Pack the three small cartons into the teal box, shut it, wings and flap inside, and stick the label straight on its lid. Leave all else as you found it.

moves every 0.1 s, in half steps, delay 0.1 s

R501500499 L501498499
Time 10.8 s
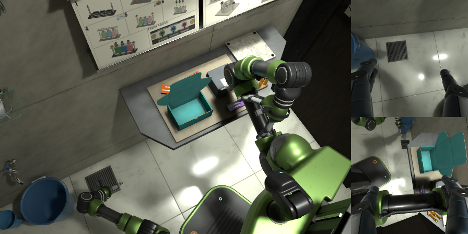C565 R571724356459590513462470588126t500425646i512574647m488574647e569738411 L412891327491590542597498524126t500575645i512426647m488426647e478827264

R501498499 L501496499
R501492499e496498499 L501492499e499492501
R501484499e496488499 L501484499e499484501
R503476497e496480499 L500476500e497472503
R503468497e496472499 L500466500e496464502
R503460497e496464499 L500458500e496456502
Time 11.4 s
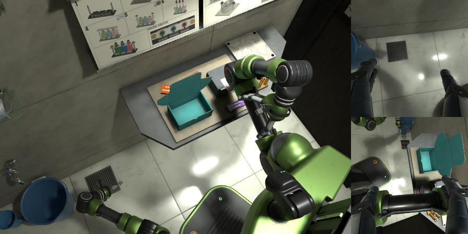C565 R571722356459590513462470588126t500425646i512574647m488574647e569736411 L412889327491590542597498524126t500575645i512426647m488426647e478825264

R501450499e496454499 L501448499e499450501
R501442499e496446499 L501440499e499444501
R501434499e494440497 L501434499e500442500
R501432499e496438496 L501432499e500442500
R501436499e494442497 L501436499e499442501
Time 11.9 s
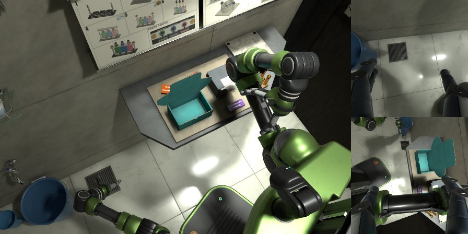C565 R571712356459590513462470588126t500425646i512574647m488574647e569726411 L412878327491590542597498524126t500575645i512426647m488426647e478816264

R501438499e496442499 L501438499e499442501
R501442499e496446499 L501440499e499440501
R503442497e496444499 L501440499e499440501
R503442497e496446499 L501440499e499440501
R503444497e496448499 L501444499e497440503
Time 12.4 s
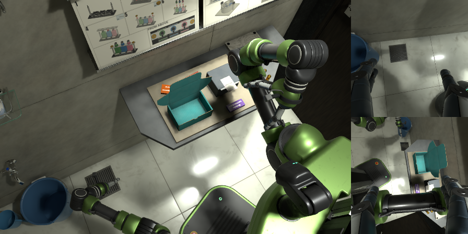C565 R571700356459590513462470588126t500425646i512574647m488574647e569714411 L412867327491590542597498524126t500575645i512426647m488426647e478805264

R501442499e496446499 L501442499e497440503
R501442499e496448499 L501444499e497440503
R501440499e496446499 L500440500e499440501
R501442499e496446499 L503440500e499442501
R503442497e496446499 L503442500e497440503
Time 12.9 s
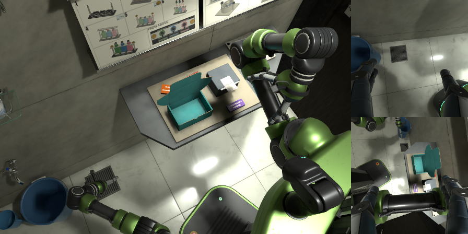C565 R571689356459590513462470588126t500425646i512574647m488574647e569703411 L412856327491590542597498524126t500575645i512426647m488426647e478794264

R503444497e494448500 L503442500e497438503
R503440497e496446499 L501440499e496438502
R501442499e496446499 L501440499e496438502
R501442499e494446497 L501440499e496438502
R501440499e494444497 L501438499e496438502
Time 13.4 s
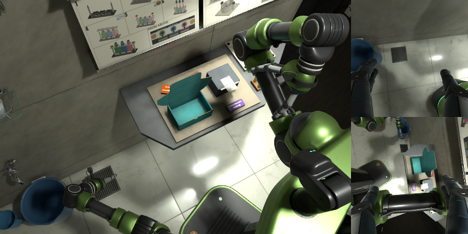C565 R571677356459590513462470588126t500425646i512574647m488574647e569692411 L412844327491590542597498524126t500575645i512426647m488426647e478783264

R501440499e494444497 L501440499e496438502
R503440497e496446499 L501440499e496438502
R503438497e496444499 L501438499e496438502
R503440497e496446499 L501440499e496438502
R501442499e496446499 L501442499e496438502
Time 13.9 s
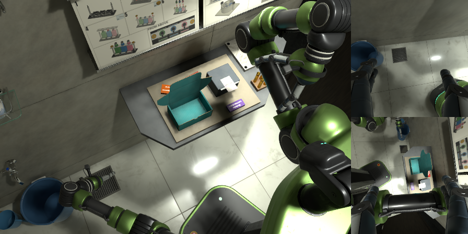C565 R571666356459590513462470588126t500425646i512574647m488574647e569681411 L412833327491590542597498524126t500575645i512426647m488426647e478772264

R501442499e494446497 L501440499e496438502
R501440499e494444497 L501438499e496438502
R503442497e494446497 L501440499e496438502
R503442497e496446499 L501440499e496438502
R503442497e496446499 L501442499e496438502
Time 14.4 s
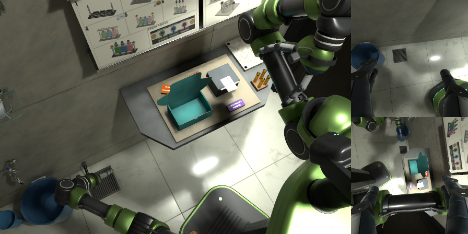C565 R571655356459590513462470588126t500425646i512574647m488574647e569669411 L412822327491590542597498524126t500575645i512426647m488426647e478760264

R501442499e496446499 L501440499e496438502
R501440499e494444497 L501440499e496438502
R501438499e494444497 L501438499e497438503
R503438497e494444497 L501438499e496438502
R503440497e496446499 L501440499e496438502
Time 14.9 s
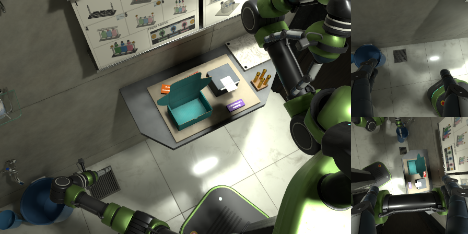C565 R571643356459590513462470588126t500425646i512574647m488574647e569658411 L412810327491590542597498524126t500575645i512426647m488426647e478749264

R503442497e496448499 L501442499e496438502
R503442497e496448499 L501442499e496438502
R501442499e493448499 L501440499e496438502
R501444499e493448499 L501442499e496438502
R503450497e493454499 L501448499e496438502
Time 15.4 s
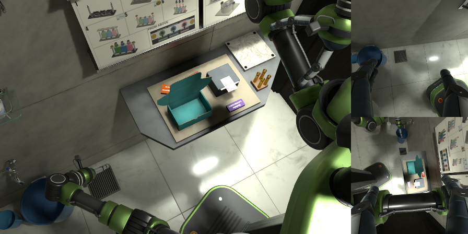C565 R571632356459590513462470588126t500425646i512574647m488574647e569647411 L412799327491590542597498524126t500575645i512426647m488426647e478738264

R503458497e494460500 L501456499e494440503
R503466497e494470500 L501466499e494452503
R501474499 L501474499e496466502
Le496480502
L501490499
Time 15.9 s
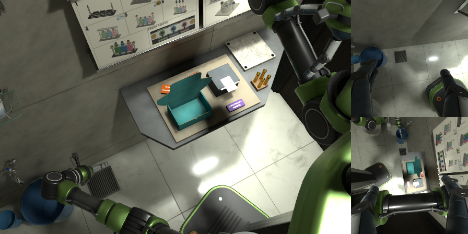C565 R571625356459590513462470588126t500425646i512574647m488574647e569638411 L412792327491590542597498524126t500575645i512426647m488426647e478728264

R503496497
hold
hold
R506500497498496493500t500506500i500494500m500494500 L516486488500492500500t500494500i500506500m500506500
R507502498497490486500t500512500i500488500m500488500 L531474475500484500500t500488500i500512500m500512500
R508504500493482475500t500511500i500489500m500489500 L556456456499474501500t500488500i500512500m500512500
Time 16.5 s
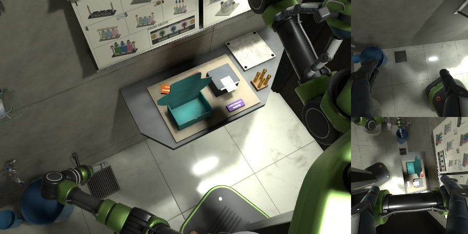C565 R571625356460591513461471587124t500429646i512570647m488570647e569638411 L413791327491590542597498526124t500571646i512430647m488430647e478727264

R510506501491476465500t500506500i500498500m500498500 L572440442500464503500t500489500i500511500m500511500
R510508504494472459500t500506501i500496501m500496501 L589428432499458504500t500489500i500511500m500511500
R509510508497470456500t500502500i500498500m500498500 L594424426500456503500t500498500i500501500m500501500
R506508514499470456500t500502499i500497499m500497499 L599422425500456503500t500490501i500508501m500508501
R504510520501468455500i500498499m500498499 L599422425501456501500t500496500i500504500m500504500
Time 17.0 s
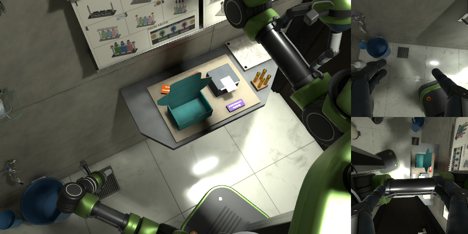C565 R573626357481598503442486580103t500440646i512560647m488560647e553644404 L426779315479590537587500549096t500557646i512444647m488444647e499742254

R500510524505468456500t500508501i500495501m500495501 L600422426500454500500t500497499i500503499m500503499
R496514529507466457500t500501500i500499500m500499500 L600420426500454500500t500499499i500501499m500501499
R491516530508466459500t500499500 L597422426500456500500t500488500i500509500m500509500
R489520533510466460500 L595424429503458500500t500501500i500501500m500501500
R487524535511466458500 L582434440501464499500t500503500i500498500m500498500
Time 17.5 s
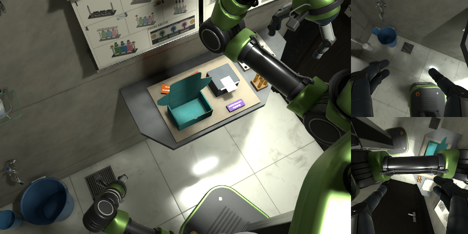C565 R573629362510599505424504565099t500442646i512558647m488558647e536654391 L445764301468590529569501573077t500546646i512453647m488453647e522749244

R486528539512464460500 L566448452501470499500i500496500m500496500
R485532540514464461500 L542466468
R482538543515464463500
R481542545515464463500 L508492494500496500500
R482546546515462463500
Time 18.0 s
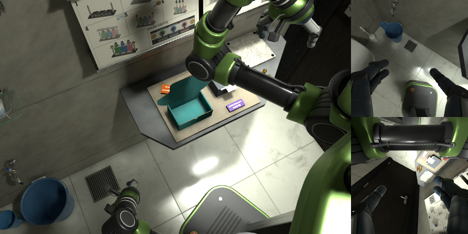C565 R570635371533593517414522547100t500441646i512558647m488558647e526670378 L455756293464590525557500582085t500552646i512449647m488449647e535749239

R482548546515462463500 L501498499
R485552546517462464500
R487552547517462464500
R488554549517462464500
R489554550518464462500
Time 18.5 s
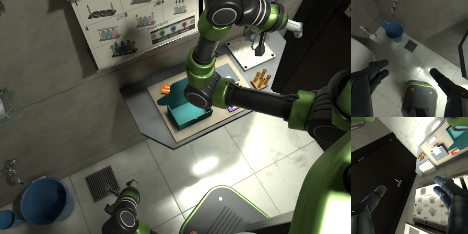C565 R567645380548580537413540528100t500441646i512558647m488558647e526691365 L455756293464590524556500583085t500552646i512449647m488449647e535749239

R488554551518464462500
R489554550518464462500
R489552550517462464500
R489550550517464464500
R491548551517464464500
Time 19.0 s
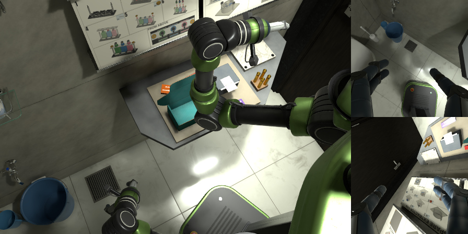C565 R565655391555561557420559513100t500441646i512558647m488558647e535713355 L455756293464590524556500583085t500552646i512449647m488449647e535749239

R488546551515464463500
R488546551515464463500
R487546550515462463500
R487546550515462463500
R487544547515462463500
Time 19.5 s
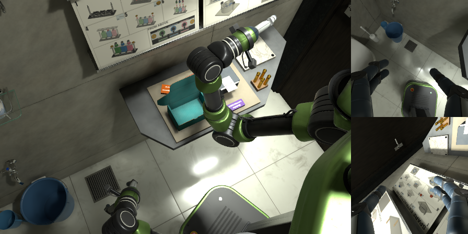C565 R562663402551541576436577502100t500441646i512558647m488558647e552731347 L455756293464590524556500583085t500552646i512449647m488449647e535749239

R487544547515462463500
R487546547515462463500
R486546544514462464500
R486546542512462463500
R488546540512462463500
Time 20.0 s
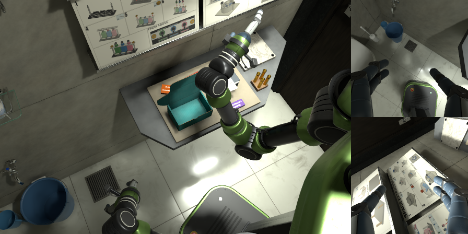C565 R559672412538521590458591497100t500441646i512558647m488558647e574744339 L455756293464590524556500583085t500552646i512449647m488449647e535749239

R488546537512462463500
R489546536511462461500
R489544530510462463500
R488544527508462461500
R490544523507460463500
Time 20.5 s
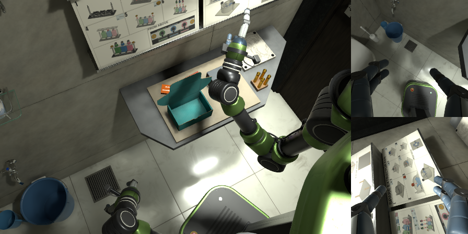C565 R555680419518507598483598497100t500441646i512558647m488558647e596749329 L455756293464590524556500583085t500552646i512449647m488449647e535749239

R487544520505460462500
R485544516505460462500
R482546514503462462500
R479548511500462462500
R478550509500460462500
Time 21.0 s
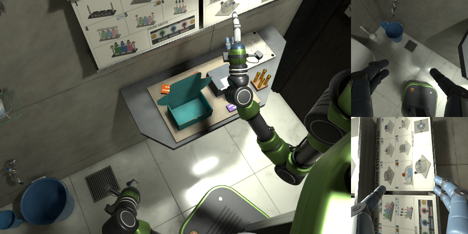C565 R552688423493502600510600499100t500441646i512558647m488558647e611749318 L455756293464590524556500583085t500552646i512449647m488449647e535749239

R476550505497460462500
R476550502497460462500
R476548500497462462500
R477548498495462461500
R480550495495462461500
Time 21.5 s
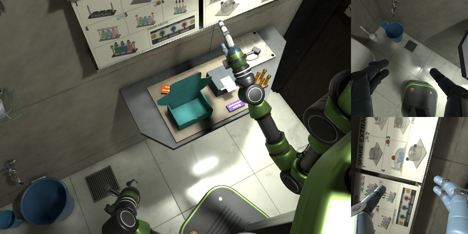C565 R546698425469508595535594503100t500441646i512558647m488558647e615747309 L455756293464590524556500583085t500552646i512449647m488449647e535749239

R483554492494462459500
R485556489494462459500
R489556485494462459500
R495556479494464459500
R499556475494464459500
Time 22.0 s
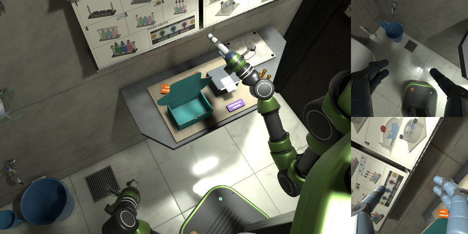C565 R542709423451523584557581512100t500441646i512558647m488558647e612747307 L455756293464590524556500583085t500552646i512449647m488449647e535749239

R503558467494464459500
R504560463495464458500
R507562457495464458500
R508562453495464458500
R509562449492464458500
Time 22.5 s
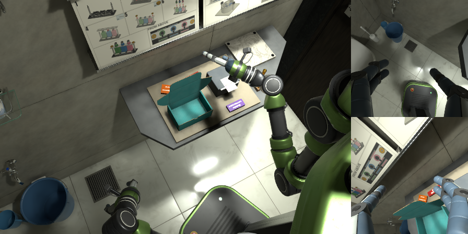C565 R542721416441540570573564525100t500441646i512558647m488558647e609747307 L455756293464590524556500583085t500552646i512449647m488449647e535749239

R507562444492466458500
R505562445492466458500
R502562442492466458500
R499562442492464458500
R497562443494464456500
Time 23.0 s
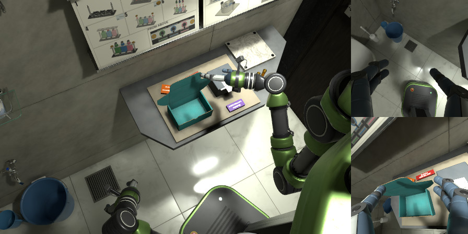C565 R542734405441560554581543540100t500441646i512558647m488558647e607748307 L455756293464590524556500583085t500552646i512449647m488449647e535749239

R496560445494466456500
R495560446494466456500
R495558446494468456500
R493556448494468456500
R495552449495470455500
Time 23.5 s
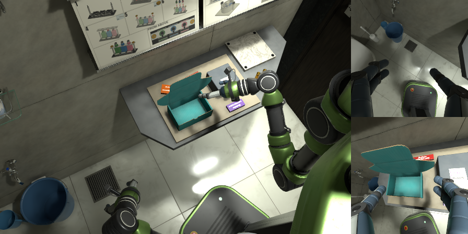C565 R541746395450578539579521557100t500441646i512558647m488558647e608748311 L455756293464590524556500583085t500552646i512449647m488449647e535749239

R498548452495470455500
R501538457497474459500
R501530466498478466500
R502518477499486477500
hold
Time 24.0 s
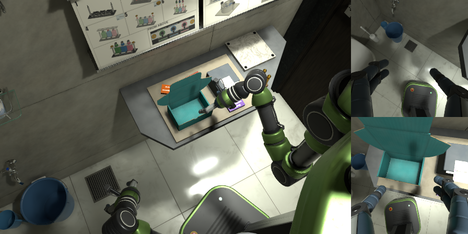C565 R541755386467590530571502571100t500441646i512558647m488558647e608749316 L455756293464590524556500583085t500552646i512449647m488449647e535749239

R503502494
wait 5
L503498497
hold
R503498497
hold
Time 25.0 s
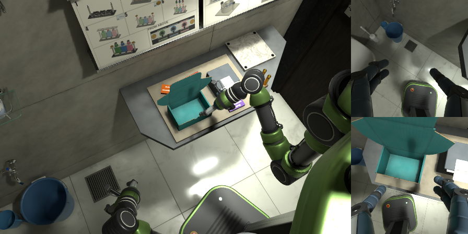C565 R541756385470591529569500572100t500441646i512558647m488558647e608749317 L455756293464590524556500583085t500552646i512449647m488449647e535749239

hold
hold
hold
B500499496
B501494485
B502488469
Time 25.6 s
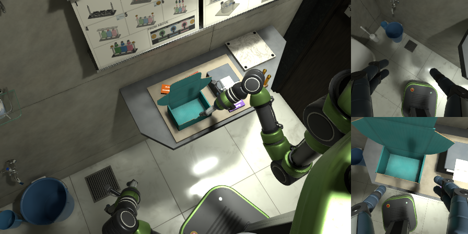C565 R542756385470591529570500572100t500441646i512558647m488558647e608749317 L455756293464590525556500583085t500552646i512449647m488449647e535749239

B503482454
B503477441
B503473432
R504500501 B503471427
B504472427
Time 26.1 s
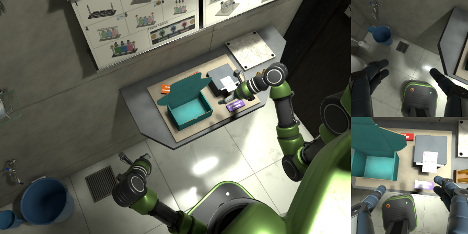C565 R567756399476591534581500559100t500441646i512558647m488558647e621749321 L466756323469590530570500572085t500552646i512449647m488449647e536749256

B503474431
B503477440
B502481452
B502487467
B501494484
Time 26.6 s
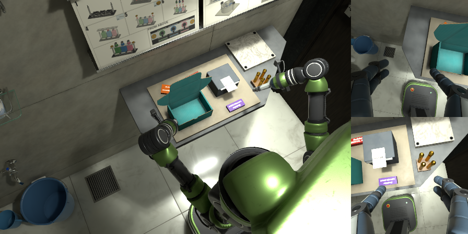C565 R605756410483591538592500539100t500441646i512558647m488558647e639749321 L489756359476590536584501554085t500552646i512449647m488449647e541749278

hold
hold
hold
hold
hold
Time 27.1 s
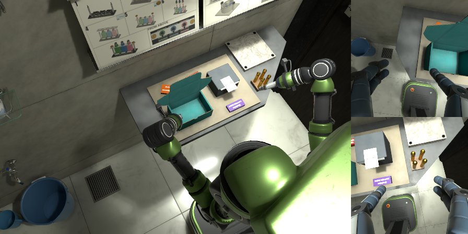C565 R609756410485591539593500536100t500441646i512558647m488558647e641749321 L492756362477590537586500552085t500552646i512449647m488449647e542749280

L494494519503504500500
L479490538504510501500
L462486568507516501500
L449484591508522500500
L443482610510528498500
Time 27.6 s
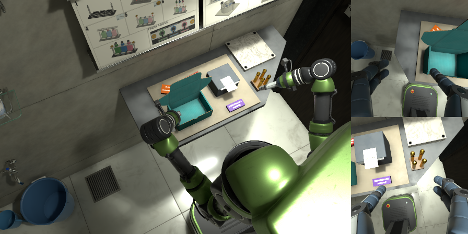C565 R609756410485591539593500536100t500441646i512558647m488558647e641749321 L490755367478589540588500548085t500552646i512449647m488449647e538749284

L442484620510530498500
L449494627508532500500
L458508629506530500500
L477528628500530500500
L497546625496530502500
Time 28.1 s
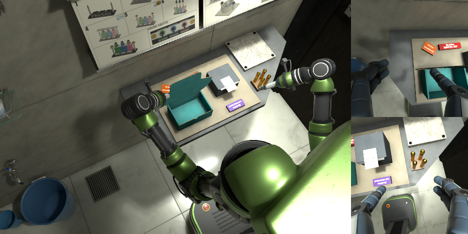C565 R609756411485591539593500536100t500441646i512558647m488558647e641749321 L479753391488587548595496530085t500552646i512449647m488449647e521745302

L522560618493530505500
L543568610490530505500
L562574598489532506500
L577576584488532508500
L589574563485534511500
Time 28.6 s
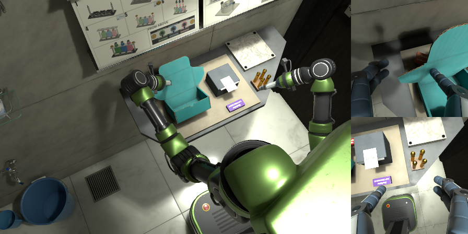C565 R609756411485591539593500536100t500441646i512558647m488558647e641749321 L483765414496589545599499511085t500552646i512449647m488449647e515738318

L591570543482534511500
L575564525483528509500
L549558515489520506500
L524542506494510503500
hold
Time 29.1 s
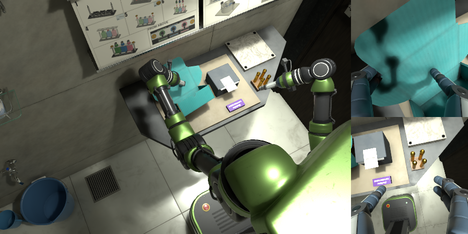C565 R609756411485591539593500536100t500441646i512558647m488558647e641749321 L498778423499593536599505490086t500552646i512448647m488449647e519734327

hold
hold
Li500502500
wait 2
L497504494
L491508492i500502500
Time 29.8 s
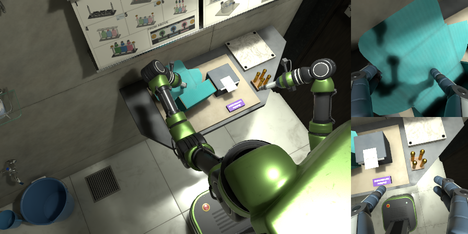C565 R609756411485591539593500536100t500441646i512558647m488558647e641749321 L499782423500594535599505488087t500552646i512448647m488449647e519734328

L484512488
L477512484i500502500
L472510480
L469508477
L474504479t500499500
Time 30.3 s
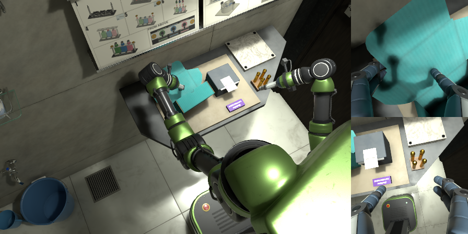C565 R609756411485591539593500536100t500441646i512558647m488558647e641749321 L496784421499594535599505488087t500553646i512450647m488449647e518734327

L479500484i500499500
L488498489
hold
hold
hold
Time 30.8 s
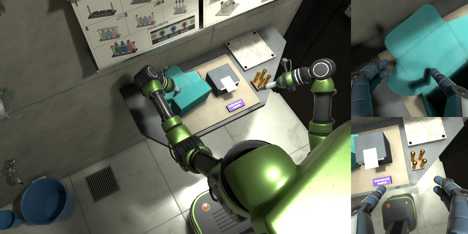C565 R609756411485591539593500536100t500441646i512558647m488558647e641749321 L492784418499594535599505488086t500552646i512449647m488449647e517735325

hold
L503498494497494497500t500492500i500509500m500508500
L504496490493488496500t500488500i500512500m500512500
L505496486487480494500t500488500i500512500m500511500
L505494483483474489500t500488500i500512500m500512500
L506496478480470487500t500488500i500512500m500512500
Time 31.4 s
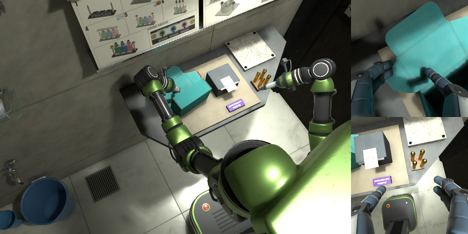C565 R609756411485591539593500536100t500441646i512558647m488558647e641749321 L492784417499595531600503495063t500540646i512461647m488460647e517735325

L505496477478466485500t500488500i500512500m500512500
L505496477477466487500t500493500i500507500
L505498477477466487500t500495499m500504499
L505498477477466487500t500496500i500503500m500503500
L505500477477466487500t500497499m500502499
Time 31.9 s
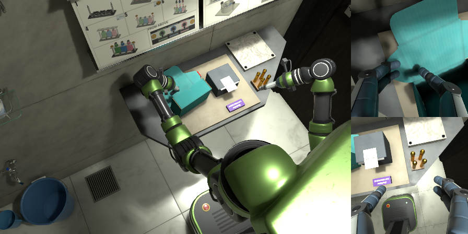C565 R609756411485591539593500536100t500441646i512558647m488558647e641749321 L493784413502599516598495517037t500527645i512473647m488473646e517735325

L505500477477466487500t500493498i500506499m500506499
L506500478477468487500t500499500i500501500m500501500
L506500478475468486500t500495499i500504499m500504500
L505500480475468486500t500502501i500500501m500500501
L505502480474470487500
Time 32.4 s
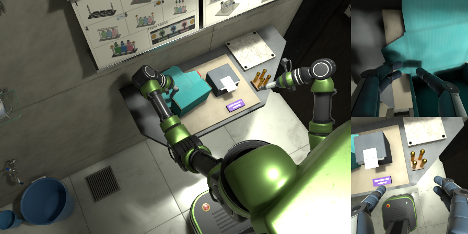C565 R609756411485591539593500536100t500441646i512558647m488558647e641749321 L494784408510600501591491539026t500521644i512478646m488477646e516734326

L506502481472470486500i500499500
L508502483471472487500
L509500484470474486500
L512502484471480487500
L516502482474486490500
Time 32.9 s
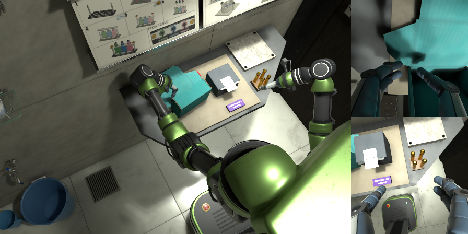C565 R609756411485591539593500536100t500441646i512558647m488558647e641749321 L496785405520597485581492558030t500524645i512477646m488477647e514733328

L523506475
L527508468t500497500i500503500m500505500
L528510463t500496500i500504500
L524508468t500496500i500504500m500506499
L517506478t500496500i500504500m500506499
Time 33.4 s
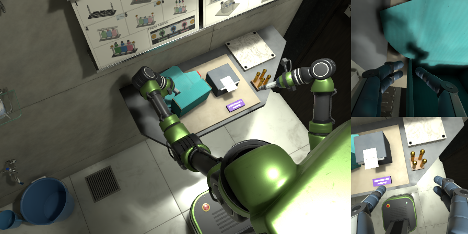C565 R609756411485591539593500536100t500441646i512558647m488558647e641749321 L500786400524594477578495562023t500521645i512480646m488480647e515734327

Lt500496500i500504500m500505500
Lt500496500i500504500m500504500
Lt500496500i500504500m500504500
Lt500496500i500504500m500505500
Lt500496500i500504500
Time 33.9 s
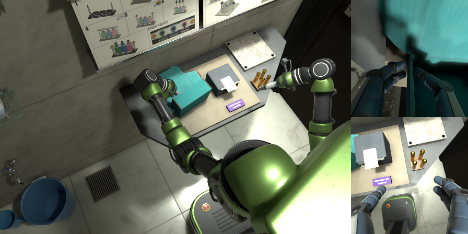C565 R609756411485591539593500536100t500441646i512558647m488558647e641749321 L501787398524594477578495562011t500515645i512486646m488487646e517735324

Lt500496500i500504500m500504500
Lt500496500i500504500m500505500
Lt500501500i500504500m500501500
Li500504500m500499500
Lt500496498i500501499m500503498
Lt500490496i500504498m500507497
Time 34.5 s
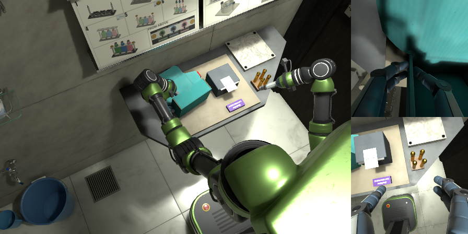C565 R609756411485591539593500536100t500441646i512558647m488558647e641749321 L501787398524594477578495562005t500513646i512491647m488490647e517735324

Lt500486494i500507496m500510496
Li500508496m500511496
hold
L503494494506500505500
L505490491513500509500
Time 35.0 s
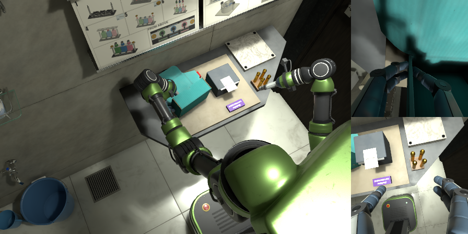C565 R609756411485591539593500536100t500441646i512558647m488558647e641749321 L501787398524594477578495562002t500510645i512491646m488492646e517736324

L511486485522500517500
L513482482529500524500
L516480479537500528500
L513480480540502531500
L510482480541504532500
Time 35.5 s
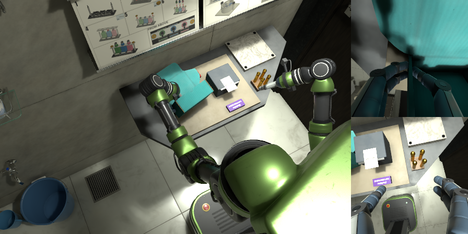C565 R609756411485591539593500536100t500441646i512558647m488558647e641749321 L503785396513599491579495562002t500510645i512491646m488492646e523741315

L506484481541506532500
L502486483541506529500
L498490485541508529500
L494492486542510528500
L492496488544510529500
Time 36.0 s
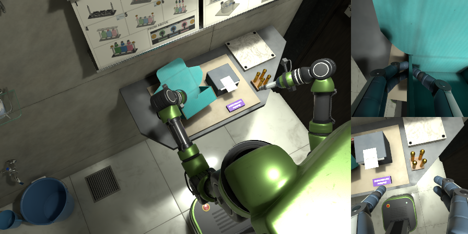C565 R609756411485591539593500536100t500441646i512558647m488558647e641749321 L503782393493598519582495557002t500510645i512491646m488492646e532747298

L491498486544510529500
L491500486544510529500
L489502485544512529500
L489506485545510528500
L491508483544510526500
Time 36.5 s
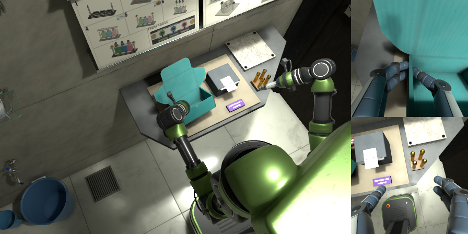C565 R609756410485591539593500536100t500441646i512558647m488558647e641749321 L501782392477586547587496550002t500510645i512491646m488492646e540749283

L494510483544508524500
L495510482541508524500
L496512483539506522500
L499514483536504520500
L501514484530500517500
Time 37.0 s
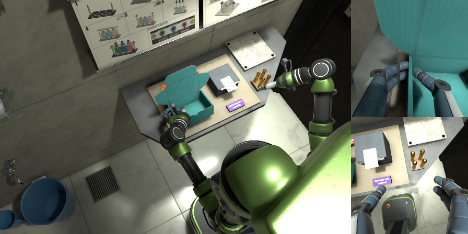C565 R609756410485591539593500536100t500441646i512558647m488558647e641749321 L500783390469564570590497543002t500510645i512491646m488492647e548749271

L502514486526500513500
L504512490520500510500
L504510493515500508500
L501508496512500505500t500489496i500508497m500511495
hold
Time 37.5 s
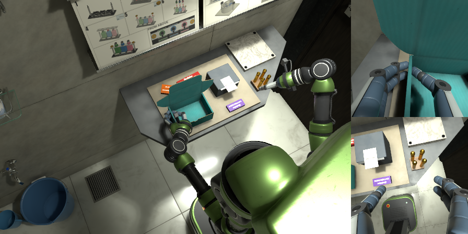C565 R609756410485591539593500536100t500441646i512558647m488558647e641749321 L500784388464548580591498542002t500510644i512491646m488492647e552747265

Lt500492497i500506498m500509496
Lt500497499i500502499m500503499
Lt500501500i500499500m500499500
Lt500502500i500498500m500498500
Lt500503500i500497500m500497500
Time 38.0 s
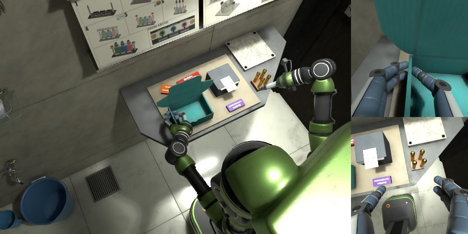C565 R609756410485591539593500536100t500441646i512558647m488558647e641749321 L500785387463545582591498542004t500511645i512490646m488491647e553747264

Lt500504500i500496500m500496500
Lt500508500i500494500m500492500
Lt500506500i500494500
Lm500495500
Li500497501
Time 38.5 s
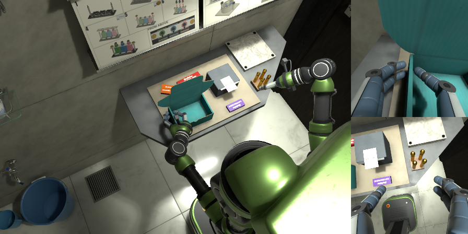C565 R609756411485591539593500536100t500441646i512558647m488558647e641749321 L500785387463545581591497542018t500519645i512484646m488483647e553747265

hold
hold
L503476494
L504454490t500505501i500496500m500495500
L502428483t500513501i500487500m500487500
L496416478499502499500t500521500i500480500m500479500
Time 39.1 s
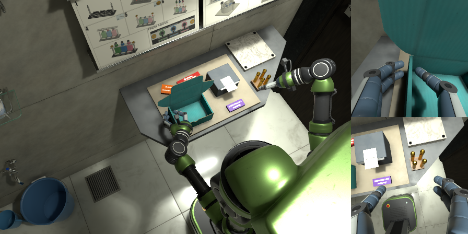C565 R609756411485591539593500536100t500441646i512558647m488558647e641749321 L500783387464545581591497542024t500521645i512480647m488480647e553747264

L477416468494506497500t500525500i500475500m500475500
L457422461491510495500t500520500i500479500m500479500
L434430456488512492500i500487499
L420438457487514491500
L409444460484516491500
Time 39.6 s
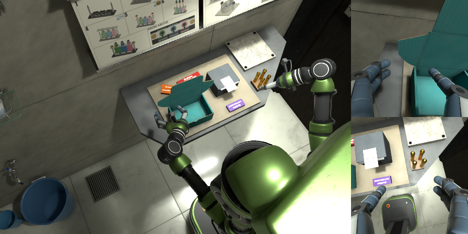C565 R609756410485591539593500536100t500441646i512558647m488558647e641749321 L495768381468549581592497538082t500550646i512451647m488451647e555747266

L402448468484518491500i500499500
L396450481481520491500
L397452498480520490500
L402456521477520490500
L416462545474520490500
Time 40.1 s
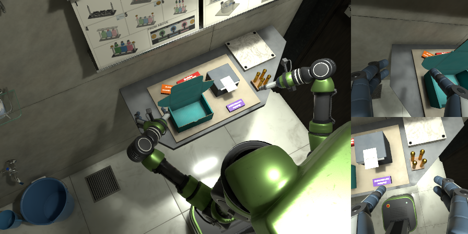C565 R609756411485591539593500536100t500441646i512558647m488558647e641749321 L477758376481559578596494527086t500552646i512449647m488449647e540749282

L438472568473520491500
L461482584471520493500
L489496595471518496500
L510506599473518497500
L530518598474516498500
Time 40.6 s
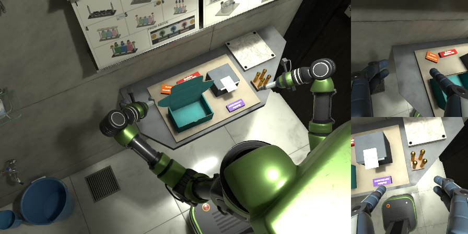C565 R609756410485591539593500536100t500441646i512558647m488558647e641749321 L465754389495573568598492516086t500552646i512449647m488449647e516744300

L541526594475516501500
L551536590476516502500
L558540585476516505500
L566544579478514507500
L571546573479514508500
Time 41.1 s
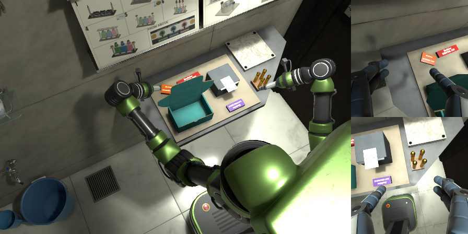C565 R609756410485591539593500536100t500441646i512558647m488558647e641749321 L473760407502584554600494506086t500552646i512449647m488449647e510738315

L575550563478514509500
L577550555479516511500
L581552542481516512500
L579552532482516514500
L565556521485514511500
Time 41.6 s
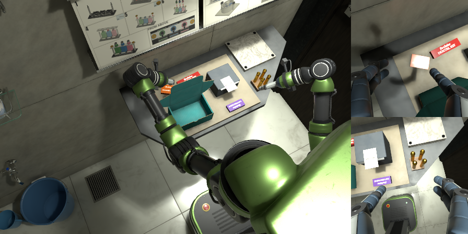C565 R609756411485591539593500536100t500441646i512558647m488558647e641749321 L487770419501591541600501496086t500552646i512449647m488449647e514734325

L546554515490510508500
L524540509
L511522502499504501500
L503508500
hold
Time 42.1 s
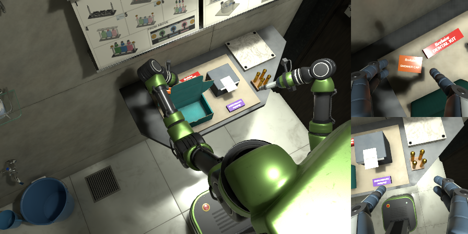C565 R609756411485591539593500536100t500441646i512558647m488558647e641749321 L496779423499594535599505489086t500552646i512449647m488449647e518734328

hold
hold
L500508500
L501522501
L500540506
L499554507
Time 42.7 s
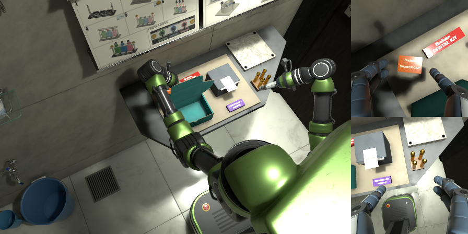C565 R609756411485591539593500536100t500441646i512558647m488558647e641749321 L496781423499594535599505489086t500552646i512449647m488449647e517733328

L499558507
L499554507t500497500i500504500m500503500
L500542506t500496500i500505500m500504500
L502528504i500505500m500504500
L501516501t500496500i500505500m500504500
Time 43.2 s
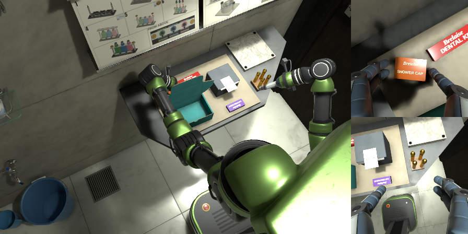C565 R609756411485591539593500536100t500441646i512558647m488558647e641749321 L495791425499594535599505488081t500549646i512452647m488451647e517732330

Lt500496500i500505500m500504500
L500506500499500501500t500495500i500505500m500504500
Li500505500m500504500
Li500505500
L499506499t500495500i500505500m500505500
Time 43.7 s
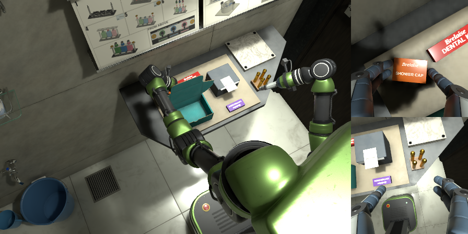C565 R609756410485591539593500536100t500441646i512558647m488558647e641749321 L496792425500594535599505488074t500547646i512459647m488454647e517731331

Li500505500
Li500505500
Lt500499500i500501500m500505500
Li500499500
L500502497t500499500
L501482493t500499500m500501500
L501458490t500494500i500504500m500503500
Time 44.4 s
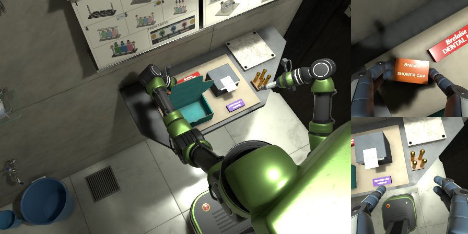C565 R609756410485591539593500536100t500441646i512558647m488558647e641749321 L495792425500594534599505488072t500548645i512462647m488456647e516731331

L487430488506494503500t500489500i500508499m500506500
L468412487513488504500t500486499i500511498m500510499
L447408481517482505500t500498500i500502500m500503500
L431412475519478503500t500495500i500504501m500505500
L422420461516478501500t500496500i500503501m500505500
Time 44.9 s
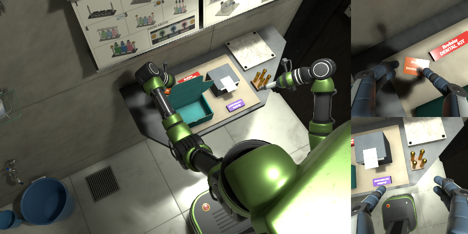C565 R609756410485591539593500536100t500441646i512558647m488558647e641749321 L490779423495592540600507495053t500537645i512470646m488464646e517734327

L417432448513478498500t500495500i500504500m500505500
L417440437511478497500t500495500i500505500m500505500
L417448427510478495500t500496500i500505500m500505500
L421456417508478494500t500496500i500505500m500505500
L424462411507480493500t500496500i500505500m500505500
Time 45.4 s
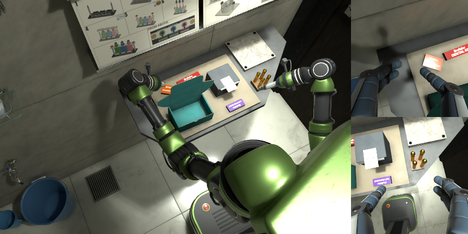C565 R609756411485591539593500536100t500441646i512558647m488558647e641749321 L474766413490588546599506510039t500530645i512477646m488471646e513737319

L432470403505478494500t500496500i500505500m500505500
L440476396504478496500t500496500i500505500m500505500
L460486390503476497500t500496500i500505500m500504500
L481496388500478497500t500496500i500505500m500504500
L514506390499478499500t500496500i500505500m500504500
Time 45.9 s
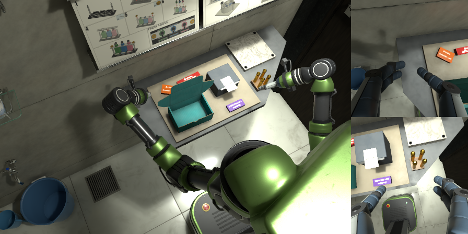C565 R609756410485591539593500536100t500441646i512558647m488558647e641749321 L462762394487587548597501525026t500524645i512484646m488478646e512740309

L542514398496480499500t500496500i500505500m500504500
L571518410493484499500t500496500i500505500m500504500
L590518428490488499500t500496500i500505500m500504500
L607516451489494498500t500496500i500505500m500504500
L615512475487496496500t500496500i500505500m500504500
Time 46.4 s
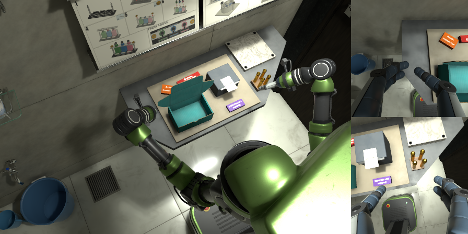C565 R609756410485591539593500536100t500441646i512558647m488558647e641749321 L471764376482589543593502536013t500518645i512491647m488484646e524747295

L619512498487498496500t500496500i500504500m500505500
L618510516487498496500t500496500i500503500m500505500
L616508530489498498500t500496500m500505500
L614508542491498498500t500496501m500505500
L613508549491496498500t500496501m500505500
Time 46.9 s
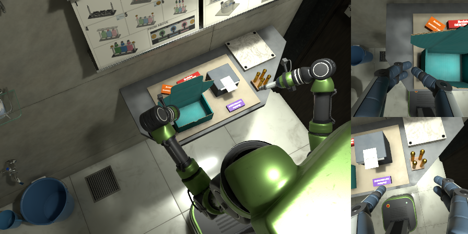C565 R609756411485591539593500536100t500441646i512558647m488558647e641749321 L494767377483592534593503538001t500512645i512496647m488491647e535749288

L609510553t500496500m500505500
L607510558494496500500t500498499i500501499m500501499
L603514556497496500500t500494497i500504498m500504498
L586522549497496500500t500490496i500507497m500507497
L564528537t500489495i500508496m500508497
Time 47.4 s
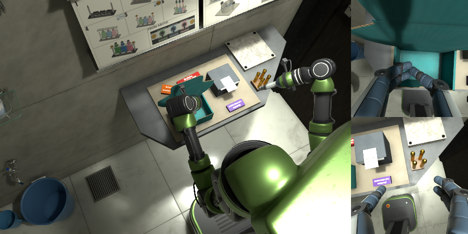C565 R609756411485591539593500536100t500441646i512558647m488558647e641749321 L515769387482594530591505540000t500506644i512497646m488496645e538749289

L536524522t500497499i500503499m500502500
Lt500501500i500501500m500499500
hold
hold
Lt500499500
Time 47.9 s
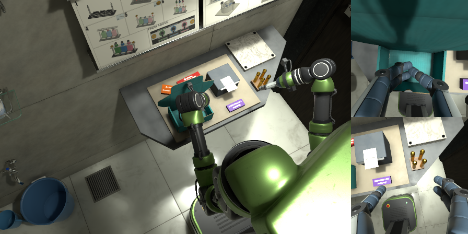C565 R609756411485591539593500536100t500441646i512558647m488558647e641749321 L521773391482594529591505541000t500506644i512497646m488496645e539749290

hold
L498498496i500501500
L481488488501500501500t500510502i500489502m500489503
L459476479503500503500t500528503i500468503m500469504
L432464468507500504500t500540501i500455500m500464502
L412458457509502505500m500465499
L399458451510502504500t500521498i500479497m500478497
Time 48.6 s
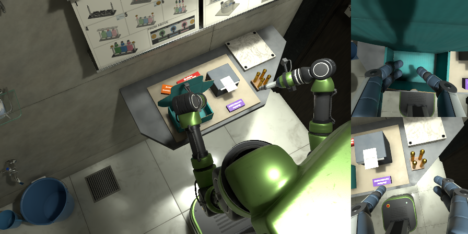C565 R609756411485591539593500536100t500441646i512558647m488558647e641749321 L516770389481593530591505541043t500531648i512470649m488471649e538749289

L390460448510502504500i500491498
L387464448510502504500m500495499
L386468450512502505500
L385470454513500504500
L383472458513500504500
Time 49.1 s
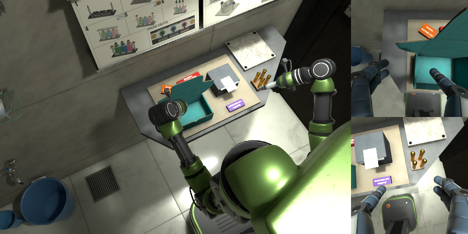C565 R609756411485591539593500536100t500441646i512558647m488558647e641749321 L495763380480590538592504540085t500552646i512449646m488450647e536749289

L381474470513502501500
L380474486513504501500
L387474516511506499500
L402476548510508498500
L429480581506512497500
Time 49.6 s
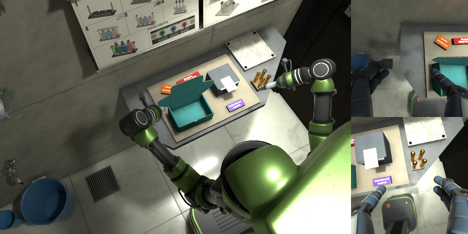C565 R609756410485591539593500536100t500441646i512558647m488558647e641749321 L472758376480587546592501538085t500552646i512449646m488449647e526747294

L456486601501518496500
L492498612497522497500
L521510614494524497500
L546524610492526500500
L561532602490526502500
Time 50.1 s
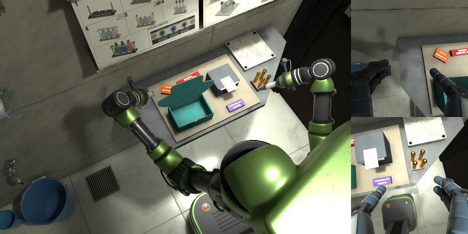C565 R609756411485591539593500536100t500441646i512558647m488558647e641749321 L464756395488587548596498527085t500552646i512449646m488449647e512741308

L572540596489526503500
L579544588489528503500
L587546580490528505500
L591550570487530505500
L599554555486534506500
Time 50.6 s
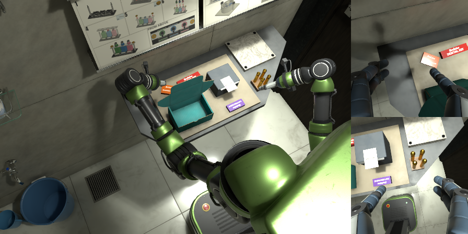C565 R609756411485591539593500536100t500441646i512558647m488558647e641749321 L477764413495590543600501509085t500552646i512449646m488449647e512736320

L598556541485536508500
L581558528486530506500
L556558516490522505500
L529542507
L514524502
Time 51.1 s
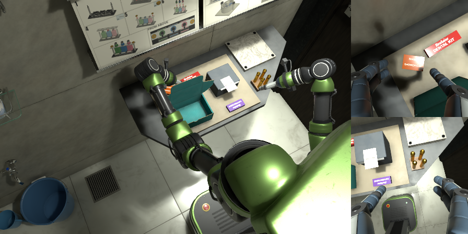C565 R609756411485591539593500536100t500441646i512558647m488558647e641749321 L494776422499594535599505488085t500552646i512449646m488449647e517733328

hold
hold
hold
hold
L500508500
L500520503
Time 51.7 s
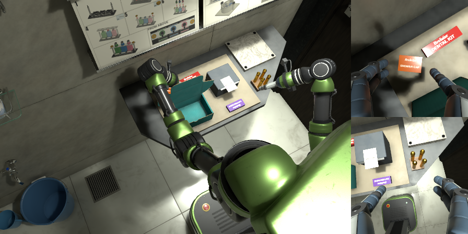C565 R609756411485591539593500536100t500441646i512558647m488558647e641749321 L496779422499594534599506486085t500552646i512449646m488449647e518733328

L500540506500502500500
L500552508
L500558508
L500554508t500497500i500505500m500504500
L500542506t500496500
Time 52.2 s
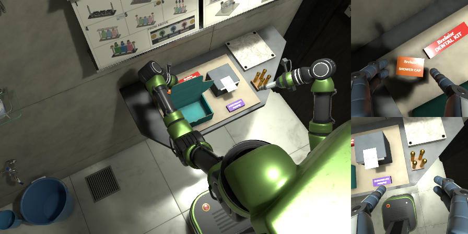C565 R609756411485591539593500536100t500441646i512558647m488558647e641749321 L496786424500594534599505485085t500552646i512449646m488449647e517732330

L500528503t500496500i500506500m500504500
L500516500t500496500i500505500m500504500
Lt500496500i500505500m500505500
Lt500496500i500505500
Lt500496500i500505500m500505500
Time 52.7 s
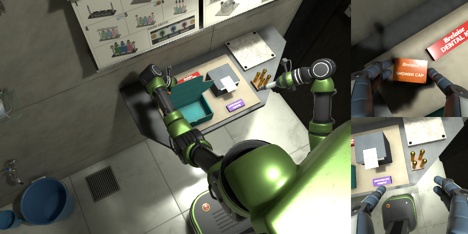C565 R609756411485591539593500536100t500441646i512558647m488558647e641749321 L496792425500594534599505485074t500547646i512457646m488455647e517732331

L500500500500500500500t500495500i500505500m500505500
Li500505500m500505500
Lt500500499i500501500m500505500
Lt500497500i500502500m500502500
Lt500491499i500505499m500505499
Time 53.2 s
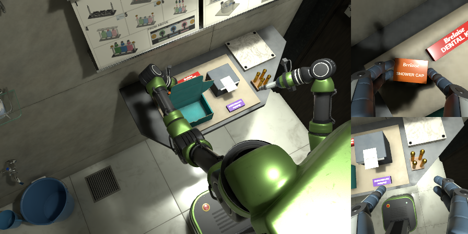C565 R609756411485591539593500536100t500441646i512558647m488558647e641749321 L496792425500594534599505485066t500544645i512462646m488461647e517731331

Lt500486499i500509499m500508499
L500494497
L501474493t500486499i500510499m500511499
L499450489t500487499i500510499
L484426485504494498500t500487499m500514498
L467408483511486497500
L448404477514478494500
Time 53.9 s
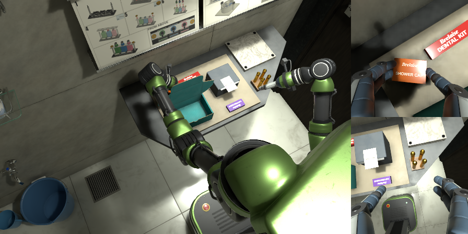C565 R609756411485591539593500536100t500441646i512558647m488558647e641749321 L495787424500594535599506485061t500541645i512466646m488460647e517732330

L436404469515472492500
L430408458515470489500
L431412445514470488500
L436416431514470488500
L443418420514470488500
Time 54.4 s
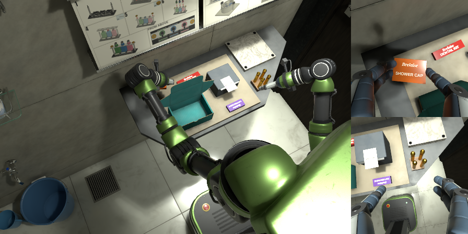C565 R609756411485591539593500536100t500441646i512558647m488558647e641749321 L484769418498590543600501503061t500541645i512466646m488460647e514735323

L454422411512470490500
L466422407512472490500
L486428400508472491500
L504434398507474493500
L529448397503476494500
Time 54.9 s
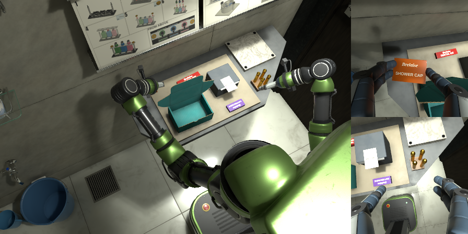C565 R609756410485591539593500536100t500441646i512558647m488558647e641749321 L475753402495586550597492522061t500541645i512466646m488460647e514740311

L554464400500478497500
L577482407494482500500
L591498421490484502500
L604516443486490503500
L609532467483492504500
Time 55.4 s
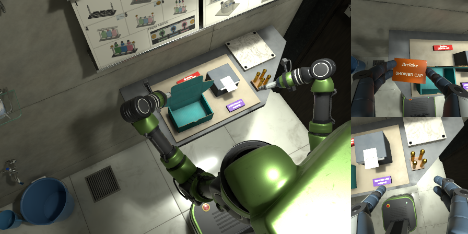C565 R609756410485591539593500536100t500441646i512558647m488558647e641749321 L484747383489587549593491536061t500541645i512466646m488460647e525746298

L610548492483496504500
L605556512483496504500
L600564530483498504500
L595568541485498505500
L589572548485500505500
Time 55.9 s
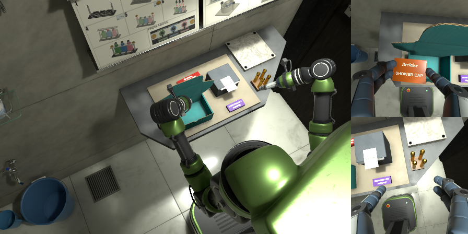C565 R609756411485591539593500536100t500441646i512558647m488558647e641749321 L504755381485591538591498541061t500541645i512466646m488460647e536749290

L584574550487500505500
L567572542490500505500
L550564532494500503500
L529544519496500502500
L515524508
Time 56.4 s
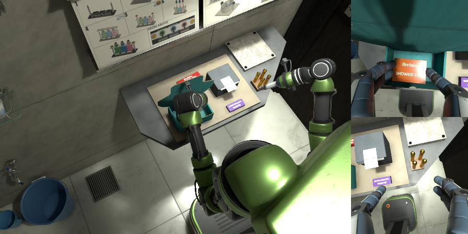C565 R609756411485591539593500536100t500441646i512558647m488558647e641749321 L519770390482594530591505541061t500541645i512466646m488460647e538749290

hold
hold
hold
hold
L500514497
L500530497
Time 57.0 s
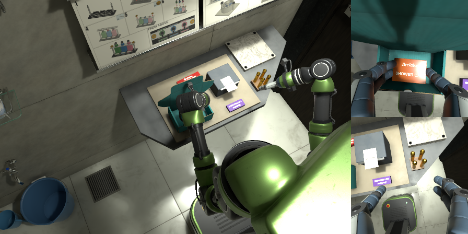C565 R609756411485591539593500536100t500441646i512558647m488558647e641749321 L521773391481594529591506541061t500541645i512466646m488460647e539749290

L500556497
L500572497
L500580497
L500578497
L500562497
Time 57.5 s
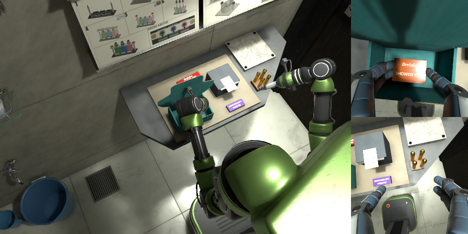C565 R609756411485591539593500536100t500441646i512558647m488558647e641749321 L521783391481594528591505541061t500541645i512466646m488460647e539749287

L501542499t500491499i500505500m500511499
L501522499t500497500i500502500m500504500
Lt500501500i500499500m500499500
Lt500502500i500498500m500498500
Lt500503500i500496500m500497500
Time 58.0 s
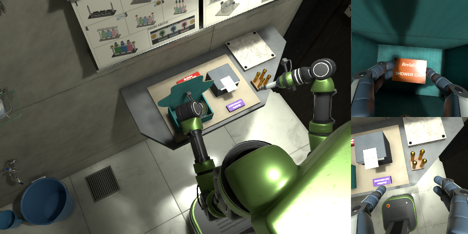C565 R609756410485591539593500536100t500441646i512558647m488558647e641749321 L521791391481594529591506541063t500542645i512465646m488459647e540749286

Lt500504500i500495500m500496500
Lt500505500i500488501m500495500
Lt500503500i500487501
Li500488500
Li500496500m500500499
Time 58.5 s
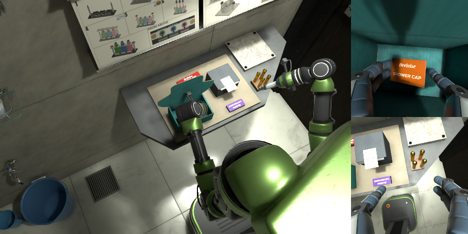C565 R609756411485591539593500536100t500441646i512558647m488558647e641749321 L521792391481594529591506541076t500547645i512455647m488453647e540749286

Li500501500
Li500503500
Li500503500
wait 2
R483506492500498500500 L500478497
R460516485499496499500 L500454497t500498500i500503500m500503500
R428530475497494497500 L500420500t500496500
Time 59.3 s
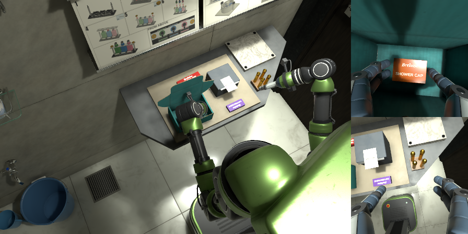C565 R609756410485591539593500537100t500441646i512558647m488558647e641749321 L521791391481594529591505541077t500547645i512453646m488453646e540749286

R405540467495492493500 L497396497t500498500
R389548461495490493500 L488384484503498500500t500495500i500504500m500504500
R385556460494488492500 L473388464504498498500t500501500i500501500m500501500
R388566463495490493500 L452410440507494498500t500501500
R399574468495492493500 L434432418507492498500i500499500m500499500
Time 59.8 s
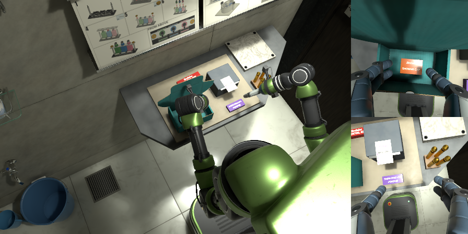C565 R592764405487593535591497541100t500441646i512558647m488558647e644749320 L520773390481594530591505542069t500543645i512457646m488457646e539749288

R425576478497494494500 L423454403508490500500
R454570491 L416468396508490500500
R479548497 L416478393510488501500
L419482396509488502500
R499510499 L431486410506490503500
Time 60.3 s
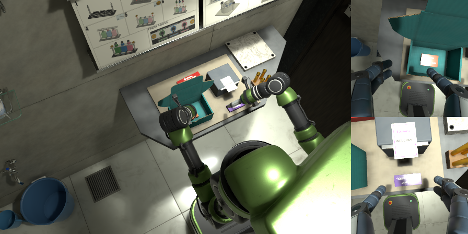C565 R577778402489594533589494545100t500441646i512558647m488558647e645749322 L505763372481592534588501547071t500545645i512456646m488457646e542749280

L444490427506492503500
L465496452
L482498475501496501500
hold
hold
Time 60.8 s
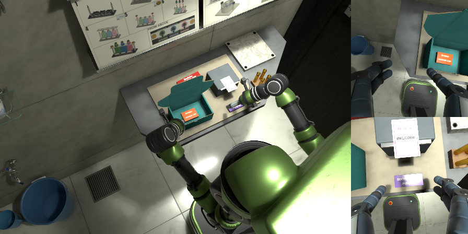C565 R577779402489594533589495545100t500441646i512558647m488558647e645749322 L494761359478590537586500551071t500545645i512456646m488457646e547749276

hold
hold
R500508500
R500520503
R499540504
R499554507
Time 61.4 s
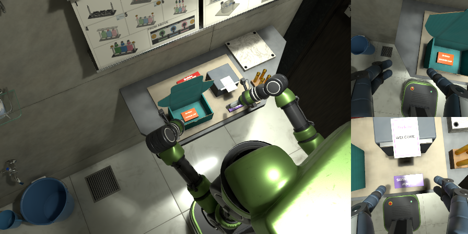C565 R577781402489594533589495545100t500441646i512558647m488558647e645749322 L494761359478590537585500552071t500545645i512456646m488457646e547749276

R498558509
R498554509500498500500t500503500i500497500m500497500
R497542506t500504500i500496500m500496500
R499530504t500504500i500496500m500496500
Rt500504500i500496500m500496500
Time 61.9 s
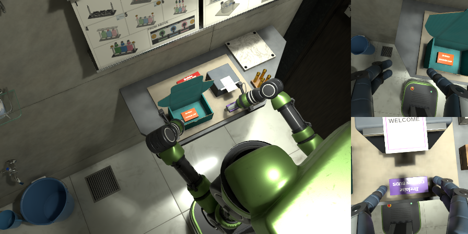C565 R576791404489594532589495546094t500444646i512555647m488555647e645749322 L494761359478590537585500552071t500545645i512456646m488457646e547749276

Rt500504500i500495500m500496500
R501502499t500504500m500495500
Rt500504500i500495500m500495500
Rt500505500i500495500m500495500
Rt500505500i500495500m500495500
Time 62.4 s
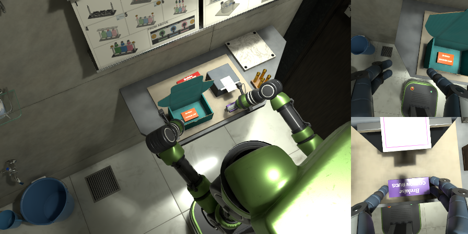C565 R576792404488594532589495546084t500448646i512549647m488549647e645749322 L494761359478590537585500552071t500545645i512456646m488457646e547749276

Rt500501500i500495500m500499500
Rt500502500i500499500m500499500
Rt500508500i500496500m500495500
Rt500513500i500492500m500491500
R501496499t500514500i500491500m500490500
R503476494t500515500i500489500m500489500
R501448490
R482418481501502501500m500487499
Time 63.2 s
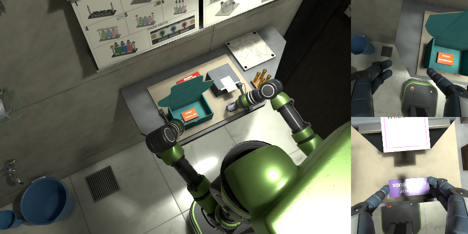C565 R576791404489594532589495546076t500452645i512542647m488548647e645749322 L494761359478590537585500552071t500545645i512456646m488457646e547749276

R456398476500502503500i500496499m500485499
R421402471500502506500
R391416471
R368438469499502504500
R356454468499504504500
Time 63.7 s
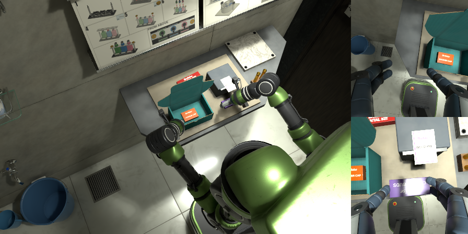C565 R564774399487594533589496545076t500452645i512542646m488548647e643749327 L494761359478590537585500552071t500545645i512456646m488457646e547749276

R351468467
R350478466500504500500
R351488464501504499500
R355498465500504497500
R381514473500504497500
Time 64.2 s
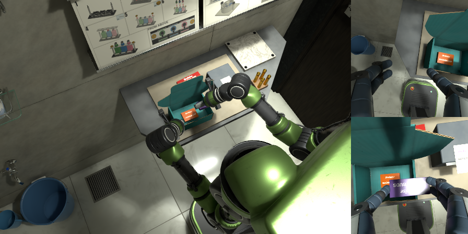C565 R535769394489594533591496542076t500452645i512542646m488548647e627748339 L494761359478590537585500552071t500545645i512456646m488457646e547749276

R414526481
R451526491
hold
hold
hold
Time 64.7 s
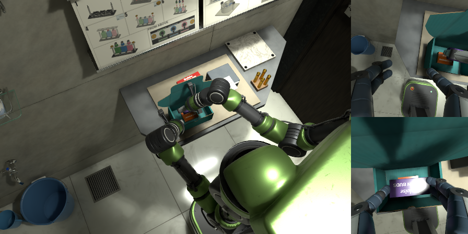C565 R521773391491594533591495541076t500452645i512542646m488548647e616745342 L494761359478590537585500552071t500545645i512456646m488457646e547749276

hold
R503510497500506500500
R503524494500510500500
R503546494500512500500
R504562496
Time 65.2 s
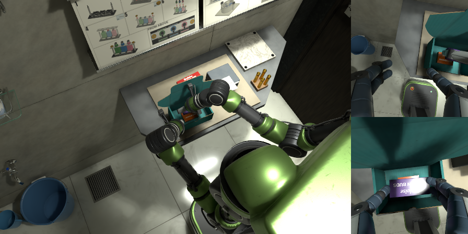C565 R521775391491594533592495538076t500452645i512542646m488548647e616746342 L494761359478590537585500552071t500545645i512456646m488457646e547749276

R503568497
R501562499
R501548499
R501532499t500509499i500497500m500489499
R503518497t500503500i500499500m500496500
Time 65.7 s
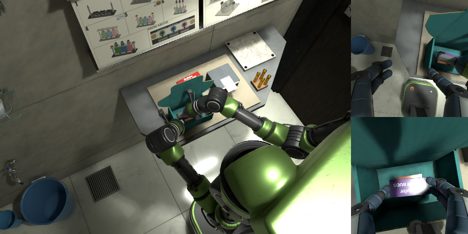C565 R521787391492594534593495535076t500452645i512542646m488548647e618746341 L494761359478590537585500552071t500545645i512456646m488457646e547749276

Rt500499500i500501500m500501500
Rt500498500i500502500m500502500
R503504500t500497500i500504500m500503500
Rt500496500i500505500m500503500
Rt500494500i500512500m500506500
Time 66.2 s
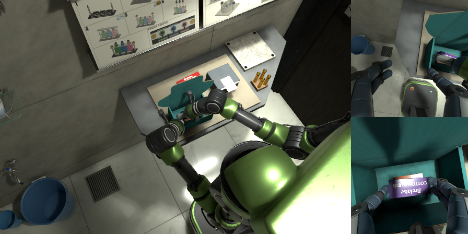C565 R521788390492594534593495535082t500450645i512545646m488552647e619746340 L494761359478590537585500552071t500545645i512456646m488457646e547749276

Rt500496500i500512500m500504500
Ri500506500m500501500
Rm500498500
Ri500499501
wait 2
R501472499i500499500
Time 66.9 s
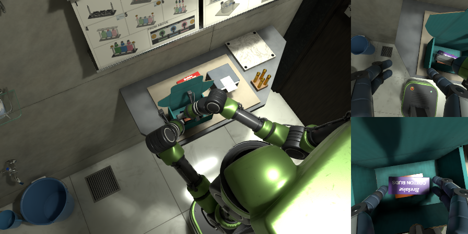C565 R521789391492594534593495535092t500445645i512555647m488554647e619746340 L494761359478590537585500552071t500545645i512456646m488457646e547749276

R501444499
R504408498503498500500
R507390498507492498500
R513398498513480495500
R518422498520470493500t500505500i500496500m500496500
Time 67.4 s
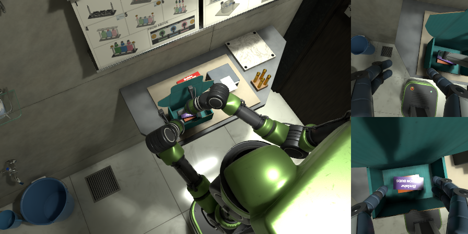C565 R522776390492593535593494537092t500445645i512554647m488554647e618746341 L494761359478590537585500552071t500545645i512456646m488457646e547749276

R524448498525462493500t500512500i500489500m500488500
R527464497529458492500t500512500i500488500m500488500
R528472499529456492500t500512500i500488500m500488500
R528478499529456492500t500512500i500488500m500488500
R530482500528456490500t500502500i500499500m500499500
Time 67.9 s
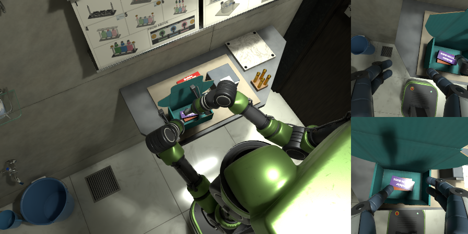C565 R526766390485587548579481558064t500460645i512540647m488540647e620747340 L494761359478590537585500552071t500545645i512456646m488457646e547749276

R528486502528456490500t500506499i500496499m500495499
R528486502528456490500t500501500i500499500m500499500
R528488502529456492500t500505500i500495500m500495500
R528488502529456492500t500502500i500497500m500497500
R530488503531456490500t500503500
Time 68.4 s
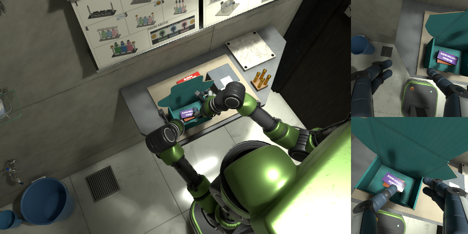C565 R531763391475578558558465573051t500466645i512535647m488534647e625748337 L494761359478590537585500552071t500545645i512456646m488457646e547749276

R530490503529456489500t500508499i500494499m500494499
R529490504529456489500t500502500i500499500m500499500
R529490507528456490500t500498500
R529490507528456490500i500501501
R529490510528456490500
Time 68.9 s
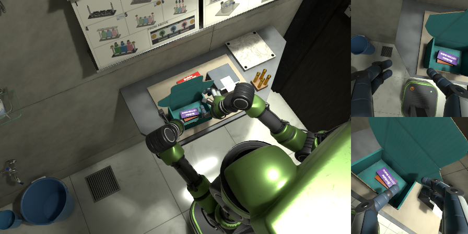C565 R536761392461568562532446578046t500469645i512532646m488532646e632749335 L494761359478590537585500552071t500545645i512456646m488457646e547749276

R529490510528456490500
R526490513528456490500
R526492513528456490500
R525492514529456489500
R525490517529456489500
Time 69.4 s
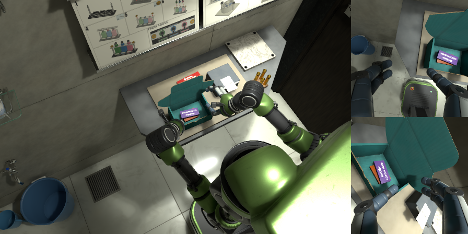C565 R540759395447559560505431572047t500467645i512532647m488532646e637749332 L494761359478590537585500552071t500545645i512456646m488457646e547749276

R525490517529456489500
R523490519528454490500
R522490520528454490500
R522488523526456489500
R521488525528456487500
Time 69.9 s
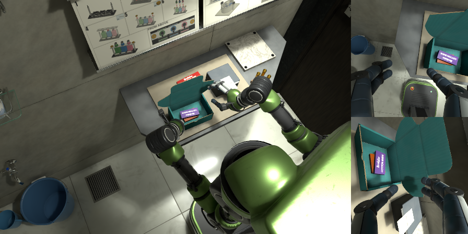C565 R544757398433553552480419555047t500467645i512532647m488532646e640749331 L494761359478590537585500552071t500545645i512456646m488457646e547749276

R521488527528456487500
R520488529528456487500
R520488529528456490500
R518488530528456490500
R520488532526454489500
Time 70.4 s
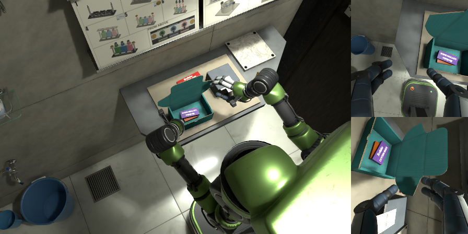C565 R548755404423550540460414531047t500467645i512532647m488532646e639749332 L494761359478590537585500552071t500545645i512456646m488457646e547749276

R518486533528454487500
R517486535528454487500
R516486536528456487500
R516486536526456489500
R514486538526456489500
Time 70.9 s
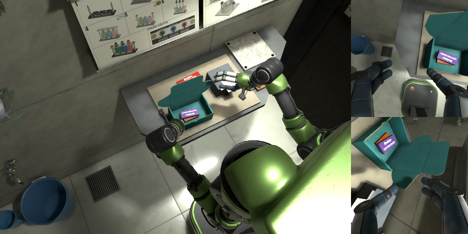C565 R551752410417550524448414500047t500467645i512532647m488532646e636749336 L494761359478590537585500552071t500545645i512456646m488457646e547749276

R512486538526456489500
R509488538526454489500
R505488539526454489500
R500488538526454489500
R497490538526456489500
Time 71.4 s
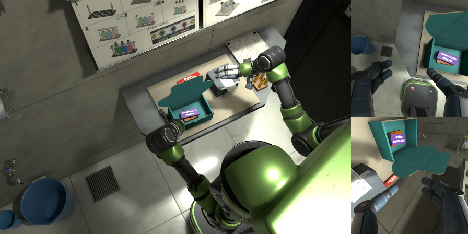C565 R552750418416554507447421470047t500467645i512532647m488532646e631748344 L494761359478590537585500552071t500545645i512456646m488457646e547749276

R493490537528456487500
R489492536528456490500
R485494535528454490500
R480496533526454489500
R477496534526454489500
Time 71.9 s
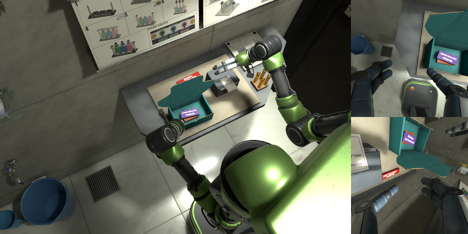C565 R550749425420560492456433441047t500467645i512532647m488532646e627746353 L494761359478590537585500552071t500545645i512456646m488457646e547749276

R476500532526456489500
R472502531526456489500
R470506530528456487500
R467508527529456489500
R467512527529456489500
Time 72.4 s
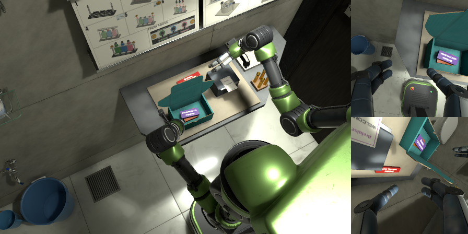C565 R545750431430568480472448419047t500467645i512532647m488532646e621742361 L494761359478590537585500552071t500545645i512456646m488457646e547749276

R466516526528456490500
R464520527526456489500
R464524524526456489500
R463528523529456489500
R463532520529456489500
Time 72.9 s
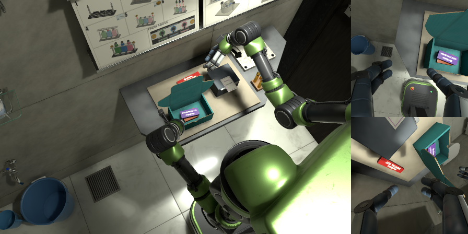C565 R539754436443577473496465406047t500467645i512532647m488532646e615738368 L494761359478590537585500552071t500545645i512456646m488457646e547749276

R463538517529456489500
R464542516529456489500
R465546514531456490500
R465548514531458490500
R464552513531458490500
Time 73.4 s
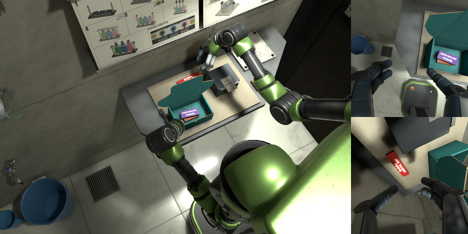C565 R532762440457587474523483404047t500467645i512532647m488532646e610735371 L494761359478590537585500552071t500545645i512456646m488457646e547749276

R464556510531458490500
R465560509531460490500
R469564504524468492500
R477564501518478495500
R487546499510488498500
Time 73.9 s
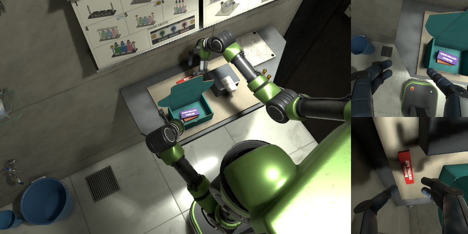C565 R525774442469593481547498412048t500467645i512532647m488532646e606733371 L494761359478590537585500552071t500545645i512456646m488457646e547749275

R494526497
hold
hold
hold
hold
R500508497
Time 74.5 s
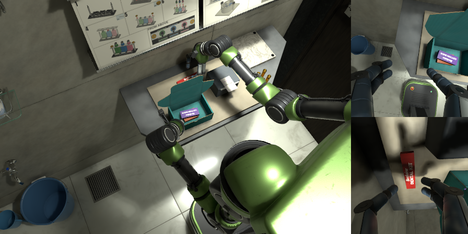C565 R523779442470594483550500414048t500467645i512532647m488532646e605732371 L494761359478590537585500552071t500545645i512456646m488457646e547749275

R498520496
R497540494
R494554495
R494558495
R494552495t500504500i500495499m500496500
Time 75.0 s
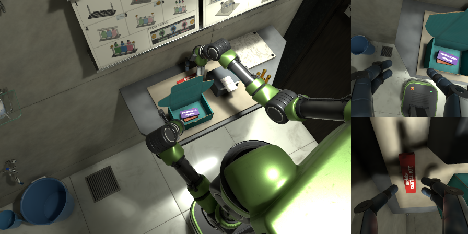C565 R523785442470594483550500414048t500467645i512532647m488532646e605732371 L494761359478590537585500552071t500545645i512456646m488457646e547749276

R496540496m500495500
R497528494t500504501i500495500
R498516496t500504500i500496500m500495500
Rt500505500i500496500m500495500
Rt500505500i500495500
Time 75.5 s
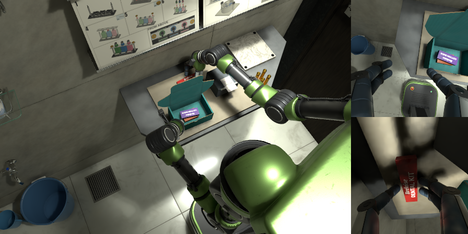C565 R521792441470594483550500413036t500473645i512527646m488526646e604732371 L494761359478590537585500552071t500545645i512456646m488457646e547749276

Rt500505500m500496500
Rt500505500m500496500
Rt500502500i500495500m500496500
Rt500499500m500501500
hold
Ri500494500
hold
R500498500t500501500i500499500
R504480501t500505498i500495498m500496499
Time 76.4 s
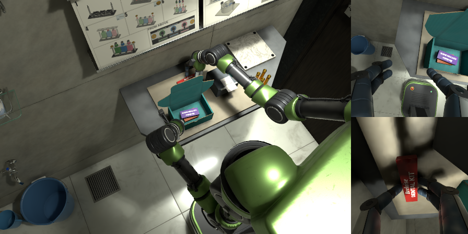C565 R522792441471594483550500413031t500476646i512525647m488524647e604732371 L494761359478590537585500552071t500545645i512456646m488457646e547749276

R507456504t500510497i500492497m500492498
R513424509503500503500t500510497i500491498m500492498
R520400513506502503500t500507498i500493498m500496499
R530390514507504504500t500505499
R540388510509508505500t500506498i500492498m500496499
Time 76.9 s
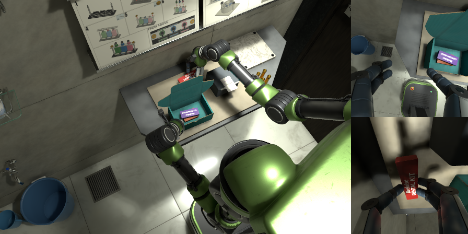C565 R523783442470594484550501413025t500480645i512524647m488520646e605733370 L494761359478590537585500552071t500545645i512456646m488457646e547749276

R552394496507510507500t500507498m500495499
R564400483505514507500t500509497i500491497
R575410468502516507500t500510497i500490497m500494498
R582416458499518507500
R583422448496520507500m500493498
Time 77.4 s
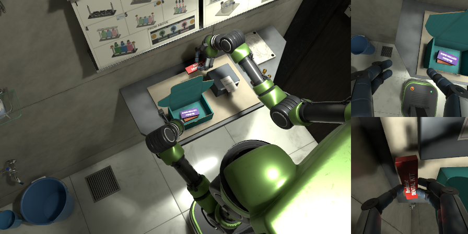C565 R533763442465593491543507410024t500480645i512524646m488520646e611737366 L494761359478590537585500552071t500545645i512456646m488457646e547749276

R584428441493520507500
R582436434490522508500
R580446424490522508500
R574458413489522506500
R566468404486524503500
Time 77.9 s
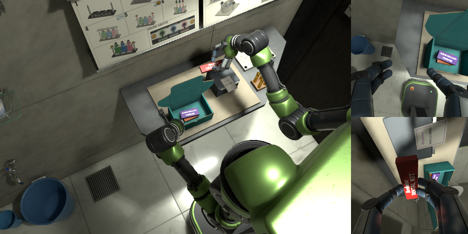C565 R548749431459591493530506405024t500480645i512524646m488519646e620743357 L494761359478590537585500552071t500545645i512456646m488457646e547749276

R551482394485524502500
R530496387483524501500
R501514387483524498500
R477528392483524495500
R450540403484524494500t500508498i500491498m500494498
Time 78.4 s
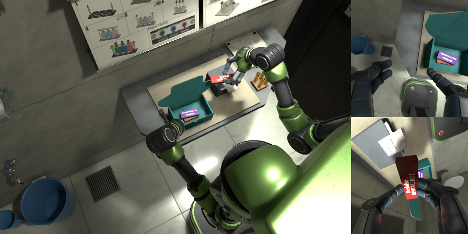C565 R557746411456589492514498401024t500480645i512524646m488519646e628747345 L494761359478590537585500552071t500545645i512456646m488457646e547749276

R435546414485522492500t500506498i500492498m500495498
R423552427487522494500
R415554436490522493500
R409558449493522493500
R405560459494522492500
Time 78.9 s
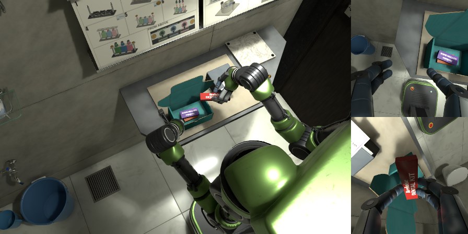C565 R544755395458590490498488401025t500480645i512523646m488519646e627748340 L494761359478590537585500552071t500545645i512456646m488457646e547749276

R403562476494520492500
R405562492495518490500t500507498
R422558505495514493500t500508498i500491498m500494498
R444554511497510494500t500510497i500490498m500493498
R469538510
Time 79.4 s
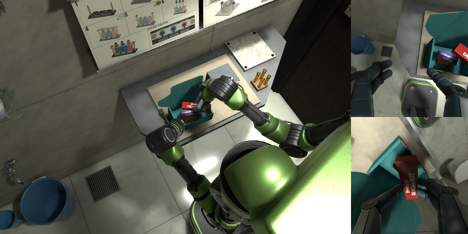C565 R526767391463593492484485402025t500480645i512523646m488519646e616745342 L494761359478590537585500552071t500545645i512456646m488457646e547749276

hold
Rt500508498i500491498
R503500500t500506498i500493498m500495498
hold
hold
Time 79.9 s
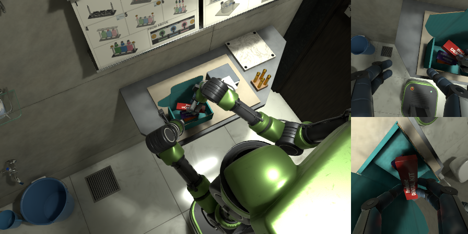C565 R522772392464593492481484403025t500480645i512523647m488519646e613744343 L494761359478590537585500552071t500545645i512456646m488457646e547749276

hold
hold
R503498500
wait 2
R504512498
R507530498
R507550498
R504562498
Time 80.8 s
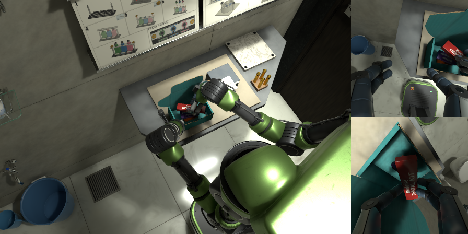C565 R522774392464593492481484403025t500479645i512523647m488519646e613744343 L494761359478590537585500552071t500545645i512456646m488457646e547749276

R504556498
R501542499t500505499i500495499m500496499
R501524499t500502500i500498500m500499500
Rt500499500i500501500m500501500
Rt500498500i500502500m500502500
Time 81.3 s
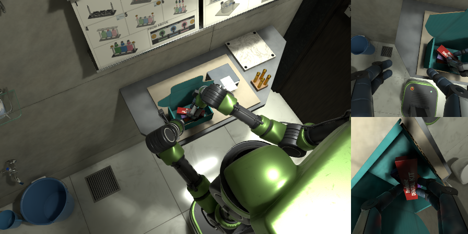C565 R522783392464593492481484403026t500479645i512524647m488519646e616745342 L494761359478590537585500552071t500545645i512456646m488457646e547749276

Rt500497500i500503500m500504500
Rt500496500i500504500m500505500
Rt500495500i500502499m500505500
hold
Rm500503501
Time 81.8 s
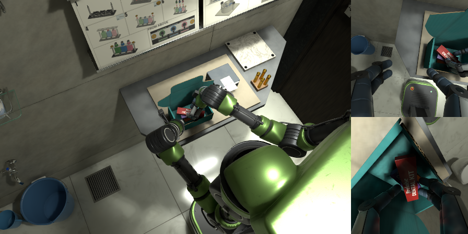C565 R522784392464593492481484403036t500473645i512528647m488525646e616745342 L494761359478590537585500552071t500545645i512456646m488457646e547749276

Rt500499500
Rt500499500
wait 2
R503474500
R503448497500502500500t500496500i500504500m500505500
R504420496497508503500t500487500i500513500m500513500
R507410490495516506500t500484500i500516500m500516500
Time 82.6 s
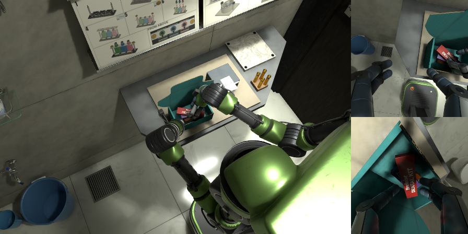C565 R523780392464593492481484403043t500469645i512530646m488530647e615745342 L494761359478590537585500552071t500545645i512456646m488457646e547749276

R512422490491526510500i500512500
R521444489485536513500
R527468492484542515500
R529482494482544516500
R530490497482546516500
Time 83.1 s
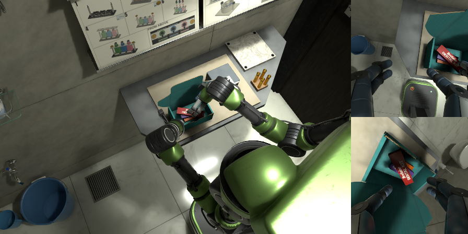C565 R525768390455589494463475410071t500455645i512544646m488544647e615745342 L494761359478590537585500552071t500545645i512456646m488457646e547749276

R531494499481546518500
R531494499481546518500
R533496500481546518500
R533498500479546516500
R534498501479546516500
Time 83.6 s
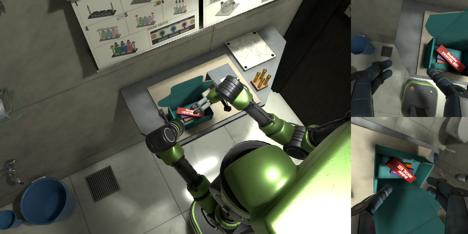C565 R531766390444583499442460429072t500455645i512544646m488544647e621747340 L494761359478590537585500552071t500545645i512456646m488457646e547749276

R534500501479546516500
R534500501479546516500
R534502501479546516500
R534502501479546516500
R534502501479544516500
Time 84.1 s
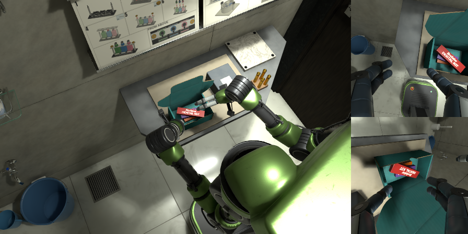C565 R537766391435576507430444456072t500455645i512544646m488544647e627748338 L494761359478590537585500552071t500545645i512456646m488457646e547749276

R533502503479544516500
R533502503479544516500
R533502503479546516500
R531500501479546516500
R533502500478546515500
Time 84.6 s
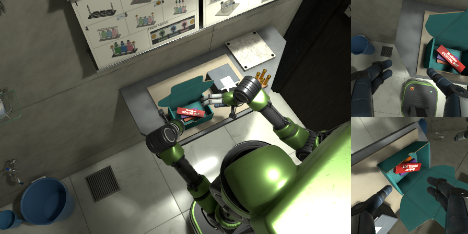C565 R543767392431570517428432487072t500455645i512544646m488544647e633749335 L494761359478590537585500552071t500545645i512456646m488457646e547749276

R531502501477544517500
R533502500477544517500
R531502501478544515500
R531502501478546515500
R531500501477546514500
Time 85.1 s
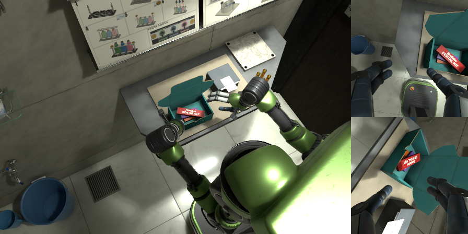C565 R548767392430566528436425519072t500455645i512544646m488544647e639749331 L494761359478590537585500552071t500545645i512456646m488457646e547749276

R531500501477546514500
R531500501475544512500
R528498502475544512500
R530498503475544512500
R530498503475544512500
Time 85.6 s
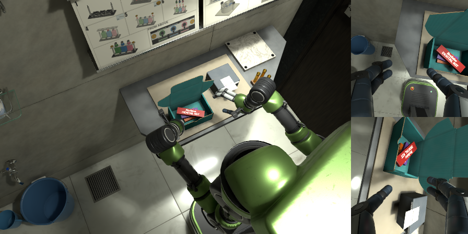C565 R554767393435565539454426548072t500455645i512544646m488544647e643749328 L494761359478590537585500552071t500545645i512456646m488457646e547749276

R530496503475544512500
R530496503472544513500
R528496502472544513500
R527494503472544510500
R527494503472544510500
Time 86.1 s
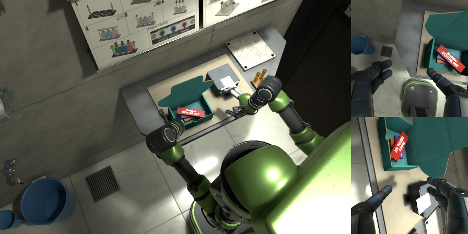C565 R560767394442568545478433571072t500455645i512544646m488544647e645749325 L494761359478590537585500552071t500545645i512456646m488457646e547749276

R529492504472544510500
R530492503472542510500
R530492503472542510500
R529492504472542510500
R529492504471544508500
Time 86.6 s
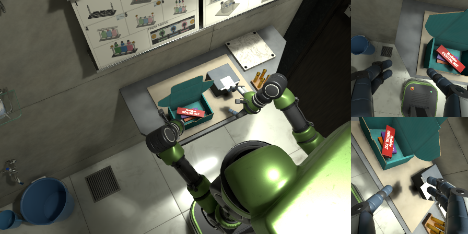C565 R565766395451573548504448585072t500455645i512544646m488544647e646749324 L494761359478590537585500552071t500545645i512456646m488457646e547749276

R529492504471544508500
R529490504471544508500
R529490504472542510500
R530490506472542510500
R530490506471542508500
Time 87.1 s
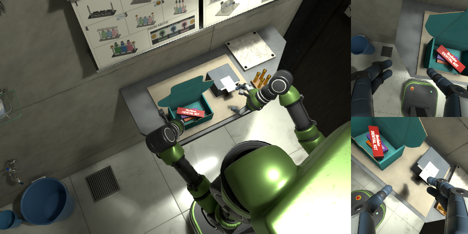C565 R571764397461580545533466588072t500455645i512544646m488544647e645749323 L494761359478590537585500552071t500545645i512456646m488457646e547749276

R530490506471542508500
R527490506471542508500
R527490506471544508500
R527490506471544508500
R527490506472542510500
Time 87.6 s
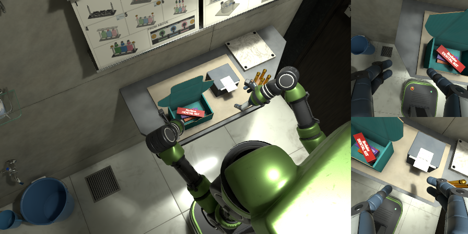C565 R576763398468586539559486580072t500455645i512544646m488544647e645749323 L494761359478590537585500552071t500545645i512456646m488457646e547749276

R526490505476536508500
R521492503480528507500
R513494501486518503500
hold
hold
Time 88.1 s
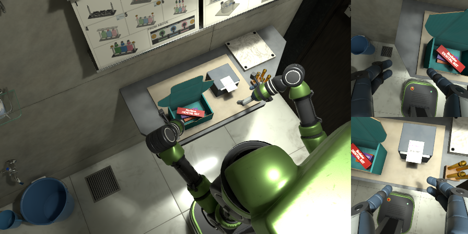C565 R581761399472590532574500567072t500455645i512544646m488544647e644749323 L494761359478590537585500552071t500545645i512456646m488457646e547749276

hold
hold
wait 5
B498504499
B491513498
B482526495
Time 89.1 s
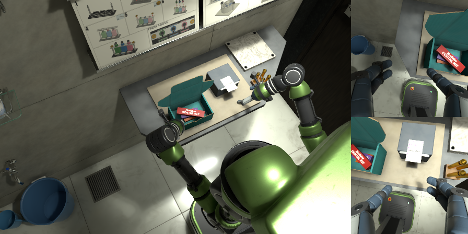C565 R581761399472590532575500566072t500455645i512544646m488544647e643749323 L494761359478590537585500552071t500545645i512456646m488457646e547749275

B475538493
B470546492
B469548493
B472544493
B478534494
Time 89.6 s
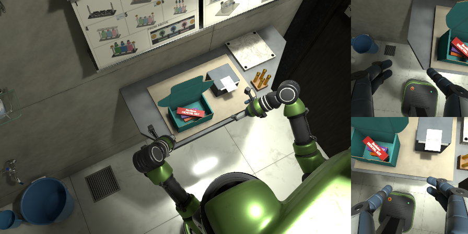C565 R571761378473590533576500564072t500455645i512544646m488544647e633749302 L484761341479590537587500550071t500545645i512456646m488457646e535749257

B486520496
hold
R507504507
hold
hold
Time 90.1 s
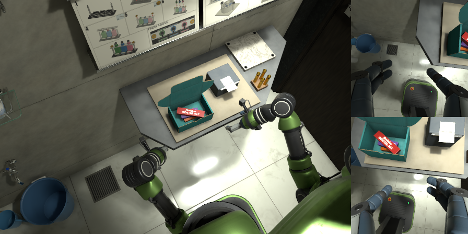C565 R567761369473590533577500563072t500455645i512544646m488544647e627749292 L479761333479590538587500549071t500545645i512456646m488457646e529749248

hold
hold
hold
hold
hold
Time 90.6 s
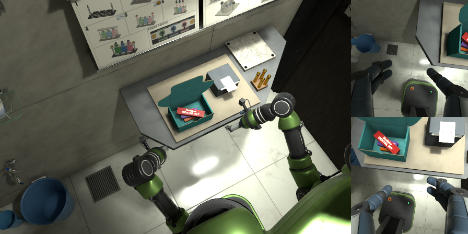C565 R566761369473590533577500563072t500455645i512544646m488544647e627749292 L479761333479590538587500549071t500545645i512456646m488457646e529749248

R497498519501496499500 L505498521500508503500
R489496539504492498500 L508496545500518503500
R479494570506488497500 L511494580500532506500
R470494598506482497500 L515492611499542507500
R464492616507480495500 L519492631500548508500
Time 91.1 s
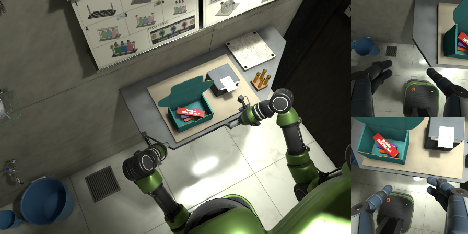C565 R565761374472590533575499566072t500455645i512544646m488544647e625749297 L480761339480590539591501542071t500545645i512456646m488457646e525749252

R459490625507476495500 L520490641500552508500
R456488625508476494500 L522488642500554508500
R450486623507474495500 L523486643498554509500
R441484614507472495500 L525486642498554509500
R433484606505470494500 L525486639499552507500
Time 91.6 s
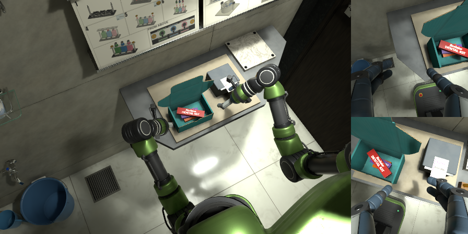C565 R557760398470590533564493576072t500455645i512544646m488544647e615746321 L484760365489590543599507510071t500545645i512456646m488457646e512747273

R433486585505472494500 L521486622500546506500
R440488559504478496500 L519488598499536504500
R459490533503486497500 L513490560500524503500
L508492529
hold
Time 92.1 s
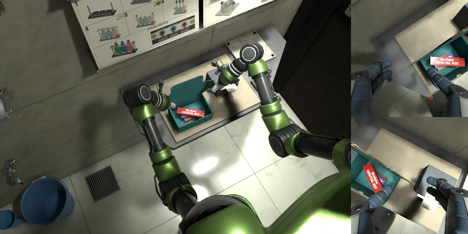C565 R545758414468590530550489586072t500455645i512544646m488544647e605738340 L488758389498590544598511481071t500545645i512456646m488457646e505738294

hold
hold
hold
hold
hold
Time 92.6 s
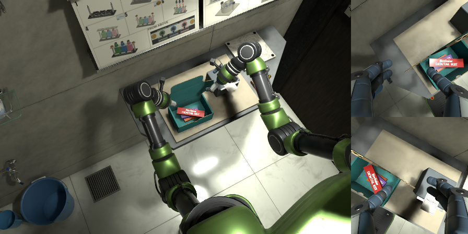C565 R544757415468590530549489586072t500455645i512544646m488544647e604737341 L488757390499590544597511479071t500545645i512456646m488457646e504737296

R490502496501498501500
R478508494 L501500499
R461514492 L510506507
R450518489 L521514519
R447518490500500500500 L534520528
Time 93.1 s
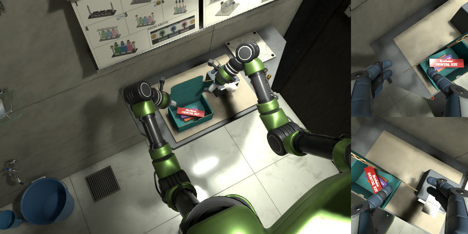C565 R542759415468590530548489587072t500455645i512544646m488544647e604737340 L488757390499590544597511479071t500545645i512456646m488457646e504737296

R453518489499502499500t500504500i500496500m500496500 L541522532497498500500t500496500i500504500m500504500
R467512492497502494500t500512500i500488500m500488500 L539520528496498502500t500488500i500512500m500512500
R483506495497504492500t500512500i500488500m500488500 L531514520493496502500t500488500i500512500m500512500
R494500497495504490500t500512500i500488500m500488500 L519508512490496502500t500489500i500511500m500511500
R501500499494506489500t500504499i500497499m500497499 L507502504487494502500t500496500i500503500m500503500
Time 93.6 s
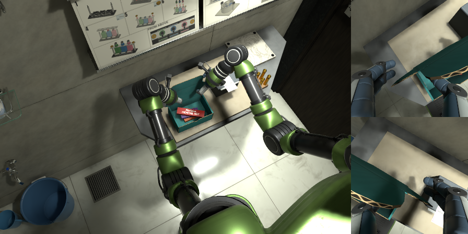C565 R533762413470591529549489586054t500464645i512535647m488535647e600736341 L495762396498591542597511479053t500536646i512465647m488465646e507737298

R503498500492506488500t500502500i500498500m500497500 L499498499486494503500t500497500i500503500m500502500
R504498501492506488500t500504500i500497500m500497500 L496498496486494503500t500496499i500503499m500503499
R506496500494506486500t500510498i500492499m500492499 L496496496486494503500t500490498i500508499m500508499
R506498500494506486500t500502500i500499500m500498500 L496498496486492503500t500498500i500501500m500501500
R506498500494508486500t500498500i500501500m500501500 L496498496483492504500t500502501m500500501
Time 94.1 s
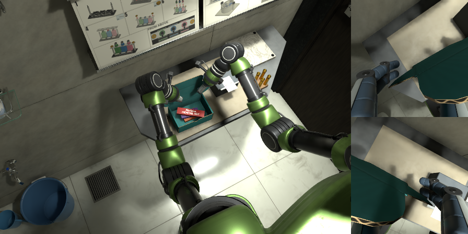C565 R534762413478594526551489585037t500473645i512527646m488527646e597734343 L495762396495594534598511482038t500527645i512473646m488472646e507734302

R506498500494506489500i500502501 L496498496483492504500i500498501m500498501
R506498500494506489500t500498501 L496496496486494503500
R506498500495506493500 L498498496490494502500
R504498498497514494500 L500498494493486502500
R503498494497524497500 L501498493494476500500
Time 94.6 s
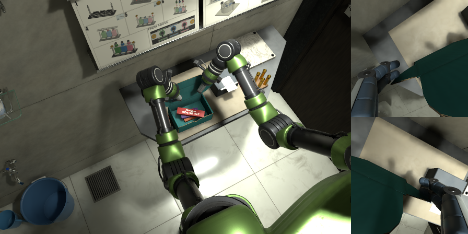C565 R535762414487597522554488583040t500471645i512528647m488528646e595732345 L494762395492597524598512486040t500529646i512472647m488472647e507732306

R502498491499532499500 L504498493497468500500
R504498490499536499500 L505498491499464499500
R504498490499538499500 L507500493500464500500
R502500489499538499500 L507500493500462500500
R501500490499536499500 L507500493499464501500
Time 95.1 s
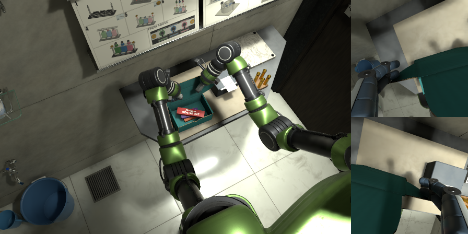C565 R535762413493597523569488572040t500471646i512528647m488528646e596733343 L494762394488597519599512505040t500529646i512472647m488472647e508733304

R500500492499536499500m500499500 L507500493497464500500
R498500490500536497500 L507500493497464500500
R499500489501536499500t500499500 L508500494499464501500
R499500489503534500500 L508500494501466501500
R499498489506532503500 L511498494504468504500
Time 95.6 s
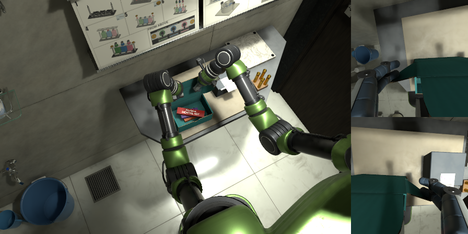C565 R536762411500597523584488553040t500472646i512528647m488529647e596735340 L495762393483598514595512528040t500529646i512472647m488471647e510735302

R498498487509528502500m500498500 L511498494507470504500
R497498486511528502500t500501500i500499500m500499500 L511498494509472505500t500499500i500501500
R498498487513526501500t500504499i500497499m500497499 L511498494509474508500t500496499i500504499m500504499
R498498487514526502500t500507498i500494499m500494499 L510498492512474511500t500493498i500506499m500506499
R499496489517526502500t500510497i500493498m500492498 L510498492513474512500t500491497i500507498m500508498
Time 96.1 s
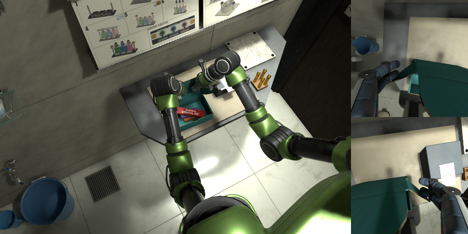C565 R535762409504596527593486534038t500473645i512527647m488528647e597738335 L497762392478596514587514547038t500527645i512473647m488471647e513738298

R499496489517524505500t500509497i500493498m500492498 L511496491515476511500t500495499i500504499m500506499
R501494484519514512500t500502500i500498500m500496499 L512494490522486506500t500499500i500501500m500503499
R502492480518502522500t500498501i500501501m500498500 L515492487528500502500t500499501i500501501m500504500
R503494479512490525500t500500501i500499500m500497499 L512494484528510493500t500497500i500503500m500506499
R506494481505486524500t500499500i500501500m500498500 L512494484522514488500t500498500i500502500m500504500
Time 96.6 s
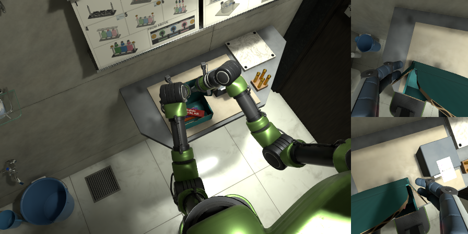C565 R535762407503593537597488521024t500481643i512521645m488524646e600742328 L499762391470593522580512559026t500520644i512479646m488476646e516742290

R505496483500484521500t500503499i500497499m500495499 L509496484516516485500t500496499i500504499m500506499
R505498486495484520500t500503499 L508498488512516484500
R505500486495484520500t500506498i500496499m500493498 L506500487512516484500t500494498i500505499m500507498
R505500486495482520500t500502499i500498500m500496499 L506500487511518483500t500496498i500503499
R505498486495482520500t500502499i500498500m500496499 L508500485511518483500t500496498i500504499m500506498
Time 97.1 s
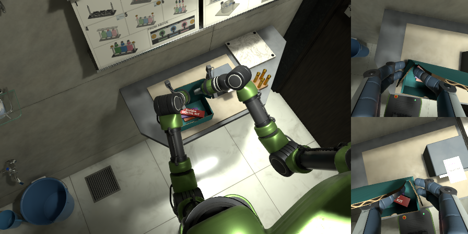C565 R535761404486592538595503531019t500484642i512518645m488521645e606744324 L501761389481592535586498551016t500515643i512483645m488480646e516744283

R505500486494482519500t500499500i500500499m500498499 L508498485511518483500t500499500i500501500m500503499
R508500488494484519500t500501500i500499499m500497499 L506498487511516483500t500499499i500501499m500504498
R509500490494484519500t500502499i500499499m500496499 L502498486511516485500t500498499i500502499
R511500491498488514500t500508498i500493499m500491498 L501500487509512490500t500493498i500507498m500509498
R510502492 L499502489508508494500i500506499
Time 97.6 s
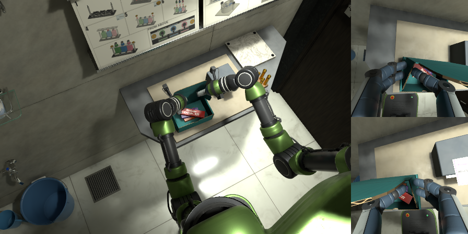C565 R536761402470590532590516541015t500486641i512516644m488519644e610745322 L502761387496590543590484541009t500511641i512487644m488484644e514745279

R507502493503496506500t500506499i500494499m500492499 L501502490507504498500i500505499
R504502493504500504500t500504499i500494499m500493499 L502502491507500501500t500498500i500502500
R504502490509500505500t500504499m500494499 L504504490510500504500t500500501i500501501m500503500
R505506488515500508500t500500502i500499501m500498500 L505506488513500506500t500499501
R508510483523500510500i500499500m500498500 L508510483520500510500t500498500i500502500
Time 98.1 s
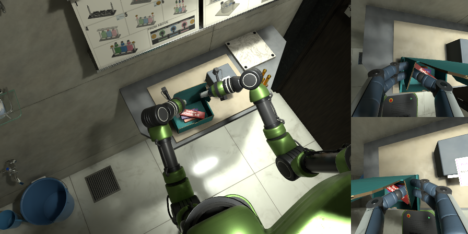C565 R537762401464588532588519544000t500493640i512509643m488511644e612746320 L502762385499588548591481537000t500507641i512491644m488488644e515746276

R509514478529500513500t500501501i500498500m500497500 L510514480528500514500t500497499i500503499m500504499
R510520474535500515500t500503499i500496499m500496499 L513520474535500515500t500497499
R512522473538500518500 L513522474539500517500t500495499i500504499m500506499
R512526473540500518500t500505498i500495499m500495499 L512526473540500518500t500494498i500506498m500507498
R513528474542500519500t500506497i500494498m500494498 L510528474542500519500t500493496i500507497m500508497
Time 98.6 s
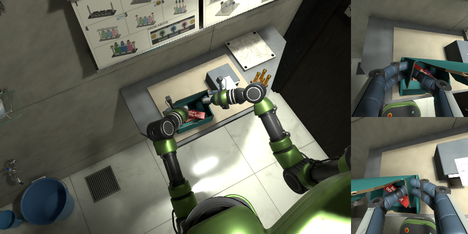C565 R538764398457577548586518548000t500493642i512510644m488511645e619749308 L504764382493577563593482533000t500507642i512491644m488489645e520749263

R512530475542500519500t500507497i500493498m500493498 L512530475542500519500t500493496
R512532478542500519500m500493497 L510532477542500519500t500492496i500508497m500509497
R510532480540500518500t500508496i500492497m500492497 L510532480540500518500t500492497
R508532483536500517500 L508530483538500518500
R508528485535500515500 L506528484535500515500m500508497
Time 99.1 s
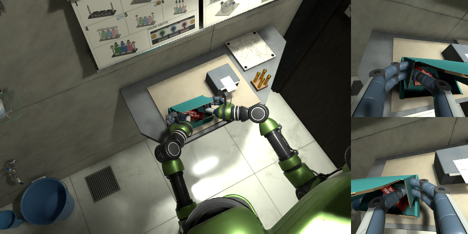C565 R540770394449555566584515553000t500494642i512509644m488510645e628749293 L505770378484556581595485528000t500506642i512492644m488490645e526749247

R506526487530500514500 L505526488530498514500t500491496m500509497
R505520491 L504518490522498509500
R503510494513500506500 L503510494
L501504496506500503500
Rt500506497i500495498m500494498
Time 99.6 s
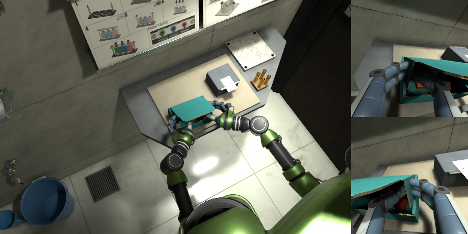C565 R541774392445538575583512555000t500494642i512508644m488510645e631748287 L506774376480539590596488527000t500506642i512492644m488490646e528748240

Rt500504499i500497499m500496499
hold
Rt500503499m500497499
Rt500501499i500499500m500499500
Rt500500499i500501500m500501500
Rt500498500i500502500m500502500
Rt500497500i500503500m500503500
Rt500496500i500504500m500504500
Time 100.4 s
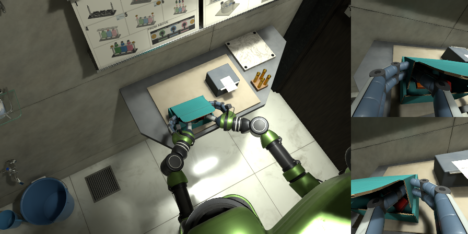C565 R541774392445537575583512555002t500492642i512510645m488512645e631748287 L506774376480538590596488526000t500506642i512492644m488490646e528748240

Rt500496500i500504500
Rt500494502i500505501m500504501
Rt500493503i500505502
Rm500503501
R503498494t500496502i500503501
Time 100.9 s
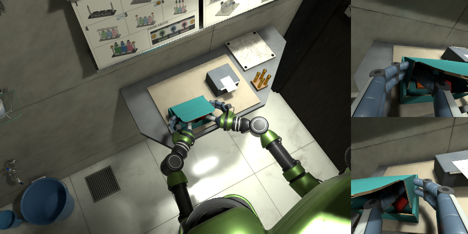C565 R541774392445537575583512555016t500483644i512517646m488517646e631748287 L506774376480538590596488526000t500506642i512492644m488490646e528748240

R509492484
R518486468t500498500
R535476450m500501500
R548468438497500500500t500496500i500504500m500504500
R544466443492498500500t500496500m500505500
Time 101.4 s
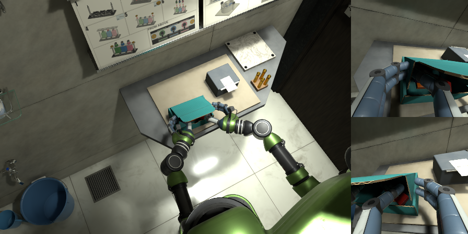C565 R544772387445537575583512555022t500480645i512519647m488519646e634748283 L506774376480538590596488526000t500506642i512492644m488490646e528748240

R532466453484494499500
R521460459473490500500m500502500
R517454458463488499500t500499500i500501500
R515444454457488499500
R513438450453488498500
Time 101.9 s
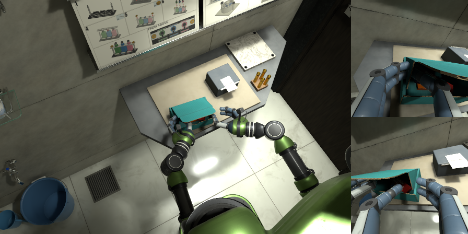C565 R550764378441547566580520557030t500476645i512523647m488523646e637745275 L506774376480538590596488526000t500506642i512492644m488490646e528748240

R508432453453488498500
R500430459450488498500 Lt500490495i500507498
R490432469450488498500
R478436480450488498500
R464442492450486498500
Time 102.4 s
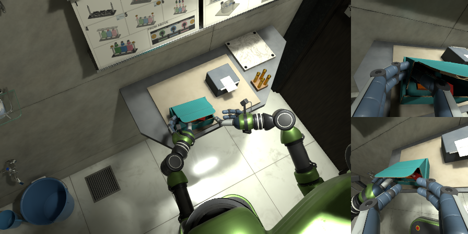C565 R550752369438566542576537554030t500476645i512523647m488523646e633747279 L506774376480538590596488526000t500506642i512492645m488490646e528748240

R455448502450486498500
R445460512452486496500
R441468520452486494500
R440478524453486492500
R440488527453486489500
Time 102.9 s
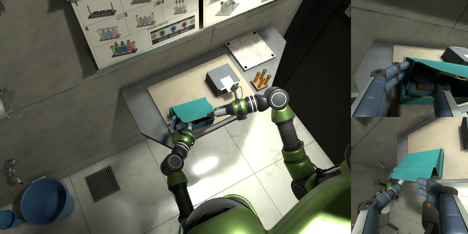C565 R540744370437576513572552545030t500476645i512523647m488523646e624749299 L506774376480538590596488526000t500506642i512493645m488490646e528748240

R443498524454486488500
R449510521456486486500
R465522506464488489500
R481536491477492493500
R496540480
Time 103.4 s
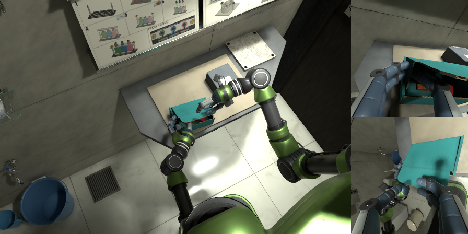C565 R531745374443581484573558536030t500476645i512523647m488523646e613747319 L506774376480538590596488526000t500506642i512493645m488490646e528748239

R505538477496498499500 Lt500492496i500505498m500508497
R506526484 Lt500497499i500502499m500503499
Lt500501500i500499500m500499500
Lt500502500i500498500m500498500
Lt500503500i500497500m500497500
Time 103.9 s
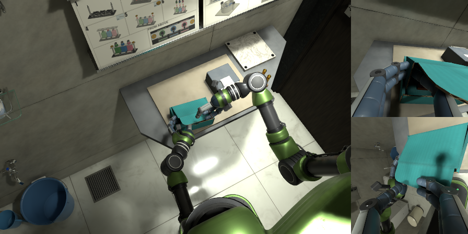C565 R531751371444581481573559535029t500476645i512523647m488522646e614747317 L506774376480538590596488526000t500507643i512491645m488488646e528748239

Rm500502501 Lt500504500i500496500m500496500
Lt500508502i500493501m500494500
Lt500508502i500493501
Rm500502501 Lt500507502i500494501
hold
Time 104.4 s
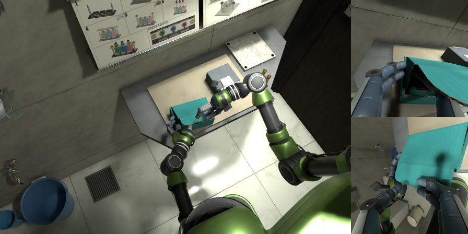C565 R531751371444581481573559535029t500476645i512523647m488522646e614747317 L506774376480538590596488526016t500516644i512484646m488482646e528748240

Rm500502501 L501498496t500503501
L506492484
Rm500503500 L510484466
L509476440
L498474422
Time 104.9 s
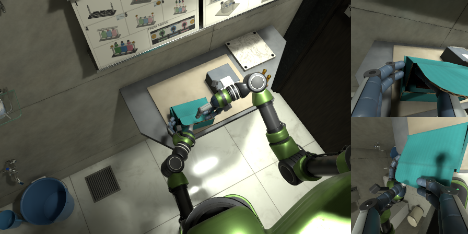C565 R531751371444581481573559535030t500476645i512523647m488523647e614747317 L507773374480538590596488526021t500520645i512482646m488482646e529748238

L466482415
L434490421499500499500t500505500i500495500m500495500
L427488444493500496500t500513500i500487500m500487500
L436480469484500494500t500520500i500479500m500479500
L446466494471498490500t500525500i500475500m500475500
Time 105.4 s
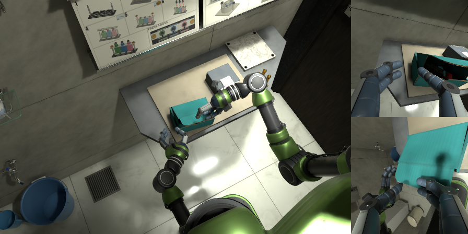C565 R531751371444581481573559535030t500476645i512523647m488524647e614747317 L498770360481539590596488526037t500528646i512474646m488474646e536746230

Rm500501501 L449456508460494488500t500520500i500479500m500479500
L450452519453490487500
L452454529450488487500
L461460540449486488500i500498500
L471464549449484491500
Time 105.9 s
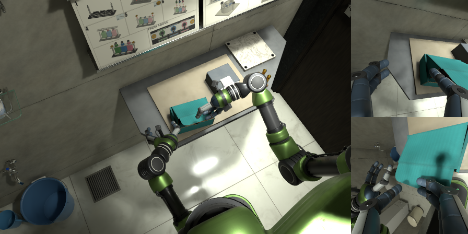C565 R531751371444581481573559535030t500476645i512523647m488524647e614747317 L489763362481563575594488533084t500551646i512450647m488450646e531748242

L487472559449480494500
Rm500500499 L500478565450478495500
L514486570450478498500
L527492574450478501500
L537500575451478504500
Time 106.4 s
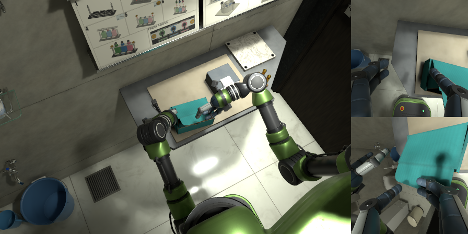C565 R531751371444581481573559535030t500476645i512523647m488523646e614747317 L487759374476585547588499548085t500551646i512449647m488450646e518749265

Rm500500501 L549508574451476506500
L556512573452476508500
L560516571454476509500
L564518569455476510500
Rm500501500 L565520568455476513500
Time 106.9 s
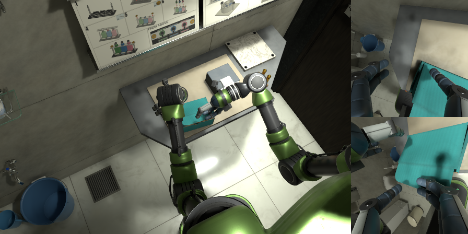C565 R531751371444581481573559535030t500476645i512523647m488523647e614747317 L496762387467594512579520558085t500551646i512449647m488450646e515742290

L567520566457476515500
L565520562458476516500
L557522550465480514500
L545524536474484511500
L531532520483490506500
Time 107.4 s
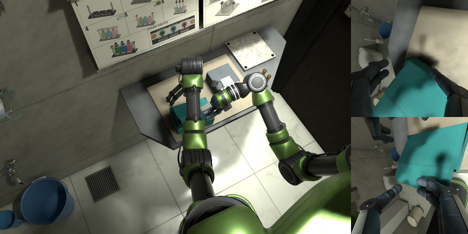C565 R531751371444581481573559535030t500476645i512523647m488522647e614747316 L508766399459589480566545560085t500551646i512449647m488450646e521728313

L517532508
L507524501496498502500
Rm500502501
hold
hold
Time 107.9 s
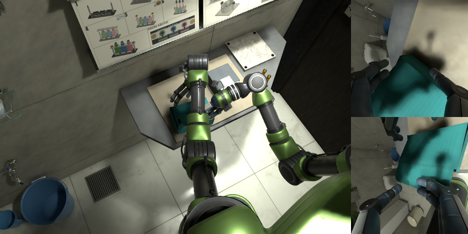C565 R531751371444581481573559535030t500476645i512523647m488523647e614747316 L511771401457586473563550560085t500551646i512449647m488450646e523723319

Rm500501500
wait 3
L498498496
R497498497
hold
hold
R500500497m500501500
hold
hold
R500500497m500501500 L500500497
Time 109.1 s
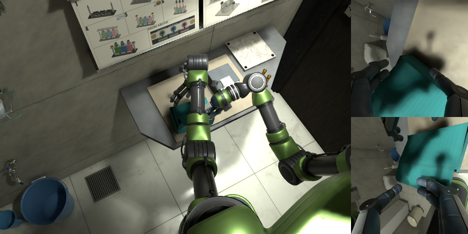C565 R531751371444581481573559535030t500476645i512523647m488523647e614747317 L511771401457586473563550560085t500551646i512449647m488450646e523723319

Re500492500 Le499490501
R500502497e501482499 Le500482500
Re503472494 L499500499e500470500
Re504462493 Le500462500
Re505456491 Le500454500
Re505450491 L500500497e500448500
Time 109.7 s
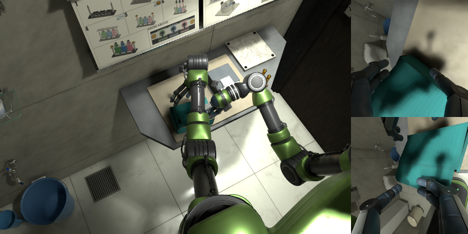C565 R531751371444581481573559535030t500476645i512523647m488523646e615744315 L511771401457586473563550560085t500551646i512449647m488450646e523720319

R500500497e505450491 Le500446500
Re504452493 L500498497e499448501
R500498497e503456494 Le500454503
Re501464499 Le500462503
L500496497
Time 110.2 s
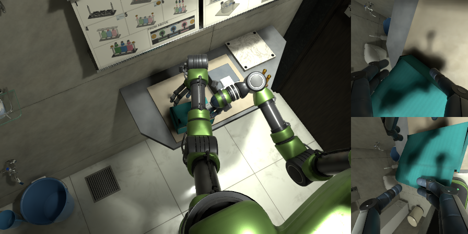C565 R531752371444580481573559535030t500476645i512523647m488523646e616735313 L511771401457586473563550560085t500551646i512449647m488450646e523710319

R500498497
hold
L500498497
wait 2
L501500496500502500500
L505504494500504500500
L509508490501506501500
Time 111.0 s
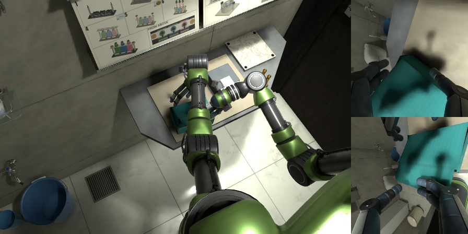C565 R531751371444581481573559535030t500476645i512523647m488523646e616732313 L511771401457586473563550560085t500551646i512449647m488450646e523708319

Rm500500501 L514512488501510501500
R500502494506502500500 L515514487501510501500
R499508489511504499500 L516516488500512500500
R501514482521508500500 L514514488500510500500
R502520474528512502500 L511510488501508499500
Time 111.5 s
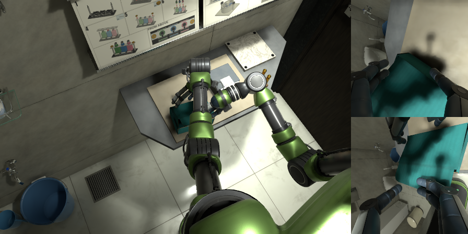C565 R531752370444581483573558535030t500476645i512523647m488523647e617733312 L513774399455586476566550556085t500551646i512449647m488450646e525710316

R502524472536514503500m500501500
R502526472538514503500 L503502494
R499526477543514501500
R498528485545512498500
R498530490547512497500m500501500
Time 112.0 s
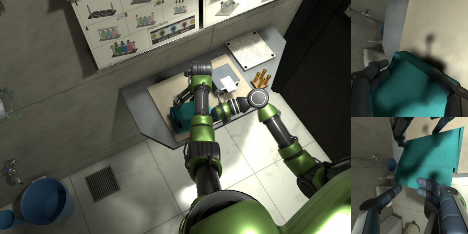C565 R531756366443582506576550541030t500476645i512523647m488523647e624734299 L514775398455587478568549554085t500551646i512449647m488450646e525711315

R495532493547510497500
R497532494547510497500
R496534496545508498500m500502500
R497534500545506504500
R497536503543504507500
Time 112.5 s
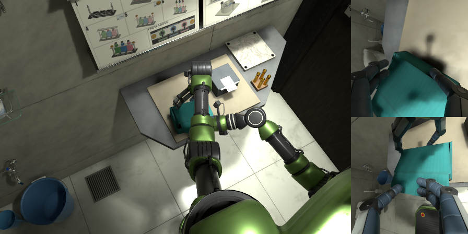C565 R530763366446577535580534549030t500476645i512523647m488523647e631733291 L514775398455587478568549554085t500551646i512449647m488450646e525711315

R498534509536502508500
R496532513526502507500
R494526519
R491522522
R492516520
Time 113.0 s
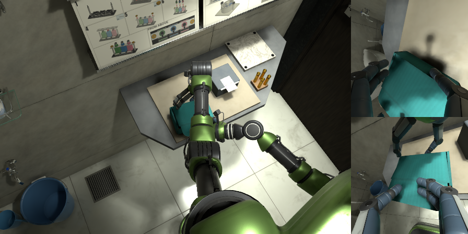C565 R530769369444565552580526554030t500476645i512523647m488523646e635732288 L514775398455587478568549554085t500551646i512449647m488450646e525711315

R492512517
R498510509499500499500 L500502497t500501499
R499510501497500497500 L500506497
R500512497494500497500m500501501 L500512497t500501500
R500514494494500497500 L500516497t500500501
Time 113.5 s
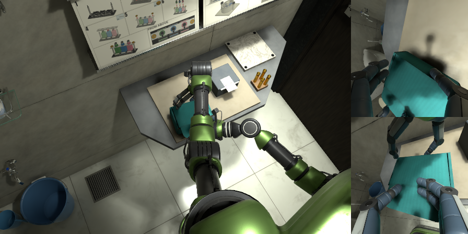C565 R528772372444565552580526554030t500476645i512523647m488523646e633733290 L514776398455587478568549554085t500552645i512449647m488450646e525711315

R501516493493500499500 L500518497t500499501
R502516491493500499500 L500518497
R502516491493500499500 L500516497
R501516493494500497500 L501514499
hold
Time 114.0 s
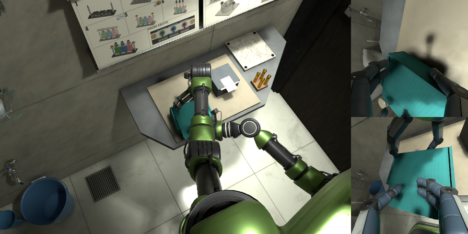C565 R529774371445568549581527552030t500476645i512523647m488522646e632733290 L514779398455586478568549554085t500552646i512449647m488450646e525711315

R497512497
Rm500504502
Rm500506503
Rm500507503
Rm500509503
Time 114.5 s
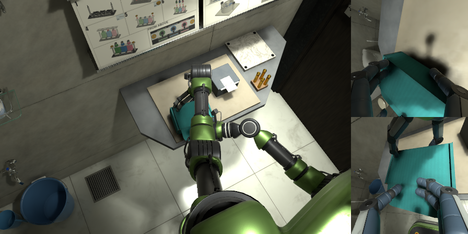C565 R529775371446569548581527552028t500476645i512523647m488519645e632733290 L515781398455587478568549554085t500551646i512449647m488450646e525711315

hold
R497504497m500510504
R497498497m500511504
R498490496m500512504
R500482497
R501476496m500511503
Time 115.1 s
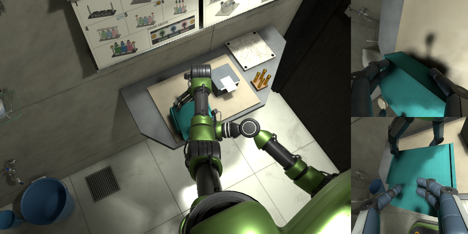C565 R529774370446569548581527552029t500476645i512523647m488521646e632733290 L514781398455587478568549554085t500551646i512449647m488450646e525711315

R501472496 L500498497
R501474496m500505500
R501478496m500496498
Rm500493498 Lt500500499
Rm500493498
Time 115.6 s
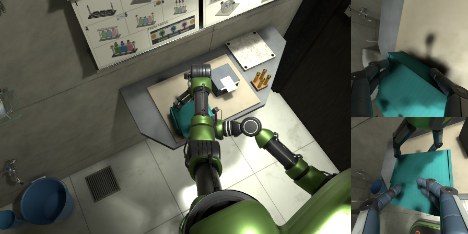C565 R529770370446569548581527552033t500476645i512523647m488530648e633733290 L514781398455587478568549554085t500552646i512449647m488450646e525711315

R499496499
hold
hold
hold
R501490496496500499500
R502480491490498499500
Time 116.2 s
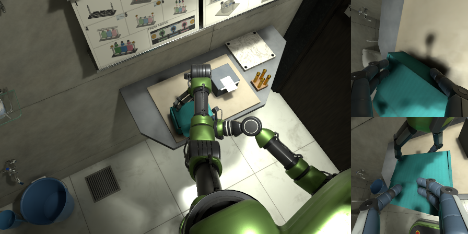C565 R529769370446569548581527552030t500476645i512523647m488523647e633733290 L514781398455587478568549554085t500552645i512449647m488450646e525711315

R505466486482496499500
R507460477474496498500
R511462467469494499500
R515470457464494497500
R515482454466494499500 Lt500500501
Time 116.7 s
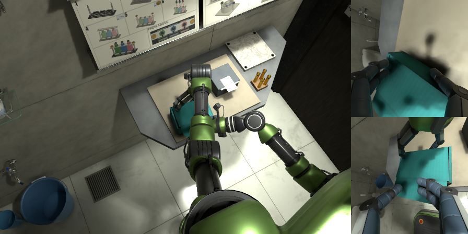C565 R530763366445575536580534550030t500476645i512523647m488523647e632733290 L514781398455587478568549554085t500552645i512449647m488450646e525711315

R514490458470496500500
R511504470479496500500
R508512480486498501500
R504520490492498500500
R501524493 L500498497
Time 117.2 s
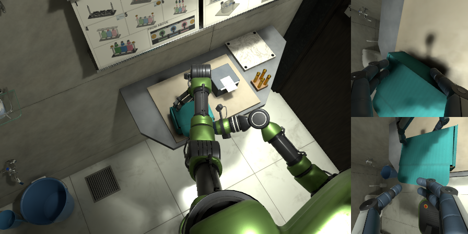C565 R533763360445580522579542545030t500476645i512523647m488523647e632733289 L514781398455587478568549554085t500552646i512449647m488450646e525711315

R500528497 L500494497
R499528499 L500488497
R500528500503500500500 L500480497
R500526500506500500500 L500474497
R499522499 L500472494
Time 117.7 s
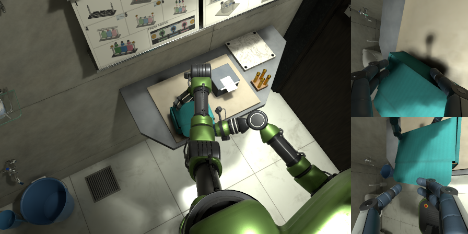C565 R532768360444580521578543545030t500476645i512523647m488523647e632733289 L514779398455587478568549554085t500552646i512449647m488450646e525711315

R499516499506502500500 L500476494
L500484494499502501500
R500504497
hold
L500498497500500500500t500500499
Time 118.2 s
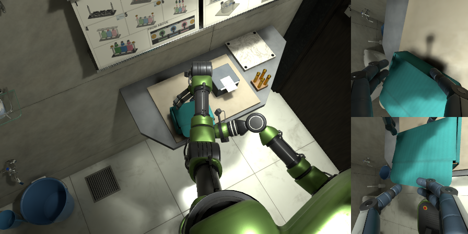C565 R532771360445580523579541546030t500476645i512522646m488523646e633733288 L514775398454586478568550553085t500552646i512449647m488450646e525712314

hold
L500498497
L500498497501500499500t500499500
Ri500501500 L497500497502500491500
L496504496505500486500
R500504497 L491508495507500474500
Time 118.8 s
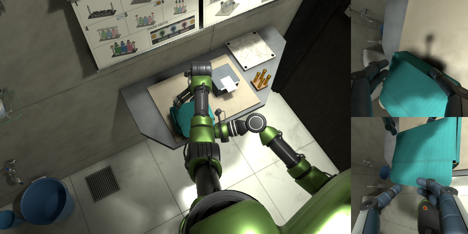C565 R532771360445580524579541546030t500476645i512522646m488523646e633733288 L514776398456587479569548554085t500552645i512449647m488450646e525712314

R500510497503500500500 L488510495511500467500
R500520497506500500500i500502501 L488510495512500463500
R501526496510502498500m500500501 L488512495512500463500
R500530494517502499500 L491510495511500467500
R500530494523504499500 L494508495509500476500
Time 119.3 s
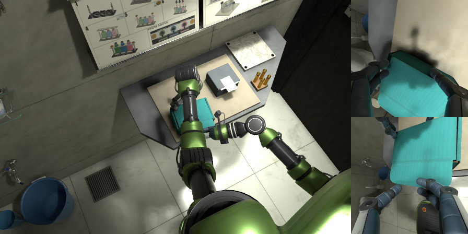C565 R532774360445579526579539547030t500476645i512523647m488523647e633733288 L513778397476596485578528556085t500551645i512449647m488450646e520715310

R498530496530506500500 L497504497506500484500t500500501
R500528497534506501500
R499528499537506504500m500499499
R499528501537504507500
R497528503536502508500
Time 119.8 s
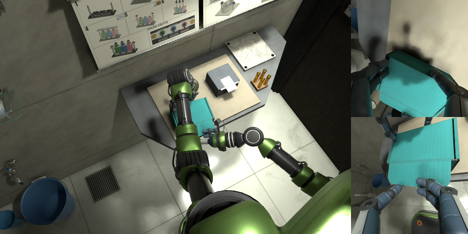C565 R532780360446572544581530551029t500476645i512522646m488522647e638732285 L512779397485598488580519557085t500552646i512449647m488450646e517716308

R499528504534502510500i500503501
R497524506532500510500i500504501m500501500
R499520504526500507500 Lt500499499
Ri500505501
R499506501509500502500
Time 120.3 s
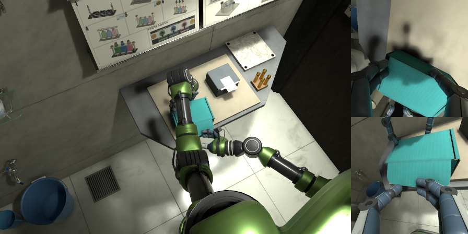C565 R532784361443558558580523556029t500476645i512521646m488522646e641731285 L512779398485598488580519558086t500552646i512449647m488450646e517716308

Ri500506502m500502501 L501498496t500498500
hold
Ri500506502
hold
Ri500506501m500501500
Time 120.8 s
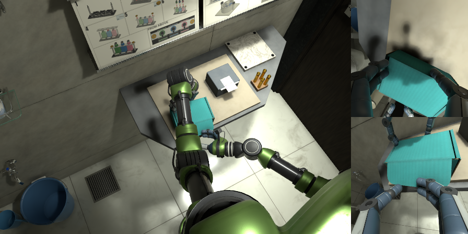C565 R532785361442556560580522556030t500476645i512522647m488523647e641731285 L512779398485598488579519558086t500552645i512449647m488449646e517716308

L501500496497502503500
R499496501 L501498496497502506500
R496496504500502500500 L504496496495502512500
R496492507 L506492497492502517500t500498501
R496486507501502501500 L508490497491500522500
R496478507m500499500 L508488497490500526500
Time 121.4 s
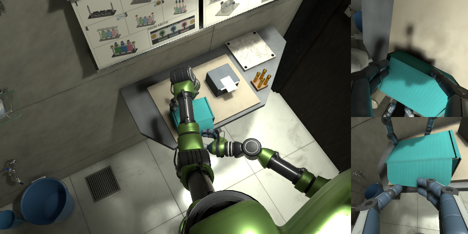C565 R532785361443556560580522556031t500476645i512523646m488524647e641731285 L513778398479597486578525557086t500552645i512449647m488449646e518716309

R496472507503500503500i500505502 L511490497490502529500t500497500
R497468506 L510488498490502532500
R497466506m500499499 L511488499490502532500
R496466507500500500500i500503501 L510488498490502529500
R495468509499500499500 L510492498491500524500
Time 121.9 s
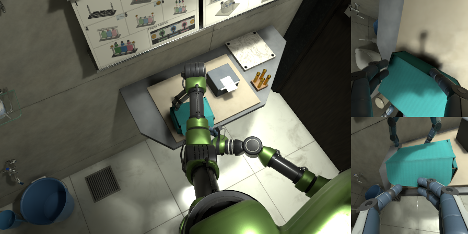C565 R531780363443555561580522556031t500476645i512524647m488524647e641731284 L514776398461590480572543555085t500551646i512449647m488449646e523713312

R493468510497500497500m500499500 L507492498494500519500
R495468512496500499500m500499500
R494468513496500499500i500502501 L501496496497502506500t500499500
R494470516493500499500
R492472517493500499500
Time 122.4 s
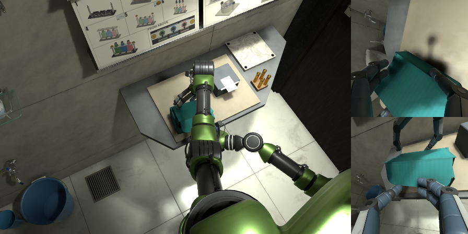C565 R531774365443557560580522555030t500476645i512524647m488523646e640731285 L515775398452585477567552553085t500551646i512449647m488449646e526711315

R492476520491500498500i500502500 L500498497
R491480522490500496500 Lt500499500
R492486520488500495500
R494492519487500496500i500501500
Rm500501501
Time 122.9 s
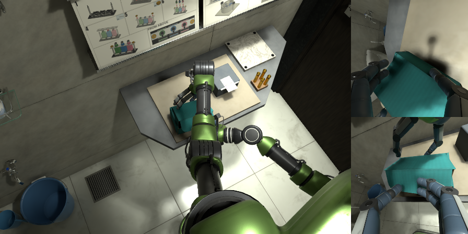C565 R529770369445561556581524554030t500476645i512523646m488522646e637732287 L515775398452585477567552553085t500551645i512449647m488449646e526711315

R498500509
Ri500504502m500501500 Lt500499500
hold
hold
Ri500505502 Lt500499500
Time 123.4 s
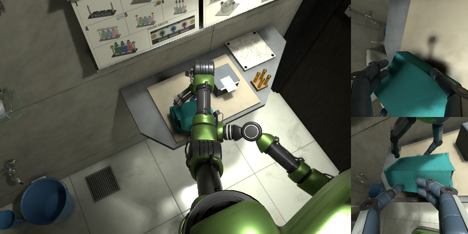C565 R529770370445563555581525553029t500476645i512521646m488523646e635732288 L515775398452585477567552553085t500552645i512449647m488449646e526711315

Ri500506502
hold
hold
Ri500507502
hold
R497498500499498499500
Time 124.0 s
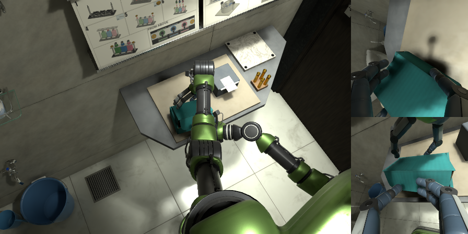C565 R529770370445563555581525553029t500476645i512521646m488523646e635732288 L515775398452585477567552553085t500552645i512449647m488449646e526711315

R499496501496498499500i500508503
R499494504494498497500
R497492506491498498500
R498490509491498498500 Lt500499501
R498488509491498498500
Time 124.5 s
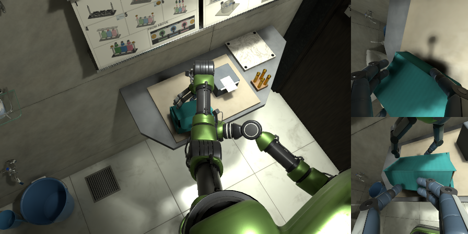C565 R529769370445565552581526553030t500476645i512523647m488523646e634733289 L515775398452585477567552553085t500552645i512449647m488449646e526711315

R498490509
R496490510496500499500 Lt500498500
R496492510i500507501
R496494510
R496496510
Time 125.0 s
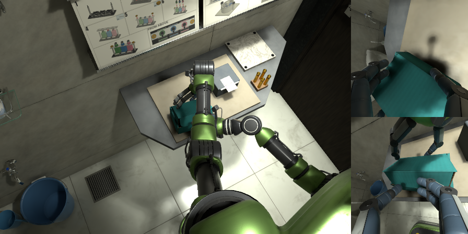C565 R528768372446568549581527552030t500476645i512523647m488523646e632733290 L515775398452585477567552553086t500552646i512449647m488449646e526711315

R496500510503500500500i500506501 Lt500498500
R496500510
hold
hold
hold
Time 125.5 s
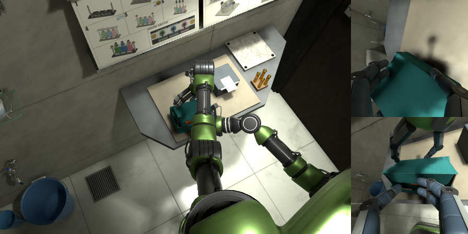C565 R528767374446567550581527552030t500476645i512523646m488523646e631733291 L515775398452585477567552553085t500552646i512449647m488449646e526711315

hold
Lt500498499
hold
Ri500504501
Lt500498500
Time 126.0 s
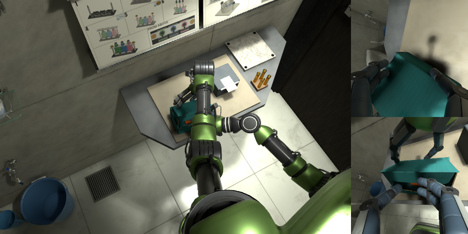C565 R528767374446567550581526552031t500476645i512524647m488523646e631733291 L515775398452585477567552553085t500551645i512449647m488449646e526711315

hold
R499502499 L501500496
R500504497i500503501 L501502496t500498501
R501508496 L501506496
R503512494 L501510496
R504516493i500502501 L500512497
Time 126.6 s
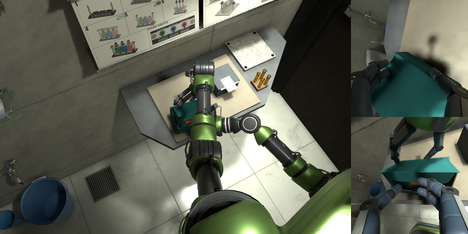C565 R528768374446567550581526552031t500476645i512524647m488523646e631733291 L515775398452585477567552553084t500550645i512449647m488449646e526711315

R504520493 L498514496t500500501
R504520490 L498514496t500501500
R504520490i500502501 L500516497
R502518491i500502501 L500514497
R501514493 L500512497t500501500m500501501
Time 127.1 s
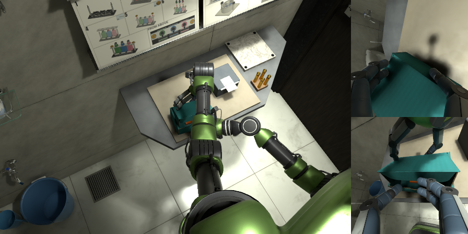C565 R529772372446567550581526552030t500476645i512524647m488523646e632733290 L515778398452585477567552553085t500551646i512449647m488448646e526710316

Lm500502501
R500504497i500501500 Lm500503501
Lm500504501
hold
Li500501500m500502500
Lt500496500i500504500m500504500
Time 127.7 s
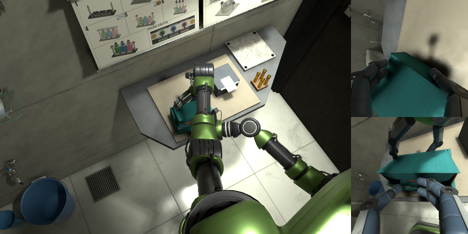C565 R529773372446567550581527552030t500476645i512523647m488523646e632733290 L515779398452584477567553553086t500551646i512449647m488447647e526710316

Lt500493500i500505500m500506500
R500500494
R501500490 L498502496t500497500i500501500
R504502484 L498504496t500499500i500499500
R507500474 L500506494t500501500i500498500m500505500
R511496464 L500510494m500504500
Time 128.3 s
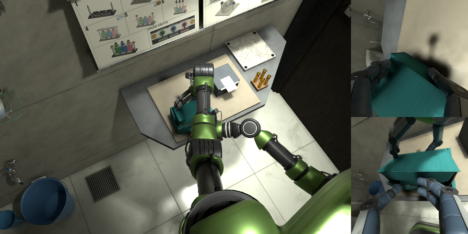C565 R529773371446567550581527552030t500476645i512524647m488523646e633733289 L515779398452584477567553553080t500548646i512454647m488447646e526710316

R514486456i500500501 L500516494501498499500t500502500i500498500
R515480454i500499500 L498518496501498496500m500502501
R514476458 L498520496503498494500t500502500
R510480468 L498520496503498494500i500499500
R506488481 L498518496
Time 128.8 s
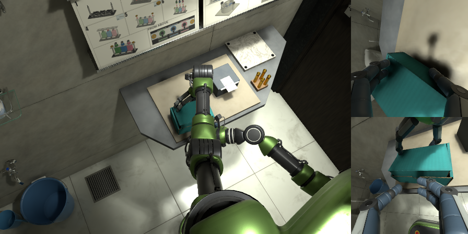C565 R532771364446567550581526552030t500476645i512524647m488523646e638732285 L515782398453585477567552553083t500550646i512451647m488448647e526710316

Li500499500
Lm500503500
R500498497 L498504496501500499500
L498504496t500498500i500503500
hold
hold
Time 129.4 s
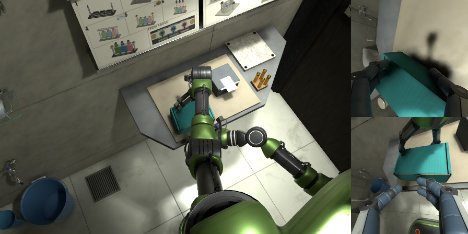C565 R532770361446567550581527552030t500476645i512523647m488523646e640731284 L515784398454586477567550554084t500550646i512450646m488447646e525710316

R499498499501498501500t500501500i500498499 L497500497
R504498504508496497500t500505500i500494499m500496500 L497482500
R512498511514494491500 L494460503501500496500
R522498523525492485500t500505500m500496500 L490442505505500486500
R531498531530488479500i500497500m500496500 L485436505510498471500t500498500i500502500m500503500
R538498538536486476500t500503499i500499500m500498500 L483444501512498460500t500493500i500505500m500506500
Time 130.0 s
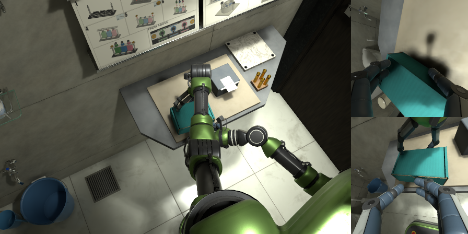C565 R534770363446566553580521556021t500481645i512518646m488520646e640731284 L514780398456587477568549554080t500549646i512453647m488450647e525711316

R541498541538486473500t500507498i500495499m500495499 L481452497512498454500t500495500i500505500
R542498543541486473500t500501500i500499500m500499500 L480460492512500451500t500495500i500505500m500505500
R542498543541486473500t500504499i500497499m500496499 L480464490512500451500t500495500i500505500m500505500
R543498542540484471500t500497501i500501501m500500501 L481470485515500451500t500495500i500505500m500505500
R543498542540484471500 L482470484515498451500t500495500i500505500m500505500
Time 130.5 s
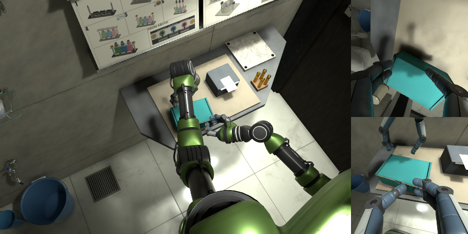C565 R542769372451560564575492565013t500486645i512515646m488516646e639731282 L511771398483597484578523558067t500542646i512459647m488457647e517714311

R544500540538484470500 L484472479515498451500t500495500i500505500m500505500
R544502540538486470500 L483474477515498451500t500495500i500505500m500505500
R535502532530488476500 L488480481512500463500t500495500i500505500m500505500
L492488488507500477500t500495500i500505500m500505500
Lt500495500i500505500m500505500
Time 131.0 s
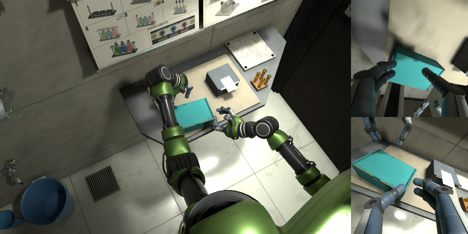C565 R550769380455551573564462567016t500483645i512516647m488516647e637731281 L509766395515599494580492559052t500534646i512466647m488464647e509717305

R504498501504500498500 Lt500495500i500505500m500505500
Lt500494500i500505500m500505500
Lt500494500i500505500m500505500
Lt500494500i500505500m500505500
Lt500494500i500505500m500505500
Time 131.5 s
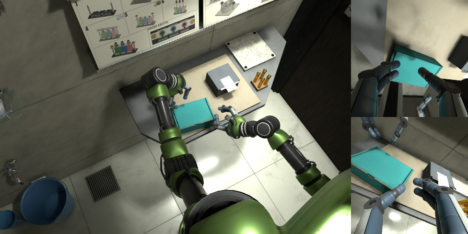C565 R551769381455549575562457566016t500483645i512516647m488516647e637731280 L509765395519598495580487559036t500526646i512473647m488471647e508718304

Lt500494500i500505500m500505500
Lt500494500i500505500m500505500
Lt500494500i500505500m500505500
Lt500494500i500505500m500505500
Lt500494500i500505500m500505500
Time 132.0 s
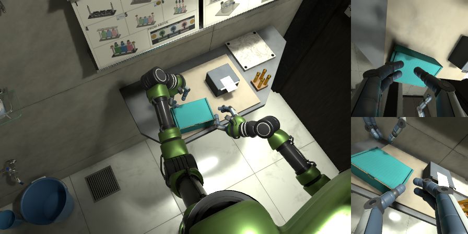C565 R551769381455549575562457566016t500483645i512516647m488516647e637731280 L509765395519598495580487559020t500517646i512481647m488478647e508718304

Lt500494500i500505500m500505500
R504500501503498497500 L498496496501500496500t500494500i500505500m500505500
R510500507508496494500 L498492493504500490500t500494500i500505500m500505500
R515502513512494490500 L495490490506500484500i500505500m500505500
R518502516515492489500 L494488489506500481500i500505500m500505500
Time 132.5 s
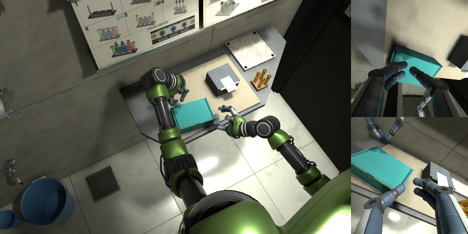C565 R552769382455549575561456566016t500483645i512516647m488516647e637731280 L509765395521598496579486559004t500507646i512488647m488486647e508718304

R524504522521490484500 L492486485507500474500i500505500m500505500
R531504528527488479500 L492484479511498467500i500505500m500505500
R538506535534486474500 L492484476512498463500m500505500
R541508538537484471500 L491484478513498465500t500497499i500503499m500502499
R543510539537484471500 L492486485509498476500t500493497i500505498m500504498
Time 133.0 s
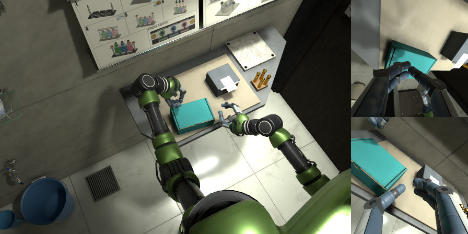C565 R557770387455543578551440562016t500483645i512516647m488516647e636731280 L508763392538593501575469558000t500505646i512494647m488493647e505719300

R543510539537484469500 L495490490505500486500t500491495i500507496m500506497
R543510539537484469500
R543512539537484469500 Lt500497498i500504498m500502499
R541512541537484469500 Lt500499500i500502500m500501500
R541512541537484469500 Lt500499500m500501500
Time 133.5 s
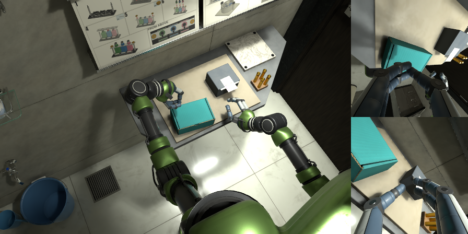C565 R565772395453532583530418549016t500483645i512516647m488516647e633731279 L507761391548588505571458557000t500503644i512496646m488495646e503720299

R539512541537484469500 Li500502499m500500499
R539512541537482469500 Lt500499499i500502499m500500499
R534514542535482467500
R532514545535484467500 Lt500498499m500501500
R521514549531486472500
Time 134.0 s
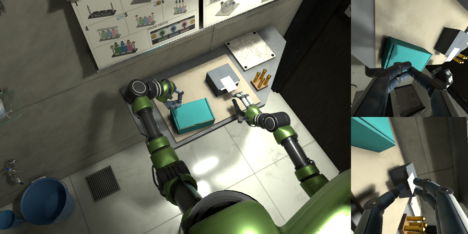C565 R573775404448521583504404526016t500483645i512516647m488516647e630732282 L507761390548588505571458557000t500504645i512495647m488494645e503720299

R506512549523490481500
R496508540514494488500
hold
R496500510
hold
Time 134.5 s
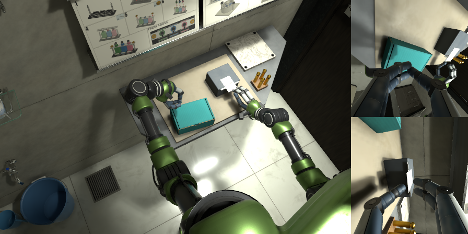C565 R574777412446516582491401514016t500483645i512516647m488516647e628733287 L507761391548588505571458557000t500504645i512495647m488494646e503720299

hold
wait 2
R501500499
hold
L501498499
hold
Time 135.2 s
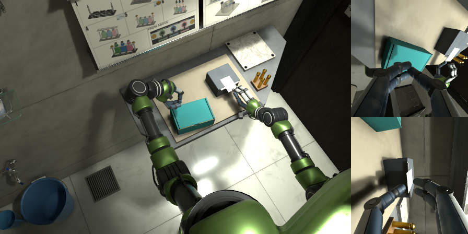C565 R574777412446516582491401514016t500483645i512516647m488516647e627733287 L507761391548588505571458557000t500504645i512495647m488494646e503720299

hold
R494500503500502500500 L501500499
R489502509
R484502518
R483504522500502500500 L501498499
R485502522
R489502517
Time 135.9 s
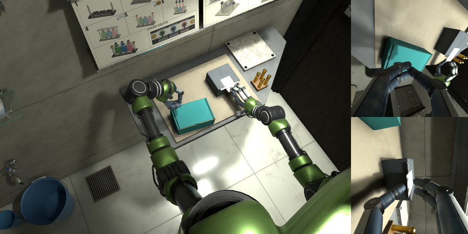C565 R571777415447516583491401514016t500483645i512516647m488516647e627733290 L507761391548588505571458557000t500504645i512495647m488494646e503720299

hold
R497500503
hold
Rt500504500i500496500m500495500
Ri500495500m500494500
Rt500504500i500495500m500494500
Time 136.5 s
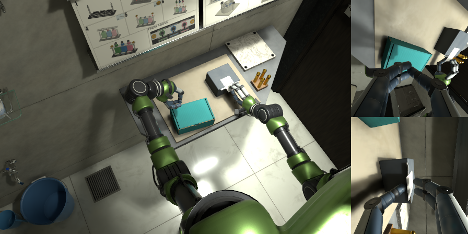C565 R570778417447517583491401514014t500484645i512515647m488515647e626733293 L507761391548588505571458557000t500504645i512495647m488494646e503720299

Rt500504500i500495500m500494500
Rt500504500i500495500m500494500
Rt500504500i500495500m500495499
Rt500505500i500495500
Rm500499499
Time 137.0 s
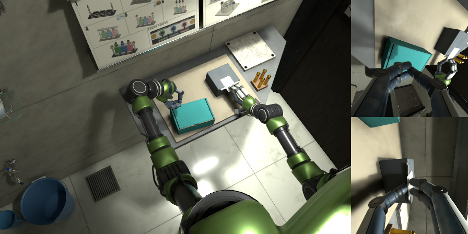C565 R570778417447517583491401514000t500490645i512508647m488507647e626733293 L507761391548588505571458557000t500504645i512495647m488494646e503720299

Rt500503498i500497498m500496498
Rt500506497i500494497m500492497
Rt500510495i500491496m500490496
Ri500492496
Ri500492496
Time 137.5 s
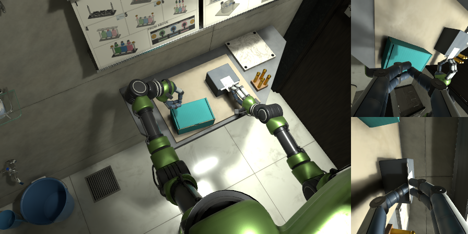C565 R570778417447516583491401514000t500492645i512506647m488506647e626733293 L507761391548588505571458557000t500504645i512495647m488494646e503720299

R501496499
R503478494m500491496
R502454489
R488430475491500498500
R466414463481500494500
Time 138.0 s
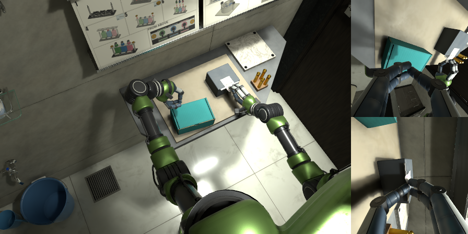C565 R570775417447517583491401514000t500493645i512505646m488505646e626733292 L507761391548588505571458557000t500504645i512495647m488494646e503720299

R436422452470502489500
R411440443463504485500
R392460437458506483500
R381474432457508482500
R374482428457510482500
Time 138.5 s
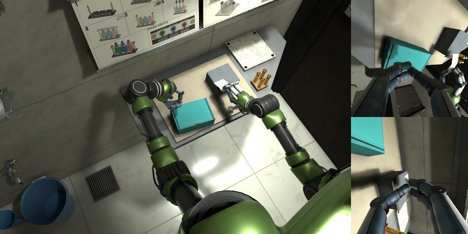C565 R558763408450535579485407532000t500493645i512505646m488505646e626734294 L507761391548588505571458557000t500504645i512495647m488494646e503720299

R371484425458512483500
R372488424461512483500
R378490426464512483500
R394494435468512484500
R416494447474510487500
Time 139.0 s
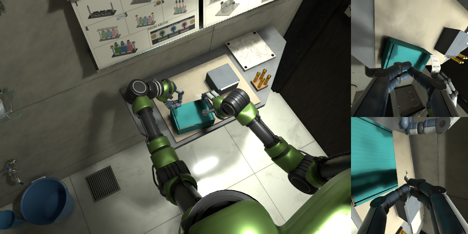C565 R534761394461560570479421557000t500493645i512505646m488505646e614733308 L507761391548588505571458557000t500504645i512495647m488494646e503720299

R446496464
hold
R491498492
hold
hold
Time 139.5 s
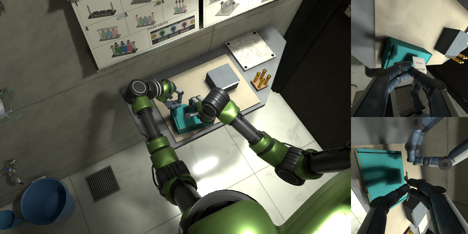C565 R523761387468570564478429567000t500493645i512505646m488505646e604731313 L507761391548588505571458557000t500504645i512495647m488494646e503720298

hold
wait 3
R503498500
hold
hold
R503508500
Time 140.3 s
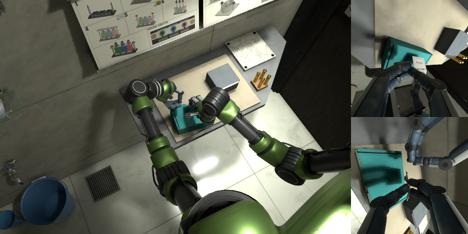C565 R523761388468570564478429567000t500493645i512505646m488505646e604730313 L507761391548588505571458557000t500504645i512495647m488494646e503720299

R501518499
R503532497
R504542496
R505544488
R508544483
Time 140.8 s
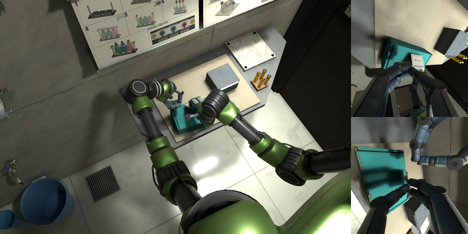C565 R523765388468570564478429567000t500493645i512505646m488505646e605731313 L507761391548588505571458557000t500504645i512495647m488494646e503720299

R507540477
R509536476
R508530480
R506522484
hold
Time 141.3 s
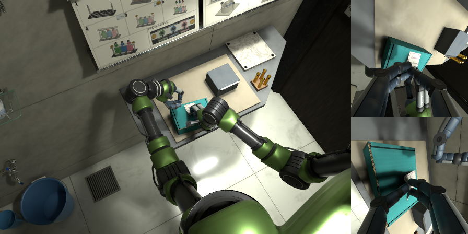C565 R525773384468570564478429567000t500493645i512505646m488505646e608732310 L507761391548588505571458557000t500504645i512495647m488494646e503720299

hold
hold
hold
L510506501504504501500
L520514502507508504500
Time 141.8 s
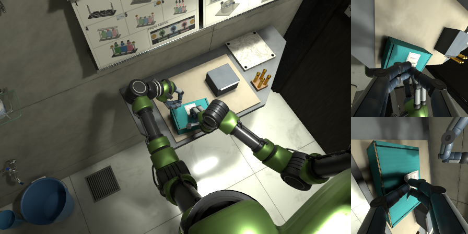C565 R525774383468570564478429567000t500493645i512505646m488505646e609732309 L507761391548588505571458557000t500504645i512495647m488494646e503720299

L534526504513516506500
L546536506517522511500
L554542509522526512500
Ri500494498m500491496 L558546510523528513500
L554546509522526512500
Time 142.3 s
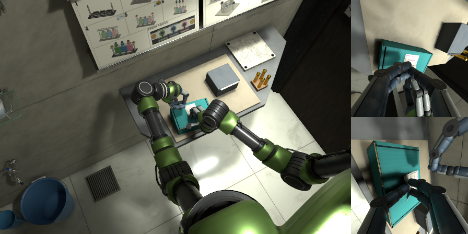C565 R525774383468570564478429567000t500493645i512505646m488505646e609732309 L513766392544589508578457546000t500504645i512495647m488494646e506720299

L547544508520522510500
L534542504515516508500
L521538500
L511530499
Rt500506497i500495498m500493497 L506522500
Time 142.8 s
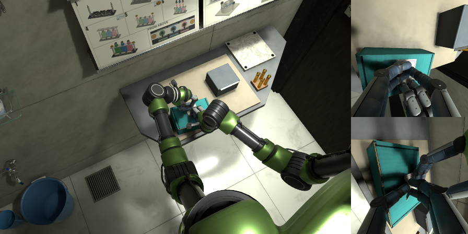C565 R525774383468570564478429567000t500493645i512506646m488504646e609732309 L521775393540591512586458529000t500504645i512495647m488494646e509721299

Rt500502499i500499499m500498499
Rt500499500i500501500m500501500
Rt500498500i500503500m500502500 L503508497
Rt500497500i500504500m500504500 L503508497500500500500
Rt500497500i500505500m500505500
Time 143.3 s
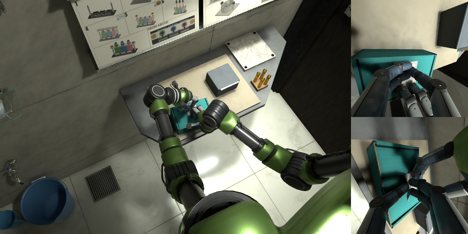C565 R525774383468570564478429567000t500491645i512506646m488505646e609732309 L521777394540591513586458528000t500504645i512497646m488496645e509720300

Rt500493500i500507500m500508500
Rt500493499m500507500
Rt500494499
hold
Rt500498500
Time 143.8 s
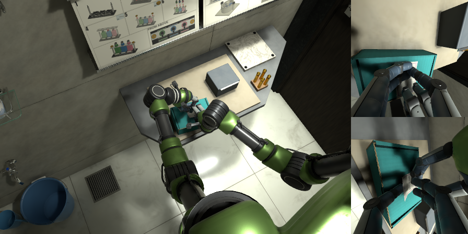C565 R525774383468570564478429567016t500481645i512514646m488514646e609732310 L521777394540591513586458528000t500504645i512497645m488496645e509720300

Rt500500501 Lt500498499
hold
Rt500502500
Li500499500
Rt500502499
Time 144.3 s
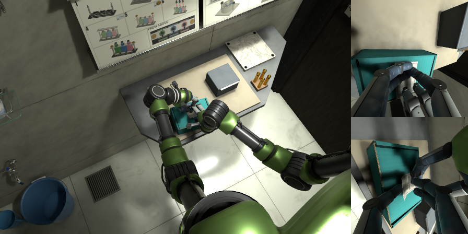C565 R525774383468570564478429567017t500480646i512515646m488515646e609732309 L521777394540591513586458528000t500505645i512497645m488496645e509720300

Lt500498499
Rt500502499
Rt500502500
R501498496t500502500 Li500499501
R504498493t500502500
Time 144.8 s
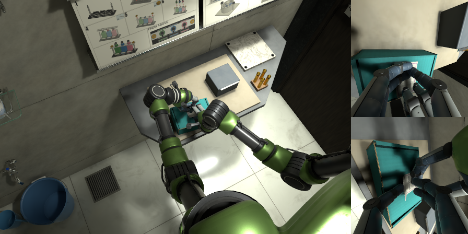C565 R525774383468570564478429567016t500482645i512515646m488515646e609732309 L521777394540591513586458528000t500505645i512497645m488496645e509720300

R504496490
R505496486
R506494484
R508494480
R509492478 Lt500498499
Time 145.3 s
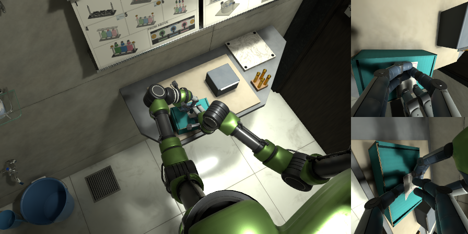C565 R525774382468570564478429567015t500483646i512515646m488515646e610732309 L521777394540591513586458528000t500505645i512497645m488497644e509720300

R508492480
R509492478
R507492477
R509494478
R506494481t500500499 Lt500499499
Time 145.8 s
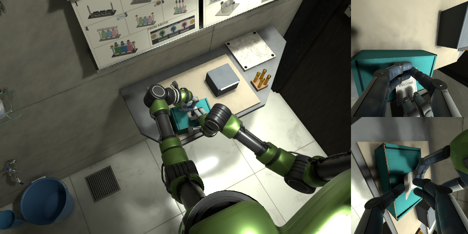C565 R527773378468570564478429567014t500483646i512515646m488515646e612733307 L522777394540591513586458528000t500505645i512497645m488496645e509720300

Li500498501
R503498494t500501500
Rt500500501
R501498499
hold
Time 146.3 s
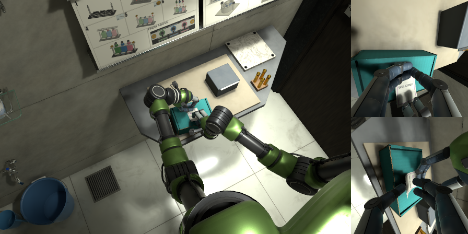C565 R527772376468570564478429567014t500484645i512515646m488515646e613733306 L522777394540591513586458528000t500506644i512498645m488496645e509720300

hold
R500500500
R499502501
R499504504
R498506509
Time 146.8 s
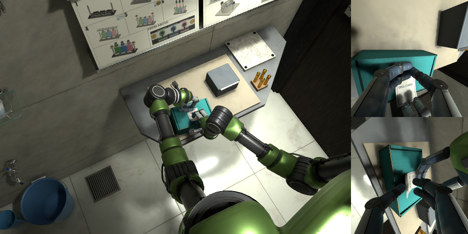C565 R527773376468570564478429567014t500484646i512515646m488515646e613733306 L522777394540591513586458528000t500506644i512498645m488496645e509720300

R498506509
R499504507
hold
hold
R500500500
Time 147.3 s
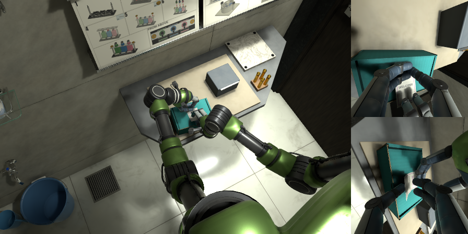C565 R527774378468570564478429567014t500484646i512515646m488515646e612733307 L522777394540591513586458528000t500506644i512498645m488496645e509720300

hold
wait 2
Rt500506500i500495500m500496500
R503500497
R501502496t500506500i500495500m500496500
Rt500506500i500495500m500496500
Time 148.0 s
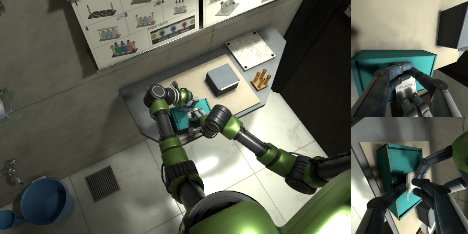C565 R527774378468570564478429567007t500488646i512512647m488512646e612733307 L522777394540591513586458528000t500506644i512498645m488496645e509720300

R501502496t500506500i500495500m500496500 L501502499494500497500
R503502497i500495500m500495500 L501502499487500496500
R503502497i500499500m500495500 L500500500477500493500
Rt500504498i500498499m500499499 L500500503468500490500
R501496499t500508496i500495497m500497498 L500498503468500490500
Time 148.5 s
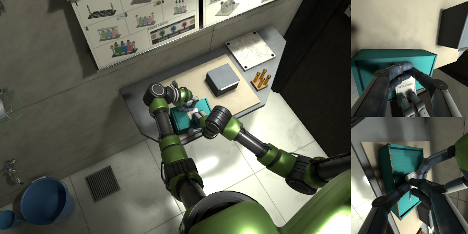C565 R527774377468570564478429567000t500493647i512507647m488508647e613733306 L521777394541591509586458530000t500506644i512498645m488496645e508719302

R501490499t500510495i500493497m500495497 L501498501473500491500
R501482499t500509496 L501500499481500494500
R501476499 Li500497501
R500472500m500494498
R500474503i500493497
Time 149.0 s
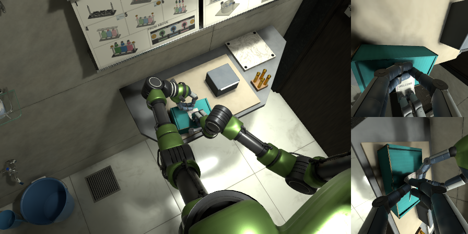C565 R527772377468570564478429567000t500495645i512507647m488508646e613733306 L521777395546589495584459536000t500506644i512498645m488495645e506712311

R499476504
R499482504i500492497
hold
R500494500
Rt500508496m500494497
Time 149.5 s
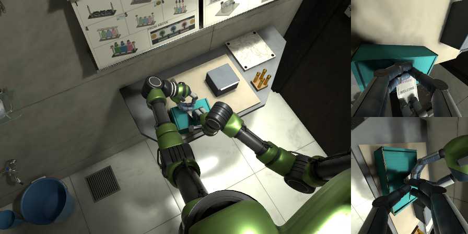C565 R527768378468570564478429567000t500495645i512507647m488507646e612733307 L521777395546588494584459537000t500505644i512498644m488495645e505712311

hold
hold
R501496499t500509496i500491496 Lt500499499
R501492499 L501500496
R501484499 L500496497
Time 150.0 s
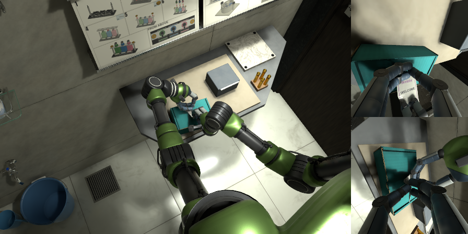C565 R527768378468570564478429567000t500495645i512507647m488507646e611732307 L521777395546588494584459537000t500505644i512498644m488495645e505712311

R500480500m500493497 L496488502t500499500
R499478504 L487476502500496500500
R498480509 L476462502500490500500i500498501
R496486513 L464452495499482499500
R494490519 L453444487499476499500
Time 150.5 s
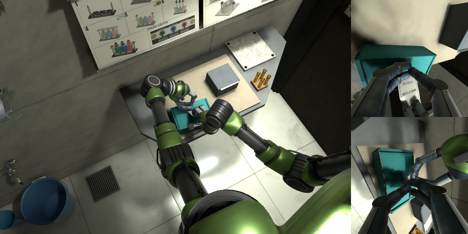C565 R526765379468570564478429567000t500495645i512507647m488507646e611732308 L520774395546588494583459538000t500505644i512495645m488495645e505712311

R493496526 L445440480500472497500
R491498530 L444442478500470497500t500499500i500501500
R492502533 L452450481500474497500
R490502534 L463462485499480499500
R491502530
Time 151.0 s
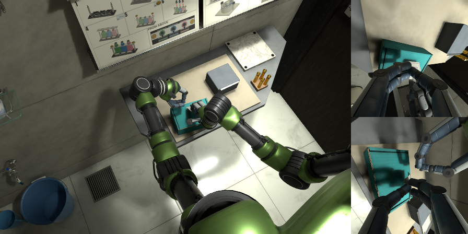C565 R525764384468570564478429567000t500495645i512507647m488507646e607731311 L510764393548588502574458552000t500505644i512495646m488495645e503718302

R494502522 L490488493500494500500t500498499
R496500513
L500496497500498500500
Lt500498500i500501500
hold
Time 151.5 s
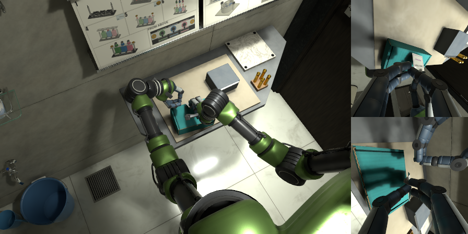C565 R523765388468570564478429567000t500495645i512507647m488507646e605731313 L507761392548588505571458556000t500505644i512495646m488495646e503719300

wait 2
R504504498499498501500
R506510497499496504500 Li500502499
R508518494497494506500 Lt500498499
R509524490498494509500
R508528485
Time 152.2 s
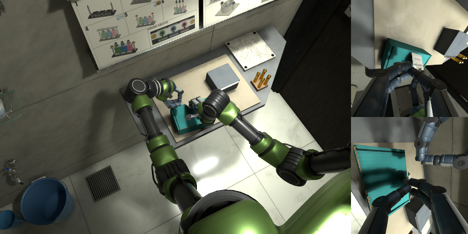C565 R524766388466570563478429567000t500495645i512507647m488507646e606731313 L507761392548588505571458556000t500504645i512495646m488494646e503719300

R508532483499496504500i500490495
R509532481
R508528483
R506524484
R505518488
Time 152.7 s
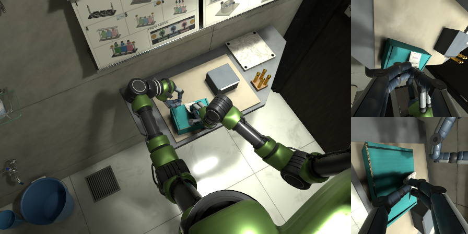C565 R525772385462570561478429567000t500495645i512506646m488507646e610732310 L507761392548588505571458556000t500504645i512495646m488494646e503719300

R502510491
R503504494
hold
hold
hold
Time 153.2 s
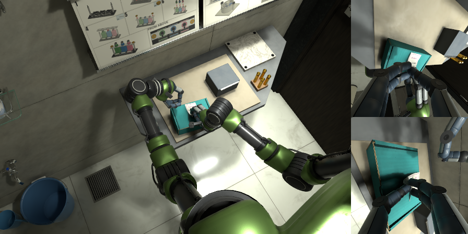C565 R525774384462570561478429567000t500495645i512506646m488507646e611732309 L507761392548588505571458556000t500504645i512495646m488494646e503719300

L511508499506506503500
R503500497500498500500 L523518502510512507500
R504500498500496500500 L537534504517520511500
R506498497500494500500 L548546506523526513500
R506498497500494500500 L556554507526530513500
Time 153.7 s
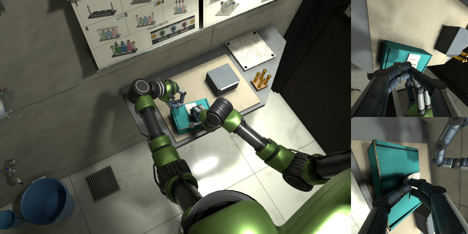C565 R526774384462570561477429567000t500495645i512506646m488507646e611732309 L510764392545589507576457549000t500504645i512495646m488494646e504719300

L554556506526530513500
L544556502520524510500
L528552499515518508500
L517544496
L507534495
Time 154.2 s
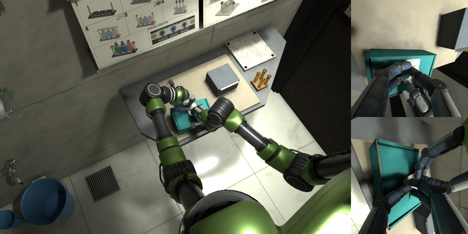C565 R526774383460570560476429566000t500495645i512506646m488507646e611732309 L518775393540591512586458529000t500504645i512495646m488494646e508720300

L503520497
Li500502500
L504510496
L504506496
L504492498
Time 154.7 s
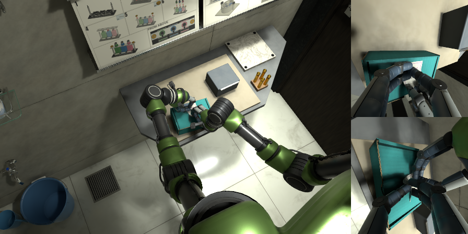C565 R526775383461570560475429566000t500495645i512506646m488507646e611732309 L518777393540591513586458528000t500505645i512498645m488498644e508720300

L506480500
R503498500 L517482505
L532488510
L546500512
L549506512
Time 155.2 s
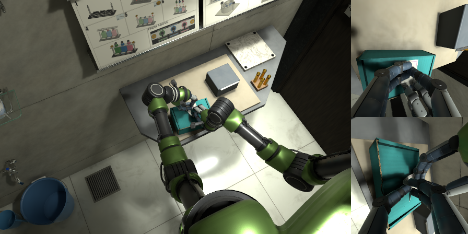C565 R526774384461570560476429566000t500495645i512506646m488507646e612732309 L521775394540591512586458528000t500504645i512496646m488495646e508720300

L536516505
L518522501
L504518496
hold
L500508494
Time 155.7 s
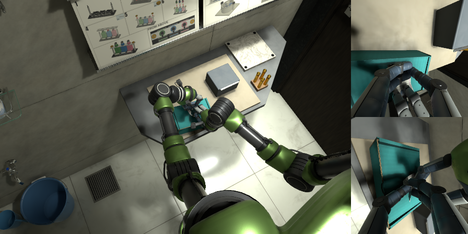C565 R526775383461570560476429566000t500495645i512506646m488507646e612732309 L526777396540591513586458528000t500505645i512498646m488497644e510720301

L501500496
L500490497i500499500
L497480497t500497499
L483482492
Rt500507497i500493497m500494498 L470492489
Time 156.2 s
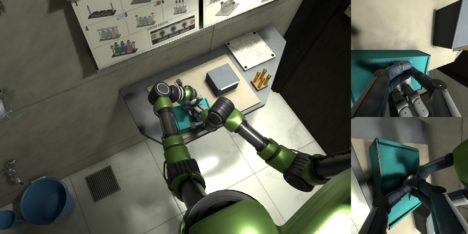C565 R526774384460570560476429566000t500496645i512506646m488507646e612732309 L526776396540591512586458528000t500504645i512496646m488495645e510720301

Rt500505498i500494498m500496498 L474512487
L485522489
L497520494
Rm500494498 L503512497
hold
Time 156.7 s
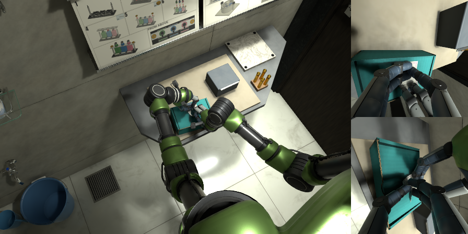C565 R526775383461570560475429566000t500495645i512505646m488508646e612732309 L522777394540591513586458528000t500505645i512497645m488498644e509720301

Rt500505498i500496498m500495498
Rt500502499i500499499m500498499 Lt500498499
Rt500499500i500501500m500501500
Rt500498500i500502500m500502500
Rt500497500i500504500m500504500 Lm500496502
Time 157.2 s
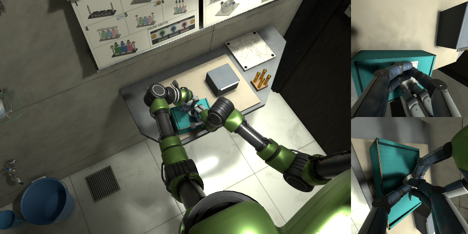C565 R526774383461570560475429566000t500494646i512506646m488508646e611732309 L522777394540591513586458528000t500505645i512497645m488498644e509720301

Rt500496500i500505500m500505500
Rt500491499i500507500m500507500
Rt500491499i500506500m500504500
Rt500493498 Li500499501
Rt500496499 Lt500498499
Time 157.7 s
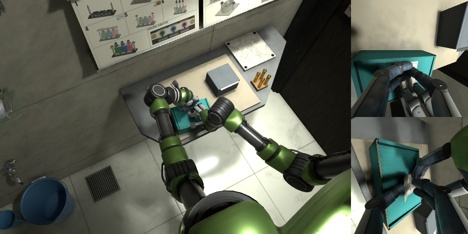C565 R526774384460570560476429566015t500482646i512513646m488515646e611732309 L522777394540591513586458528000t500505645i512498645m488497644e509720301

hold
Rt500500499
Rt500502499
Rt500502500
Rt500503500 L503506497t500498499
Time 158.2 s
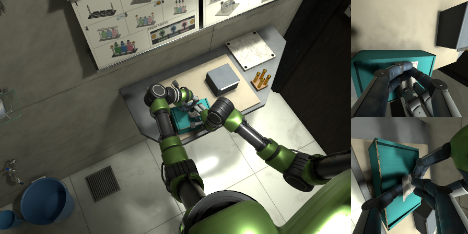C565 R526774384460570560476429566017t500481645i512515646m488515646e611732309 L522777394540591513586458528000t500505645i512498645m488497644e509720301

hold
Rt500503500
hold
R501498496 Li500498501
R503498494t500501500
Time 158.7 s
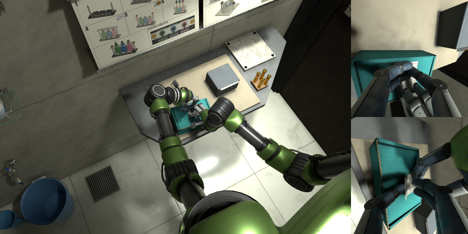C565 R526774383460570560476429566014t500484645i512515646m488515646e612732309 L522777394540591513586458528000t500505645i512498645m488497644e509720301

R504496490
R504496487t500501500
R505494486
R505494483 Lt500499499
R506494481
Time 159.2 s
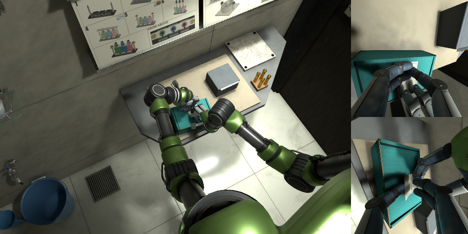C565 R526774382460570560476429566014t500484646i512515646m488515646e612733308 L522777394540591513586458528000t500506645i512498645m488497644e509720301

hold
R504496490
Lm500498501
hold
hold
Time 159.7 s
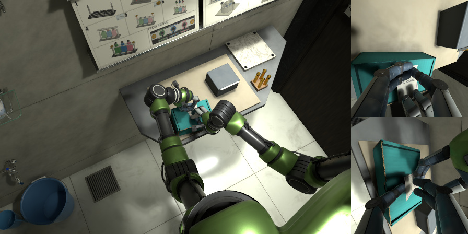C565 R527774380460570560476429566013t500485646i512515646m488515646e613733307 L522777394540591513586458528000t500506644i512498645m488497644e509720301

R503498497
R503498494
R504498490
R504498487t500499500
R506498484
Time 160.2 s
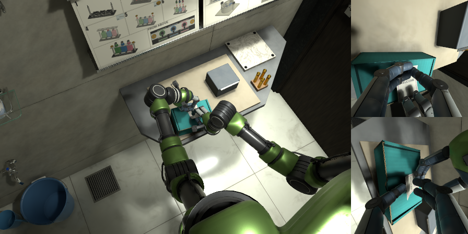C565 R527773379460570560476429566013t500485645i512515646m488515646e614733307 L522777394540591513586458528000t500506644i512498645m488497644e509720301

R506498484
R505498486
R504498490 Li500497501
hold
hold
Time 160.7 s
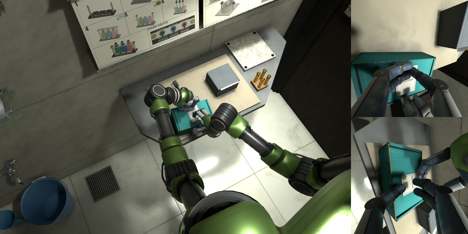C565 R528773377460570560476429566014t500484645i512515646m488515646e615733305 L522777394540591513586458528000t500506644i512498645m488497644e509720301

Lm500498501
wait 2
R508488480t500491500i500509500m500509500 L510504498
R514474461t500487500i500513500m500513500 L518504498
R526454442 L532504494
R534438433 L544504494500502500500
R544424432i500503500 L542504492
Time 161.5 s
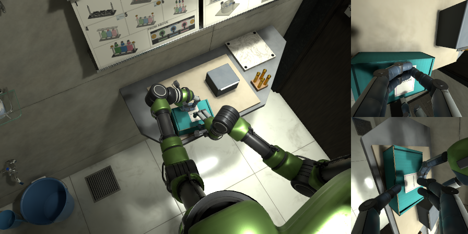C565 R530770372460570560475429566035t500473646i512525646m488525646e618733303 L524777394540591513586458528000t500506644i512497644m488496644e510720300

R545420433 L532504494
R546424441 L517504494
R538436453 L503504494
R526458469 L485504489
L471504484
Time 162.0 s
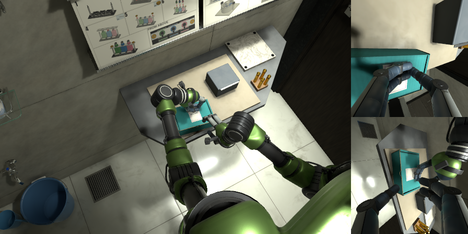C565 R538756360460570560476429566040t500471645i512528646m488528646e626734298 L529777394540591513587458527000t500506644i512497644m488496645e512721299

L457504479
L451504480
L455504481
L464502486
L478502488
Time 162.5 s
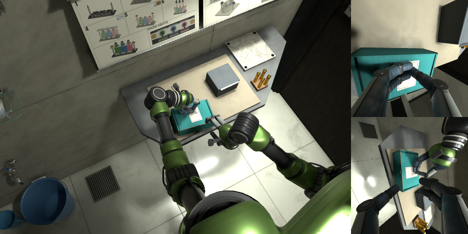C565 R539753358460570560476429566040t500471645i512528646m488528646e627734297 L522777391540591513586458527000t500506644i512498644m488497644e509722297

R501498499
hold
hold
hold
L501504490
L504504484
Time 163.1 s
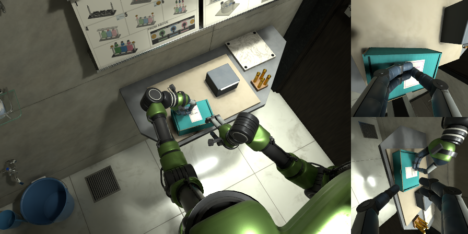C565 R539753358460570560476429566040t500471645i512528646m488528646e627734297 L519777390540591513587458527000t500506644i512498644m488497644e508722297

L516504482
L529504486
L544504497
L551504506
L556504510
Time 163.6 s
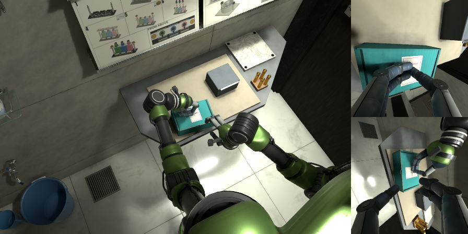C565 R539753358460570560475429566040t500471645i512528646m488528646e627734297 L523778388540591513587458527000t500506644i512497644m488496645e511724294

L554504509
L542504495
L526504483
L502506474
L479506473
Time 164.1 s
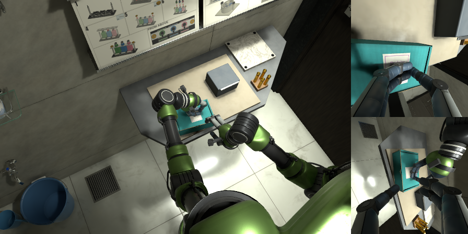C565 R539753358460570560476429566040t500471645i512528646m488528646e627734297 L530778388540591513587458527000t500506644i512497644m488496645e513724294

L462504473
L451504477
L451504477
L459504476
L476504473
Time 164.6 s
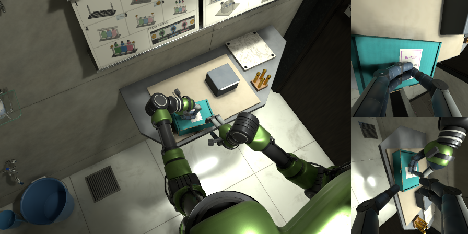C565 R539753358460570560476429566040t500471645i512528646m488528646e627734297 L523778384540591513587458527000t500506644i512498644m488497644e512725291

L495504473
L516504482t500499500
L535504494
L548504506
L556504513t500499499
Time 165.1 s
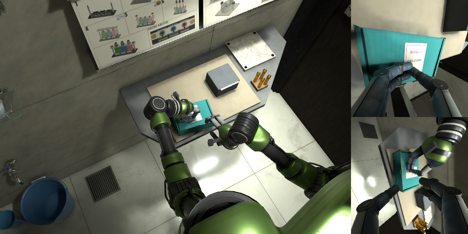C565 R539753358460570560476429566040t500471645i512528646m488528646e627734297 L523778381540591513587458527000t500506645i512498644m488496644e512727288

L553504513
L544504511
L530504506
hold
hold
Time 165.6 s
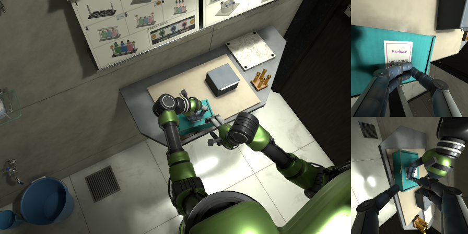C565 R539753358460570560476429566040t500471645i512528646m488528646e627734297 L531778384540591513587458527000t500506644i512497644m488496645e514727288

hold
hold
L504484498t500501500i500495502m500497501
L501464499t500511502i500486503m500488502
L483434492t500521502i500482502m500481502
L457414485t500523501i500478501m500480501
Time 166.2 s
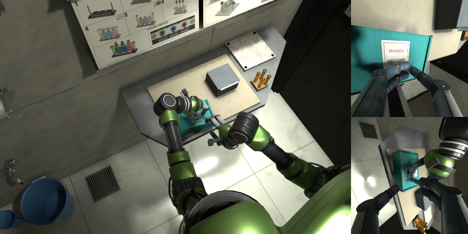C565 R539753358460570560476429566040t500471645i512528646m488528646e627734297 L532775384540591512587458527006t500512645i512489646m488490646e515727288

L432406476t500515500
L419410472t500506499
L424424474i500497500
L437442477
L460464485m500499500
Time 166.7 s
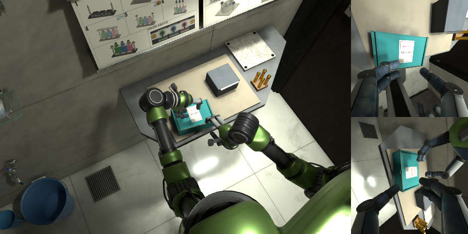C565 R539753358460570560476429566040t500471645i512528646m488528646e627734297 L519759380540591513586458527041t500530645i512471647m488473647e511727287

hold
Lt500499500
hold
hold
L501498499
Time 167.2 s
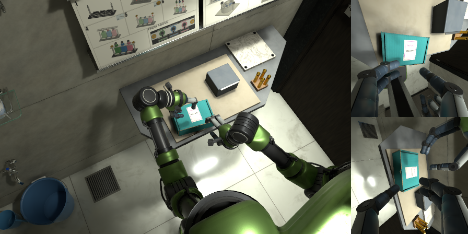C565 R539753358460570560476429566040t500471645i512528646m488528646e627734297 L515756379540591512587458527041t500529645i512471647m488472647e509726288

hold
hold
hold
hold
hold
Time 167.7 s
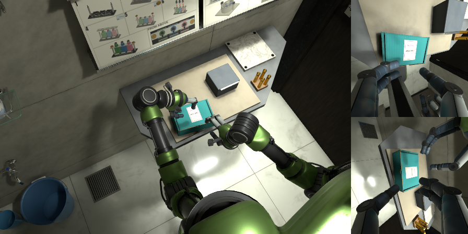C565 R539753358460570560476429566040t500471645i512528646m488528646e627734297 L515756379540591512587458527041t500529645i512471647m488472647e509726288

hold
hold
hold
hold
hold
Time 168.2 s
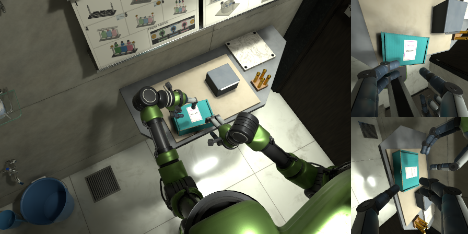C565 R539753358460570560476429566040t500471645i512528646m488528646e627734297 L515756379540591512587458527041t500529645i512471647m488472647e509726288

done
